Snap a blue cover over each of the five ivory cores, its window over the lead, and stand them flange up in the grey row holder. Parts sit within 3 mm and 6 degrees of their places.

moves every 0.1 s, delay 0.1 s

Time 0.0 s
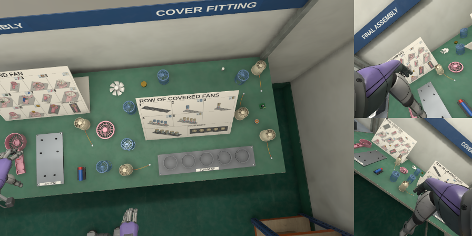C581 R450759184500600500490500599096t515488623i521606624m504606625r487607622e481763115 L352736242500600500511500401096t515512623i521394624m504394625r487393622e292715185

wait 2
Li501500500r500511501
Li502500500m501500500r500542494
Li502500500m502500500r502563467
Lr503550448
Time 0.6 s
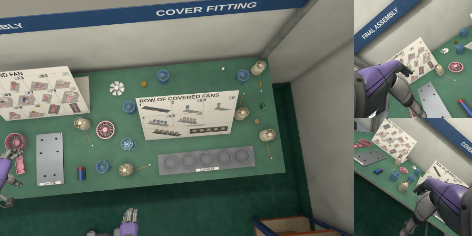C581 R450759184500600500490500599096t515488623i521606624m504606625r487607622e481763115 L352736242500600500511500401096t515512623i523395624m505394625r488439612e292715185

Lr502522457
Lr501502478
Lr500500492
Lr500499496
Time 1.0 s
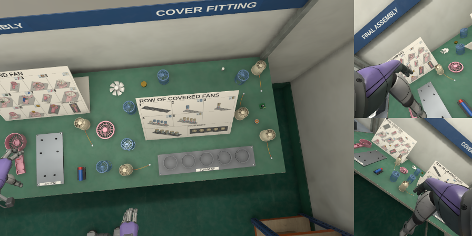C581 R450759184500600500490500599096t515488623i521606624m504606625r487607622e481763115 L352736242500600500511500401096t515512623i523394624m506394625r490460568e292715185

Lr500500498
Ri501500500r500489501
Ri502500500m501500500r500458494
Ri502500500m502500500r502437467
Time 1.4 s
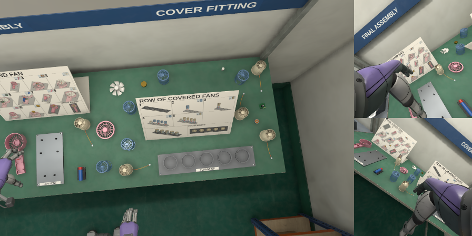C581 R450759184500600500490500599096t515488623i522605624m504606625r487589622e481763115 L352736242500600500511500401096t515512623i523394624m506394625r490460566e292715185

Rm502500500r503451448
Rr502479458
Rr501497480
Rr500499493
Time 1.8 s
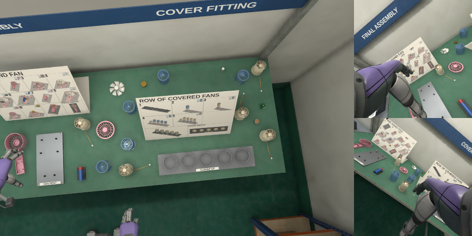C581 R450759184500600500490500599096t515488623i523606624m506606625r490540570e481763115 L352736242500600500511500401096t515512623i523394624m506394625r490460566e292715185

Rr500500495
R500497500 L500497500e502503502
R500490500e499497506 L500489499e506507505
R500482500e499492510 L500481499e510506506
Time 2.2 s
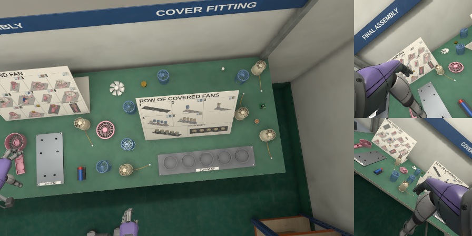C581 R450757184500600500489500599096t515488623i523606624m506606625r490540566e481762116 L352734242500600500511500401096t515512623i523394624m506394625r490460566e293716186

R500476500501500500500e500486510 L501475500501500500500e512500505
R500474500e501482510 L500474500e513497503
R500476500e500482509 L500476500e512494502
R500478500e500482507 L500479500e511493501
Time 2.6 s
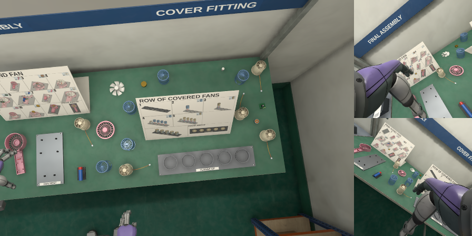C581 R450747184500600501489499599096t515488623i523606624m506606625r490540566e481755120 L352723242500600501510501401096t515512623i523394624m506394625r490460566e298715188

R500482500e499485505 L500483501e511495501
R500486500499500500500e498487503 L500487500e511498501
R500493500e497494502 L500495501499500500500e510505501
Re498499501 Le508507501
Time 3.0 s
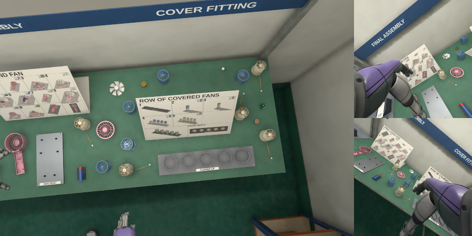C581 R450741184500600500489500599096t515488623i523606624m506606625r490540566e480750122 L352717242500600500510500401096t515512623i523394624m506394625r490460566e302714188

hold
hold
hold
hold
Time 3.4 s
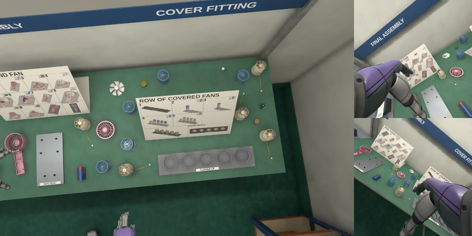C581 R450741184500600500489500599096t515488623i523606624m506606625r490540566e480750122 L352718242500600500511500401096t515512623i523394624m506394625r490460566e303716188

B501498500
B503494500
B506489499
B510483499
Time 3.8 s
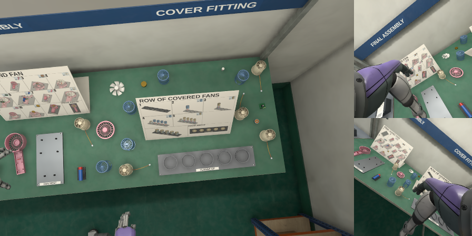C581 R452741185500600500490500599096t515488623i523606624m506606625r490540566e482750123 L354718244500600500510500401096t515512623i523394624m506394625r490460566e305716190

B513478499
B515474499
B516471498
L500500499 B518468498
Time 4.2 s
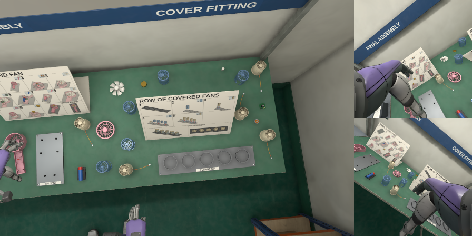C581 R462741192500600500490500599096t515488623i523606624m506606625r490540566e492750130 L365718251500600500510500401096t515512623i523394624m506394625r490460566e316716197

B519466498
B520464498
B521462498
B522461498
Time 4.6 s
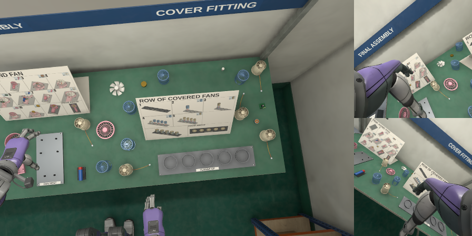C581 R479741203500600500491500600096t515488623i523606624m506606625r490540566e507750139 L382718262500600500509500400096t515512623i523394624m506394625r490460566e330716207

B521463498
B520464498
B519467498
B517469498
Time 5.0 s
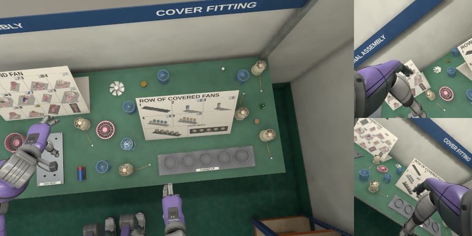C581 R494741212500600500491500600096t515488623i523606624m506606625r490540566e521750148 L397718272500600500509500400096t515512623i523394624m506394625r490460566e345716218

B516472498
B513476499
B511480499
B508485499
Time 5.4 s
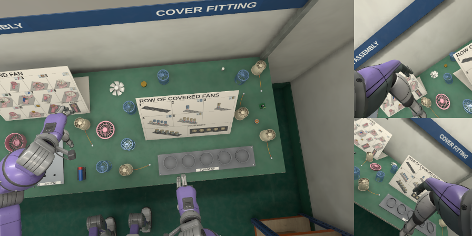C581 R503741218500600500492500600096t515488623i523606624m506606625r490540566e531750155 L407718278500600500508500400096t515512623i523394624m506394625r490460566e356716225

B506490499
hold
hold
hold
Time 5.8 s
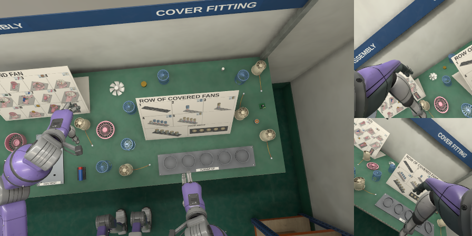C581 R505741219500600500492500600096t515488623i523606624m506606625r490540566e534750156 L408718279500600500508500400096t515512623i523394624m506394625r490460566e358716227

hold
hold
hold
hold
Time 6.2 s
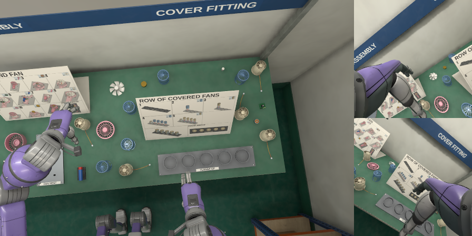C581 R505741219500600500492500600096t515488623i523606624m506606625r490540566e534750156 L409718279500600500508500400096t515512623i523394624m506394625r490460566e358716227

R490508508500495501500t500502500i500495501m500498500e501496496
R480517517500491503500t500507501i500490501m500493500e502494494
R472524524500488506500t500512501i501486501m500488500e502497495
R469527526501487509500t500513501i501494500m500488500e499503501
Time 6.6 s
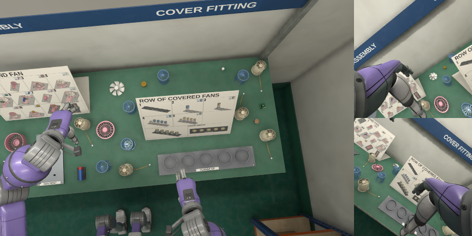C581 R498747225496600500481500598087t515495624i523595626m506599625r490540566e534749155 L409718279500600500508500400096t515512623i523394624m506394625r490460566e358716227

R467529525501488513500t500505500i500496500m500495500e496509504
R466529523501489515500t500504500i500498500m500495500e496511504
R464529521502490516500t500507500i500496500m500496500r500500499
R462528520502491516500t500502500i500499500m500498500r500501500
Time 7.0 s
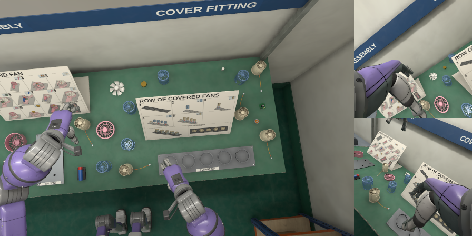C581 R481761236474596498464492593069t515506624i524589626m506590625r490540566e533752157 L409718279500600500508500400096t515512623i523394624m506394625r490460566e358716227

R460525517503492514500m500499500
R457525516503493512500
R455523513503494509500
R453521511503495506500r500499500e500496523
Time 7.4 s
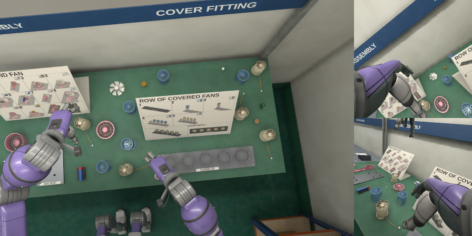C581 R464770242461592498457484589071t515504624i524590626m506590625r490541566e533751162 L409718279500600500508500400096t515512623i523394624m506394625r490460566e358716227

R453518508503496502500e495502529
R452516506503496498500e486517535
R450514503502496494500e474533541
R447513501502496490500
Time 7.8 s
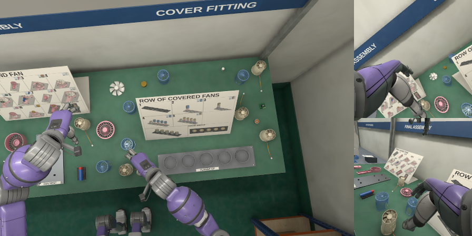C581 R444777244463593498451483586071t515504624i524590626m506590625r490540566e528758176 L409718279500600500508500400096t515512623i523394624m506394625r490460566e358716227

R446511500502497486500
R446510498502497484500
R447510495502498483500
R451512493502498483500e442511546
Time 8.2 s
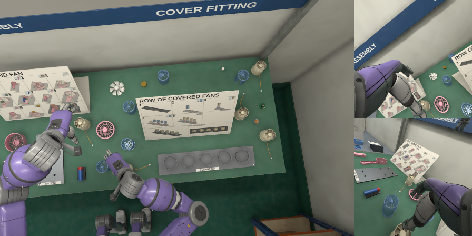C581 R423782244485599498445493583071t515504624i524590626m506590625r490540566e506770199 L409718280500600500508500400096t515512623i523394624m506394625r490460566e358716227

R457515492502498486500e451506535
R468516493501499490500e464506519
R482511495501499495500
R494504499
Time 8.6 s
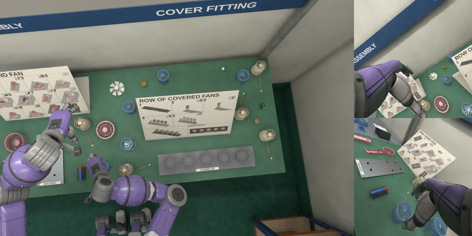C581 R409788241500600500443500582071t515504624i524590626m506590625r490540566e490773209 L408718279500600500508500400096t515512623i523394624m506394625r490460566e358716227

hold
hold
R501507500
R502515501499500500500
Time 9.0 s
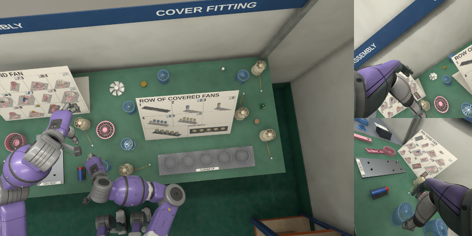C581 R409789241500600501443500582071t515504624i524590626m506590625r490540566e490773208 L409718279500600500508500400096t515512623i523394624m506394625r490460566e358716227

R502519502
R501519502500501500500t500503500i500498500m500497500
R500517500t500505500i500496500m500495500
R500516500t500505500i500496500m500495500
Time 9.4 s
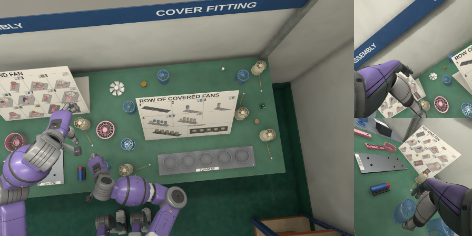C581 R409797242500600500444500583066t515506624i524588626m506587625r490540566e491776205 L409718279500600500508500400096t515512623i523394624m506394625r490460566e358716227

R500512500t500505500i500496500m500495500
R501509500t500505500i500496500m500495500
R500504500i500495500m500495500
Rt500504500i500495500m500495500
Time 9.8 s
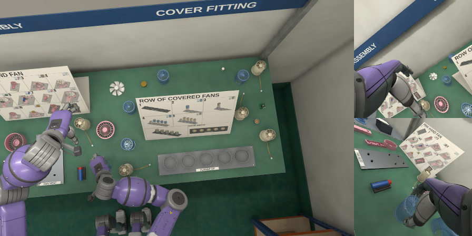C581 R410801242500600500443500583055t515512624i524583626m506581625r490540566e492777203 L409718279500600500508500400096t515512623i523394624m506394625r490460566e358716227

Rt500504500i500495500m500495500
Rt500499500i500495500m501500500
Ri500498500
Rt500511499i500496499m500495499r500500499
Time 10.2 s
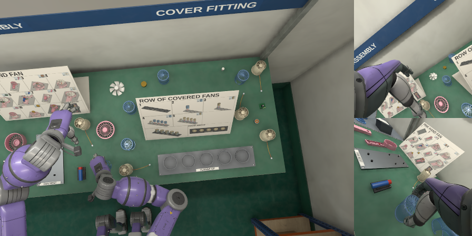C581 R409801242500600500444500583053t515511624i524578626m507579626r490540566e492777203 L409718279500600500508500400096t515512623i523394624m506394625r490460566e358716227

Rt501524496i499492498m499489497r500500497
Rt502531494i499487498m499486496
Ri499486498m500486496r500500497
Rt502529494i499484498m500484496r500500497
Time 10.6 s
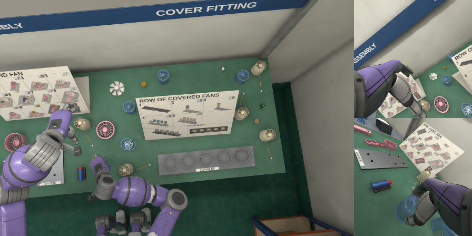C581 R409801242500600500444500583047t515516624i524578625m506577625r490540563e492777203 L409718279500600500508500400096t515512623i523394624m506394625r490460566e358716227

R500499500
R501491500t502529493r500500497
R502481500
R507469502500497501500i498486497r500501497
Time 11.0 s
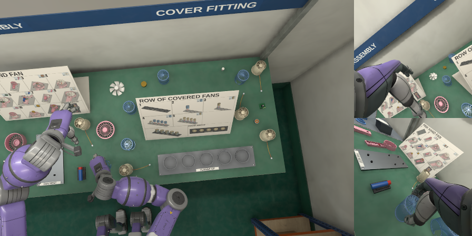C581 R410797242500600500444500583047t515515624i524577625m506576625r490540559e492776204 L409718279500600500508500400096t515512623i523394624m506394625r490460566e358716227

R515462504501495503500
R524457505502491505500
R530457503502488507500r500501499
R533458501502486508500
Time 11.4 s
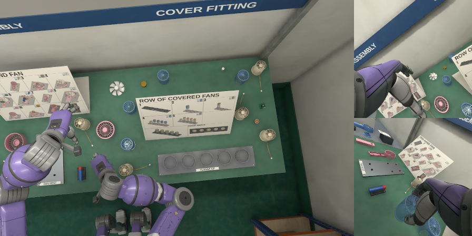C581 R420777243492600502432492573047t515515624i524577625m506576625r490541557e502767205 L409718279500600500508500400096t515512623i523394624m506394625r490460566e358716227

R535459499502485507500e543469485
R535459496502487505500r500501499
R535459492501490503500
R534460488500494500500
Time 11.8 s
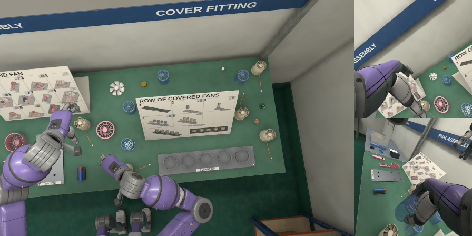C581 R435760241485599503421486560046t515515624i524577625m506576625r490543556e518755199 L409718279500600500508500400096t515512623i523394624m506394625r490460566e358716227

R533460484500498498500
R531461480499502495500
R530462477497505493500
R528463474497508492500
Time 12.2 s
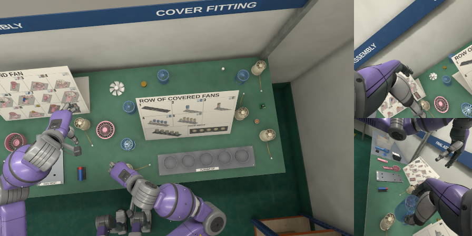C581 R447745233491600503422491562046t515515624i524577625m506576625r490543556e527741194 L409718279500600500508500400096t515512623i523394624m506394625r490460566e358716227

R526466472497510493500
R523471472497508494500
R520478476497506496500
R512487485498503497500
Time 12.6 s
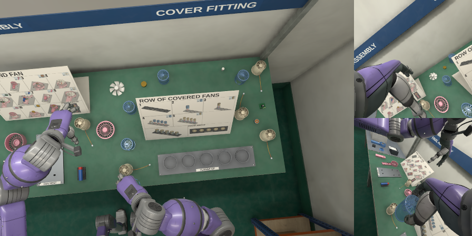C581 R457732222499600501429499570046t515515624i524577625m506576625r490543556e531730189 L409718279500600500508500400096t515512623i523394624m506394625r490460566e358716227

hold
hold
hold
R501500500
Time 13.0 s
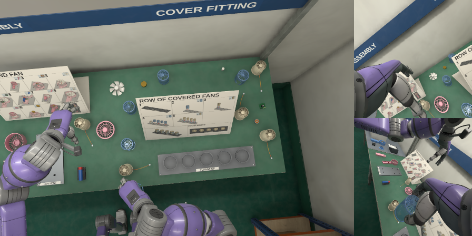C581 R457731221500600500429501571046t515515624i524577625m506576625r490543556e531729189 L409718280500600500508500400096t515512623i523394624m506394625r490460566e358716227

B500499500
B501497500
B502495500
B502492500
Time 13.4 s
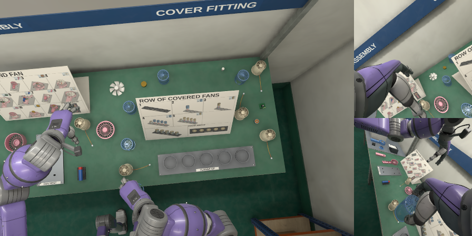C581 R459731221500600500429501571046t515515624i524577625m506576625r490543556e533729190 L410718280500600500508500400096t515512623i523394624m506394625r490460566e359716227

B502489500
B503487500
B504485500
B505483500
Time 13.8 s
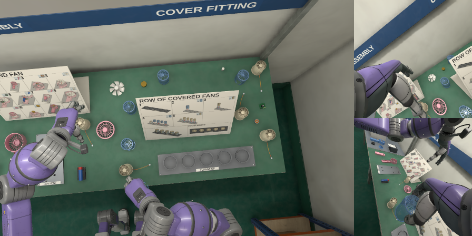C581 R464731222500600500429501571046t515515624i524577625m506576625r490543556e538729191 L415718281500600500508500400096t515512623i523394624m506394625r490460566e364716229

B505481500
B506480500
B506478500
B507475500
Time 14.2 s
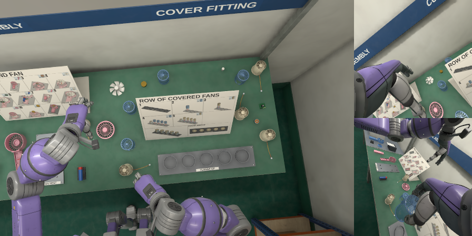C581 R472731226500600500429501571046t515515624i524577625m506576625r490543556e546729194 L423718285500600500508500400096t515512623i523394624m506394625r490460566e373716232

B507473500
B508471500
B508470500
B508469500
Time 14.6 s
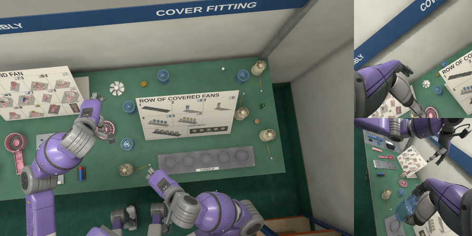C581 R486731231500600500429501571046t515515624i524577625m506576625r490543556e558729199 L437718290500600500508500400096t515512623i523394624m506394625r490460566e385716236

B509467500
B509465500
B510464500
B510464500
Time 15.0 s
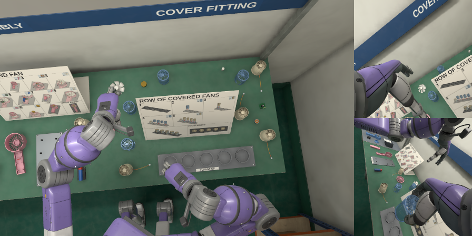C581 R499732235500600500429501571046t515515624i524577625m506576625r490543556e572729204 L449718294500600500508500400096t515512623i523394624m506394625r490460566e399716241

B511462500
B511461500
B510460500
B510460501
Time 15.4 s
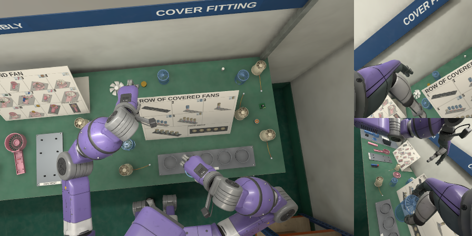C581 R515732241500600500429501571046t515515624i524577625m506576625r490543556e588729210 L465718300500600500508500400096t515512623i523394624m506394625r490460566e415716247

B511460501
B511460500
B511459500
B511459500
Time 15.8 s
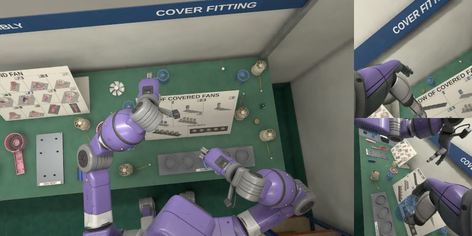C581 R531731247500600500429501571046t515515624i524577625m506576625r490543556e605729216 L482718306500600500508500400096t515512623i523394624m506394625r490460566e432716253

B511458500
B511459500
B511459500
B511459500
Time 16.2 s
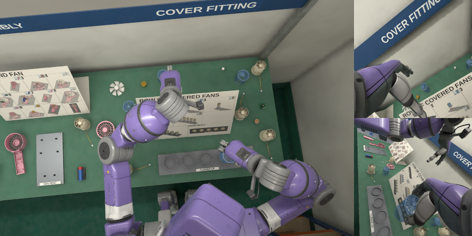C581 R550731254500600500429501571046t515515624i524577625m506576625r490543556e622729222 L501718313500600500508500400096t515512623i523394624m506394625r490460566e449716259

B511460500
B511460500
B510461500
B510463500
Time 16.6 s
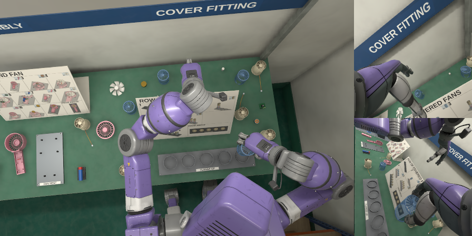C581 R565732259500600500429501571046t515515624i524577625m506576625r490543556e639729228 L516718318500600500508500400096t515512623i523394624m506394625r490460566e465716265

R499500499 B510464500
B510465500
B509466500
B509467500
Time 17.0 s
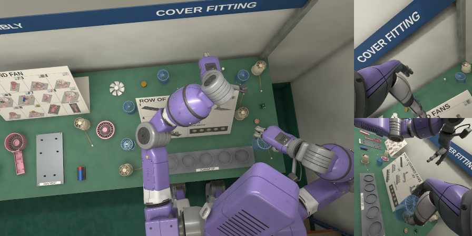C581 R581732265500600500429501571046t515515624i524577625m506576625r490543556e653729233 L532718324500600500508500400096t515512623i523394624m506394625r490460566e480716271

B508469500
B508471500
B507473500
B507474500
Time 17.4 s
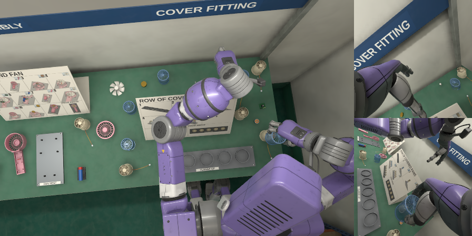C581 R592732269500600500429501571046t515515624i524577625m506576625r490543556e666729238 L542718328500600500508500400096t515512623i523394624m506394625r490460566e492716275

B507475500
B506478500
B505480500
B505482500
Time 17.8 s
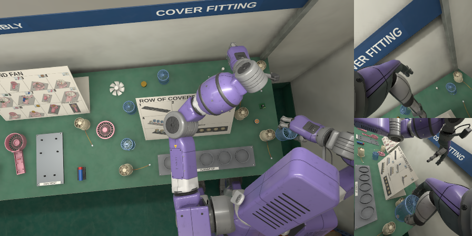C581 R601732272500600500429501571046t515515624i524577625m506576625r490543556e675729241 L552718331500600500508500400096t515512623i523394624m506394625r490460566e502716278

B505484500
B504486500
B503488500
B502491500
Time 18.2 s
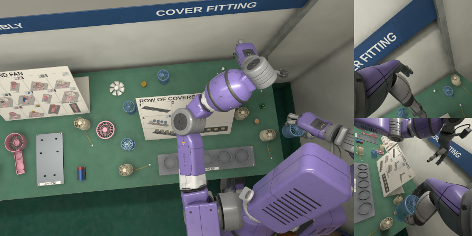C581 R608732275500600500429501571046t515515624i524577625m506576625r490543556e681729244 L559718334500600500508500400096t515512623i523394624m506394625r490460566e508716281

B501494500
B501496500
B501498500
hold
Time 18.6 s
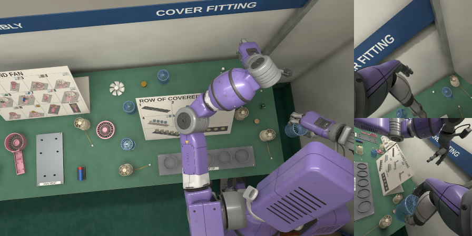C581 R609732275500600500429501571046t515515624i524577625m506576625r490543556e683729244 L560718334500600500508500400096t515512623i523394624m506394625r490460566e510716281

hold
hold
R496494506500505501500
R493489512499511502500
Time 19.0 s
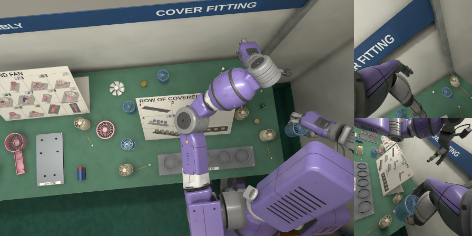C581 R608730277499600499433500574046t515515624i524577625m506576625r490543556e682729246 L560718334500600500508500400096t515512623i523394624m506394625r490460566e510716281

R491488516498515503500t501529493m500486497r500501500
R491490517497516505500
R493493518496517506500e493493512
R494496519496517507500e498491504
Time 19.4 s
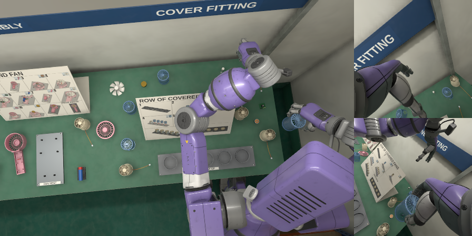C581 R605726283493600496450500586047t514515624i524577625m507577626r490543556e677727255 L560718334500600500508500400096t515512623i523394624m506394625r490460566e510716281

R496500521495517507500
R496503523495516507500
R496506526495516507500
R496508529495517506500
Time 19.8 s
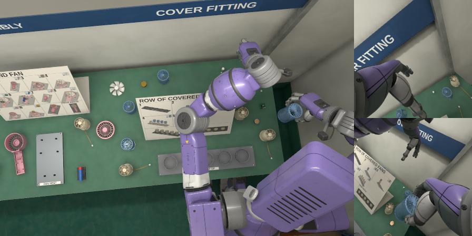C581 R602727293481598491472503596047t514515624i524577625m507577626r490544556e675727258 L560718334500600500508500400096t515512623i523394624m506394625r490460566e510716281

R497510532495517503500
R496512535495517501500
R496514537496518500500e485501517
R496516537497518498500t503529493m500485496e488495514
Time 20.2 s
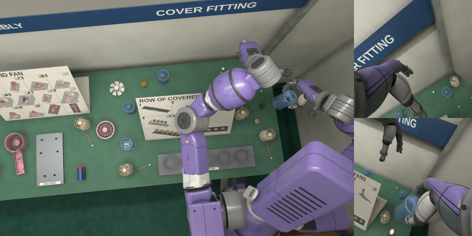C581 R601733310475596489501511599047t514515624i524577625m507577626r490544556e670728264 L560718334500600500508500400096t515512623i523394624m506394625r490460566e510716281

R497517537498518497500e487495514
R498517536499518496500
R497518534499518495500e481496517
R497519532499518495500e481494516
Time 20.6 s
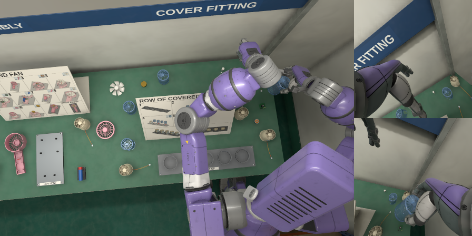C581 R600740323478597492524514596047t515515624i524577625m507577626r490544556e663726271 L560718334500600500508500400096t515512623i523394624m506394625r490460566e510716281

R499519531500518495500e481497515
R499520530500518495500e479500515
R499520528500517495500e481496513
R499521528500518495500e481495512
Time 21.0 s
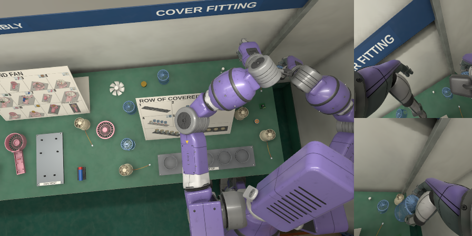C581 R600748336483599495549512586047t515515624i524577625m507577626r490544556e655725277 L560718334500600500508500400096t515512623i523394624m506394625r490460566e510716281

R500522526501518496500
R500522524501518497500
R501524522500519497500
R502524521500519497500
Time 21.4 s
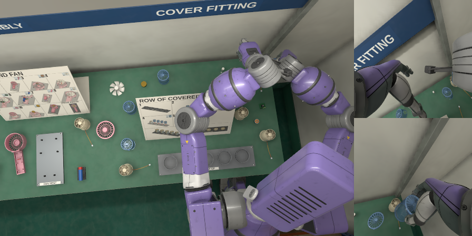C581 R600759348488599500573509567047t515515624i524577625m507577626r490544556e645726283 L560718334500600500508500400096t515512623i523394624m506394625r490460566e510716281

R502525520501518498500
R502526519501518499500t504529493i498485498
R503527517500518499500
R504527516500518499500
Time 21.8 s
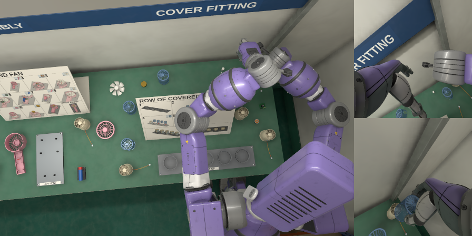C581 R602769355490600502587508548047t516516624i524577626m507577626r490544556e635731286 L560718334500600500508500400096t515512623i523394624m506394625r490460566e510716281

R504525513501516500500
R503521509500513500500
R502512505500508500500
hold
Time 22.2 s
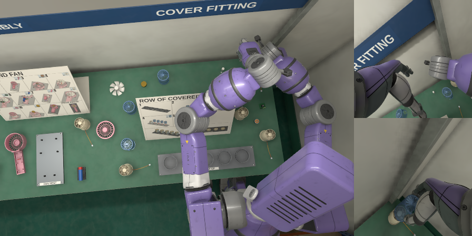C581 R603778359491600504595508530047t516515624i524577626m507577626r490544556e627734288 L560718334500600500508500400096t515512623i523394624m506394625r490460566e510716281

R500500500
hold
R501501500
R501505500501499500500t501529493i498485497
R501510499501498499500e505502499
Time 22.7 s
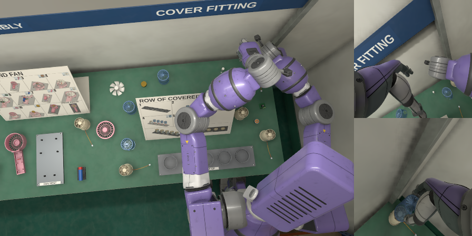C581 R603778359491600504595507531047t516515624i524577626m507577626r490544556e627734288 L560718334500600500508500400096t515512623i523394624m506394625r490460566e510716281

R501511499
R500508500
R498506501
R496503502
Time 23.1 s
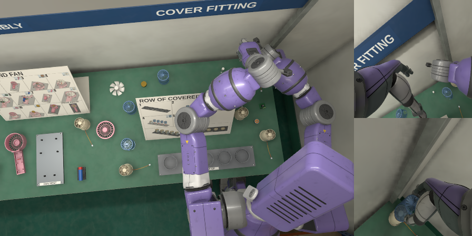C581 R603782359492600505594506532047t516515624i523577626m507577626r490544556e628735287 L560718334500600500508500400096t515512623i523394624m506394625r490460566e510716281

R496503502499500498500
R496504502498500495500
R496506502496500493500
R496506502496500493500
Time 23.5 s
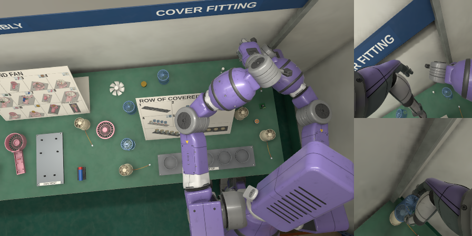C581 R602784360496600502595503532047t516515624i523577626m507577626r490544556e622735288 L560718334500600500508500400096t515512623i523394624m506394625r490460566e510716281

R497504501498500495500
R499501500
Rt500529493
hold
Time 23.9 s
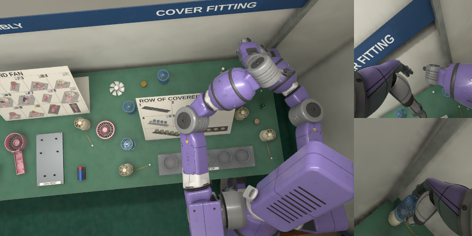C581 R601785360502600499595498532047t516515624i523577626m507577626r490544556e618735289 L560718334500600500508500400096t515512623i523394624m506394625r490460566e510716281

hold
R500505500t502535490i498482496m499482494
R500513500t503537489i498481496m499481494
R500521500
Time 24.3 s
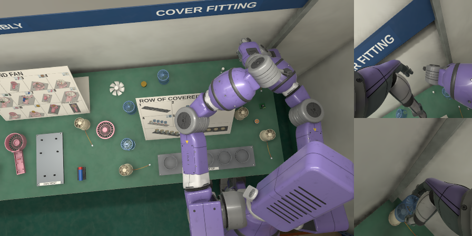C581 R601786360502600499595498532046t514516624i523577625m506577626r490544556e618736289 L560718334500600500508500400096t515512623i523394624m506394625r490460566e510716281

R500524500
R500523500
R500521500
R500517500
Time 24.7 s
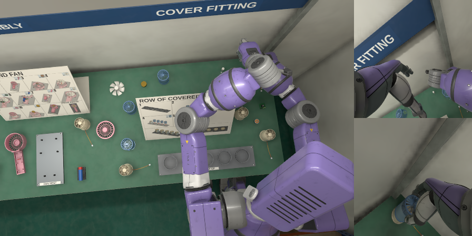C581 R601796360502600499595498532047t514515625i523577626m506577626r490544556e616741288 L560718334500600500508500400096t515512623i523394624m506394625r490460566e510716281

R500514500
R500510500
R500512500
R500514500
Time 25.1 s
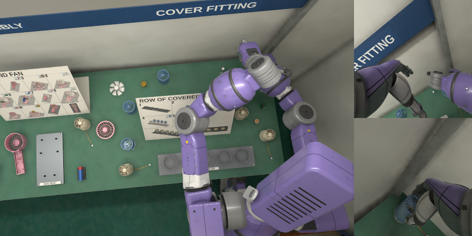C581 R601799360502600500595498532047t514515624i523577625m506577625r490544556e614742287 L560718334500600500508500400096t515512623i523394624m506394625r490460566e510716281

R500515499
hold
R500514499
R500510499
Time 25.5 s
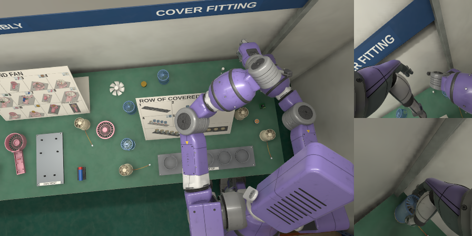C581 R601800360502600501595498532047t513514624i523577625m506576625r490544556e614742287 L560718334500600500508500400096t515512623i523394624m506394625r490460566e510716281

R500505499
R500496499
R500487499
R500477500e505486503
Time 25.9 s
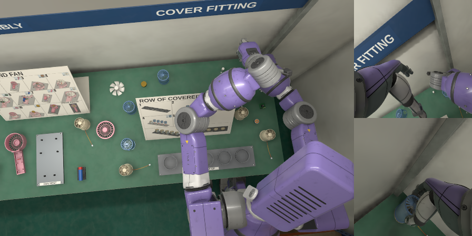C581 R601798360502600499595498532047t514514624i523577625m506576625r490544556e616742288 L560718335500600500508500400096t515512623i523394624m506394625r490460566e510716281

R500472500
R500478500
hold
hold
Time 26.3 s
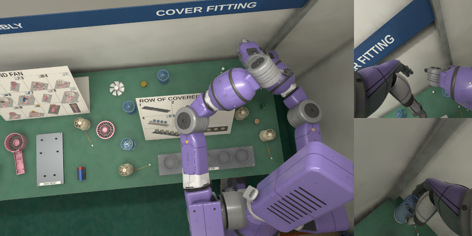C581 R601789360502600499595498532047t514514624i523577625m506576625r490544556e617737288 L560718334500600500508500400096t515512623i523394624m506394625r490460566e510716281

hold
R500499499499499501500 L500500500501501500500i500502501
R503497496499497505500t504536490i499483496m500483494 L499500498504504500500t500494501i500508501m500506500e489501499
R507494492499496510500t504535491m500483495 L497500497509508500500t500489501i500509501m500512500e476501497
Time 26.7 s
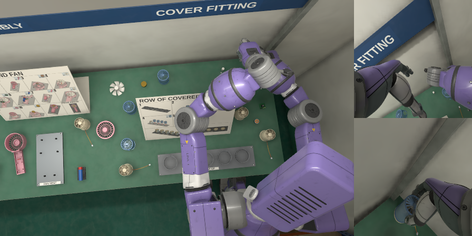C581 R601789359499600499594501534048t514514624i524577625m506576625r490544556e620737288 L560718334500600502506502400096t515511623i523398625m506395625r490460566e508716281

R509491488499494515500t503533492i498484497m500484495 L496499495512511500500t500492501i501505500m500512500e469501495
R509488486498493517500 L496499494513513500500t500494500i501504500m500505500e469505494
R508487485498492518500t503532492i498485497m499485495 L496500494513514500500t500496500i500502500e470511493
R507486486499492518500 L496500495514514500500t500487501i499507501m500505500r500500498
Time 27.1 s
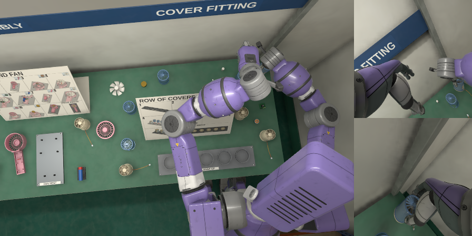C581 R604784354477597496588523543048t514514624i524577625m506576625r490544556e638738284 L558717333502598521488521403080t515500624i524405626m506406625r490460566e495718279

R505484487499492518500 L495499495514514500500t500497500i500501500m500501500r500500501
R504484487499492518500t503531493m500485496 L495499494513514500500t500502500i500501500r500500501
R503483486499492518500t502531493 L494499494513514500500e479522491
R501483487500493518500 L495499494513513500500
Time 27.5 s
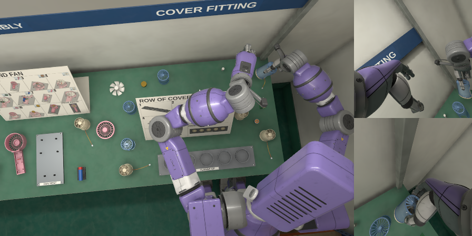C581 R605777348453588491573544552048t514514624i524577625m506577625r490544556e651739277 L556717331508592539469540414076t515498625i524408626m506407625r490460566e485726275

R500481488500492518500e523499485 L495499494513514500500
R499480488500492517500 L494498494513514500500
R497479487500492517500 L493498493513514500500
R495478487500492518500 L492499492513514500500
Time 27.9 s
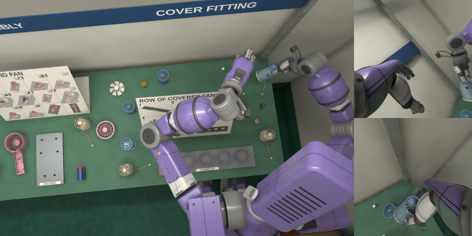C581 R603767341431571484550562560048t514514624i524577625m506577625r490544556e660739271 L554715328519581556451557434077t515499625i523408626m506407625r490460566e475734269

R493476488501492517500 L493498492513514500500
R492476488501492517500 L492497492513514500500
R490473489501491517500 L491496491513514501500
R488471489501491518500 L491496489513514501500
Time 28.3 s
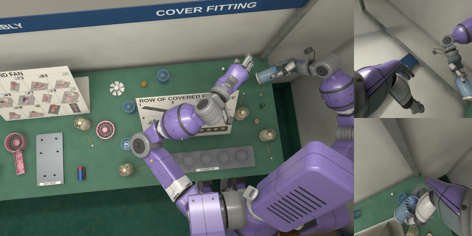C581 R599757337420555477529570566048t514514624i524577625m506577625r490544556e664740268 L551714326530571564440566455077t515499625i523408626m506407625r490460566e466739261

R484469489500491517500 L490495488513515500500
R482469489500491517500 L489494486512515500500
R478466489499490517500 L487493483512514500500
R475464490498490516500 L487491480513514499500
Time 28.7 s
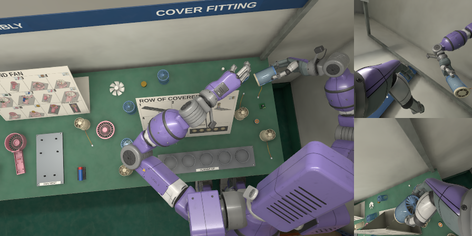C581 R591742331412533466501573568048t514514624i524577625m506577625r490544556e662741269 L547711319544558569433572482077t515499625i523408626m506407625r490460566e456740251

R470462490497490516500 L485490477513514499500
R466461490496490516500e481497515 L483488475513513498500
R464462491495491515500 L483488473513513497500
R463464490493491515500 L485488472513513497500
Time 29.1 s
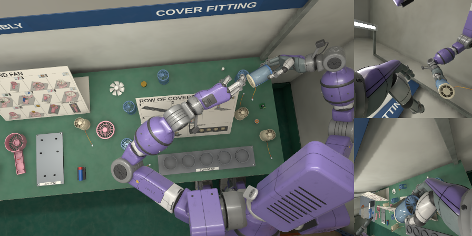C581 R577725327413511452475574562048t514514624i524577625m506577625r490544556e654740275 L541705309559543569435575509077t515499625i523408626m506407625r490460566e449742239

R462468488493491515500 L488491476513513497500
R460470485493491515500 L491493481514513497500
R462473481494492515500 L495496489514513497500
R467477478496493514500 L500499496513512498500
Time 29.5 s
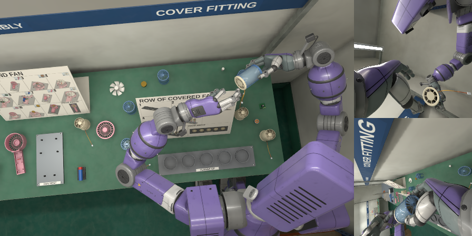C581 R560710319421486440449571550048t514514624i524577625m506577625r490544556e643742281 L537701301574524563443573538077t515499625i523408626m506407625r490460566e454755239

R477486482498496509500 L507502503508508499500
R487494490 L512504509t500498500i500501500m500503500
R494498495 L513504510t500496500i500503500m500505500
R496500496 L512504509
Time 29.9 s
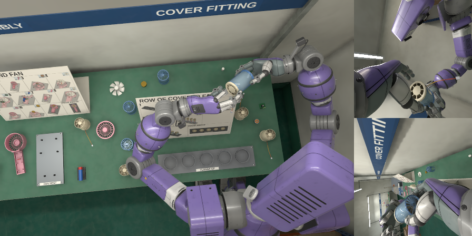C581 R554707315424481438444568548048t514514624i524577625m506577625r490544556e640744282 L541702303577521561445571544074t515497625i523409626m506409625r490460566e461759245

R498500498 L509503507t500496500i500503500m500505500
L506502505t500496500i500503500m500505500
L503501503i500503500m500505500
L501500501t500496500i500503500m500505500
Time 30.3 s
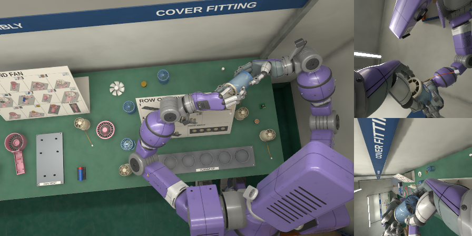C581 R554707314423481439445568548048t514514624i524577625m506577625r490544556e640744282 L544703306577521561445571544064t515493625i523413626m506416625r490460566e463760247

Lt500496500i500503500m501505500
Rt501530493 Li500504500m501505500
Lt500501500m500505500
Li500504500m500505500
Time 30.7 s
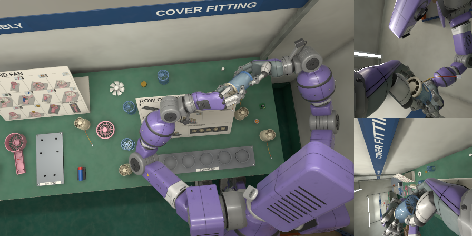C581 R554707314423481439445568548048t513514624i524577625m506577625r490544556e640744282 L544703306576521561445571544057t515491625i523417626m507422625r490460566e463760247

Li500504500m500505500
Li500504500m500505500
Li500505500m500500499
Li500505500m500499500
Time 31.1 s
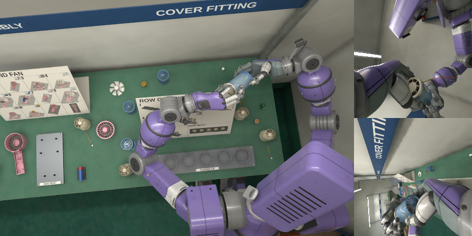C581 R554707314423481439445568548048t512514624i524577625m506577625r490544556e640744282 L544703306576521561445571544054t515492625i523422626m507425626r490460566e463760247

Li500506500
Lt500495500i500503500m500502500
Rt504530493m501485495 Lt501484499i499508499m500508498r500500498
Lt501474496i499513497m499512496r500500497
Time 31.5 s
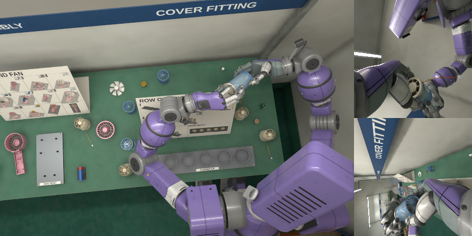C581 R554707314423481439445568548048t513514624i524577625m506577625r490544556e640744282 L544703306576521561445571544050t515489625i524424626m507425625r490460565e463760247

Lt502471495i499516496m499513496r500500497
Lt502470494i499518496m499516496r500500497
R500500500t501517498i499492499m500491498 Li498518496r500500497
R500501500t500502500i500499500m500499500 L500501500r500500497
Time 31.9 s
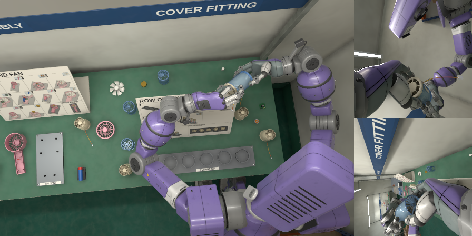C581 R554707314423481439445568548049t513513624i524577625m507577625r490544556e640744282 L544703306576521561445571544048t514489624i524425626m506426625r490460561e463760247

Rt500499500i500501500m500501500 L500502500t503470494m500515495r500500497
Rt500499500i500502500m500501500
R500500500t500499500i500502500m500502500 Lr500499497
Rt500498500i500502500m500502500
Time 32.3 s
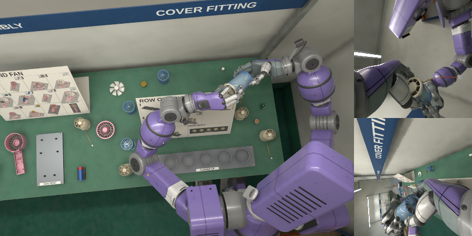C581 R554707314423481439445568548054t513512624i524580625m507580625r490544556e640744282 L544703306576521561445571544048t515489625i524425626m506427625r490459558e463760247

R503501503t501493500i500507500m500507500r500498503 L497499498
R510503508t501491500i500510500m500513500r500499505 L491497492r500499499
R516505513503499499500t501493500m500509500r500499505 L484501486499500501500e485498482
R517507516508497497500t501497500i499503500m500503500r500499505 L479513480495498503500e479499469
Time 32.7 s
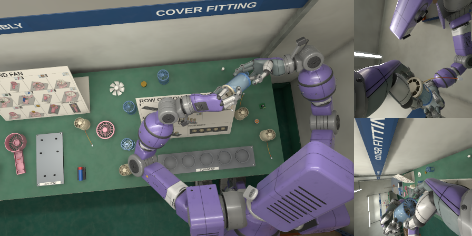C581 R558708317424482438445568548072t514504624i524589626m507591625r490542561e640744281 L540703303576522561445571543048t516489625i524425626m506427625r490458556e460760243

R515508517513495495500r500499504 L479527478492497504500r500499499e478503458
R513511516516494493500r500499504 L482539479489495504500
R511513514517493493500 L486546481488495504500
R510515513517493493500t500501500 L489549481487495504500
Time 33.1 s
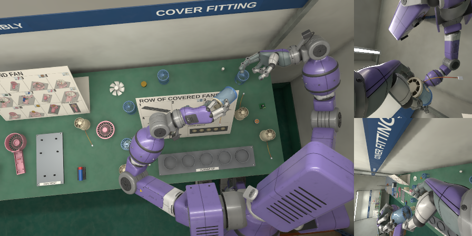C581 R564714324430505429446560559072t515503624i523590626m507590625r490541566e638737284 L532721293570537561437573527048t516489625i524425626m506427625r490457556e452762224

R508516512518494493500 L489548480488495504500
R507517511518494493500 L487546479488496505500e493499453
R506518510518494493500 L485545477488498507500e494496454
R505519510517494493500 L483543475488499508500
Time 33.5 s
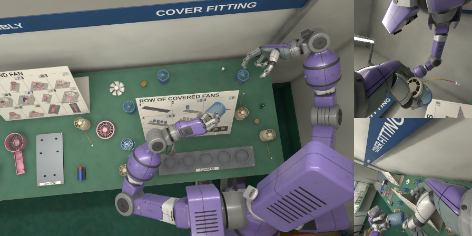C581 R568723329438531428446549568071t515504624i523590626m507590625r490541566e635733286 L525741283563553557431571511048t516489625i524425626m506427625r490457556e449762204

R505519510517493493500 L481540473488501510500
R505521510517493492500 L479538472488502512500t501469494m500514496
R504522510517493492500 L478534471488503513500
R504524510518493493500 L477532470488503514500
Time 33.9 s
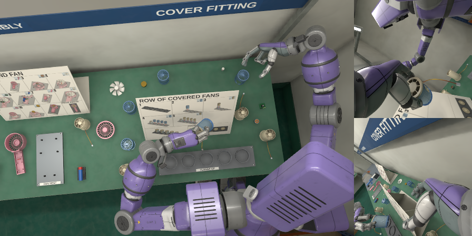C581 R570733333450555433443538573071t515504624i523590626m507590625r490541566e634731286 L516757271553571545419559502048t515489625i524425626m506427625r490457556e450761188

R504525511517493493500 L476530471488504515500
R505527511517493493500e503502499 L477527473488504516500
R504529511517492492500 L477525475488503516500
R505531511517492492500 L477525475488502516500
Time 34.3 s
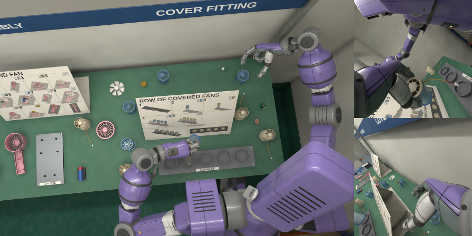C581 R572744338463573443439527574071t515504624i523590626m507590625r490541566e634732286 L507768260539586532409542498048t515489625i524425626m507427625r490457556e450757180

R504531510516492493500 L478524477489502516500
R505533510516492493500 L479524479488502516500e496486492
R505534510517491493500 L480524481488501515500e496486494
R504535509516491493500 L480524483488500515500e496487496
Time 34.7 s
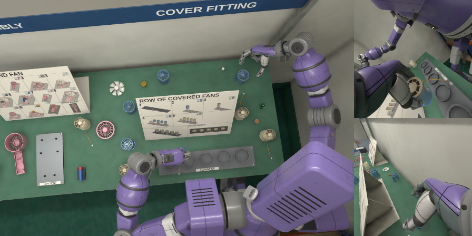C581 R575758343477588458432517571071t515504624i523590626m507590625r490541566e636737285 L497779251519597516402520495048t515489625i524425626m507427625r490457556e449752175

R504535508516492494500 L481524485488499514500e496489499
R504536506517492494500 L484522488489499513500e494488502
R503537505517492494500 L489517491491499510500
R503538505517492493500 L495508496
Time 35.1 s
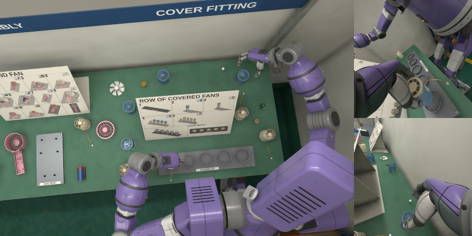C581 R577776347492598482424506564071t515504624i523590626m507590625r490541566e639745282 L489789244500600500400500492048t515489625i524425626m507427625r490457556e447748175

R502537504516492494500
R502534502515493495500
R502525501511495496500
R501512501
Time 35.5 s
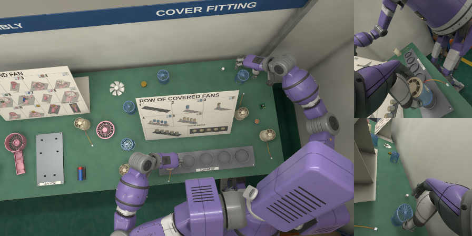C581 R578788348500600500418500558071t515504624i523590626m507590625r490541566e642752278 L489789244500600500400500492048t515489625i524425626m506427625r490457556e447747176

R500503501
hold
hold
hold
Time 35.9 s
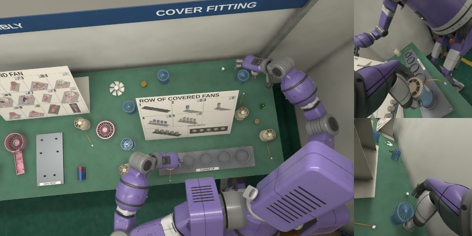C581 R578789349500600500418500558071t515504624i523590626m507590625r490541566e642752278 L489789244500600500400500492048t515489625i524425626m507427625r490457556e447747176

hold
hold
hold
R500505500e502499499 L500504500499500500500
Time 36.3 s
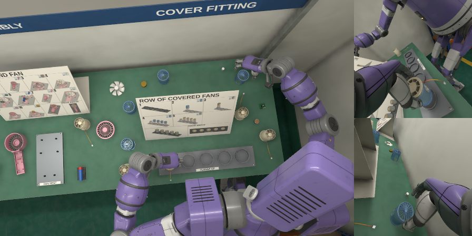C581 R578789349500600500418500558071t515504624i523590626m507590625r490541566e642752278 L489789244500600500400500492048t515489625i524425626m506427625r490457556e447747176

R501511500 L500509501499501500500
R501515500 L500512501499501500500
R501518499t500502500i500498500m500497500 L500512501
R500517500t500505500i500496500m500495500 L500511500
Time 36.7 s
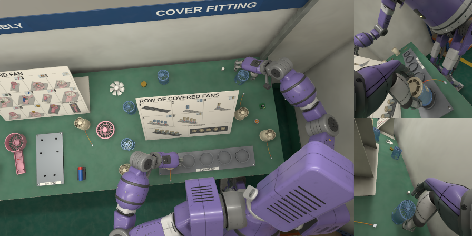C581 R578794348500600500418500558070t515504624i523589626m507589625r490541566e642754277 L489793245500600499400500493048t515489625i524425626m506427625r490457556e447747177

R500516500i500496500m500495500 L500511500
R500512500t500504500i500496500m500495500 L500509500
R500508500t500504500i500496500m500495500 L500506501
Rt500504500i500496500m500495500 L500504500
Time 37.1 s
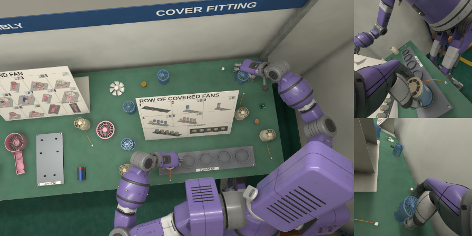C581 R579800349500600500418500558059t515509624i523584626m507583625r490541566e641756276 L489797245500600499400500493048t515489625i524425626m507427625r490457556e447747177

Rt500504500i500496500m500495500 L500503500
Rt500504500i500495500m500495500 L500502500
Rt500504500i500495500m500495500
Rt500499500i500495500m500500499
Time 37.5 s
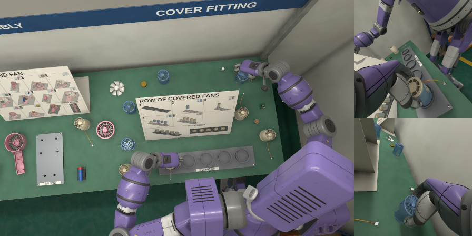C581 R579800348500600500418500558052t515512625i523579626m507578626r490541566e641756276 L489798245500600499400500493048t515489625i524425626m507427625r490457556e447747177

Rt500506500i500498500m500497499
Rt501518498i500494499m499492498r500500498
Rt502529495i499489498m499487497r500500497
Rt502530493i499487497m499486496
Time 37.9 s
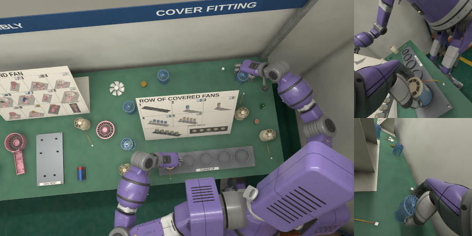C581 R578800348500600500418500558049t515514625i524578625m506577625r490541564e641756276 L489798245500600499400500493048t515489625i524425626m507427625r490457556e447747177

Rt502530493i499484497m500484496r500500497
R500499500r500500497 Lt501477497i499513498m500511497
R500492500 Lt500492499i500504499m500504499
R501483497501499499500r500501497 Lt500501500i500499500m500499500
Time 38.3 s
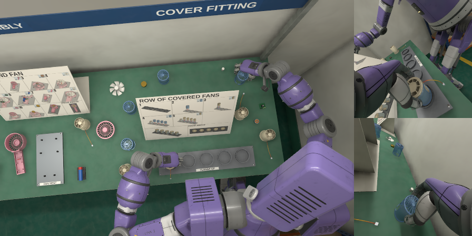C581 R578799348500600500418500558047t516515624i524577625m506576625r490541561e641756276 L489798245500600499400500493049t515490624i524425626m507427625r490457556e447747177

R504475487500494499500 Lt500501500m500499500
R509472475500489499500 Lt500501500i499498500m500498500
R513472464500486498500t501529493r500501497 L499500500t500501500i500498500m500498500
R515475457499485498500 L498499499t500503500i500496500m500496500
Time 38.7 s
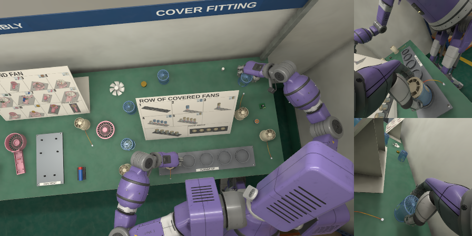C581 R582788339502600501412501547047t516515624i524577625m506576625r490542558e649753274 L489798245500600499400500493054t515492624i524422626m507424626r490457556e447747177

R516478454499485498500e530490484 L498495499t500507500i500490500m500488500r500502505
R517480453499485498500e530489483 L499489500t500507500i500488500m500487500r500503506
R517482453499484498500e527490483 L500482500t500503500i500492500r500502508
R517484452498484498500e525491482 L500477500t500499500
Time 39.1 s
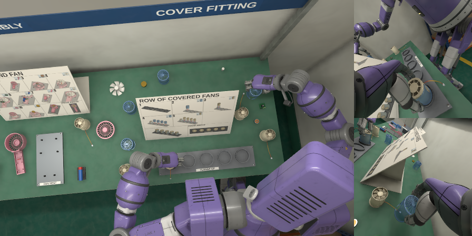C581 R588779320505600502404504526047t515515624i524577625m506576625r490543556e662749266 L488793245500600499400500493073t515499624i524411626m507411626r490460562e447747176

R517485450498483498500e524490481 L500479500t500501500i500496500m500496500r500500504
R517488450498483497500e523489480 L500485500i500497500
R517490451498485497500 L500492500
R518492449498486497500
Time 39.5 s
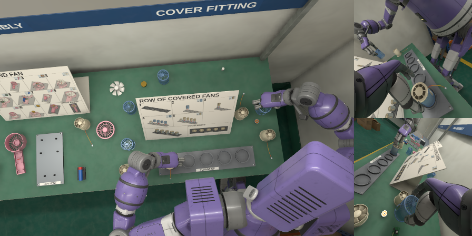C581 R595773299508600502400508503047t515515624i524577625m506576625r490543556e672744258 L488787245500600499400500493077t515499624i524408626m507407626r490460566e447747177

R517497449498488498500
R516502452497490498500
R513510461497493498500
R509515471
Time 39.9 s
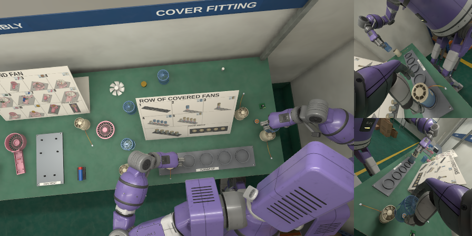C581 R602775278511599501401511488047t515515624i524577625m506576625r490543556e680740246 L488787245500600499400500493078t515500624i524408626m507407626r490460566e447747177

R505511483499499500500
hold
hold
hold
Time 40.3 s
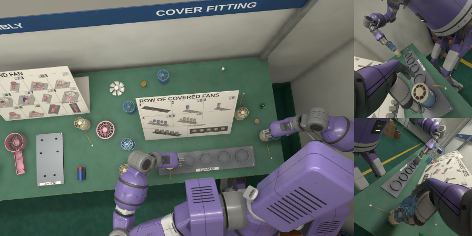C581 R603777275511599500401511488047t515515624i524577625m506576625r490543556e682738242 L488787245500600499400500493078t515500624i524408626m507407626r490460566e447747177

hold
R500506500501500500500
R500511500501501500500
R500512500501501500500
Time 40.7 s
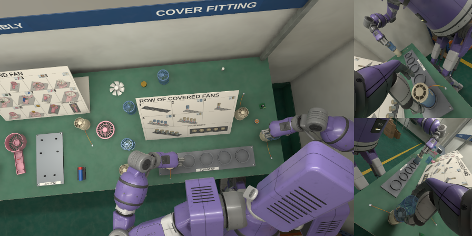C581 R603779275511599501401511488047t515515624i524577625m506576625r490543556e683739242 L488787245500600499400500493078t515500624i524408626m507407626r490460566e447747177

R501510500
R503506500
R505503501
R504502501500500503500
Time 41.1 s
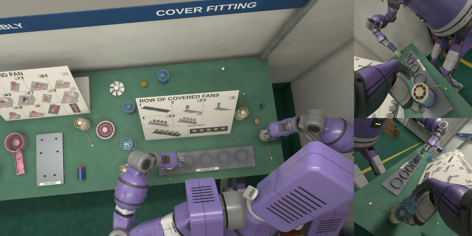C581 R604782275511599502401511489047t515515624i524577625m506576625r490543556e683738240 L488787245500600499400500493078t515500624i524408626m507407626r490460566e447747177

R503504501500500506500
R505506501499500507500
R506507501499500508500
hold
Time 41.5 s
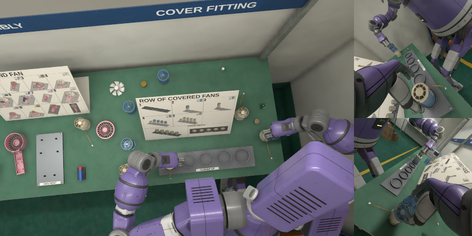C581 R606784276501600501401501489047t515515624i524577625m506576625r490543556e686735235 L488787245500600499400500493078t515500624i524408626m507407626r490460566e447747177

R501501500500500502500
hold
hold
R500508500t502533491i497483496m500482494r500501500
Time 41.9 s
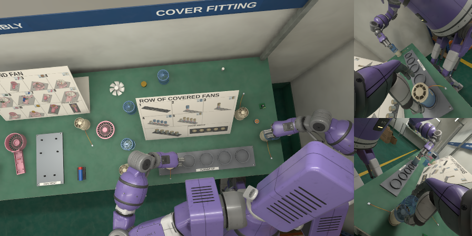C581 R606785276499600501401499489047t515515624i524577625m506576625r490543556e686735234 L488787245500600499400500493078t515500624i524408626m507407626r490460566e447747177

R500517500t503536490i497481496m500481494
R500523500t503537489
R500524500
R500523500
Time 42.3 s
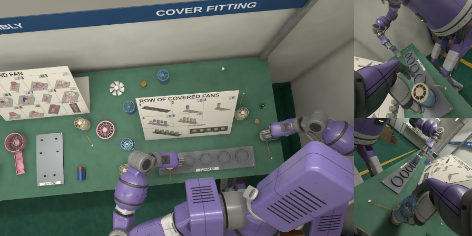C581 R606793276499600501401499489047t515515624i523577625m507576625r490543556e685738234 L488787245500600499400500493078t515500624i524408626m507407626r490460566e447747177

R500520500
R500516500
R500513500
R500511499
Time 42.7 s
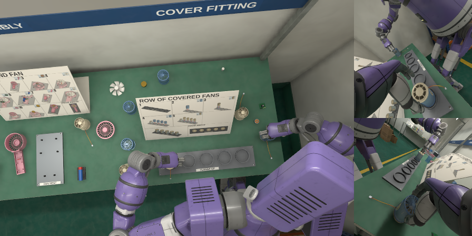C581 R606799276499600501401499489048t515514624i523577625m507576625r490543556e685740234 L488787245500600499400500493078t515500624i524408626m507407626r490460566e447746177

R501513499
R501514500
R501514500
L501500501
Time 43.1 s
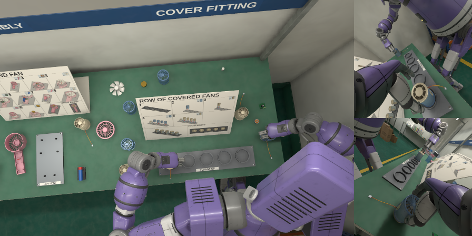C581 R606800276499600501401499489047t514513624i523576625m507575624r490543556e685741234 L488787244500600499400500493078t515500624i524408626m507407626r490460566e447746177

R501510499
R501505499
R502499499
R501490499
R501480500
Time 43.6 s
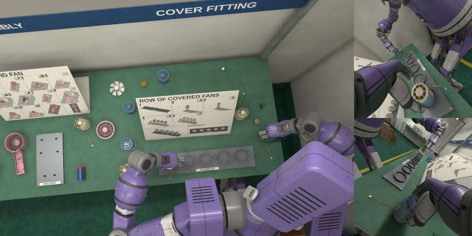C581 R606799276499600501401499489048t514513624i523577625m507575624r490543556e685740234 L488787245500600499400500493078t515500624i524408626m507407626r490460566e447747177

R500474500
R500474500
R500483500
R500494500
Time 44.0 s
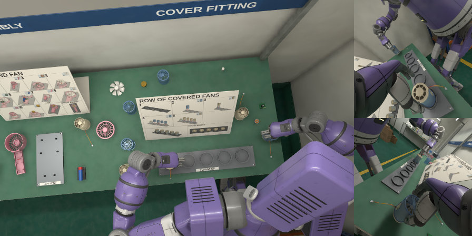C581 R606789276499600501401500489048t514513624i523577625m507575625r490543556e686737234 L488787245500600499400500493078t515500624i524408626m507407626r490460566e447746177

hold
hold
R499498501499500501500 L500499501500500499500
R491489506497500505500t503536491i499482497m499483495e496503509 L504492503501499495500
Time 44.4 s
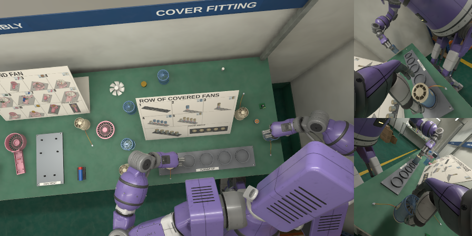C581 R606789276499600501401499489048t514513624i523577625m507575625r490543556e686737234 L489787245500600499400500493078t515500624i524408626m507407626r490460566e446746177

R482478512494501509500t502535491i499483496 L509485506503498490500
R475469516491501512500t502534492i499484497m499484496 L512480509505496486500
R471465517489501514500t502533493 L513477510505495484500
R469463517489501514500t503532493m499485496 L513476510505494483500
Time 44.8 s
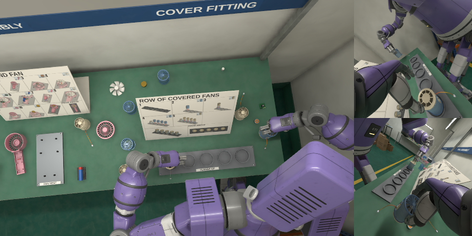C581 R597779280485598491402484491048t514513624i524576625m507575625r490543556e681742243 L493780248516599504402516489078t515500624i524408626m507407626r490460566e448750176

R469463516488501514500i498485497 L513476510506494483500
R468462515488501515500 L512476510506494483500
R469463513489502515500 L512477510506494483500
R469462512490502515500t503531493e480508522 L512476511506493483500e507512498
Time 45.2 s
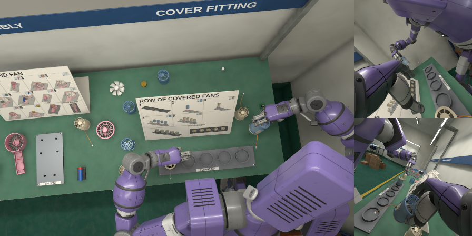C581 R581760287462589473408460498048t514513624i523576625m506575625r490543556e672749255 L500768253542590516412544483078t515500624i524408626m507407626r490460566e451756175

R470463511490502516500e480507520 L511475511506493483500e507511499
R471465510490502516500e480509517 L511474512506494483500
R473467510491502517500t502531493e480511515 L511474513507494483500
R475470508492501517500e481512512 L511473514507495483500
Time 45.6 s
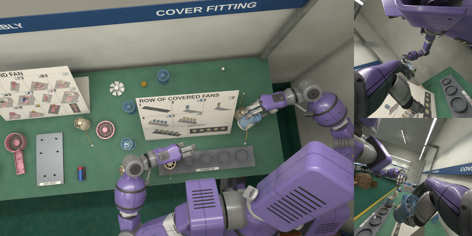C581 R570746291445575464418443506048t514513624i523576625m506575625r490543556e663752263 L505757258558577526425563480078t515500624i524408626m507407626r490460566e454761176

R476473507492501517500 L512472514507495483500
R479476505492502517500 L512472515507496483500
R480479504491502517500 L512471516508497483500
R482482503491501517500 L512470517508498483500
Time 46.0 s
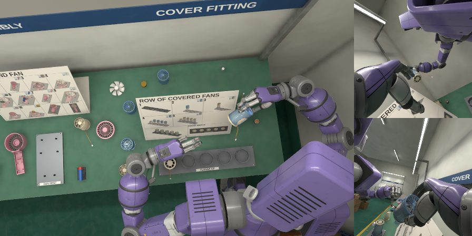C581 R558733293426551456437424516048t514513624i523576625m506575625r490543556e655759266 L511743266574555538447583484078t515500624i524408626m507407626r490460566e456768181

R484485502492501517500 L512473517508498483500
R486488501492501517500 L513474518508498482500e517528527
R488491500491501516500e473531492 L514476517507499483500e521530529
R489494500491501516500e467535487 L516479517507499483500e528532531
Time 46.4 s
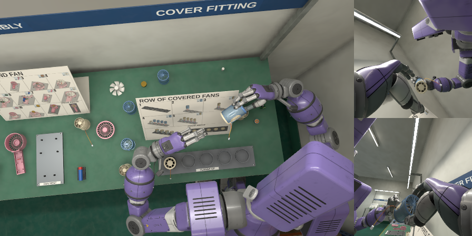C581 R552727294417530453455414525048t514513624i523576625m506575625r490543556e645770265 L516732272583533544467594492078t515500624i524408626m507407626r490460566e462778191

R490497499491501517500e465535484 L517482517507498483500e533532529
R492499498491501516500e469530482 L518487515507498483500e535528523
R493501497492500514500e470527481 L519492513506498485500
R492500496495500508500e477518487 L518496511503498491500
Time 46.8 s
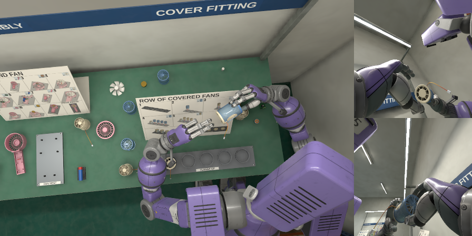C581 R548725294412503452476410537048t514513624i523576625m506575625r490543556e632783257 L524724279588508547491600501078t515500624i524408626m507407626r490460566e476789202

R491500495498500503500e485509493 L516499509t500497500i500501500m500502500
R493499495 L514500508t500495500i500504500m500505500
R495500497 L513501507t500495500
L510501506t500495500i500504500m500505500
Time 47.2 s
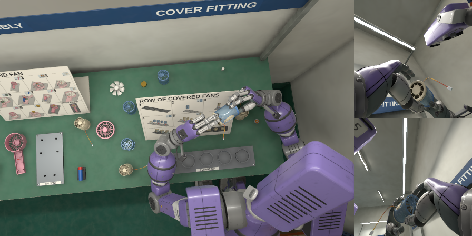C581 R545724292412497452481410540048t514513624i523576625m506575625r490543556e628785256 L531723283587502549496600502071t515496624i524410626m507410626r490460566e479791206

R499500500 L506500504t500495500i500504500m500505500
L503500502t500496500i500504500m500505500
Lt500496500i500504500m500505500
Lt500496500i500504500m500505500
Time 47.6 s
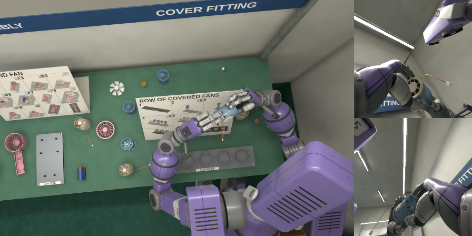C581 R545724292412497452481410540048t514513624i523576625m506575625r490543556e627785256 L533723285587502549496600502061t515491624i524415626m507416626r490460566e479791207

L500500500t500501500i500504500m500505500
Li500505500m500506500
Li500505500m500506500
Li500505500m500506500
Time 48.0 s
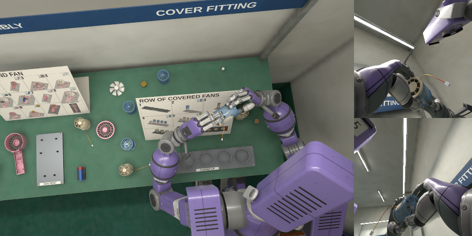C581 R545724292412497452481410540048t514513624i523576625m506575625r490543556e627785256 L533723285587502549496600502055t515492624i524420626m507423626r490460566e479791207

Li500506500m500506500
Li500506500m500500499
Lt500499500i500501500m500502499
Lt501487500i499505499m499507498r500500499
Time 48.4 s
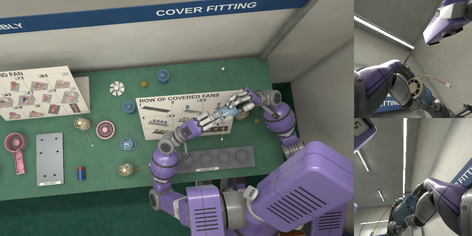C581 R545725292412498452480410540048t514513624i523576625m506575625r490543556e628785256 L533723285587502549496600502053t515493624i524426626m507426626r490460566e479791207

Lt501476498i499510498m499512497r500500497
Lt502469495i498515496m499515495
Rt501528495i499487498m500486496 Lm500515495r500500497
Rt500513499i499494499m500494498 Lt503470494i498516496m500517495r500500497
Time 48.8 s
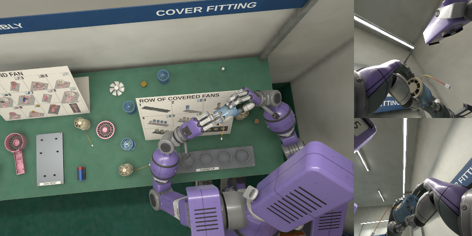C581 R545724292412498452480410540048t514513624i523576625m506575625r490543556e627785256 L533723285587502549496600502048t514489625i524426625m506427625r490460563e479791207

Rt500499500i500501500m500501500
Lr500500497
Rt500499500i500502500m500502500
Rt500499500i500502500m500502500 Lt503469494r500499497
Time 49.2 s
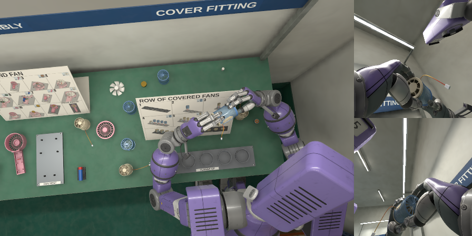C581 R545724292412498452480410540052t514510624i523578625m506576625r490543556e628785256 L533723285587502549496600502048t515490624i524426625m506428625r490460559e479791207

Rt500498500i500504500m500504500
Rt500494499i500509500m500510500r500498504
Rt501492499i500511500m500512500r500497506 Lr500499499
Rt501495500i500507500r500497507
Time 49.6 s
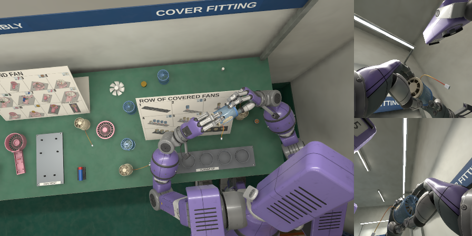C581 R545724292412498452481410540064t514506624i523585625m506584625r490542558e627785256 L533723285587502549496600502048t515490624i524426625m506428626r490459557e479791207

Rt501499501r500499505
Rr500500504 Lm500515495r500499499
hold
Rt500501500
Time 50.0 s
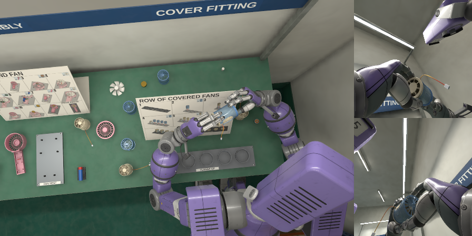C581 R545724292412498452481410540072t515503625i523589625m506590625r490540565e627785256 L533723285587503549496600502048t515490624i524426625m507428626r490457556e479791207

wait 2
Rt500499500i500502500m500502500
R505500503t500497500i500503500m500503500 L495500497
R513500507 L487500492
R516500508501501496500 L485500491500502504500
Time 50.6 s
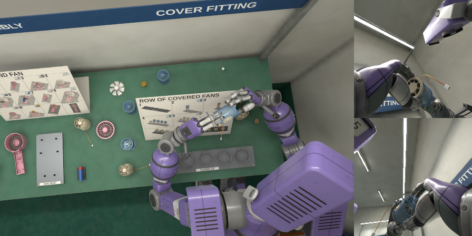C581 R547724293412497452481410540076t515502625i523592625m506592625r490540566e628785256 L531723283587503549496600502048t515490624i524426625m507428626r490457556e479791205

R514500506501503491500 L487500493500504509500
R511499505502505487500 L491500496499506514500
R509499504502506484500 L495502498498507517500
R508500502502507483500 L499504499498507517500e465472510
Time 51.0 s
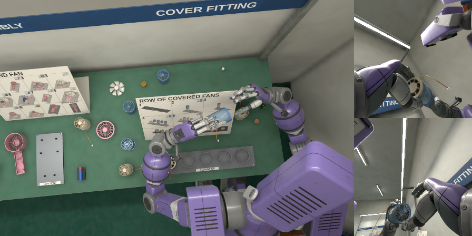C581 R552725296411514458468414540077t515501625i523592625m506593625r490540566e640778258 L527725281589520542478597502048t515490624i524426625m507428626r490457556e467783207

R508501501502507482500 L501505499498506517500
R509501501502507482500 L502506499497506518500
R509501500502506482500e534465505 L503508500497506518500t501469494m499515495
R508503500502506483500e531464503 L504509500497506518500
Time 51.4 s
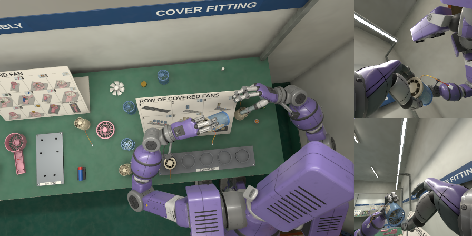C581 R556726296414538467450424542077t515501625i523592625m506593625r490540566e655766261 L528728280584543533454589502048t515490624i524426625m507428626r490457556e455771212

R509503500503506482500e528464502 L504511499497506518500
R510505499502506482500 L504513498497506518500
R510505498502507482500 L504515497497507517500
R511506498502507482500 L503517495497507517500
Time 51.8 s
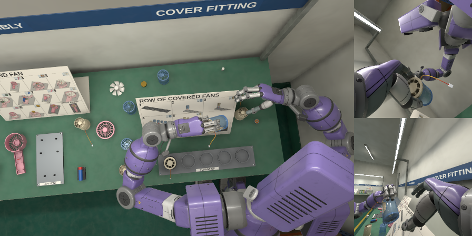C581 R560729296423558475437436544077t515501625i523592625m506593625r490540566e666751261 L529734279574563524435576503048t515490624i524426625m506428626r490457556e449760217

R511506498503506483500 L502520492498507517500
R512507498503506482500 L499524488498508517500
R512508498502507482500 L496528484498510517500
R513509497502507482500 L493532479499511517500
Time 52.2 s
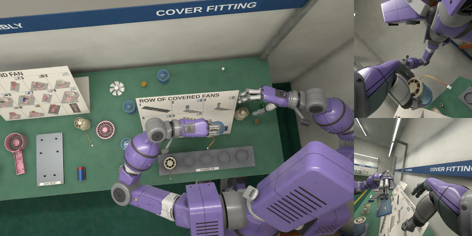C581 R565732296438577484427452549077t515501625i523592625m506593625r490540566e671741260 L528744275558580514419557510048t515490624i524426625m506428626r490457556e446754220

R514510497502506483500 L490534477499510516500e493489489
R514510497503506483500 L488536475499510515500e492488485
R515510496503506482500 L487537473500510516500
R516511496502506482500 L486537472500510516500
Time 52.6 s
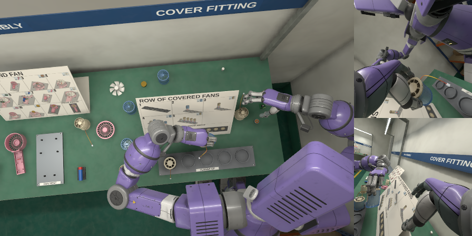C581 R572737295458591492422469555077t515501625i523592625m506593625r490540566e673734260 L523759265540592506410538522048t515490624i524426625m506428626r490457556e443749214

R517511496502507482500 L485538473499510517500
R517513495502507482500 L486539474499509517500t500469494
R518513494503506482500 L486540474499509517500
R517512494502506484500 L487538476499508516500
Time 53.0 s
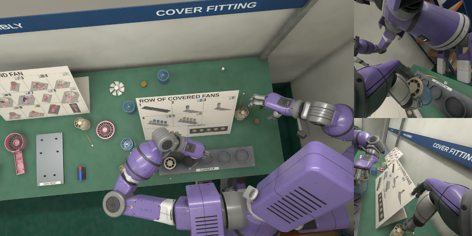C581 R580743293483599497423488562077t515501625i523592625m506593625r490540566e673729261 L516776253516599502407515535048t515490624i524426625m506428626r490457556e441745208

R516510494502505486500 L489534479500507514500
R511507496501503491500 L493523486500504509500
L497509494500502504500
R500500500500500499500
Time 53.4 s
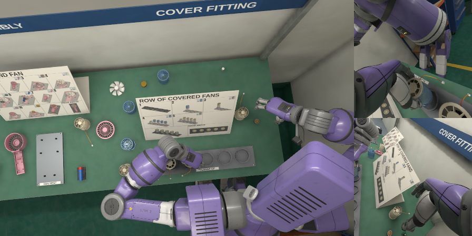C581 R586747291500600500426500567077t515501625i523592625m506593625r490540566e673728261 L511789245500600501409500542048t514490624i524426625m506428626r490457556e441743206

hold
hold
hold
hold
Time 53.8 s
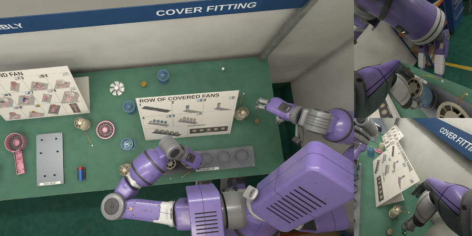C581 R586746291500600500426500567077t515501625i523592625m506593625r490540566e672727261 L511789245499600501410499543048t514490624i524426625m506428626r490457556e441744206

hold
L500504501499500500500
L501508501
L501511501
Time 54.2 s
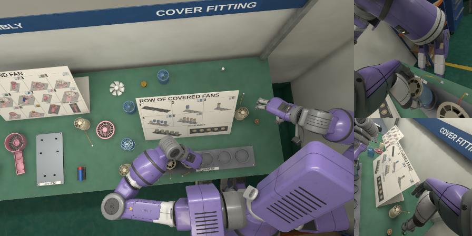C581 R586746291500600500426500567077t515501625i523592625m506593625r490540566e672727261 L511790245499600500410500543048t514490624i524426625m506428626r490457556e441745207

L500512501
L500512501500500501500
L500510500
L500508500
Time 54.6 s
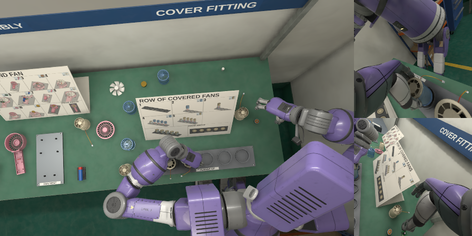C581 R586746291500600500426500567077t515501625i523592625m506593625r490540566e672727261 L512795246499600500410499543048t514490624i524426625m506428626r490457556e442748207

L500507500
L500505500
L500503500t503469494
hold
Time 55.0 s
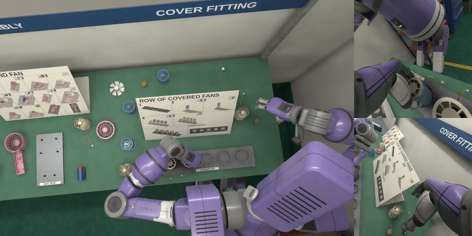C581 R586746291500600500426500567077t515501625i523592625m506593625r490540566e672727261 L512798246499600500410499543048t514490624i524427625m506428626r490457556e443749206

hold
hold
Lt502472495i498514497m500514496
Lt501487499i499506499m500506498
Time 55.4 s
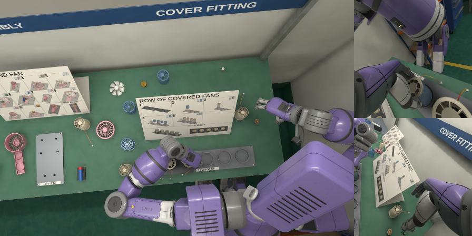C581 R586746291500600500426500567077t515501625i523592625m506593625r490540566e672727261 L512798246499600500410499543048t515490624i524426625m506428626r490457556e443749206

Lt500501500i500499500m500499500
hold
Lt500501500i500498500m500498500
Lt500501500i500498500m500498500
Lt500503500i500496500m500496500
Lt500507500i500489500m500487500r500502504
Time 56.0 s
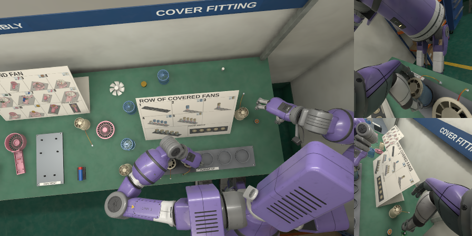C581 R586746291500600500426500567077t515501625i523592625m506593625r490540566e672727261 L512798246498600500410499543055t515493624i524423625m506424626r490457556e443749206

Lt500505500r500503506
Lt500501500r500502508
Lt500496500
Lr500500504
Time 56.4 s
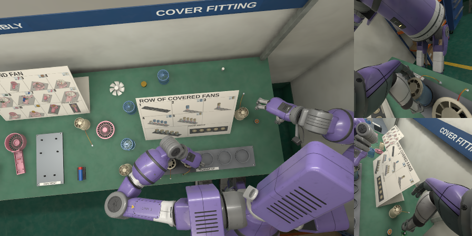C581 R586746291500600500426500567077t515501625i523592625m506593625r490540566e672727261 L512798246498600500410499543069t515497624i524413625m506413626r490460564e443749206

hold
L499500501
L498500501t500501500i500498500m500499500
L498496501t500502500i500497500m500497500
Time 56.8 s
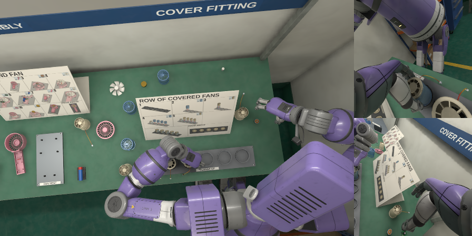C581 R586746291500600500426500567077t515501625i523592625m506593625r490540566e672727261 L511798246498600500410499543067t515494624i524412625m506412626r490460566e443749206

L499491500
L499484500
L500477501
L498469507500496500500
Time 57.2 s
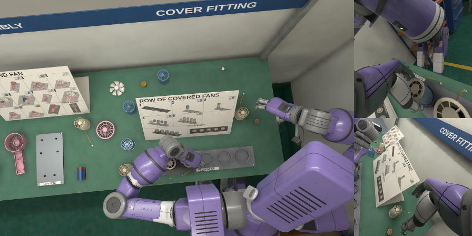C581 R586746291500600500426500567077t515501625i523592625m506593625r490540566e672727261 L511789247499600500409499542071t515496624i524410625m506410626r490460566e442746207

L494462516500491500500
L491460523500487499500
L488458528500484499500
L486461528500482499500
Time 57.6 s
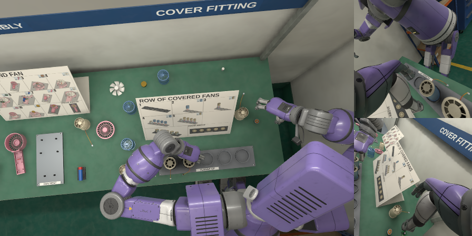C581 R586746291500600500426500567077t515501625i523592625m506593625r490540566e672727261 L507772256499600500403499524072t515496624i524410625m506410626r490460566e440741210

L485462527500481499500
L484464526501481499500
L483466525501481499500
L480467524501481499500
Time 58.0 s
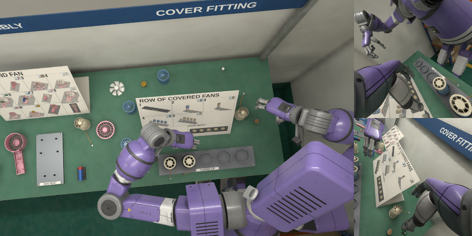C581 R586746291500600500426500567077t515501625i523592625m506593625r490540566e672727261 L501759266501600500400501499072t515496624i524410625m506410626r490460566e439736211

L478469524501482499500
L476471525500482499500
L473472526500481498500
L470474528501481498500
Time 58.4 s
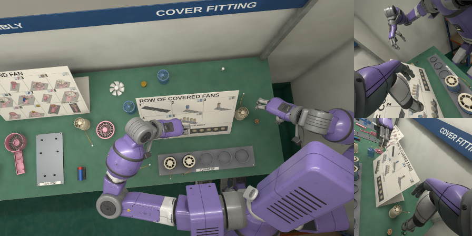C581 R586746291500600500426500567077t515501625i523592625m506593625r490540566e672727261 L491746277503600501404503472072t515496624i524410625m506410626r490460566e439733214

L467477529501482499500
L464481531500481499500
L463486533499481500500
L463492533499482501500
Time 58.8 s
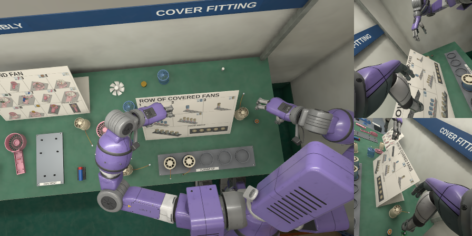C581 R586746291500600500426500567077t515501625i523592625m506593625r490540566e672727261 L476737290505600502415505447072t515496624i524410625m506410626r490460566e441733221

L462498533500482501500
L463505531499481501500
L466511529499481501500
L470516526499481502500
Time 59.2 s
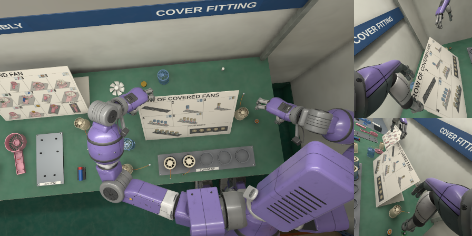C581 R586746291500600500426500567077t515501625i523592625m506593625r490540566e672727261 L461738303504600501433504426072t515496624i524410625m506410626r490460566e442734228

L473521523499481502500
L475526519500482502500
L477530516500482502500
L480533512500482502500
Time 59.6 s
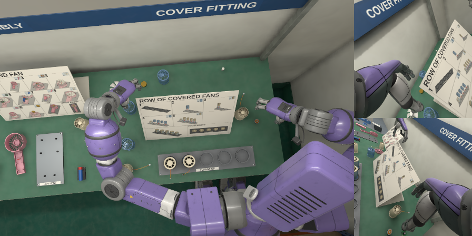C581 R586746291500600500426500567077t515501625i523592625m506593625r490540566e672727261 L450749312502600500455501411072t515496624i524410625m506410626r490460566e443736227

L482537510500481502500
L484542507500481502500
L487545503500481501500e496504481
Re501497499 L489547499500482500500e496502480
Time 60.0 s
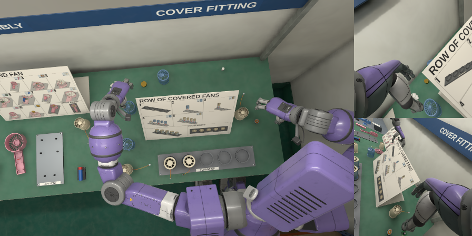C581 R586747291500600500426500567077t515501625i523592625m506593625r490540566e672728261 L442768315501600500485500401072t515496624i524410625m506410626r490460566e442739221

L491549496500482500500e497503481
L493548494500484501500e498503484
L496542493500487501500
L498527495500492500500
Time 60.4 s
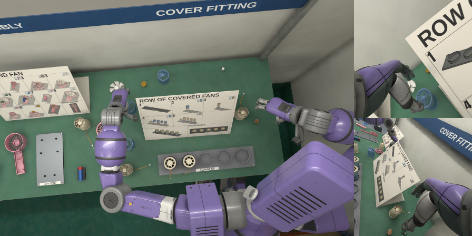C581 R586746291500600500426500567077t515501625i523592625m506593625r490540566e673727261 L440787312500600500507500400072t515496624i524410625m506410626r490460566e441740214

L499511498
hold
L500500500
hold
L500504500
L500509500
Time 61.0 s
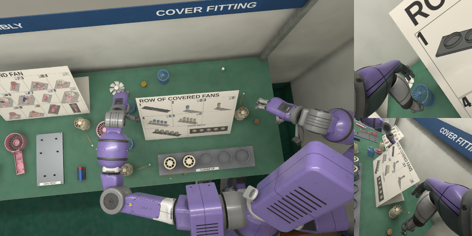C581 R586746291500600500426500567077t515501625i523592625m506593625r490540566e673727261 L440789312500600500508500400072t515496624i524410625m506410626r490460566e441741213

L500515500
L500518500t500499500i500501500m500501500
L500518500t500495500i500505500m500505500
L500516500
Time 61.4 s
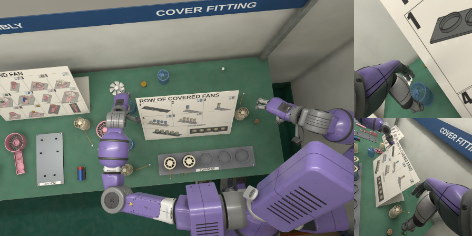C581 R586746291500600500426500567077t515501625i523592625m506593625r490540566e673727261 L440795312500600499508499400071t515496624i524411625m506410626r490460566e441743214

L500513500t500495500i500505500m500505500
L500509500t500496500i500505500m500505500
L500505500t500496500i500505500m500505500
Lt500496500i500505500m500505500
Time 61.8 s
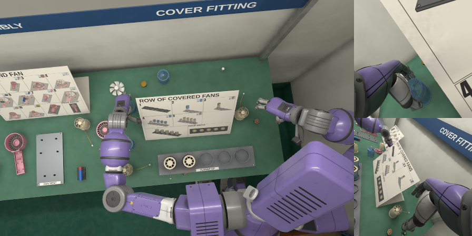C581 R586746291500600500426500567077t515501625i523592625m506593625r490540566e673727261 L440800312500600500508499400058t515490624i524418625m506417626r490460566e442745214

L500500500t500496500i500505500m500506500
Lt500501500i500505500m500506500
Lt500499500i500501500m500501499
Lt501486498i499504499m500505498r500499499
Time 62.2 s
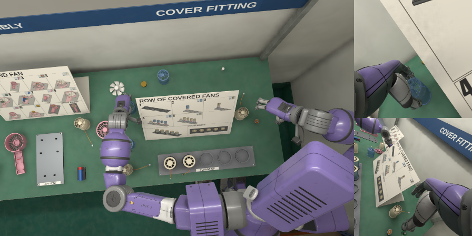C581 R586746291500600500426500567077t515501625i523592625m506593625r490540566e673727261 L440800312500600500508500400052t515490624i524423625m506423626r490460566e442745214

Lt502473496i499509499m500509497r500500497
Lt502469494i499513498m500513497r500500497
Lt502472494r500500497
Lt502471493i498517497m500516496r500500497
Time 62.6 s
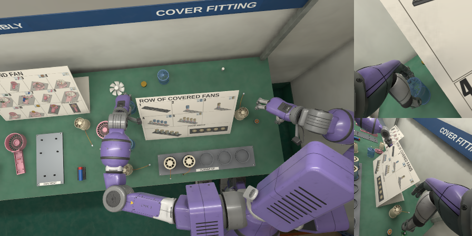C581 R586746291500600500426500567077t515501625i523592625m506593625r490540566e673727261 L440800312500600500508500400048t515484624i524422625m506422625r490460562e442745214

R501500500 Lr500500497
R511497501 L500493501r500500497
R525492503 L499484502
R539487504 L498473509i499516497r500499498
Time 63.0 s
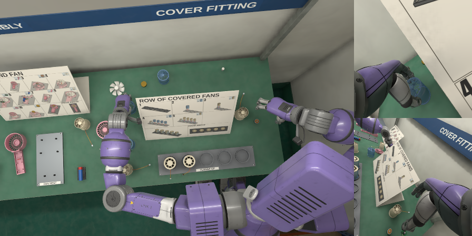C581 R589746291500600500426500567077t515501625i523592625m506593625r490540566e676726257 L439798312500600500508500400047t515485624i524423625m506423625r490460559e442744214

R547484504 L496464517501500499500
R550483505 L498458524501501496500
R550483505 L502455526501502494500r500499498
R547485504 L510454525502504492500
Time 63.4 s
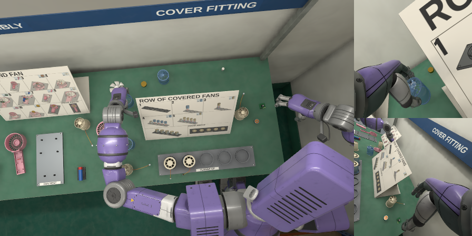C581 R609739293500600500426499567077t515501625i523592625m506593625r490540566e685722240 L439783320504600501507500400047t514485624i524423625m507423625r490459557e444745224

R542487503 L517454523503504490500
R527491502 L524457519503505488500
R511496501 L529459516503505487500
L534462513503505487500
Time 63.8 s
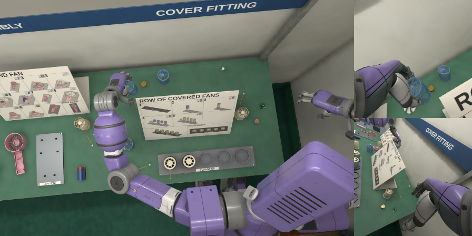C581 R623734294500600500425500567077t515501625i523592625m506593625r490540566e688720232 L448764329520598504500504400047t514485624i524423625m507423625r490458556e448743236

L537465510503506488500
L540466507503507488500
L541468504503507490500e505495512
L544469502503507491500
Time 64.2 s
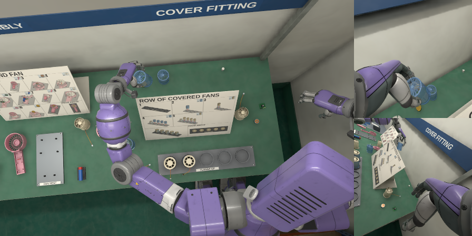C581 R624734294500600500426500567077t515501625i523592625m506593625r490540566e688720232 L467746333539592505491509401047t514485624i524423625m507423625r490458556e451741242

L544471500503507492500t504471493r500499500
L546473498503507494500
L547473497502506496500
L549474495502506497500
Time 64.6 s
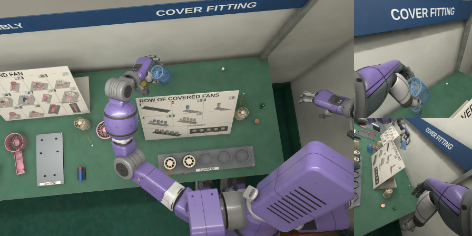C581 R623734294500600500426500567077t515501625i523592625m506593625r490540566e688721232 L487734332547588504483514403047t516485624i524423625m507423625r490457556e454740248

L548476494502505498500
L549478493502505500500
L549479492501505502500
L552480490501504504500
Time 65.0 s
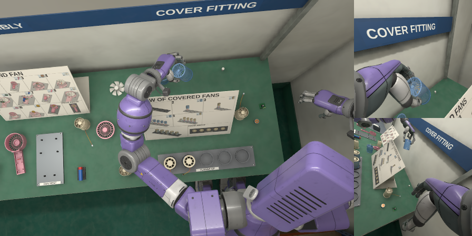C581 R623734294500600500426500567077t515501625i523592625m506593625r490540566e688721232 L505726329547588503476516404047t516485624i524423625m507423625r490457556e459738255

L551482489500503505500
L552485488500502506500
L553487487500502508500
L554491485499501509500
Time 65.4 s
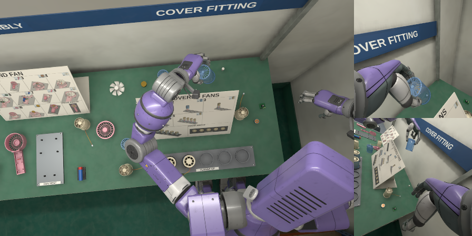C581 R623734294500600500426500567077t515501625i523592625m506593625r490540566e688721232 L527719324540592502471514405047t516485624i524423625m507423625r490457556e467732264

L554494484498500511500
L554500484498499512500e533476523
L552506483498499513500e534476520
L550515482497498513500e531477516
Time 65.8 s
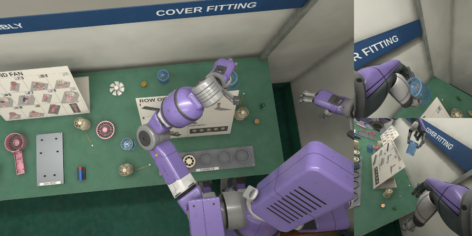C581 R624734294500600500426500567077t515501625i523592625m506593625r490540566e688720232 L549718317524597499470507405047t516485624i524423625m507423625r490457556e481723273

L548523482497498513500e530476513
L541531484497497512500e525480509
L536539486498497510500e528492509
L528545488498497508500e524507508
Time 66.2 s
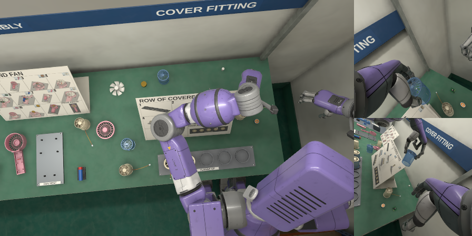C581 R624734294500600500426500567077t515501625i523592625m506593625r490540566e688721232 L569731309504600496474497404047t516485624i524423625m507423625r490457556e493715278

L523549489498497506500
L517551492499498505500e513516504
L513554493499499504500e508513502
L509554494499499503500e504516501
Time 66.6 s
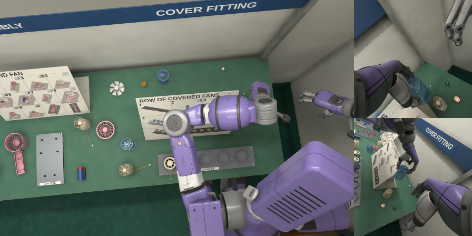C581 R624734294500600500426500567077t515501625i523592625m506593625r490540566e688720232 L576750306496600494477493403047t516485624i524423625m507423625r490457556e499721280

L506552496e503523500
L504550497t501471493m499514496e501526499
L501544498500500500500
L500530499
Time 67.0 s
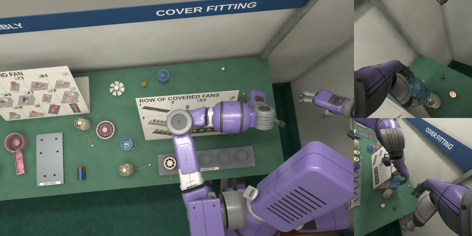C581 R624734294500600500426500567077t515501625i523592625m506593625r490540566e688721232 L578774304494600493478492403047t515485624i524423625m506423625r490457556e500731280

L500512500
L500502500
hold
hold
L499503500500499500500
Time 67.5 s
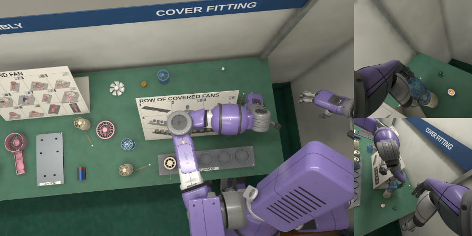C581 R623734294500600500426500567077t515501625i523592625m506593625r490540566e688721232 L578777304494600493478492403047t514485624i524423625m506423625r490457556e500733279

L499509500
L499511500500499501500
L500510500
L499506499
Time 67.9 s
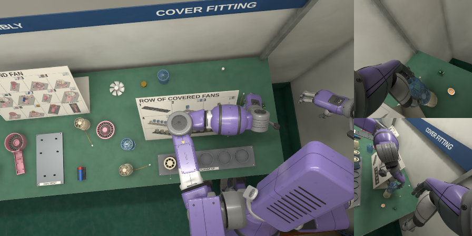C581 R623734294500600500426500567077t515501625i523592625m506593625r490540566e688721232 L578780304493600493479492402047t514485624i524423625m506423625r490457556e500736279

L497504498
L496503498501500498500
L496504498502500496500
L496505497503500494500
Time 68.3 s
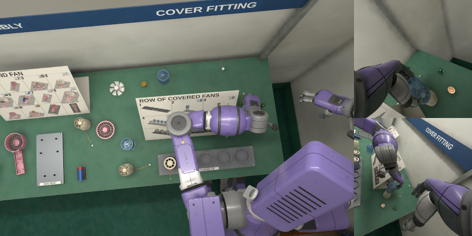C581 R624734294500600500426500567077t515501625i523592625m506593625r490540566e688721232 L577782303495600494479494402047t514485624i524423625m506423625r490457556e497737278

L496507497504500493500
L497505498504500494500
Lt504471493i498516497m500514497
L500500500
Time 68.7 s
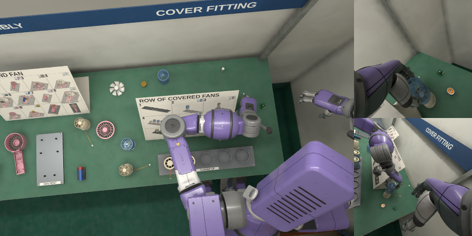C581 R623734294500600500426500567077t515501625i523592625m506593625r490540566e688721232 L576785302504600500479500402047t514485624i524423625m506423625r490457556e492741276

hold
Lt503470493i498517497m500515496
L500506500t503464490i498520496m500518495
L500514500t503463489e500505498
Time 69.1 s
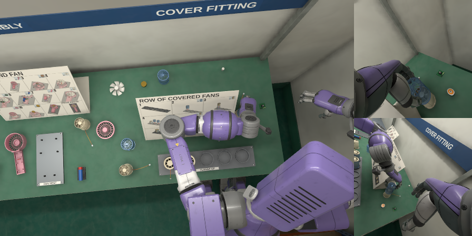C581 R624734294500600500426500567077t515501625i523592625m506593625r490540566e688721232 L576785302504600500479500402047t515485624i524423625m506424626r490457556e492741276

L500521500e500508497
L500524500e500511497
L500524500e500512497
L500521500
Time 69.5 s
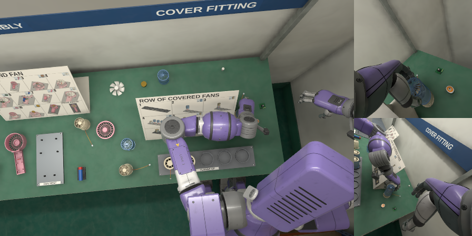C581 R624734294500600500426500567077t515501625i523592625m506593625r490540566e688721232 L576795302504600499479500402048t515485625i524423626m506423626r490457556e493745275

L500517500
L500514499
L499510500
R500501501 L499512500
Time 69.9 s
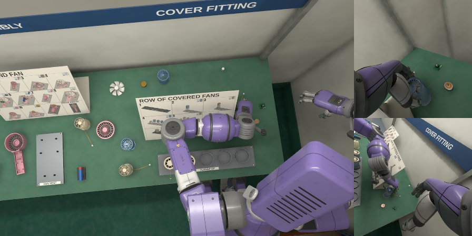C581 R623734294500600500426500567077t515501625i523592625m506593625r490540566e688721232 L576799302504600500479501402048t515485624i524423626m506423626r490457556e492748274

L499513500
L499514500m499518494
L499514499
L499514499
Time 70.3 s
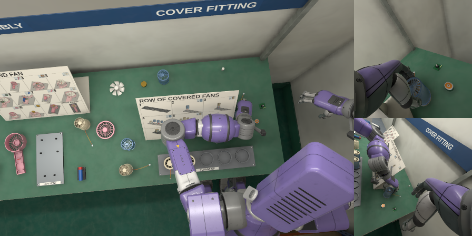C581 R623734294500600500426500567077t515501625i523592625m506593625r490540566e688721232 L576799303505600501479502402048t515487624i524424625m506425625r490457556e493748274

L499510499
L499503499
L499495499
L499485499e500489503
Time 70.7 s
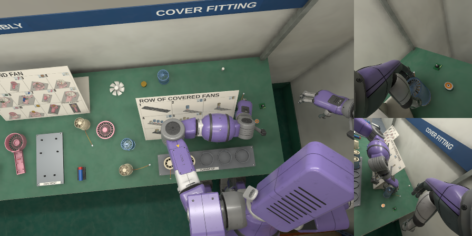C581 R624734294500600500426500567077t515501625i523592625m506593625r490540566e688721232 L576799302504600499479500402048t515487624i524424625m505424625r490457556e493748274

L499476500
L500472500
L500481500
L501491500
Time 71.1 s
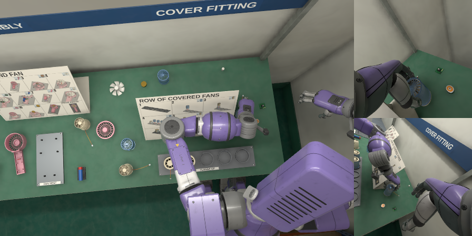C581 R623734294500600500426500567077t515501625i523592625m506593625r490540566e688720232 L576789302504600500479501402048t515487624i524424625m505424625r490457556e492743275

hold
L500499500
hold
R494497504497502502500 L505491501502499497500t503464491i498517496m500516495
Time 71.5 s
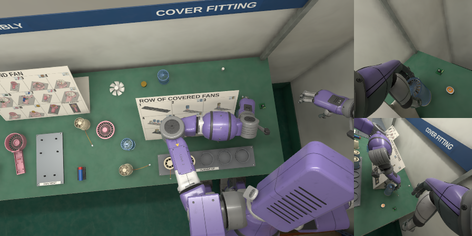C581 R623734294500600500426500567077t515501625i523592625m506593625r490540566e688720232 L576789302504600500479501402048t515487624i524424625m505424625r490457556e492742275

R485492509492503504500 L512478502505499492500t503466491
R478489515488504507500e485504540 L516469503508499488500t503467492i498516497m500515496e501494502
R474487518486506508500 L516465504510498486500e500494502
R472486519484506509500 L515463505511497485500t503468493e499496501
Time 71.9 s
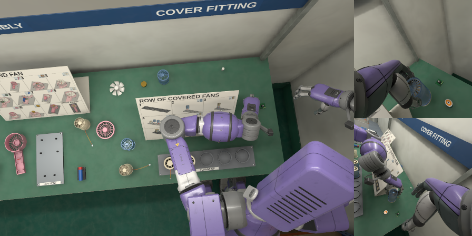C581 R615730299491598485430504571077t515501625i523592625m506593625r490540566e682722247 L582777304519598510482514403048t515487624i524423625m505424625r490457556e493741276

R471486519484506509500 L512464505511498484500i499515497
R471487519485506510500 L508465506511498484500
R472488519485506510500 L504466507511498485500
R472488519485506510500 L500465507512498485500i498515497e489502495
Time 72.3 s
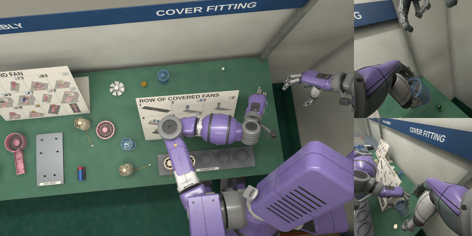C581 R601723307473588462435513575077t515501625i523592625m506593625r490540566e672722262 L587760307542587528492534406048t515487624i524423625m506424625r490457556e491741275

R472489519485506509500 L494465508512498484500t503469493e485501493
R472489520484506509500 L487464507511497484500e479502491
R472489520484506509500 L479463507511498484500m500514495e474504486
R472489519485506509500 L473464506511498485500e468504482
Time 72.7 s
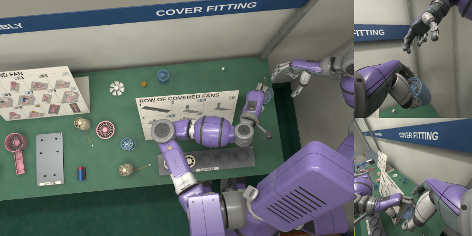C581 R589718315458573446440522577077t515501625i523592625m506593625r490540566e661721273 L581744311558569542505549413048t515487624i524423625m506424625r490457556e482742271

R471490519485506509500 L466466505511498484500e464504477
R470490519485506509500 L461468504511498484500e461507471
R470490519485506509500 L460471503511498485500e463507468
R469489519484506509500 L459472502511498485500e464507465
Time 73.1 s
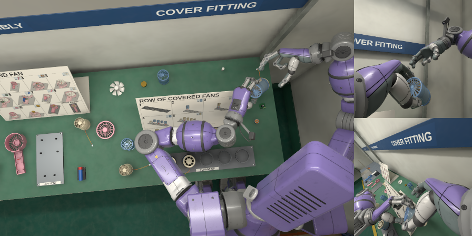C581 R577713322446556437442530576077t515501625i523592625m506593625r490540566e650720280 L567731313569550553518559421048t515487624i524423625m506424625r490457556e467744260

R469491519484506509500 L459474502511498484500e469508464
R468491518484506508500 L459475502511498484500e474508465
R467490518484506508500 L459475502511498484500e478508466
R468491515484506508500 L460476503511498485500e483509469
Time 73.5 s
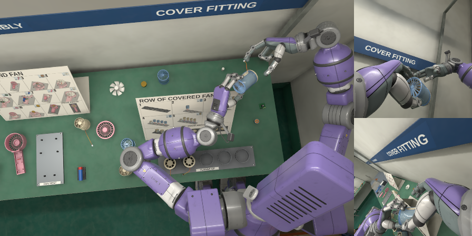C581 R561707331434529431444543571077t515501625i523592625m506593625r490540566e637719286 L548717314577521561536565433048t515487624i524423625m506424625r490457556e454747245

R468492513484507508500 L459475503511498485500e487509470
R473495508485507508500 L461475503511498485500e491510475
R479498501486506508500 L464476503510498485500e495510481
R484500495490504506500 L477483505507498489500
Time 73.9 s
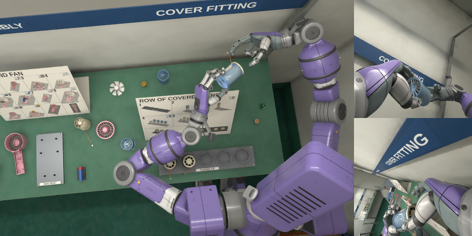C581 R550705333426506433445551566077t515501625i523592625m506593625r490540566e630721288 L532706316576495564551565444048t515487624i524423625m506424625r490457556e450750234

R487500491i500499500m500499500 L495492507
R488501489t500504500i500495500m500495500 L505498507
R489501490 L506499504
R490501491t500504500i500495500m500495500 L504500502
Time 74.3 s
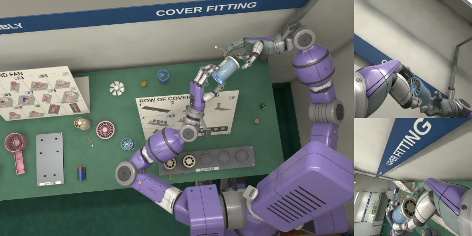C581 R545705329425504433445551565069t515504625i523588625m506588625r490540566e631725288 L533705318576493565553564445048t515487624i524423625m506424625r490457556e452752236

R493500493t500504500i500495500m500495500
R496500496t500504500i500495500m500495500
Rt500504500i500495500m500495500
Rt500504500i500495500m500495500
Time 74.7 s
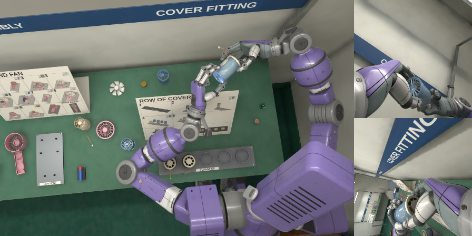C581 R544705328425504434445551565060t515508625i523582625m506583625r490540566e631725288 L533705318576493565553564445048t515487624i524423625m506424625r490457556e452753237

Rt500504500i500495500m500495500
Rt500504500i501495500m500495500
Rt500504500i501495500m500495500
Rt500501500i500499500m501500500
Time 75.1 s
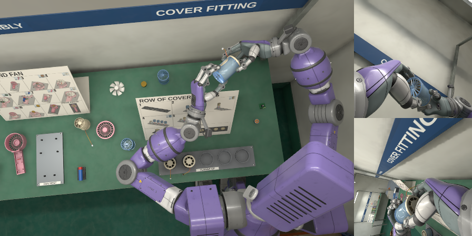C581 R544705328425504433445551565052t516510625i524577626m506578625r490540566e631725288 L533705318576493565553564445048t515487624i524423625m506424625r490457556e452753237

Rt500513499i499495499m500496499r500500499
Rt501524496i499490498m500491497r500500497
Rt502530494i499486497m500487496
Rr500500497
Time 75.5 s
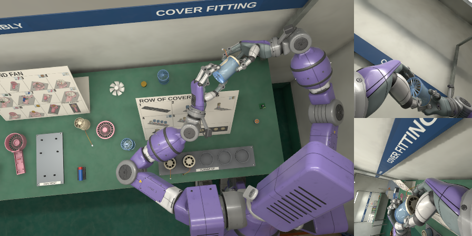C581 R544705328426504433445551565049t516513624i524576625m506577625r490540563e631725288 L533705318576493565553564445048t515487624i524423625m506424625r490457556e452753237

Rt502530493i498484497m500484496r500500497
hold
Rr500501497
hold
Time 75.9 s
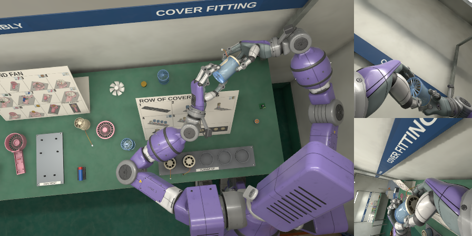C581 R544705328426504433445551565048t516513624i524576625m507577625r490541559e631725288 L533705318576493565553564445048t514487624i524423625m506424625r490457556e452753237

Lt501481497i499509499m500509498
Rm499485496r500501498 Lt500497500i500502500m500502500
Lt500501500i500499500m500499500
Lt500501500i500498500m500499500
Rr500501498 Lt500501500i500498500m500498500
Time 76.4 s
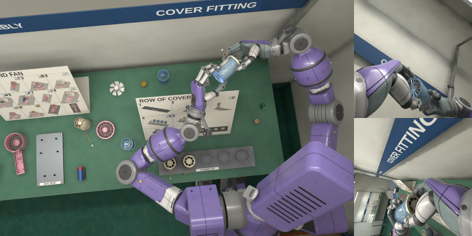C581 R544705328426504433445551565048t516513624i524576625m506577625r490542557e631725288 L533705318576493565553564445052t514489624i524422626m505423625r490457556e452753237

Lt500502500i500498500m500498500
Lt501506500i500493500m500492500r500501503
Lt501508500i500489500m500488500r500502506
Lt501506500m501491500r500503507
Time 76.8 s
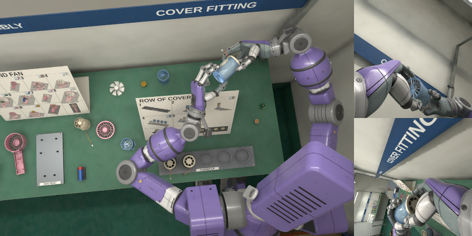C581 R544705328425504433445551565048t516513624i524576625m506577625r490543555e631725288 L533705318576493565553564445066t515495624i524414626m506414625r490458559e452753237

Lt500502500r500501506
Lr500500504
hold
hold
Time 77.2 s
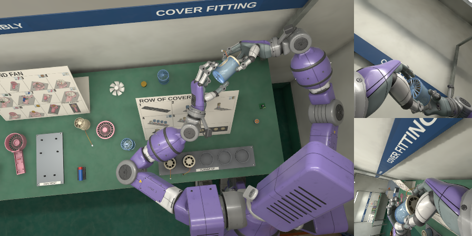C581 R544705328425504433445551565048t516513624i524576625m506577625r490543555e631725288 L533705318576493565553564445072t515497624i524410626m506410625r490460565e452753237

R500500500 Lr500500501
hold
hold
R503500502 L497500498
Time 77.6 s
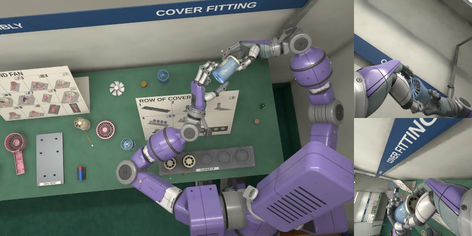C581 R544705328425504433445551565048t516513624i524576625m506577625r490543555e631725288 L533705318576493565553564445072t515497624i524410626m506410625r490460566e452753237

R509499508 L491501492
R512499511502499500500 L485501489499500502500
R509499509506495501500 L483500491496502507500
R504500504510491502500 L483500496493502512500
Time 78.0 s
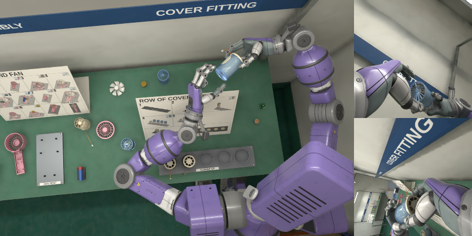C581 R548705331427507431442549566048t516513624i524576625m506577625r490543555e629724288 L528705315577498564550565443072t515497624i524410626m506410625r490460566e447748230

R501502500513489502500 L483501498492502515500
R500505495514488502500 L483503500490501516500
R499507490514488502500t502531493i499483497m500484496 L483505500490499516500
R498509486514488502500 L483507500490498515500
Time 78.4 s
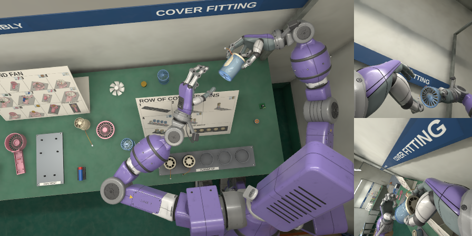C581 R548707329440519423430534563048t516513624i524576625m506577625r490543555e624722289 L521708315575523562534567434072t515497624i524410626m506410625r490460566e440731220

R497513482515488502500 L483509499489497514500
R496515479515488502500e506508499 L484510498489497513500
R496517475515488501500 L483513497489497513500
R495519471515488501500 L481515495488497513500
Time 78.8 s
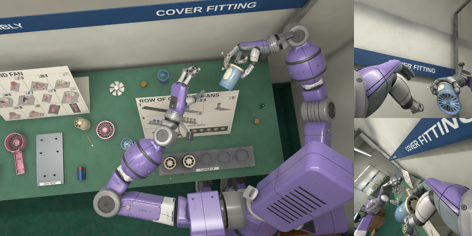C581 R547713321451533419420520557048t515513624i525576625m506577625r490543555e625725289 L514712314567544560526562426072t515497624i524410626m506410625r490460566e438724213

R494521469514488502500 L478518493486497513500
R493521468514488502500 L476520490486498513500
R492522467514488502500 L474522487486499513500
R492524465515487501500 L471523484486501514500
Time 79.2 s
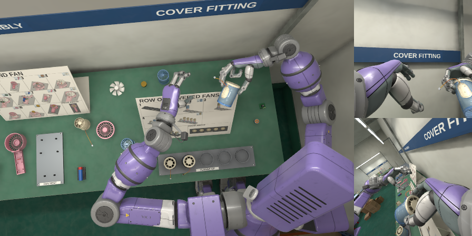C581 R545722308465550421411507545048t515513624i525576625m506577625r490543555e629734287 L504721311554566552518551416072t515497624i524410626m506410625r490460566e438721206

R492524464514488501500 L470523482487504513500
R492524463514488502500 L470523481489506513500
R492525463514487502500e504513496 L470523480490507513500
R492526464514487501500 L468524478490508513500
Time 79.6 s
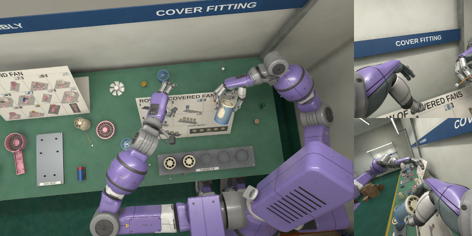C581 R542734293477566428404497528048t515513624i525576625m506577625r490543555e630741286 L491731302542583536504538408072t515497624i524410626m506410625r490460566e438718196

R492526465513487501500 L466525477491509512500e503498479
R491526465513487502500 L465528476492511512500e503501479
R492525466513487502500 L466528476493511512500
R492526467514487502500 L465531475493511513500
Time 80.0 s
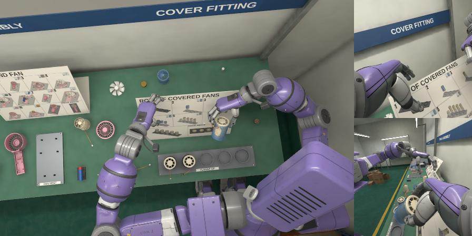C581 R539745278488579440401492508048t515513624i525576625m506577625r490543555e629746284 L476743292531593521486526404072t515497624i524410626m506410625r490460566e440718187

R492527468514487502500 L465533474493510512500
R493526471513487502500 L467533476495509510500
R493527472513486502500 L468535477495508510500
R493527473513486502500 L468537478496507510500
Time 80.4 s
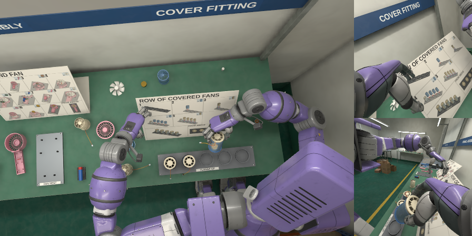C581 R536757266496589456401489487048t515513624i525575625m506577625r490543555e626750283 L461757281517598509469514406072t515497624i524410626m506410625r490460566e441717180

R494528474514487502500 L469539479496506508500
R495529476514487502500 L470541481497505507500
R495530478513487502500 L472542483497505507500
R495532480513487502500 L473542484497504506500
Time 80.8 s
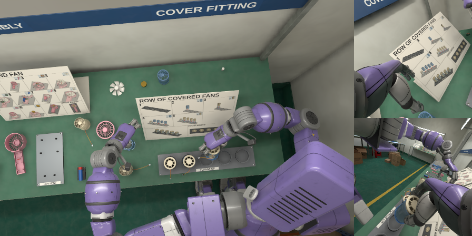C581 R533772254501597477407492463048t515513624i525575625m506577625r490543555e622755282 L446776271505600503459505409072t515497624i524410626m506410625r490460566e442716178

R496533482513487502500e493508498 L477538487497502505500e499506502
R497533484513488502500 L483529490498501504500
R498531487512490502500 L492515495
R499525490509492502500
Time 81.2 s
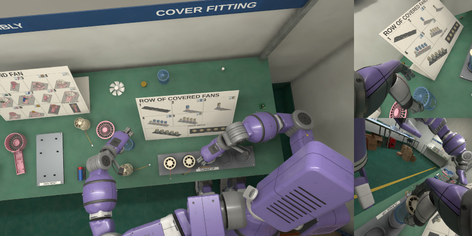C581 R531786248501600496415499447048t515513624i525576625m506577625r490543555e619759281 L438788267500600500457500410072t515497624i524410626m506410625r490460566e442718179

R500514495505495501500
hold
L500500500
hold
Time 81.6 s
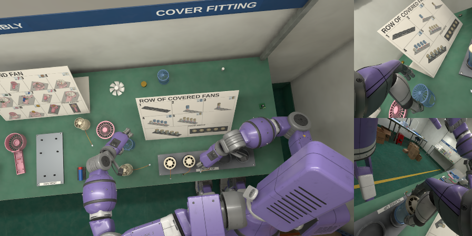C581 R531789247500600500418500443048t515513624i525576625m506577625r490543555e619760280 L438789267500600500457500410072t515497624i524410626m506410625r490460566e442718179

hold
hold
hold
hold
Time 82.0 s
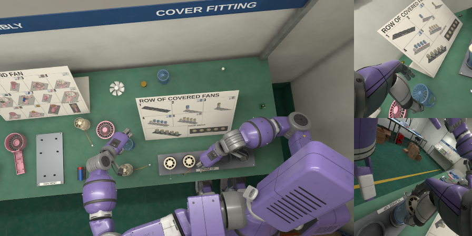C581 R531789247500600500418500443048t515513624i525576625m506577625r490543555e619760280 L438789267500600500457500410072t515497624i524410626m506410625r490460566e442718179

hold
R501501499500502500500 L500505500
R503504499499504501500 L500511501
R503508499499504501500 L500516501
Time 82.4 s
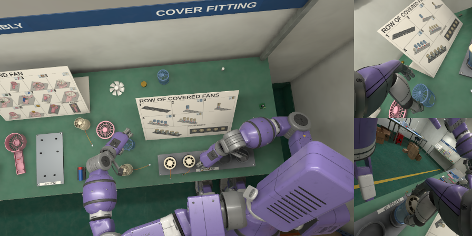C581 R531790247500600500417500445048t515513624i525576625m506577625r490543555e620761279 L438790267500600500457500410072t515497624i524410626m506410625r490460566e442718179

R503511500500503500500 L500518501t500497500i500502500m500503500
R502511500 L500517500t500495500i500504500m500505500
R501511500 L500515500t500495500i500504500m500505500
R500509500 L500512500t500495500i500504500m500505500
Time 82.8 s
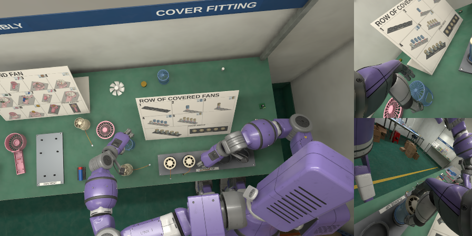C581 R533794247500600500415500448048t515513624i525576625m506577625r490543555e622763278 L438797267500600499457500410066t515493624i524413626m506414625r490460566e441719182

R500507500 L500509500t500495500i500504500m500505500
R500507500 Lt500496500i500504500m500505500
R501507500 L500501500t500496500i500505500m500505500
R501507500499500500500 Lt500496500i500505500m500505500
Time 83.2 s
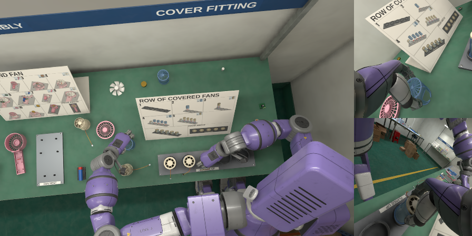C581 R532795247499600500415500448048t515514624i525576625m506577625r490543555e622764277 L438800267500600500457500410055t515488624i524418626m506420625r490460566e441720183

Rt503532493i498483496m500482495 Lt500501500i500505500m500500501
Li500505500m500499500
Lt500499500i500501500m500501500
Lt501486499i499504499m500507498r500500499
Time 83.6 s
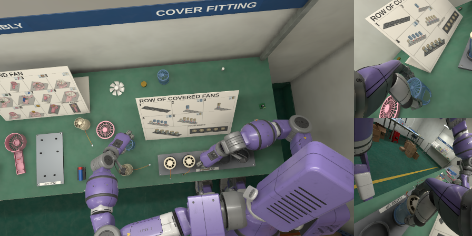C581 R532795247499600500415499448048t515514624i525575625m506577625r490543555e622764277 L438800267500600500457500410053t515490624i524423626m506421626r490460566e441720183

Lt502475496i499509498m500512497r500500497
Lt502469493i498514497m499514496
Lt502471494r500500497
R502505500 L500498500t502471493i499516497m500516496r500500497
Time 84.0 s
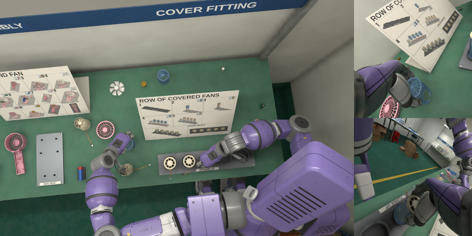C581 R532795247499600500415499448048t515514624i525575625m506577625r490543555e622764277 L438800267500600500457500410048t515485624i524423625m506423625r490459563e441720183

R502499500 L500491500
R502492500 L503481501m500515496r500500497
R501483500 L512471502499501500500
R500477500500499501500 L523464502498502500500r500499497
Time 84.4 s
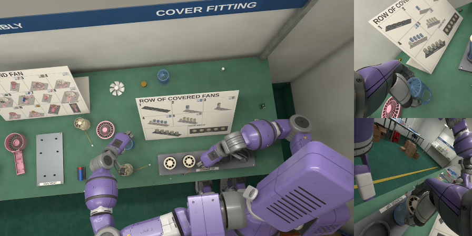C581 R532793247500600499415499448048t515513624i525575625m507577625r490543555e621762278 L439795267500600500457500410047t515485624i525423625m506424625r490459560e441718180

R500484500 L533463503497503500500
R500494500500499500500t504532493m499483495 L539464505496503500500e501497498
L542467508495503501500r500499498
L544468509495503500500
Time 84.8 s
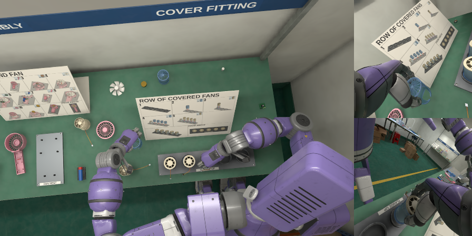C581 R532788247499600500415499447048t515513624i525575625m506577625r490543555e620761280 L453779269499600495453495412047t515485624i525423625m506424625r490458557e442716180

L545470510497504500500
L546472510498504499500
L546473511499504499500
L547473513500504499500
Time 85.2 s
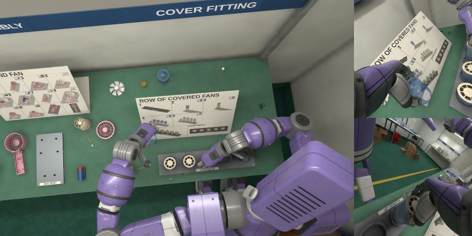C581 R532788247499600500415499447048t516513624i525575625m506576625r490543555e620761280 L473766273498600490449491415047t515485624i525423625m506424625r490458556e439717188

L546474514502505499500
L547474514503505498500
L546475515505505498500
L546476516506505498500e499505544
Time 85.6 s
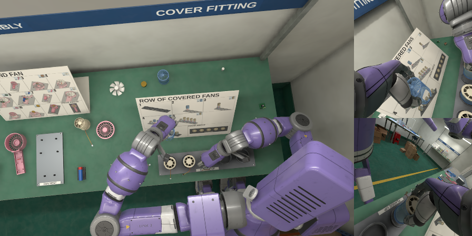C581 R532788247499600500415499447048t516513624i525575625m506576625r490543555e620761280 L492755278499600494443494418047t515485624i525423625m506424625r490458556e438721204

L541479515505504499500e502502543
L533483512503503499500e505499538
L519491507
hold
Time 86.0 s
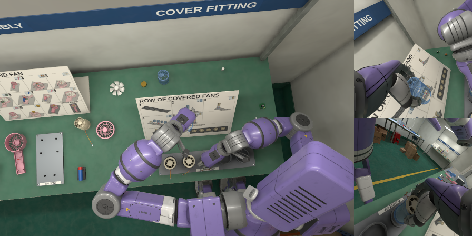C581 R533788247499600500415499447048t516513624i525575625m506576625r490543555e621760280 L509747284500600500438500421047t515485624i525423625m506424625r490458556e439721220

L500500500
hold
hold
R500505500501500502500 L500500500
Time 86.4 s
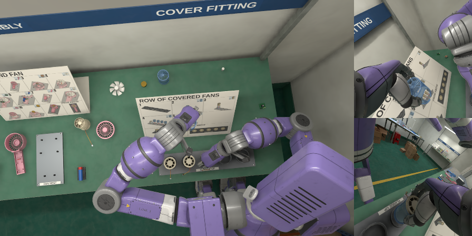C581 R532788247499600500415499447048t516513624i525575625m506576625r490543555e621760280 L509747284500600500439500421047t515485624i525423625m506424625r490458556e439721220

R499511499502500504500
R499513499502499504500
R499513500501499503500
R500512501
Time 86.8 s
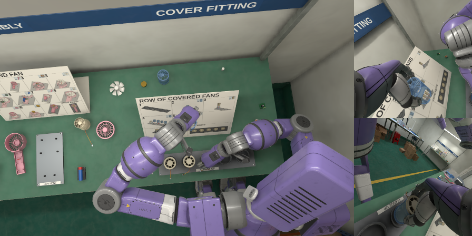C581 R532793247494600502416496446048t516513624i525575625m506576625r490543555e623764277 L509747284500600500438500421047t515485624i525423625m506424625r490458556e439721220

R500511500500500501500
R500508500
R500507500
R500505500
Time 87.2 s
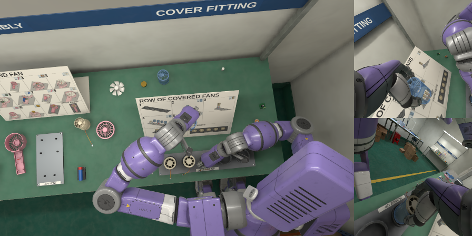C581 R532797247493600502416495446048t516513624i525575625m506576625r490543555e624766276 L509747284500600500438500421047t515485624i525423625m506424625r490458556e439721220

R500503500
hold
R500501500t501533493i498484497
hold
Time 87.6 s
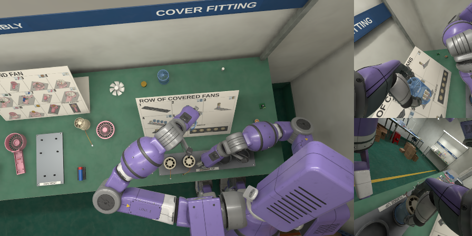C581 R532798247493600502416495446048t516513624i525575625m506576625r490543555e625766275 L509747284500600500438500421047t515485624i525423625m506424625r490458556e439721220

hold
hold
Rt501522496i498489498m500489497 L489493501499497501500
Rt500505500i500498500m500497500 L478487502497494502500
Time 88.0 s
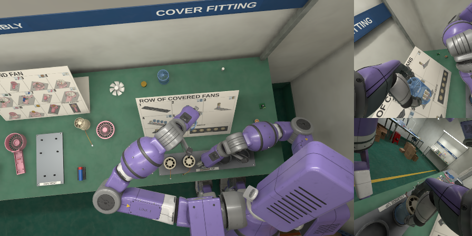C581 R532798247493600502416495446048t515513624i525575625m506576625r490543555e625766275 L509747284500600499439500421047t515485624i525423625m506424625r490458556e439721219

Rt500499500i500501500m500501500 L473484502497493502500
Rt500499500i500502500m500501500 L475485501497494502500
Rt500499500i500502500m500502500 L484490501498496501500
R501500501t500499500i500502500m500502500 L494496501
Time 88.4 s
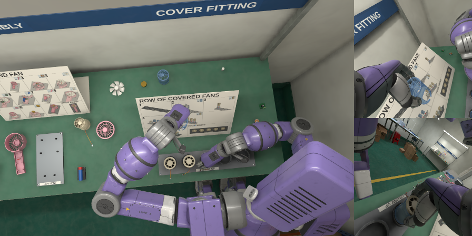C581 R532798247493600502416495446053t515510624i525577625m506578626r490543555e625766275 L498740285498600495447495416047t515485624i525423625m506424625r490458556e439720217

R501495501t500496500i500506500m500506500r500499502
R500488500t500492500i500511500m500510500r500498506
R500481499t500494500i499510500m500509500r500497507
R501474501500501500500r500498506
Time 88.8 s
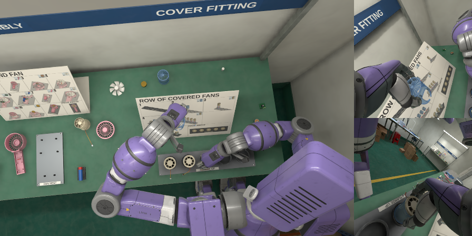C581 R532795247493600502416495446067t515505625i525586626m506586626r490541559e624764277 L497740285498600495447495415047t515485624i525423625m506424625r490458556e439720217

R505464507500506500500r500500505
R511456513499512499500i500501500r500500503 Lt503471493i497515497r500499500
R518454519498516498500r500500502
R523457523497518498500t500501500
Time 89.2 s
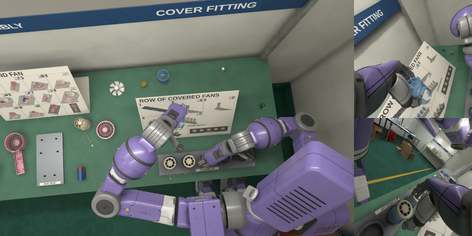C581 R537776252495600502409496459072t515503624i524590626m506590626r490540565e627756281 L497740285498600495447495415047t515485624i523423625m506424625r490457556e439720217

R527461526496519498500
R529463527496519497500
R531464527496519496500e531470500
R532466525497518496500
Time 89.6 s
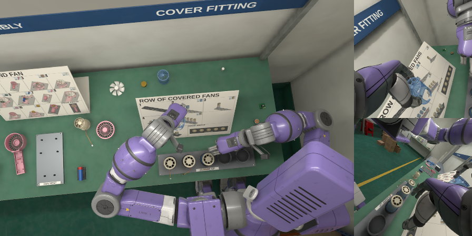C581 R549760263498600497401498486071t515504624i524590626m506590626r490540566e639744282 L497740285498600495447495415047t516485624i523423625m506424625r490457556e439720217

R535467524498519497500
R536468523498519497500
R538468521499520497500
R540468519500520497500
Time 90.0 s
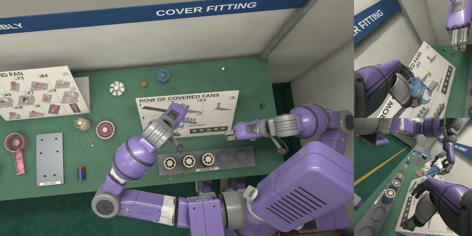C581 R563747272501600494401501511071t515504624i524590626m506590626r490540566e653734277 L497740285498600495447495415047t516485624i523423625m506424625r490457556e439719217

R541470515501519498500
R544469512501519499500
R545470508502519499500 L500500500500500501500
R547470505503519500500
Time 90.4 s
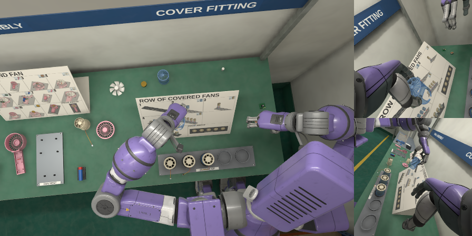C581 R583733278501600496409503542071t515504624i524590626m506590626r490540566e667725267 L497740285497600495447494415047t516485624i523423625m506424625r490457556e439719217

R548472500503519500500 Lt501471494
R547474496503519500500
R542478494502517500500
R535483493501514500500
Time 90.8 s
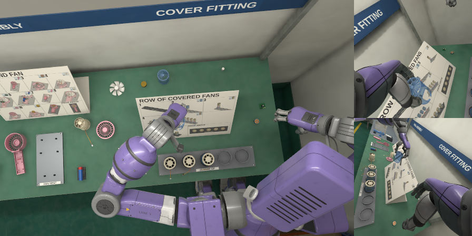C581 R601723277499600500423500563071t515504624i524590626m506590626r490540566e680719251 L497740285497600495447494415047t515485624i523423625m506424625r490457556e439719217

R519491496500508499500 L500500500
hold
R500500501
L500500500
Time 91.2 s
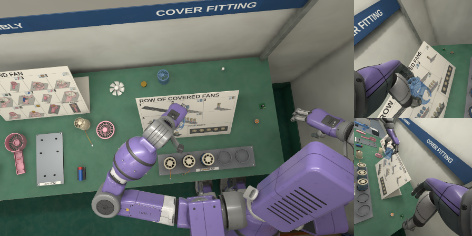C581 R608719276500600500429500571071t515504624i524590626m506590626r490540566e682718247 L497740285497600495447494415047t515485625i523423625m506424625r490457556e439719217

hold
B500502500
B501504500
B502508500
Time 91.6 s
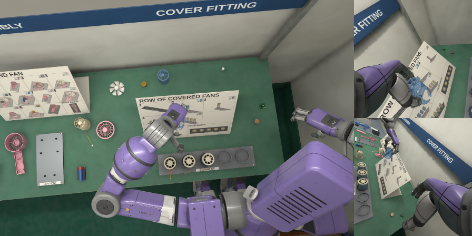C581 R607719275500600500429500571071t515504624i524590626m506590626r490540566e681718247 L497740285497600495447494415047t515485625i523423625m506424625r490457556e438719217

B502511500
B502515500
B503518500
B504521500
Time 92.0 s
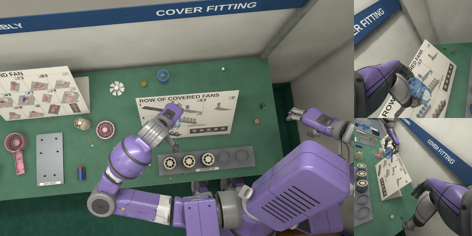C581 R602719276500600500429500571071t515504624i524590626m506590626r490540566e675718248 L492740285497600495447494415047t515485625i523423625m506424625r490457556e432719218

B504524500
B504526500
Lt501471493i499515498 B505528500
B505530499
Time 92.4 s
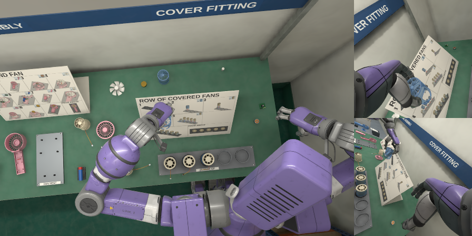C581 R592719277500600500429500570071t515504624i524590626m506590626r490540566e664718249 L481740286497600495447494415047t515485624i523423625m506424625r490457556e421719219

B506533499
R499500500 B506535500
B506536500
B506537500
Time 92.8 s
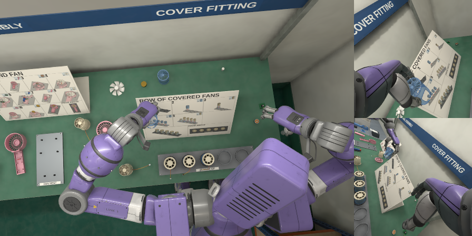C581 R575719278500600500429500571071t515504624i524590626m506590626r490540566e649718250 L465740288497600495447494416047t514485624i523423626m506424625r490457556e407719220

B507539500
B507540500
B507540500
B507540500
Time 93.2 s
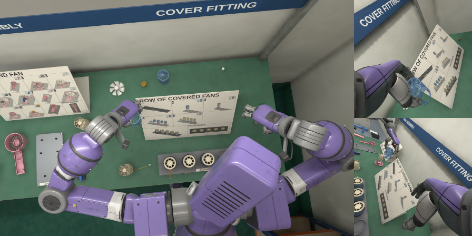C581 R560719280500600500429500571071t515504624i524590626m506590626r490540566e632718251 L450740289497600495447494416047t514485624i523423626m506424625r490457556e390719222

B507540500
B506539499
B506539499
B507539500
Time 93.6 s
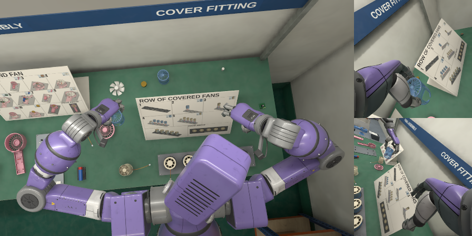C581 R544719281500600500429500571071t515504624i524590626m506590626r490540566e615718253 L433740291497600495447494416047t514485624i523423626m506424625r490457556e372719223

B507537500
B506536500
B505534500
B505532500
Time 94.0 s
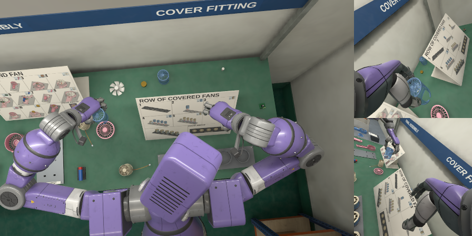C581 R527719282500600500429500571071t515504624i524590626m506590626r490540566e600718254 L417740292497600495447494416047t514485624i523423626m506424625r490457556e357719225

Lt503471493 B505530500
B505528500
B505526500
B504522499
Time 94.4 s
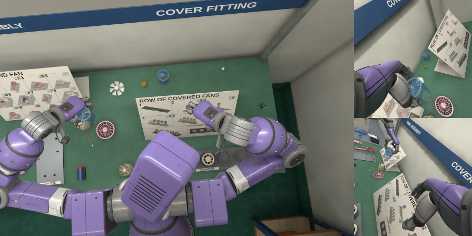C581 R513719283500600500429500571071t515504624i524590626m506590626r490540566e588718255 L403740293497600495447494416047t514485624i523423626m506424625r490457556e345719226

B503520499
B503517500
B503514500
B502510500
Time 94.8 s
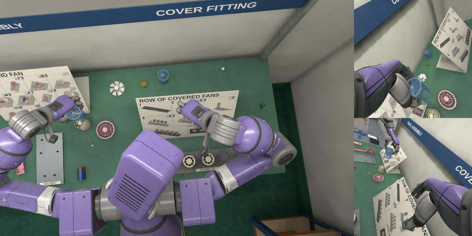C581 R507719284500600500429500571071t515504624i524590626m506590626r490540566e580718256 L396740294497600495447494416047t514485624i523423626m506424625r490457556e337719227

B501507500
hold
hold
hold
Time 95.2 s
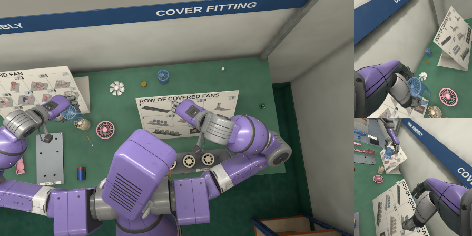C581 R504719284500600500429500571071t515504624i524590626m506590626r490540566e578718256 L394740294497600495447494416047t514485624i523423626m506424625r490457556e335719227

hold
hold
hold
L493515498
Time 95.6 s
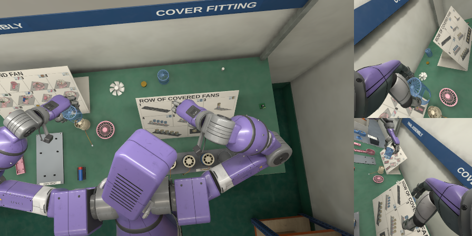C581 R504719284500600500429500571071t515504624i524590626m506590626r490540566e578718256 L394740294497600495447494416047t514485624i523423626m506424625r490457556e335719227

L486531497501499500500
L480543494504497499500t504471493
L477547493506496497500
L478550492508495495500
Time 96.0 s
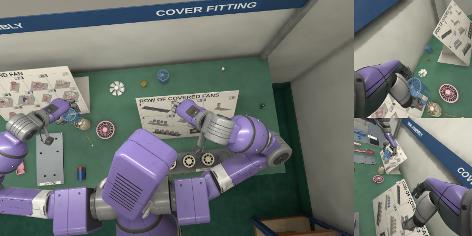C581 R504719284500600500429500571071t515504624i524590626m506590626r490540566e578718256 L388754293498600498449498414047t515485624i523423626m506424625r490457556e334720211

L481551493509495495500
L486545493508495496500
L491536495506496497500
L496521498e501501494
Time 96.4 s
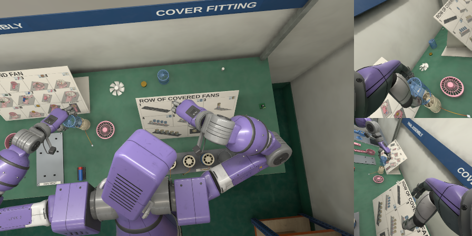C581 R504719284500600500429500571071t515504624i524590626m506590626r490540566e578718256 L381775290505599510456512411047t515485624i523423626m506424625r490457556e336716198

hold
hold
hold
hold
hold
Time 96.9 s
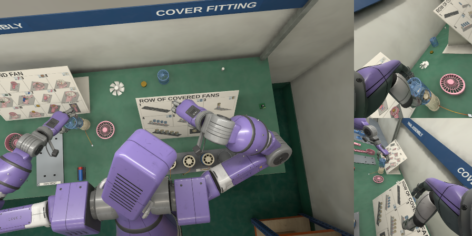C581 R504719284500600500429500571071t515504624i524590626m506590626r490540566e578718256 L380777290505599511456512411047t515485624i523423626m506424625r490457556e336717198

hold
L500500501t501471493i499515497m500514496
hold
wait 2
L500505500500500499500
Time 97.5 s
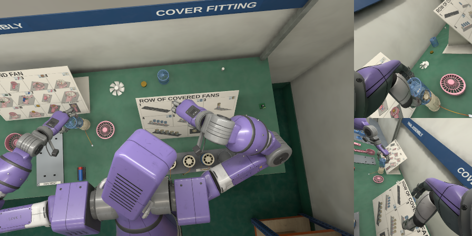C581 R504719284500600500429500571071t515504624i524590626m506590626r490540566e578718256 L380777291505599511456512411047t514485624i524423626m506424625r490457556e336717198

L500510500500500498500
L499511500
L500509500
L501506502
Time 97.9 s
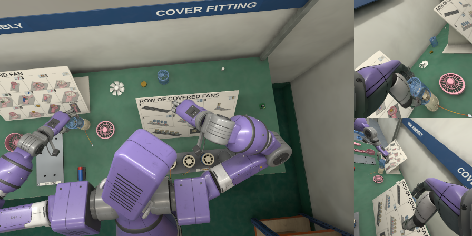C581 R504719284500600500429500571071t515504624i524590626m506590626r490540566e578718256 L380781291507599511456513411047t514485624i524423626m506424625r490457556e335718199

L502503504
L502502504498500501500
L502503504495500502500
L502505504493500503500
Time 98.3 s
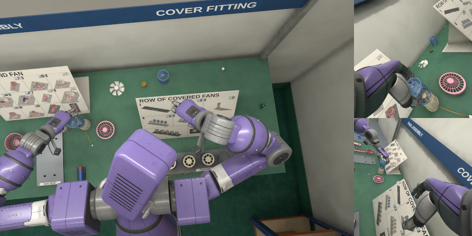C581 R504719284500600500429500571071t515504624i524590626m506590626r490540566e578718256 L381782292506599509456511411047t514485624i524423626m506424625r490457556e335719202

L502507504492500504500
L502505503
hold
hold
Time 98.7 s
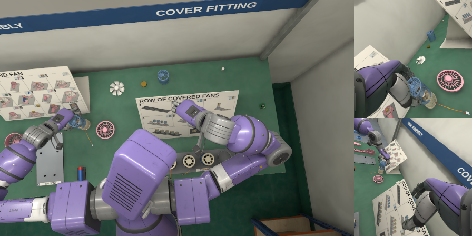C581 R504719284500600500429500571071t515504624i524590626m506590626r490540566e578718256 L382785293502600501456502410047t514485624i524423626m506424625r490457556e334721207

hold
hold
hold
hold
L499500499t503471493
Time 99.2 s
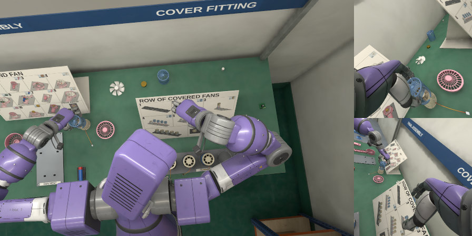C581 R504719284500600500429500571071t515504624i524590626m506590626r490540566e578718256 L382784293502600501456502410047t514485624i524423626m506424625r490457556e334721207

hold
L500500500499500500500
hold
hold
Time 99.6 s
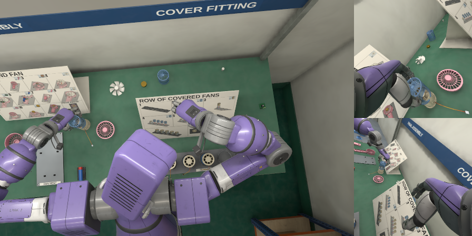C581 R504719284500600500429500571071t515504624i524590626m506590626r490540566e578718256 L382785293502600500456501410047t515485624i524423626m506424625r490457556e334721208

L500505500t504464490i498518496m499517495
L500513500t504463489i498519496m499518495
L500521500
L500524500
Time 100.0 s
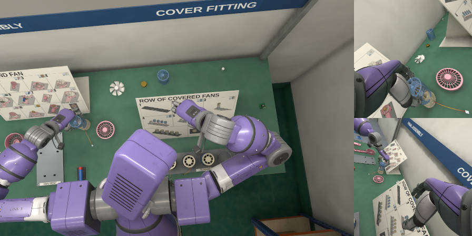C581 R504719284500600500429500571071t515504624i524590626m506590626r490540566e578718256 L381789293502600500456501410047t515485624i524423626m505424625r490457556e334722209

L500524500
L500521500
L500517499
L501514500
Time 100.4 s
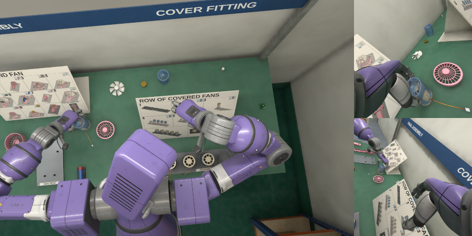C581 R504719284500600500429500571071t515504624i524590626m506590626r490540566e578718256 L382798293502600500456501410047t515485624i524423626m505424625r490457556e334724211

L500511500
L499512499
L499514499
L499514499
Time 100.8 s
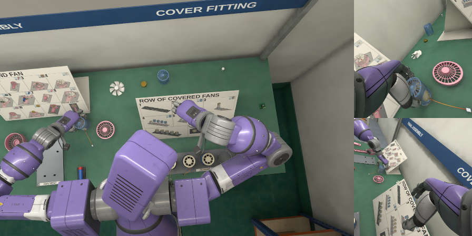C581 R504719284500600500429500571071t515504624i524590626m506590626r490540566e578718256 L382799293502600501456502410048t515487624i524424625m505425625r490457556e334724212

L499514499
hold
L499509499
L499503498
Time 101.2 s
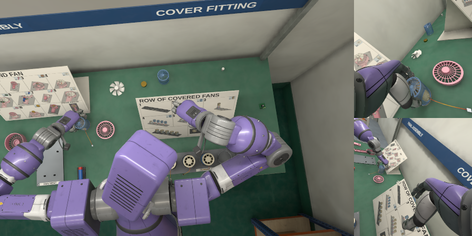C581 R504719284500600500429500571071t515504624i524590626m506590626r490540566e578718256 L382800293502600501456502410048t515487624i524424625m505425624r490457556e334725212

L500494499
L500485499
L500476500
L500473499m501518494
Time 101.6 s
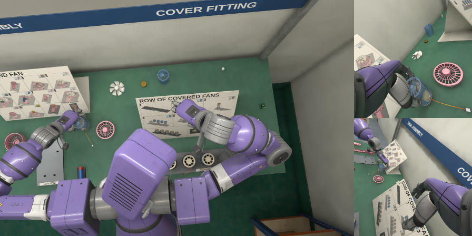C581 R504719284500600500429500571071t515504624i524590626m506590626r490540566e578718256 L382794293502600500456501410048t515486624i524424625m505425625r490457556e334723210

L500479500
L500490500
L500498500
hold
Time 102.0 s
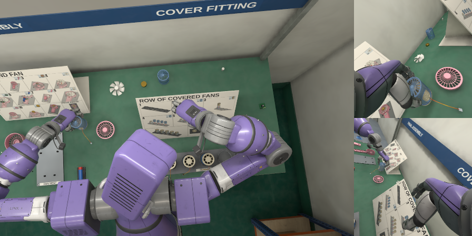C581 R504719284500600500429500571071t515504624i524590626m506590626r490540566e578718256 L382789293502600500456501410048t515486624i525424625m506425625r490457556e334722208

hold
hold
R498498509498501505500t500497500i500503500m500503500 L509488505500498495500
R497496519496502511500 L518476510500497489500t504464491i497517496m499517494
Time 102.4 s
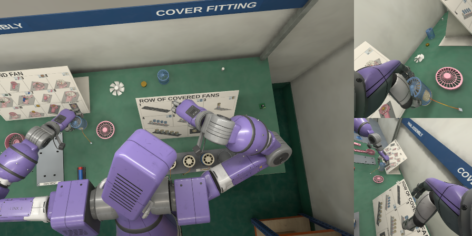C581 R503718287495600498430498571074t515502625i524592626m506591626r490540566e578719256 L384785294507600500458503409048t515486624i525424625m506425625r490457556e334722209

R497496527494503515500 L525468515499495485500t503466492m499516495
R498497530493504517500 L528465518499494484500t503467492i498516496m500515495
R500498533493504518500 L531463520500493483500i499516497
R502499533493503518500 L531465520500493483500t503468493
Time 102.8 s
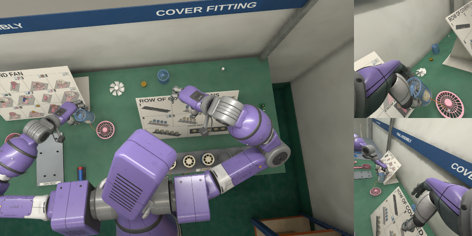C581 R502717297474596490435490575077t515501625i524593626m506592626r490540566e579723255 L395772300527596501466510406048t515487624i524424625m506425625r490457556e334723214

R503500532493503518500 L531465520500493483500
R503501532493504518500 L532465520500492483500
R503500531494504517500 L533466520501493483500i497515497m500514496e501500522
R504500529494504517500 L533467519501493483500t503468493e503500523
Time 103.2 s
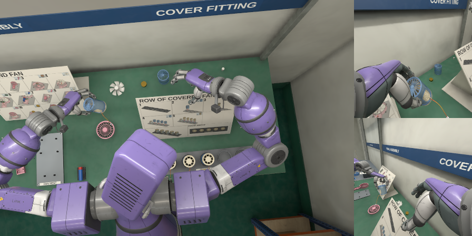C581 R503717312447583482443481580077t515501625i524593626m506592626r490540566e578728255 L412755310552585505481518403048t515487624i524424625m506425625r490457556e335725224

R504500528493505517500 L533467519502494482500
R504500527493505518500 L534469518501495482500t503469493
R503499525494504518500e498510501 L535468517501495482500
R503499523494504518500 L536468517502496482500
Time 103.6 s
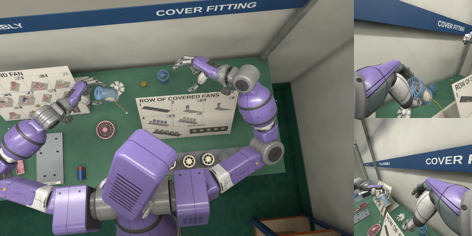C581 R504716322428566479453476585077t515501625i524593626m506592626r490540566e577732257 L425743317569571510492521403048t515487624i524424625m506425625r490457556e337726235

R503499521494505518500 L537469515502497481500
R502500520494505518500 L538470515501499481500
R502499517494505518500 L539471514501500481500
R501499515494505518500 L540472514501500481500
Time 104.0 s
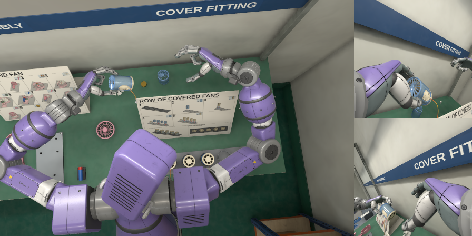C581 R504714331411540480467473590077t515501625i524593626m506592626r490540566e576738257 L444728324587547513501524403048t515487624i524424625m506425625r490457556e343730249

R500499512494505517500 L541474513501500481500
R499499510494504518500 L543476512500501481500e529524536
R499500507494504518500 L545478512500501481500e536529536
R498501505494504518500 L544480512500500481500e543536533
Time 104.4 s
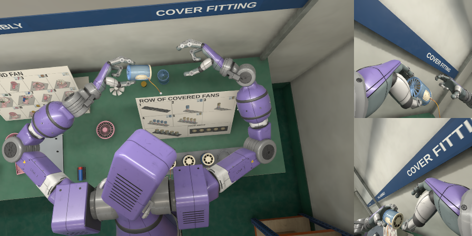C581 R503713335402514483480474594077t515501625i524593626m506592626r490540566e574745256 L463717329597522511506523403048t515487624i524424625m506425625r490457556e356740264

R497501502494504517500 L544484511500499482500e550541529
R495502501494504516500e494522494 L541488510499498484500e552540523
R491500499497502509500 L528494506499498490500e538526514
R485500498t500502500i500498500m500498500 L517498503e521512507
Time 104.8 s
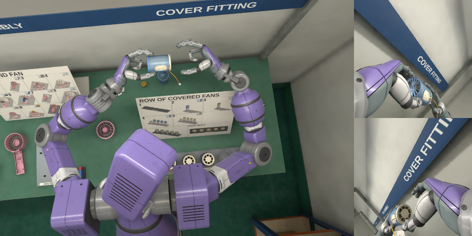C581 R501713336401495487489477597077t515501625i524593626m506592626r490540566e573752254 L478712332599504513512520403048t515487624i524424625m506425625r490457556e375754274

R483498497500500500500t500504500i500496500m500495500 L508500501e510504504
R485499497t500504500i500496500 L505501501e505502502
R488500498t500504500i500496500m500495500 Le503501501
R492499499t500504500i500496500m500495500 L502499500
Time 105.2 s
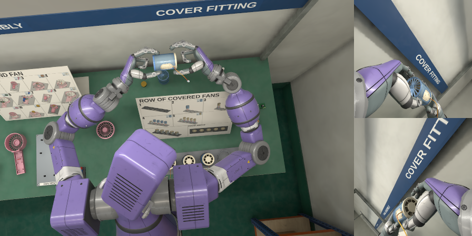C581 R495712335401495487489477597067t515506625i524588626m506586626r490540566e572752255 L480712333599504513512520403048t515487624i524424625m506425625r490457556e378755275

Rt500504500i500496500m500495500
Rt500504500i500496500m500495500 L500500500
R500500500t500504500i500495500m500495500
Rt500504500i500495500m500495500
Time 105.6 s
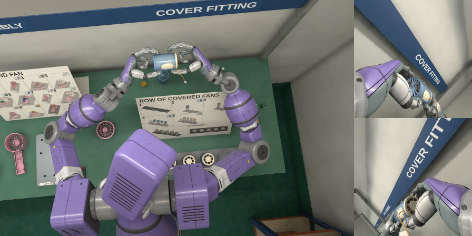C581 R494712335401495487489477597058t515509624i524583626m506581626r490540566e572752255 L480712333599504513512520403048t515487624i524424625m506425625r490457556e379755275

Rt500499500i500495500m500494500
Ri500495500m500494500 Lt502469493i499514497
Ri500495500m500494500
Ri500495500m500500499
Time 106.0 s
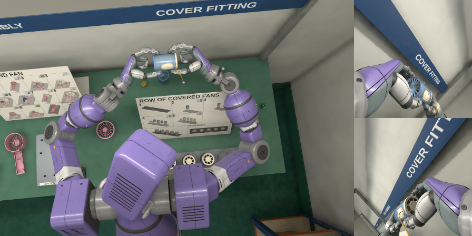C581 R494712335401495487489477597053t515508624i524576626m506575626r490540566e572752256 L480712333599504513512520403048t515487624i525424625m506425625r490457556e379755275

Ri500494500
Rt500502500i500499500m500498499
Rt501513499i499495499m500492499r500500499
Rt501524497i499490497m500488497r500500497
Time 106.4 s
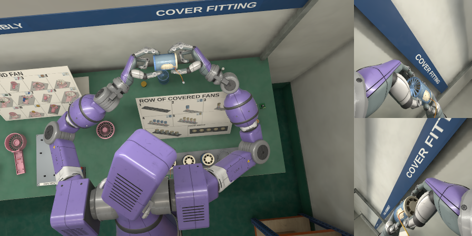C581 R494712335401495487489477597050t515509624i524574626m506574625r490540565e572752256 L480712333599504513512520403048t515487624i525424625m506425625r490457556e378755275

Rt502531495i498485497m500485496 Lt502476496i498510498m500511497
Rt502529495r500500497 Lt501492499i499504499m500504499
Rt502531494i498484496m500484495r500500497 Lt500501500i500499500m500499500
Lt500501500i500499500m500499500
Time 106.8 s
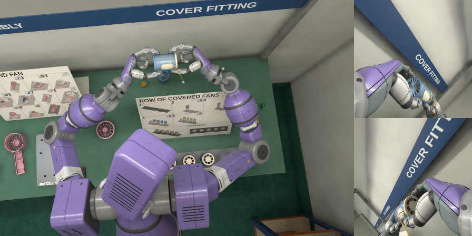C581 R494712335401495487489477597048t515510624i524574625m506573625r490540562e572752256 L480712333599504513512520403051t515489624i525423625m506424625r490457556e378755275

Ri499484496r500500497 Lt500501500i500498500m500498500
Lt500501500i500497500m500498500
Rr500501497 Lt500504500i500495500m500494500r500501502
Lt501508500i500490500m500489500r500501505
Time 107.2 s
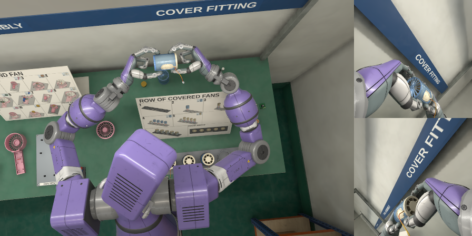C581 R494712335401495487489477597048t514510624i525573625m507573625r490541558e572752255 L480712333599504513512520403059t514492624i525418625m506419625r490457557e378755275

Li499491500m500489500r500501505
Rt503531494r500501499 Lt500503500i499494500r500501505
Lr500501505
Lt500499500r500501504
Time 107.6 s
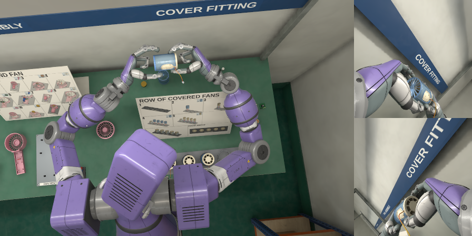C581 R494712335401495487489477597048t514510624i525573625m507573625r490542557e572752255 L480712333599504513512520403072t515497624i524411625m506410625r490459564e378755275

Rt504531494m499484495r500501499 Lr500501503
hold
hold
hold
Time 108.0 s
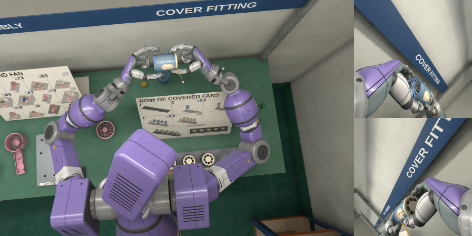C581 R494712335401495487489477597048t515510624i525573625m506572625r490543556e572752256 L480712333599504513512520403072t515497624i524411625m506410625r490460566e378755275

R501500500 L498500499
R509500501 L491500498
R517502500 L484500498501500500500
R521510489501499497500e506506484 L483500498502502505500
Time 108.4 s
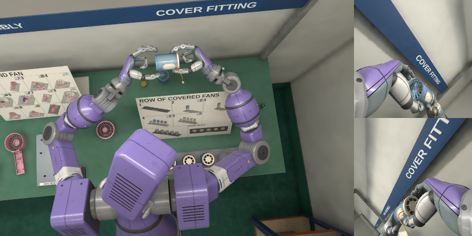C581 R499713334401496487488477597048t516510624i524573625m506572625r490543556e572752254 L476712332599504513512521403072t515497624i524411625m506410625r490460566e375755273

R523518476502499494500e509508473 L487501497503504510500
R522522467504499491500e512505465 L493503497504504514500
R520525463504498489500e510507462 L499507498505504516500
R519527462504498488500e507509462 L503511499504504518500
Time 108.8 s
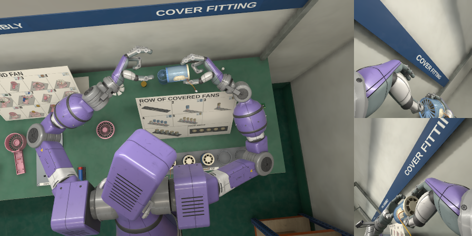C581 R508723321401510486484475595048t516510624i524573625m506572625r490543556e577755241 L474715331597524508501529404072t515497624i524411625m506410625r490460566e366743273

R518527463504499488500 L505514500503504518500e493465504
R517528462505500486500 L506515501503504518500e496468504
R517529461506500484500 L507517501504505518500e500471505
R516530461506500483500 L507519502504506518500
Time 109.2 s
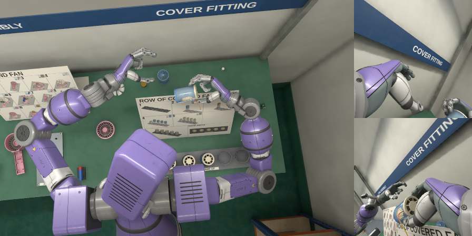C581 R514734307405528488480472594048t516510624i524573625m506572625r490543556e578759223 L475721331589545505489532406072t515497624i524411625m506410625r490460566e365729275

R516530462505500482500 L508520503503507518500
R515529464505500482500 L508521505503507517500
R514527468505500482500 L507522505503508516500
R513526471505500481500 L507523506504509516500
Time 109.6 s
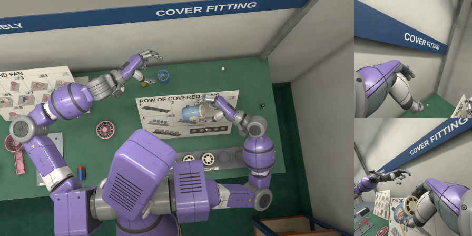C581 R522749291417555493473471592048t516510624i524573625m506572625r490543556e574764208 L478732333574567497469531410072t515497624i524411625m506410625r490460566e368721278

R513526472504500481500 L506524507504510516500
R514524474504499481500 L507525507504511515500e517492510
R514522477503498482500 L506525507504511514500e516497509
R516522479503497482500 L506527509505512514500e518505510
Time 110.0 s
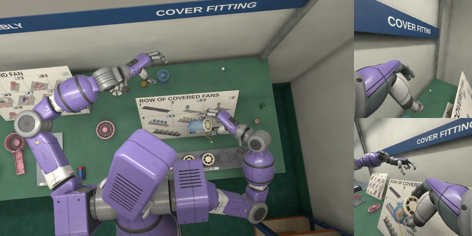C581 R527758281432574496466474590048t516510624i524573625m506572625r490543556e570765197 L480742335559580492451528418072t515497624i524411625m506410625r490460566e375717281

R517522480503496482500 L505530509505512514500e519508510
R518520481503495482500 L505530510505512513500e519509509
R520520481503494482500 L505532510505512513500
R521520482503492483500e498491485 L504533511506512513500
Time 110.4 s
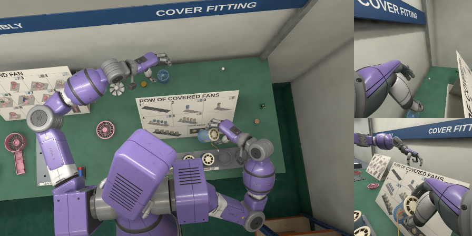C581 R536768273454589496454480587048t516510624i524573625m506572625r490543556e567765190 L482756339541591489432522430072t515497624i524410625m506410625r490460566e384722286

R522521481502491483500e498489483 L503534511506512513500
R523521480502491484500e495493483 L502536512506512513500
R523521478503491484500 L502538512507512514500
R521523475504490484500 L501539513507511514500
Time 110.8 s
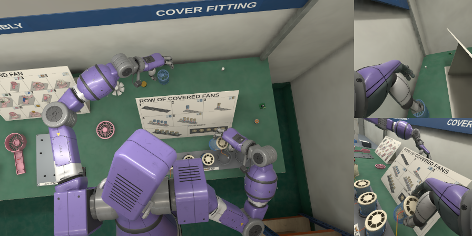C581 R546778264478597495439490579048t516510624i524573625m506572625r490543556e564763183 L482771344521598492417513445072t515497624i524411625m506410625r490460566e395727289

R518524471504491484500 L500540513507510514500
R512523469504493486500 L499537512506509512500
R506521471504495488500 L499531509505507510500
R502512482502497493500 L499518505503504506500
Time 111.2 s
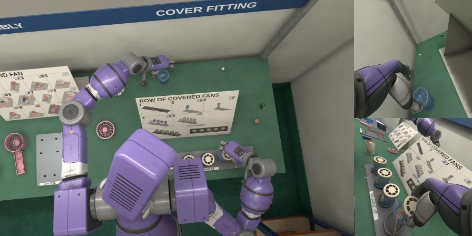C581 R553788252498600500430499572048t516510624i524573625m506572625r490543556e553764172 L482787349503600499410502457072t515497624i524410625m506410625r490460566e405732290

R500504493 L500507502
L500500501501500501500
hold
L500499500
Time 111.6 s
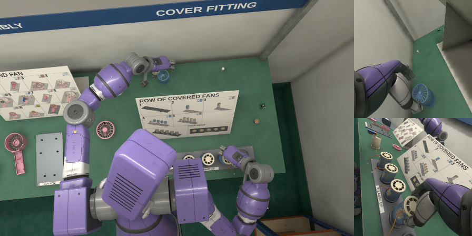C581 R553789250501600500429500571048t516510624i524573625m506572625r490543556e551764170 L481788350500600500409500459072t515497624i524410625m506410625r490460566e406733290

R500500500
hold
hold
hold
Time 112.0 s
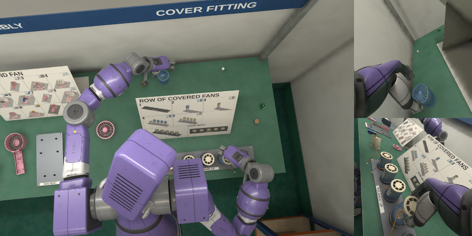C581 R553789250501600500429500571048t516510624i524573625m506572625r490543556e551764170 L481788350500600500409500459072t515497624i524410625m506410625r490460566e406733290

Rt501531494
hold
hold
hold
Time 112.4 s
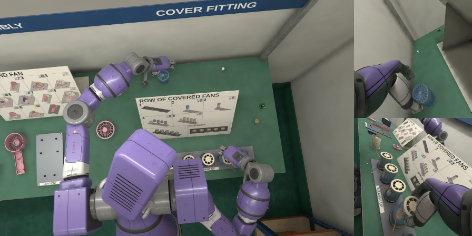C581 R553789250501600500429500571048t515510624i524573625m506572625r490543556e551764170 L481788350500600500409500459072t515497624i524410625m506410625r490460566e406733290

L500501500
R500504501500500499500 L500506500
R501508502500499498500 L500511500
R501510502 L500515500e503505500
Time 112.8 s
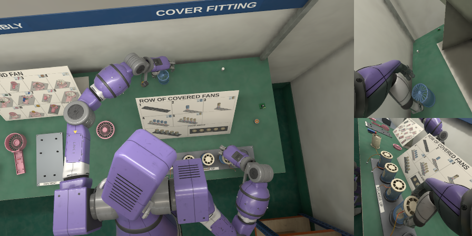C581 R553791251502600500429502570048t515510624i524573625m506572625r490543556e551765170 L481791350500600500409500459072t515497624i524410625m506410625r490460566e407734290

R501511502 L500518500t500496500i500503500m500503500
R500511501 L500517500t500494500i500505500m500505500
R500511500 L500516500t500494500i500505500m500505500
R500509500 L501511501t500495500i500505500m500505500
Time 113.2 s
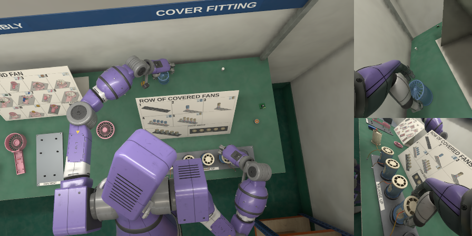C581 R553795251502600500429502570048t515510624i524573625m506572625r490543556e549766170 L481798350500600500409500459062t515491624i524415625m506414625r490460566e408737289

R500506500 L500508500t500495500i500505500m500505500
R500505500 L500504500t500496500i500505500m500505500
R500503500 Lt500496500i500505500m500505500
Lt500501500i500501500m500505500
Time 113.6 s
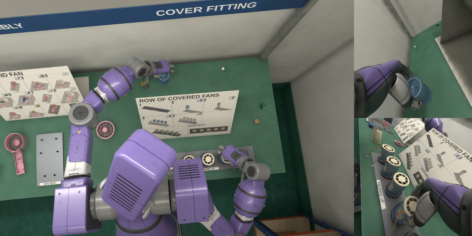C581 R553797251502600500429502570048t515510624i525573625m506572625r490543556e548766170 L481800350500600500409500459053t515488624i524421625m506421625r490460566e409739289

Lm500505500
Lt500489499i499505499m500503499r500500499
R500501500 Lt501477497i499510499m500507498r500500497
Lt502469494i499514498m500511497
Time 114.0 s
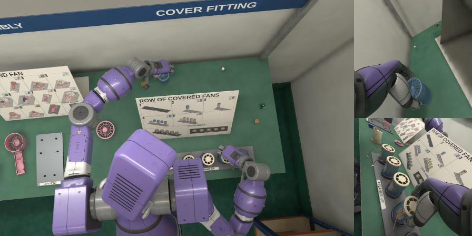C581 R553797251502600500429502570048t515510624i525573625m506572625r490543556e548766170 L481800350500600500409500459050t515486624i523422625m506422625r490460565e409739289

Lm500513497r500500497
Lt503471493i499517497m500515496r500500497
hold
Rt501524497i498489498m500488496 L500499500r500500497
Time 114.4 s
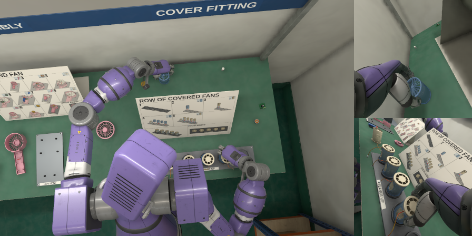C581 R553797251502600500429502570048t515510624i524573625m506572625r490543556e548766170 L481800350500600500409500459047t515484624i524422625m506422625r490460561e409739289

Rt500508500i499496500m500496499 L500491500
Rt500499500i500501500m500501500 L500481499r500499497
Rt500499500i500501500m500501500 L499469497
Rt500499500i500502500m500502500 L498460494e487475503
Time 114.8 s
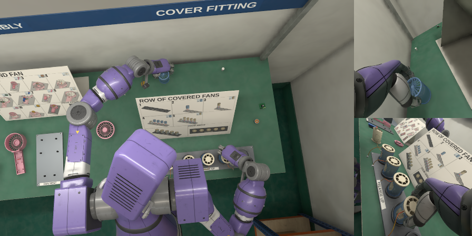C581 R553798251502600500429502570052t515507624i524575625m507574625r490543556e548766170 L481790349500600501409500459047t515484624i524422625m506422625r490459557e406735290

R502501499t500498500i500502500m500502500 L497453492499500500500r500499499e486470502
R503499498t500497500i500504500m500504500 L497450490e487470501
R502494498t500493500i500511500m500512500r500498504 L496449489e487471499
R500489499i500513500m500514500r500497506 L496449487500500501500r500499499e487470497
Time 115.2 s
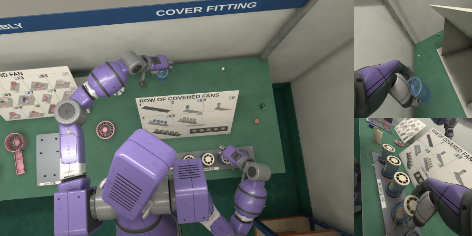C581 R554797250502600500429502570061t515504625i524581626m507580625r490542557e549766170 L480772345500600500409500459047t515484624i524422625m506422625r490458557e400722290

R499482500t500498500r500498508 L497449486e489471496
R500477500t500502500i499504500 L497449484499501501500e492472496
R500479500r500500504 L497449483e493471495
R500485500 L496451483499501501500
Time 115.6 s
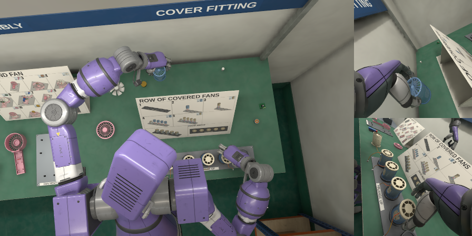C581 R554788250502600500429502570073t515503625i524590626m507590625r490540565e552764170 L478750339499600500409499459047t515484624i524422625m506422625r490457556e396710288

R500492500 L496451483499502501500
L497450482499502502500
L497451482499502502500
L497451483499502502500e503472491
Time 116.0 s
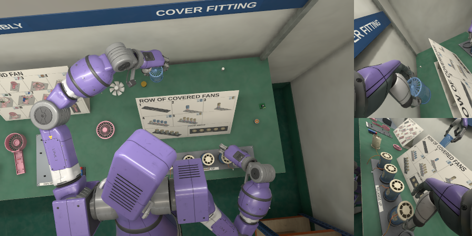C581 R554786250502600500429502570072t515503625i523590626m507590625r490540566e553763171 L476726330496600499408496462047t515484624i524422625m506422625r490457556e395699286

L497458485499502501500e504475492
L497464488499502501500
L498479493
hold
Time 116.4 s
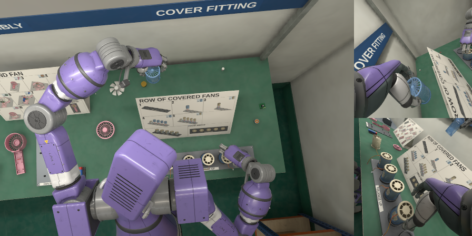C581 R554786250502600500429502570072t515503625i523590626m507590625r490540566e553763171 L475714326495600498407495464047t515484624i524422625m506422625r490457556e397691283

Lt504472493i498516497
hold
L500500500
B495503500
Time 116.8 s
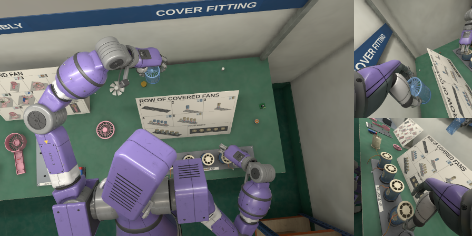C581 R554786250502600500429502570072t515503625i523590626m507590625r490540566e553763171 L475714326495600498407495464047t516484624i524422625m506423625r490457556e397691283

B485509500
B474515500
B464521500
B456526500
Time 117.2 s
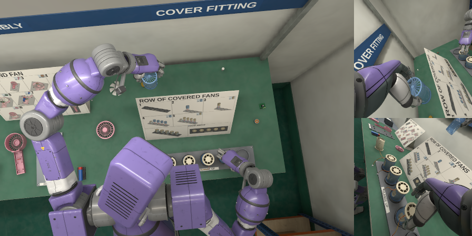C581 R549786240502600500429502570072t515503625i523590626m507590625r490540566e548763161 L471714316495600498407494464047t516484624i524422625m506423625r490457556e392691273

B449530500
B446532500
B443534500
B444533500
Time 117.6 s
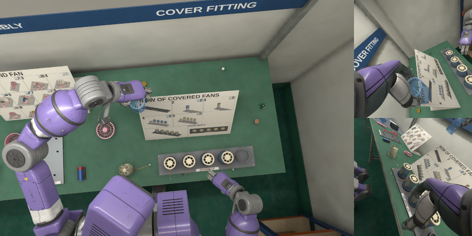C581 R538786216502600500429502570072t515503625i523590626m507590625r490540566e536763137 L459714292495600498407495464047t516484624i524422625m506423625r490457556e380691249

B445532500
R500500500 B450530500
B456527500
B464521500
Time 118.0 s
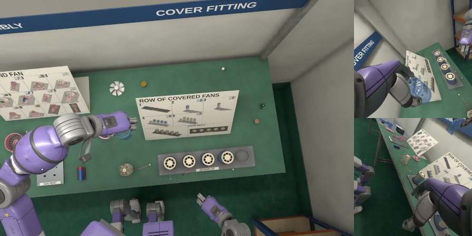C581 R526786193502600500429501570072t515503625i523590626m507590625r490540566e525763114 L448714269495600498407495464047t516484624i524422625m506423625r490457556e369691227

B472516499
Lt501472493 B483510499
hold
hold
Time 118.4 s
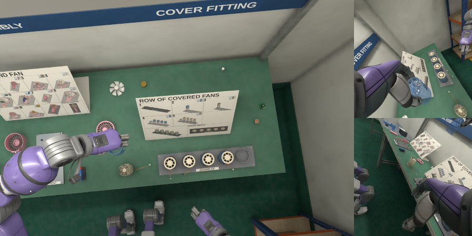C581 R522786184502600500429501570072t515503625i523590626m507590625r490540566e521763105 L444714260495600498407495464047t516484624i524422625m506423625r490457556e365691218

hold
hold
hold
hold
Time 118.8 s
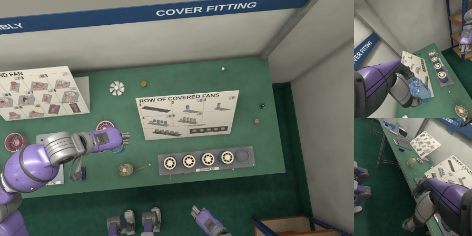C581 R523786185502600500429502570072t515503625i523590626m507590625r490540566e521763106 L444714261495600498407495464047t515484624i524422625m506423625r490457556e365691218

hold
hold
hold
L500502499
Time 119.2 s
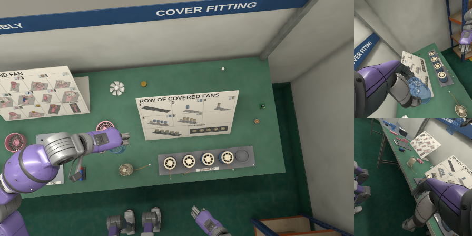C581 R523786185502600500429502570072t515503625i523590626m507590625r490540566e521763106 L444714261495600498407495464047t515484624i524422625m506423625r490457556e365691218

L498513495
L496526490500501501500
L495537485499502502500
L495543482499503502500e482517501
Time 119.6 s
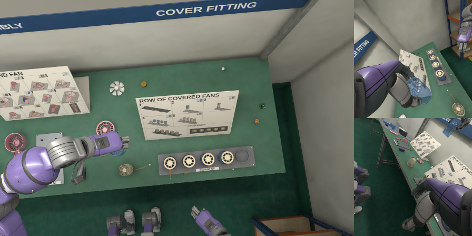C581 R522786185502600500429502570072t515503625i523590626m507590625r490540566e521763106 L442726256493600498406493466047t515484624i524422625m506423625r490457556e360695219

L495547481499503502500e480517499
L495546481499502502500
L495546481499502502500
L496546481
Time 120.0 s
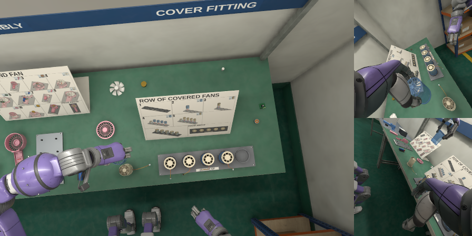C581 R523786185502600500429502570072t515503625i523590626m507590625r490540566e521763106 L440744249490600497406490469047t515484624i524422625m506423625r490457556e353703219

L496546481499501501500e487518499
L496546481e489515499
L496546482
L497545484
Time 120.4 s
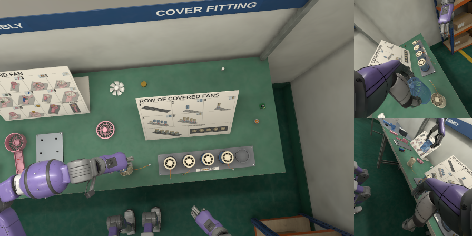C581 R523786185502600500429502570072t515503625i523590626m507590625r490540566e521763106 L439763241489599496405489470047t515484624i524422625m506423625r490457556e348711219

L498539488500501500500
L498531491
L499518495
hold
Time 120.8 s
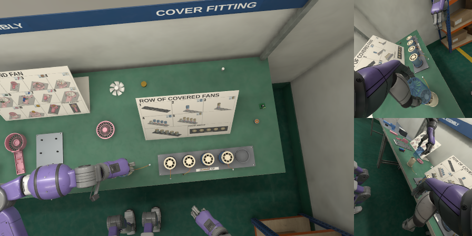C581 R523786185502600500429502570072t515503625i523590626m507590625r490540566e521763106 L438777237489599497405489470047t515484624i524422625m506423625r490457556e347718219

hold
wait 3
L500499501
hold
hold
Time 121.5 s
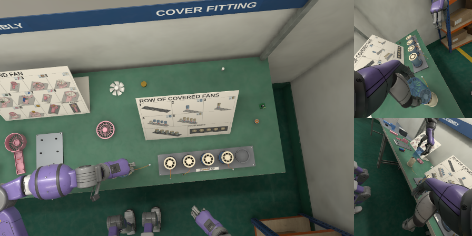C581 R523786185502600500429502570072t515503625i523590626m507590625r490540566e521763106 L438776238489599497405489471047t515484624i524422625m506423625r490457556e347718219

hold
L500506500
L500511500499501501500
L499512500t503471493
L499509500
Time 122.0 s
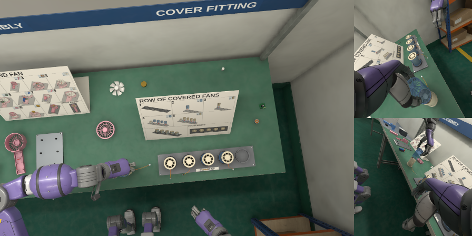C581 R523786185502600500429502570072t515503625i523590626m507590625r490540566e521763106 L438780238488599496405488472047t515484624i524422625m506423625r490457556e348720219

L497506500
L496503499501500499500
L496503499501500497500e492500496
L496504498501500495500
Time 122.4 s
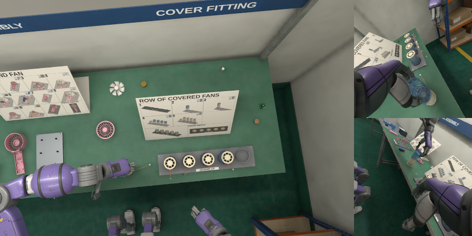C581 R523786185502600500429502570072t515503625i523590626m507590625r490540566e521763106 L437782237489599497405489471047t515484624i524422625m506423625r490457556e346721218

L495506498502500493500
L495507498503500492500
L497504499
L499501500500500498500
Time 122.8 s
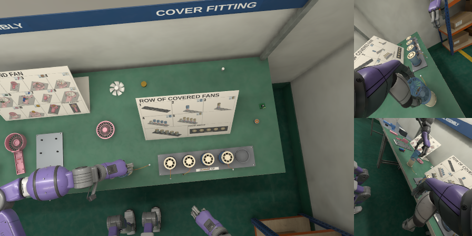C581 R522786185502600500429502570072t515503625i523590626m507590625r490540566e521763106 L435784237500600500404499471047t515484624i524422625m506423625r490457556e340724215

hold
hold
L500508500t504467492i498518497m499516496
L500517500t504464490i498520496m499517495
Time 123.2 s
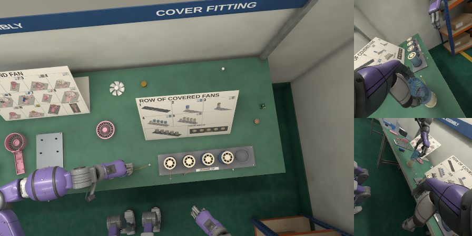C581 R523786185502600500429502570072t515503625i523590626m507590625r490540566e521763106 L435785237500600499404500471047t516484624i524422625m506423625r490457556e340725215

L500523500t504464489m500518495
L500525500t503463489m500517495
L500524500
L500520500
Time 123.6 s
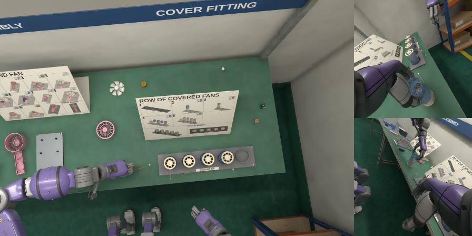C581 R523786185502600500429502570072t515503625i523590626m507590625r490540566e521763106 L435794237500600499404500471048t516485624i524422625m506423625r490457556e341731215

L500515500501500500500
L500513500
L499511500
L499512500e501503500
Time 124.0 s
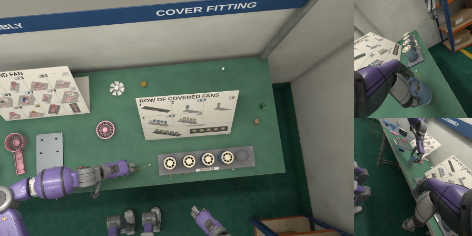C581 R522786185502600500429502570072t515503625i523590626m507590625r490540566e521763106 L435799237501600500404501471048t516485624i524422625m506423625r490457556e341734215

L499513500
L499514499
hold
L498512499
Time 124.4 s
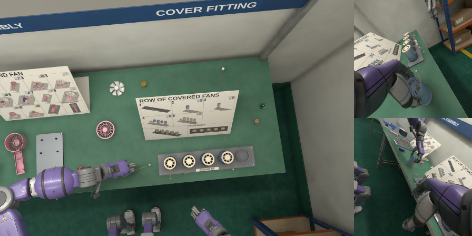C581 R522786185502600500429502570072t515503625i523590626m507590625r490540566e521763106 L436799237501600500404501471048t516486624i524423625m506424624r490457556e341733215

L498507499
L498500499
L498491499
L499482500
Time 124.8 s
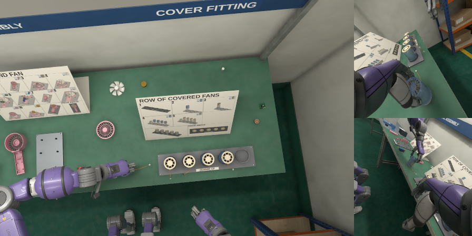C581 R523786185502600500429502570072t515503625i523590626m507590625r490540566e521763106 L435799237500600500404500471048t516486624i524423625m505424625r490457556e341733215

L500474500
L500474500
L500483500
hold
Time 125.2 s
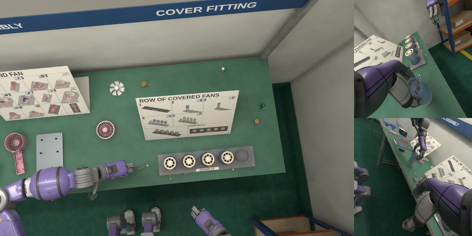C581 R523786185502600500429502570072t515503625i523590626m507590625r490540566e521763106 L435789237500600500404500471048t516486624i524422625m505423625r490457556e340728215

hold
hold
hold
hold
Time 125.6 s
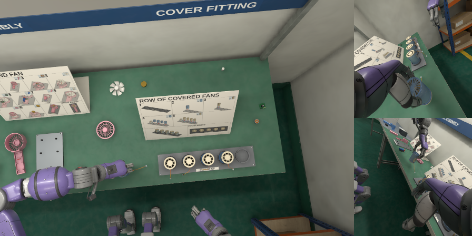C581 R523786185502600500429502570072t515503625i523590626m507590625r490540566e521763106 L435788237500600500404500471048t516486624i524422625m505423625r490457556e340728215

hold
L501501500
hold
L500500500
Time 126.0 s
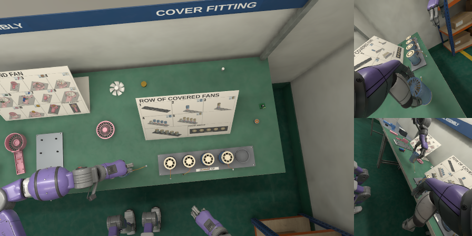C581 R523786185502600500429502570072t515503625i523590626m507590625r490540566e521763106 L435789237500600500404500471048t516486624i524422625m505423625r490457556e340728215

hold
R499500501500500501500t500498500i500503500m500503500 L499498501t503463490i498519497m500517495
R496497509498501505500 L499488507503502496500t502465491i498518497m500516496e494492497
R493493518496501510500t500498500 L498476515507504492500t502466492i498517497m500515496e488491493
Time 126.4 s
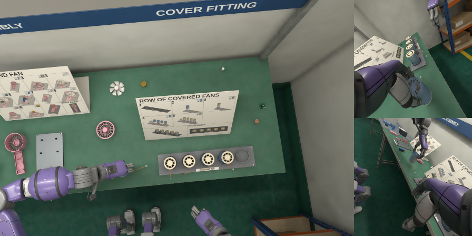C581 R522786187499600499429500571076t515502625i524592626m507592625r490540566e523763107 L435787238502600501404502472048t516486624i524422626m505423625r490457556e339726214

R489490527494501515500 L497469523509506490500t502467492
R486488533493502517500 L497466528510508488500t503468492i498516497
R484487536494502518500 L498466528510508487500
R482485538494502518500 L498467528511508487500
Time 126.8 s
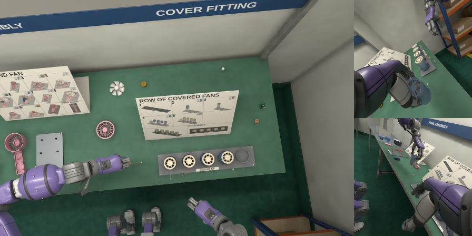C581 R515781200475596490432490573077t515501625i524593626m507593625r490540566e535762121 L435773249520597514404522484048t515486624i524422625m505423625r490457556e334725211

R482484539495502518500 L499470525511508487500t502469493m500514496
R481482541495502518500 L500471522511508487500
R481482542495502518500 L500474519511507487500
R480481543495502519500 L500476517512507487500
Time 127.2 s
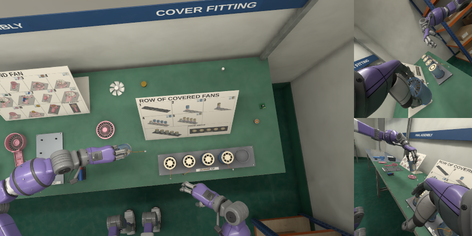C581 R508774214454587484437480575077t515501625i524593626m507593625r490540566e544759138 L436761258537590524408539498048t515486624i524422625m505423625r490457556e333732209

R480481543495501519500 L500479514512507487500
R480480542495501518500 L501480511512507487500
R480480542494502518500e509485539 L502482510512507488500e506521498
R479480542494502518500 L502484509512507488500e508522499
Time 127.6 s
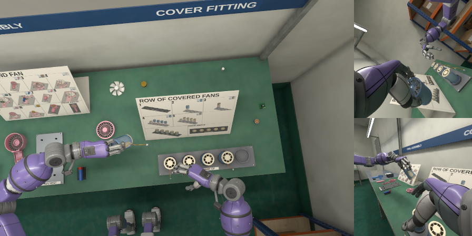C581 R498765232432570478444471578077t515501625i524593626m507593625r490540566e549753156 L436751264556576533418555515048t515486624i524422625m505423625r490457556e334741208

R480481540494502517500 L501486508512506488500e510524499
R480480540494501517500 L501487507512507487500e513526499
R479480540494501518500 L501487507512507487500e515524500
R477479542493502518500 L502489506512507487500
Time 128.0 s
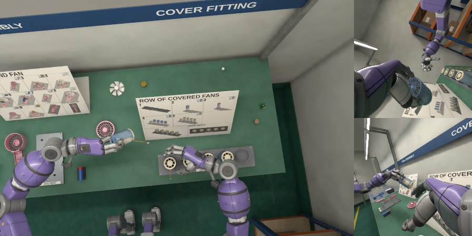C581 R489755251415546472455466582077t515501625i524593626m507593625r490540566e547753173 L438744268574555538433565535048t515486624i524422625m505423625r490457556e339751208

R475478541492501518500 L502491506512507487500
R474478540491501517500 L502492505512506487500
R471479539491501517500 L502494504512506487500
R470480538491502517500 L502495504512507488500
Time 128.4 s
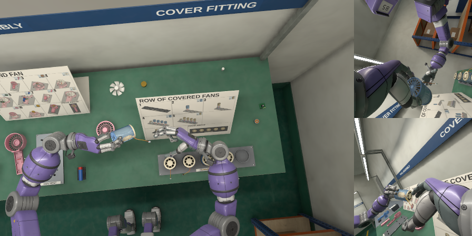C581 R480746267407522469463467587077t515501625i524593626m507593625r490540566e536760191 L439740270585536539448569550048t515486624i524422625m505423625r490457556e348760208

R467484533491502516500 L503496504512507488500
R467489526492501514500 L503498503511507488500e530512505
R477495515496501509500 L503500502511507488500
R490498504499501503500 L503502502510506490500
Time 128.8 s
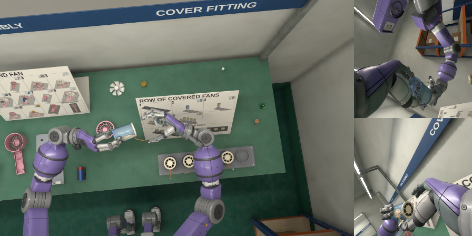C581 R467739279405498469471470591077t515501625i524593626m507593625r490540566e525765201 L440738271593513533467567567048t515486624i524422625m505423625r490457556e360765211

R492500498 L507501502506503494500
R487500495t500502500i500499500m500497500 L510500503502501498500
R484500494t500504500i500496500m500495500 L508500503
R485500495t500504500m500495500 L505500502
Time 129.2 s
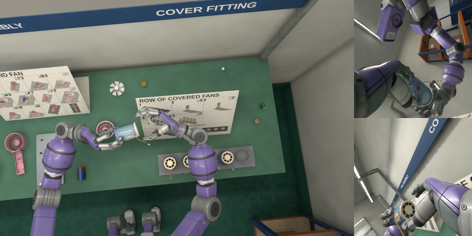C581 R462738279405497470472470591075t515502625i523592626m507591625r490540566e524766200 L443738272595503530475564573048t515486624i524422625m505423625r490457556e366765212

R489500496t500504500i500496500m500495500
R493499497t500504500i500496500m500495500 L501500500
R496499499t500504500i500496500m500495500 Lt503470493
Rt500504500i500496500m500495500
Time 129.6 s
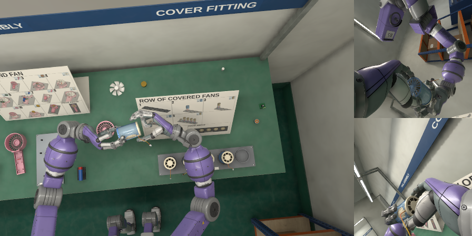C581 R458738277405497470472470591064t515507625i523587626m507585625r490540566e524767200 L444738273595504530475564573048t515486624i524422625m505423625r490457556e367764213

Rt500504500i500496500m500495500
Rt500504500i500496500m500495500
Rt500504500i500496500m500495500
Rt500499500i500496500m500498500
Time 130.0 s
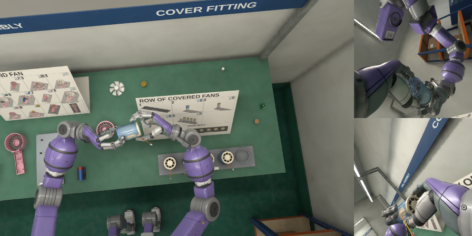C581 R458738277405497470472470591054t515511625i523581626m507579626r490540566e524767200 L444738273595504530475564573048t516486624i524422625m505423625r490457556e367764213

Ri500495500m499500500
Ri500495500
Ri500494500
Rt500502500i500499500m500499500
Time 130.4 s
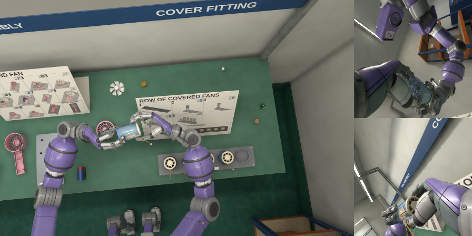C581 R458738277405497470472470591054t515509625i523577626m506579626r490540566e524767200 L444738272595504530475564573048t516486624i524422625m505423625r490457556e367764213

Rt500513499i500495499m500494499r500501499
Rt501524497i499490498m500489497r500500497
Rt502530495i499485497m500486496r500500497
Rr500500497
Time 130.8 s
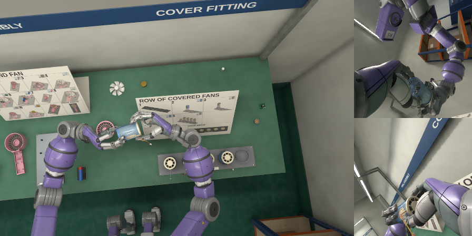C581 R458738277405497470472470591049t515512624i524576625m506577625r490540564e524767200 L444738273595504530475564573048t516486624i524422625m505423625r490457556e367764213

Rt502530494i498484497m500484496r500500497 Lt502471494i499515498
Rr500500497 Lt501486498i499507499m500507498
Rr500501497 Lt500501500i499500500m500500501
Li500499500m500499500
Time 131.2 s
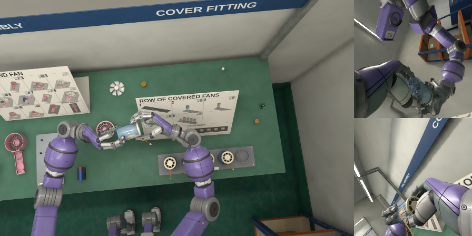C581 R458738277405497470472470591049t515512625i524575626m506577625r490541559e524767200 L444738273595504530475564573050t516487624i524422626m505423625r490457556e367764213

Rr500501497 Lt500501500i500498500m500498500
Lt500501500i500498500m500498500
Lt500502500i500497500m500497500
Rr500501499 Lt499508500i500492500m500492500r500502504
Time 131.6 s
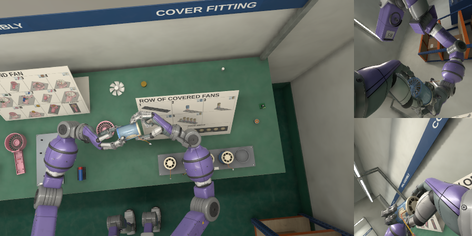C581 R458738277405497470472470591049t515512625i524575626m506577625r490542557e524767200 L444738273595504530475564573054t516489624i524420626m505421626r490457556e367764213

Lt499509500i500490500m501490500r500503506
Lt499506500i500493500r500503507
Lt499502500r500501506
Lt500499500
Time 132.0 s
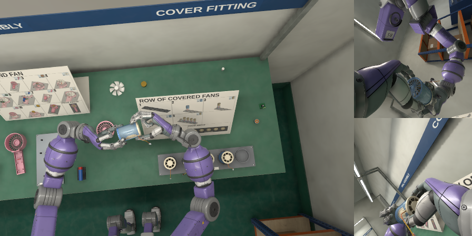C581 R458738277405497470472470591049t515512625i524575626m506577625r490542556e524767200 L444738273595504530475564573073t515497625i524410626m506411626r490460564e367764213

Lt500499500
hold
Lt500501500i500499500m500498500r500500501
R505500501t503531494m500485496r500501500 L495500498t500503500i500497500m500497500
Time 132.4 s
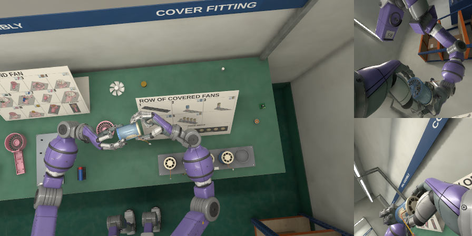C581 R458738277405497470472470591049t515512625i524575626m506577625r490542556e524767200 L444738273595504530475564573072t515497625i524410626m506410626r490460565e367764213

R513501504 L486500496m500497500
R524502507501500497500 L479499493497498501500
R533504509503499491500e510481507 L475499490493495504500
R539505508506500486500e513475507 L474498489490493506500e469512479
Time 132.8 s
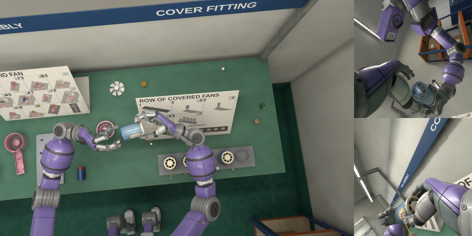C581 R467739280405503470470470591049t516512625i524575626m506576625r490543556e526763201 L436738270594508533471567568078t515499625i524407626m506407626r490460566e359767208

R543506506507500484500e514475505 L474498488488491508500
R546508502506501483500e515476502 L475498487487491509500
R546508498506501483500 L476498487486491509500
R546507495506502482500 L477497487486491509500
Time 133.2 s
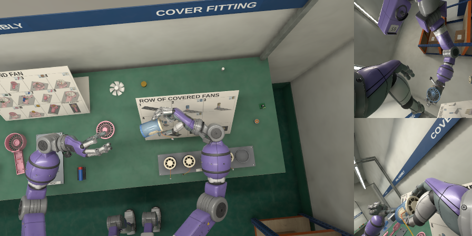C581 R486743281408529472464470588049t516512625i524575626m506576625r490543556e532753202 L425737265587527542453573550078t515499625i524407626m506407626r490460566e343768199

R545508492506502482500 L479498486487492509500
R546507490506502482500 L479498486487491509500
R544507488505501482500 L480498486487491509500
R541506487505501482500 L482499487487491509500
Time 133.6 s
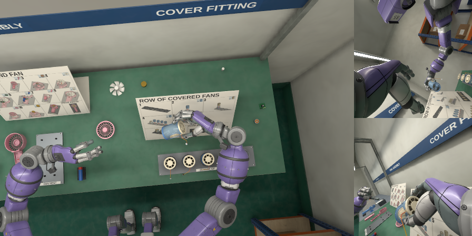C581 R503747278417551478459472587049t516512625i524575626m506576625r490543556e538746198 L417737260577544546440574531078t515499625i524407626m506407626r490460566e327760191

R541506486505501482500 L483499487486491510500
R539506485505500482500 L484500486487491509500
R538506485505499482500e512483488 L485500487487490509500
R537506485505498482500e511483488 L485501487487489509500
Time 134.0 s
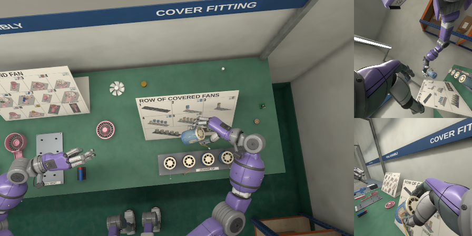C581 R521751272433572483453478586049t516512625i524575626m506576625r490543556e544739193 L409738255564563545427568508078t515499625i524407626m506407626r490460566e316747184

R537506485505498482500 L486501487487489509500
R536507485505498482500 L488502487487489508500
R535508485505497482500 L489502487488488508500
R535510485505496482500 L489503488488488508500
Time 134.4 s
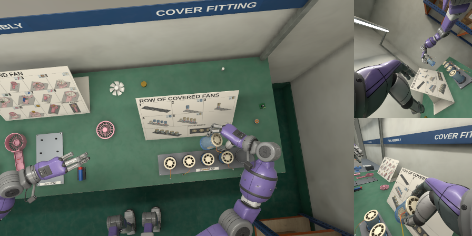C581 R540755264458590488445486582049t516512625i524575626m506576625r490543556e548734187 L402740248545579541419556481078t515499625i524407626m506407626r490460566e309735177

R537512484506496482500 L490503488488488508500
R538514484506495483500 L491504488487488508500
R539518484506495484500 L492504488487487507500e498486498
R539524484506495485500 L492504488488487507500
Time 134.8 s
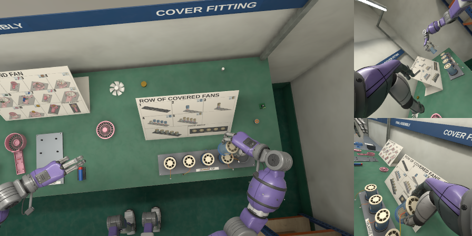C581 R555760259480598493438493578049t516512625i524575626m506576625r490543556e551731181 L398741244530589533419542460078t515499625i524407626m506407626r490460566e308729175

R537529485506494487500t501531493 L493504489488487507500
R533535488504495490500 L494505489488488507500
R528543491503496493500 L495506489487488507500
R519543495502497496500 L495506489487488507500
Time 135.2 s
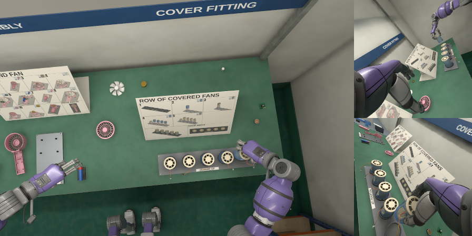C581 R570774253497600499432499573048t516512625i524575626m506577625r490543556e552732177 L394744238515596522425526439078t515499625i524407626m506407626r490460566e308726177

R512541497501498497500 L497505488487488508500
R506528499 L498505490488489507500
L499504491489491506500
R500501500 L499503494492494504500
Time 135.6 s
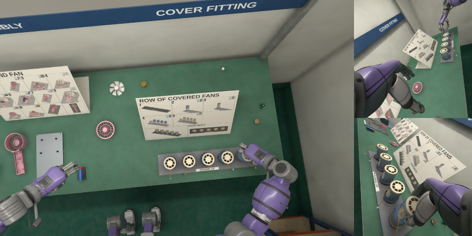C581 R575789252500600501430500571048t516512625i524575626m506577625r490543556e550737179 L393746233503600505435506424078t515499625i524407626m506407626r490460566e311724183

hold
hold
hold
hold
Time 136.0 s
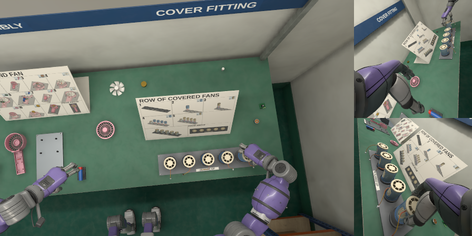C581 R575789252500600501430500571048t516512625i524575626m506577625r490543556e550737179 L392747232500600500438500422078t515499625i524407626m506407626r490460566e312723185

hold
hold
hold
hold
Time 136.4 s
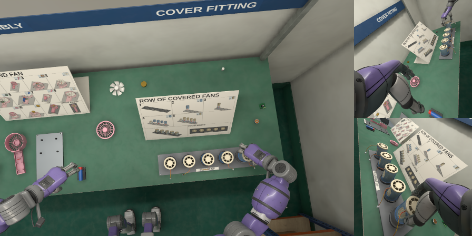C581 R575789252500600501430500571048t516512625i524575626m506577625r490543556e550737179 L392747232500600500438500422078t515499625i524407626m506407626r490460566e312723185

R500504500
R500508499501499499500
R499511499
R500512499501499499500e501499497
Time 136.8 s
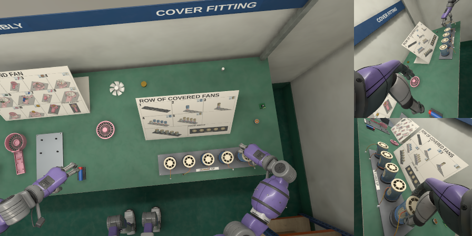C581 R575791251501600501429500571048t516512625i524575626m506577625r490543556e550737178 L392747232500600500438500422078t515499625i524407626m506407626r490460566e312723185

R500512499501500499500e501500498
R500510499
R500509500t500530494
R500508500
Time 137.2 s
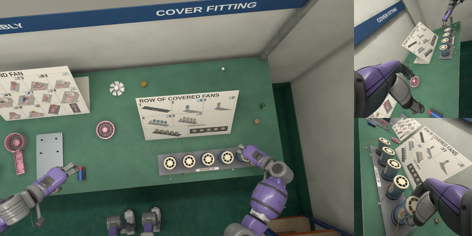C581 R575796251502600502429500571048t516512625i524575626m506577625r490543556e550738178 L392747232500600500438500422078t515499625i524407626m506407626r490460566e312723185

R500505500
R500503500
hold
hold
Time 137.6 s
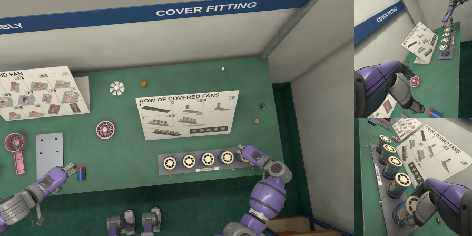C581 R575798251502600502429500571048t515512625i524575626m506577626r490543556e550739179 L392747232500600500438500422078t515499625i524407626m506407626r490460566e312723185

hold
Rt501527495i498486497m500487496
Rt500513499i499493499m500494499
Rt500499500i500501500m500500501
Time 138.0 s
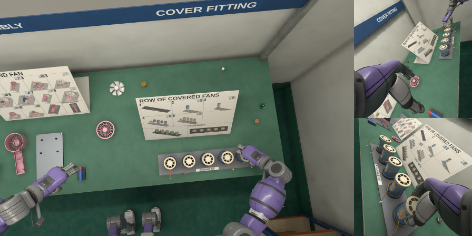C581 R575798251502600502429500571049t515512625i524575626m506577626r490543556e550739179 L392747232500600500438500422078t515499625i524407626m506407626r490460566e312723185

Rm500501500
Rt500499500i500502500m500502500
Rt500499500i500502500m500502499
Rt500497500i500504500m500504500
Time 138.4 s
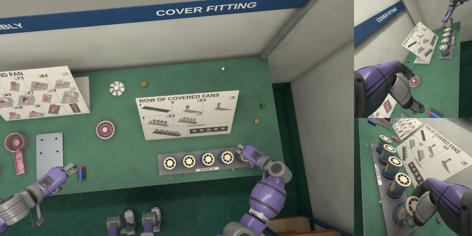C581 R575798251502600502429500571055t515509625i524578626m506580626r490543556e550739179 L392747232500600500438500422078t515499625i524407626m506407626r490460566e312723185

Rt500493500i500511500m500508500r500498504
Rt500496500i500509500r500497506
Rt500499500r500497507
Rr500499505
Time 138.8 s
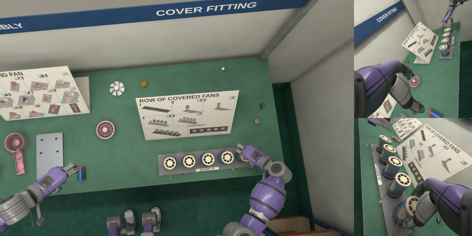C581 R575798251502600502429500571067t515505625i524587626m506587626r490540563e550739179 L392747232500600500438500422078t515499625i524407626m506407626r490460566e312723185

Rr500500504
hold
hold
R501500499t500498500i500502500m501503500
R501496499
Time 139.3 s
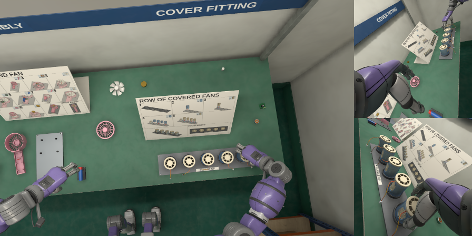C581 R575798251502600502429500571067t515505625i524588626m506587626r490540566e550739179 L392747232500600500438500422078t515499625i524407626m506407626r490460566e312723185

R500491499i500502500
R500484500
R500477500
R500468500
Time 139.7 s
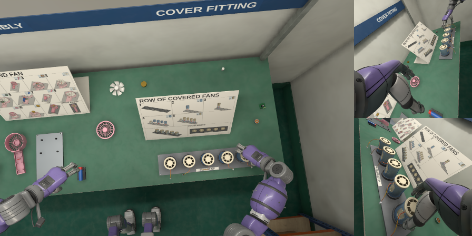C581 R575791251502600502429500571071t515504625i524590626m507590626r490540566e551736177 L392747232500600500438500422078t515499625i524407626m506407626r490460566e312723185

R500462500
R500462500
R500466500
R500478500
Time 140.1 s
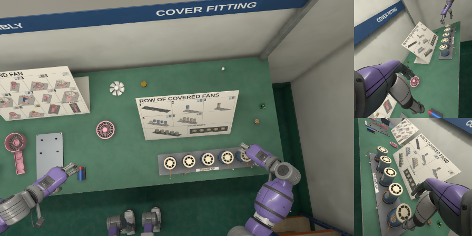C581 R575778251502600502429500571071t515504625i524590626m507590626r490540566e552731176 L392747232500600500438500422078t515499625i524407626m506407626r490460566e312723185

R500490500
hold
hold
hold
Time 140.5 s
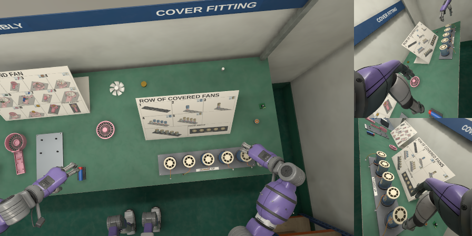C581 R575773251502600502429500571071t515504625i524590626m507590626r490540566e552730176 L392747232500600500438500422078t515499625i524407626m506407626r490460566e312723185

hold
hold
hold
hold
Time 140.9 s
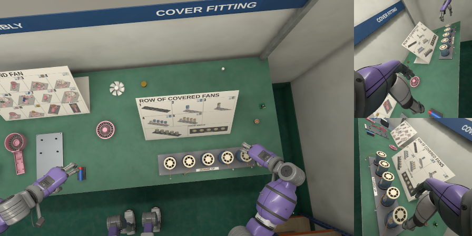C581 R575773251502600502429500571071t515504625i524590626m507590626r490540566e552730176 L392747232500600500438500422078t515499625i524407626m506407626r490460566e312723185

hold
hold
hold
hold
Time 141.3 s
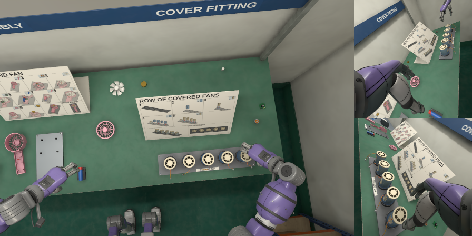C581 R575773251502600502429500571071t515504625i524590626m507590626r490540566e552730176 L392747232500600500438500422078t515499625i524407626m506407626r490460566e312723185

done
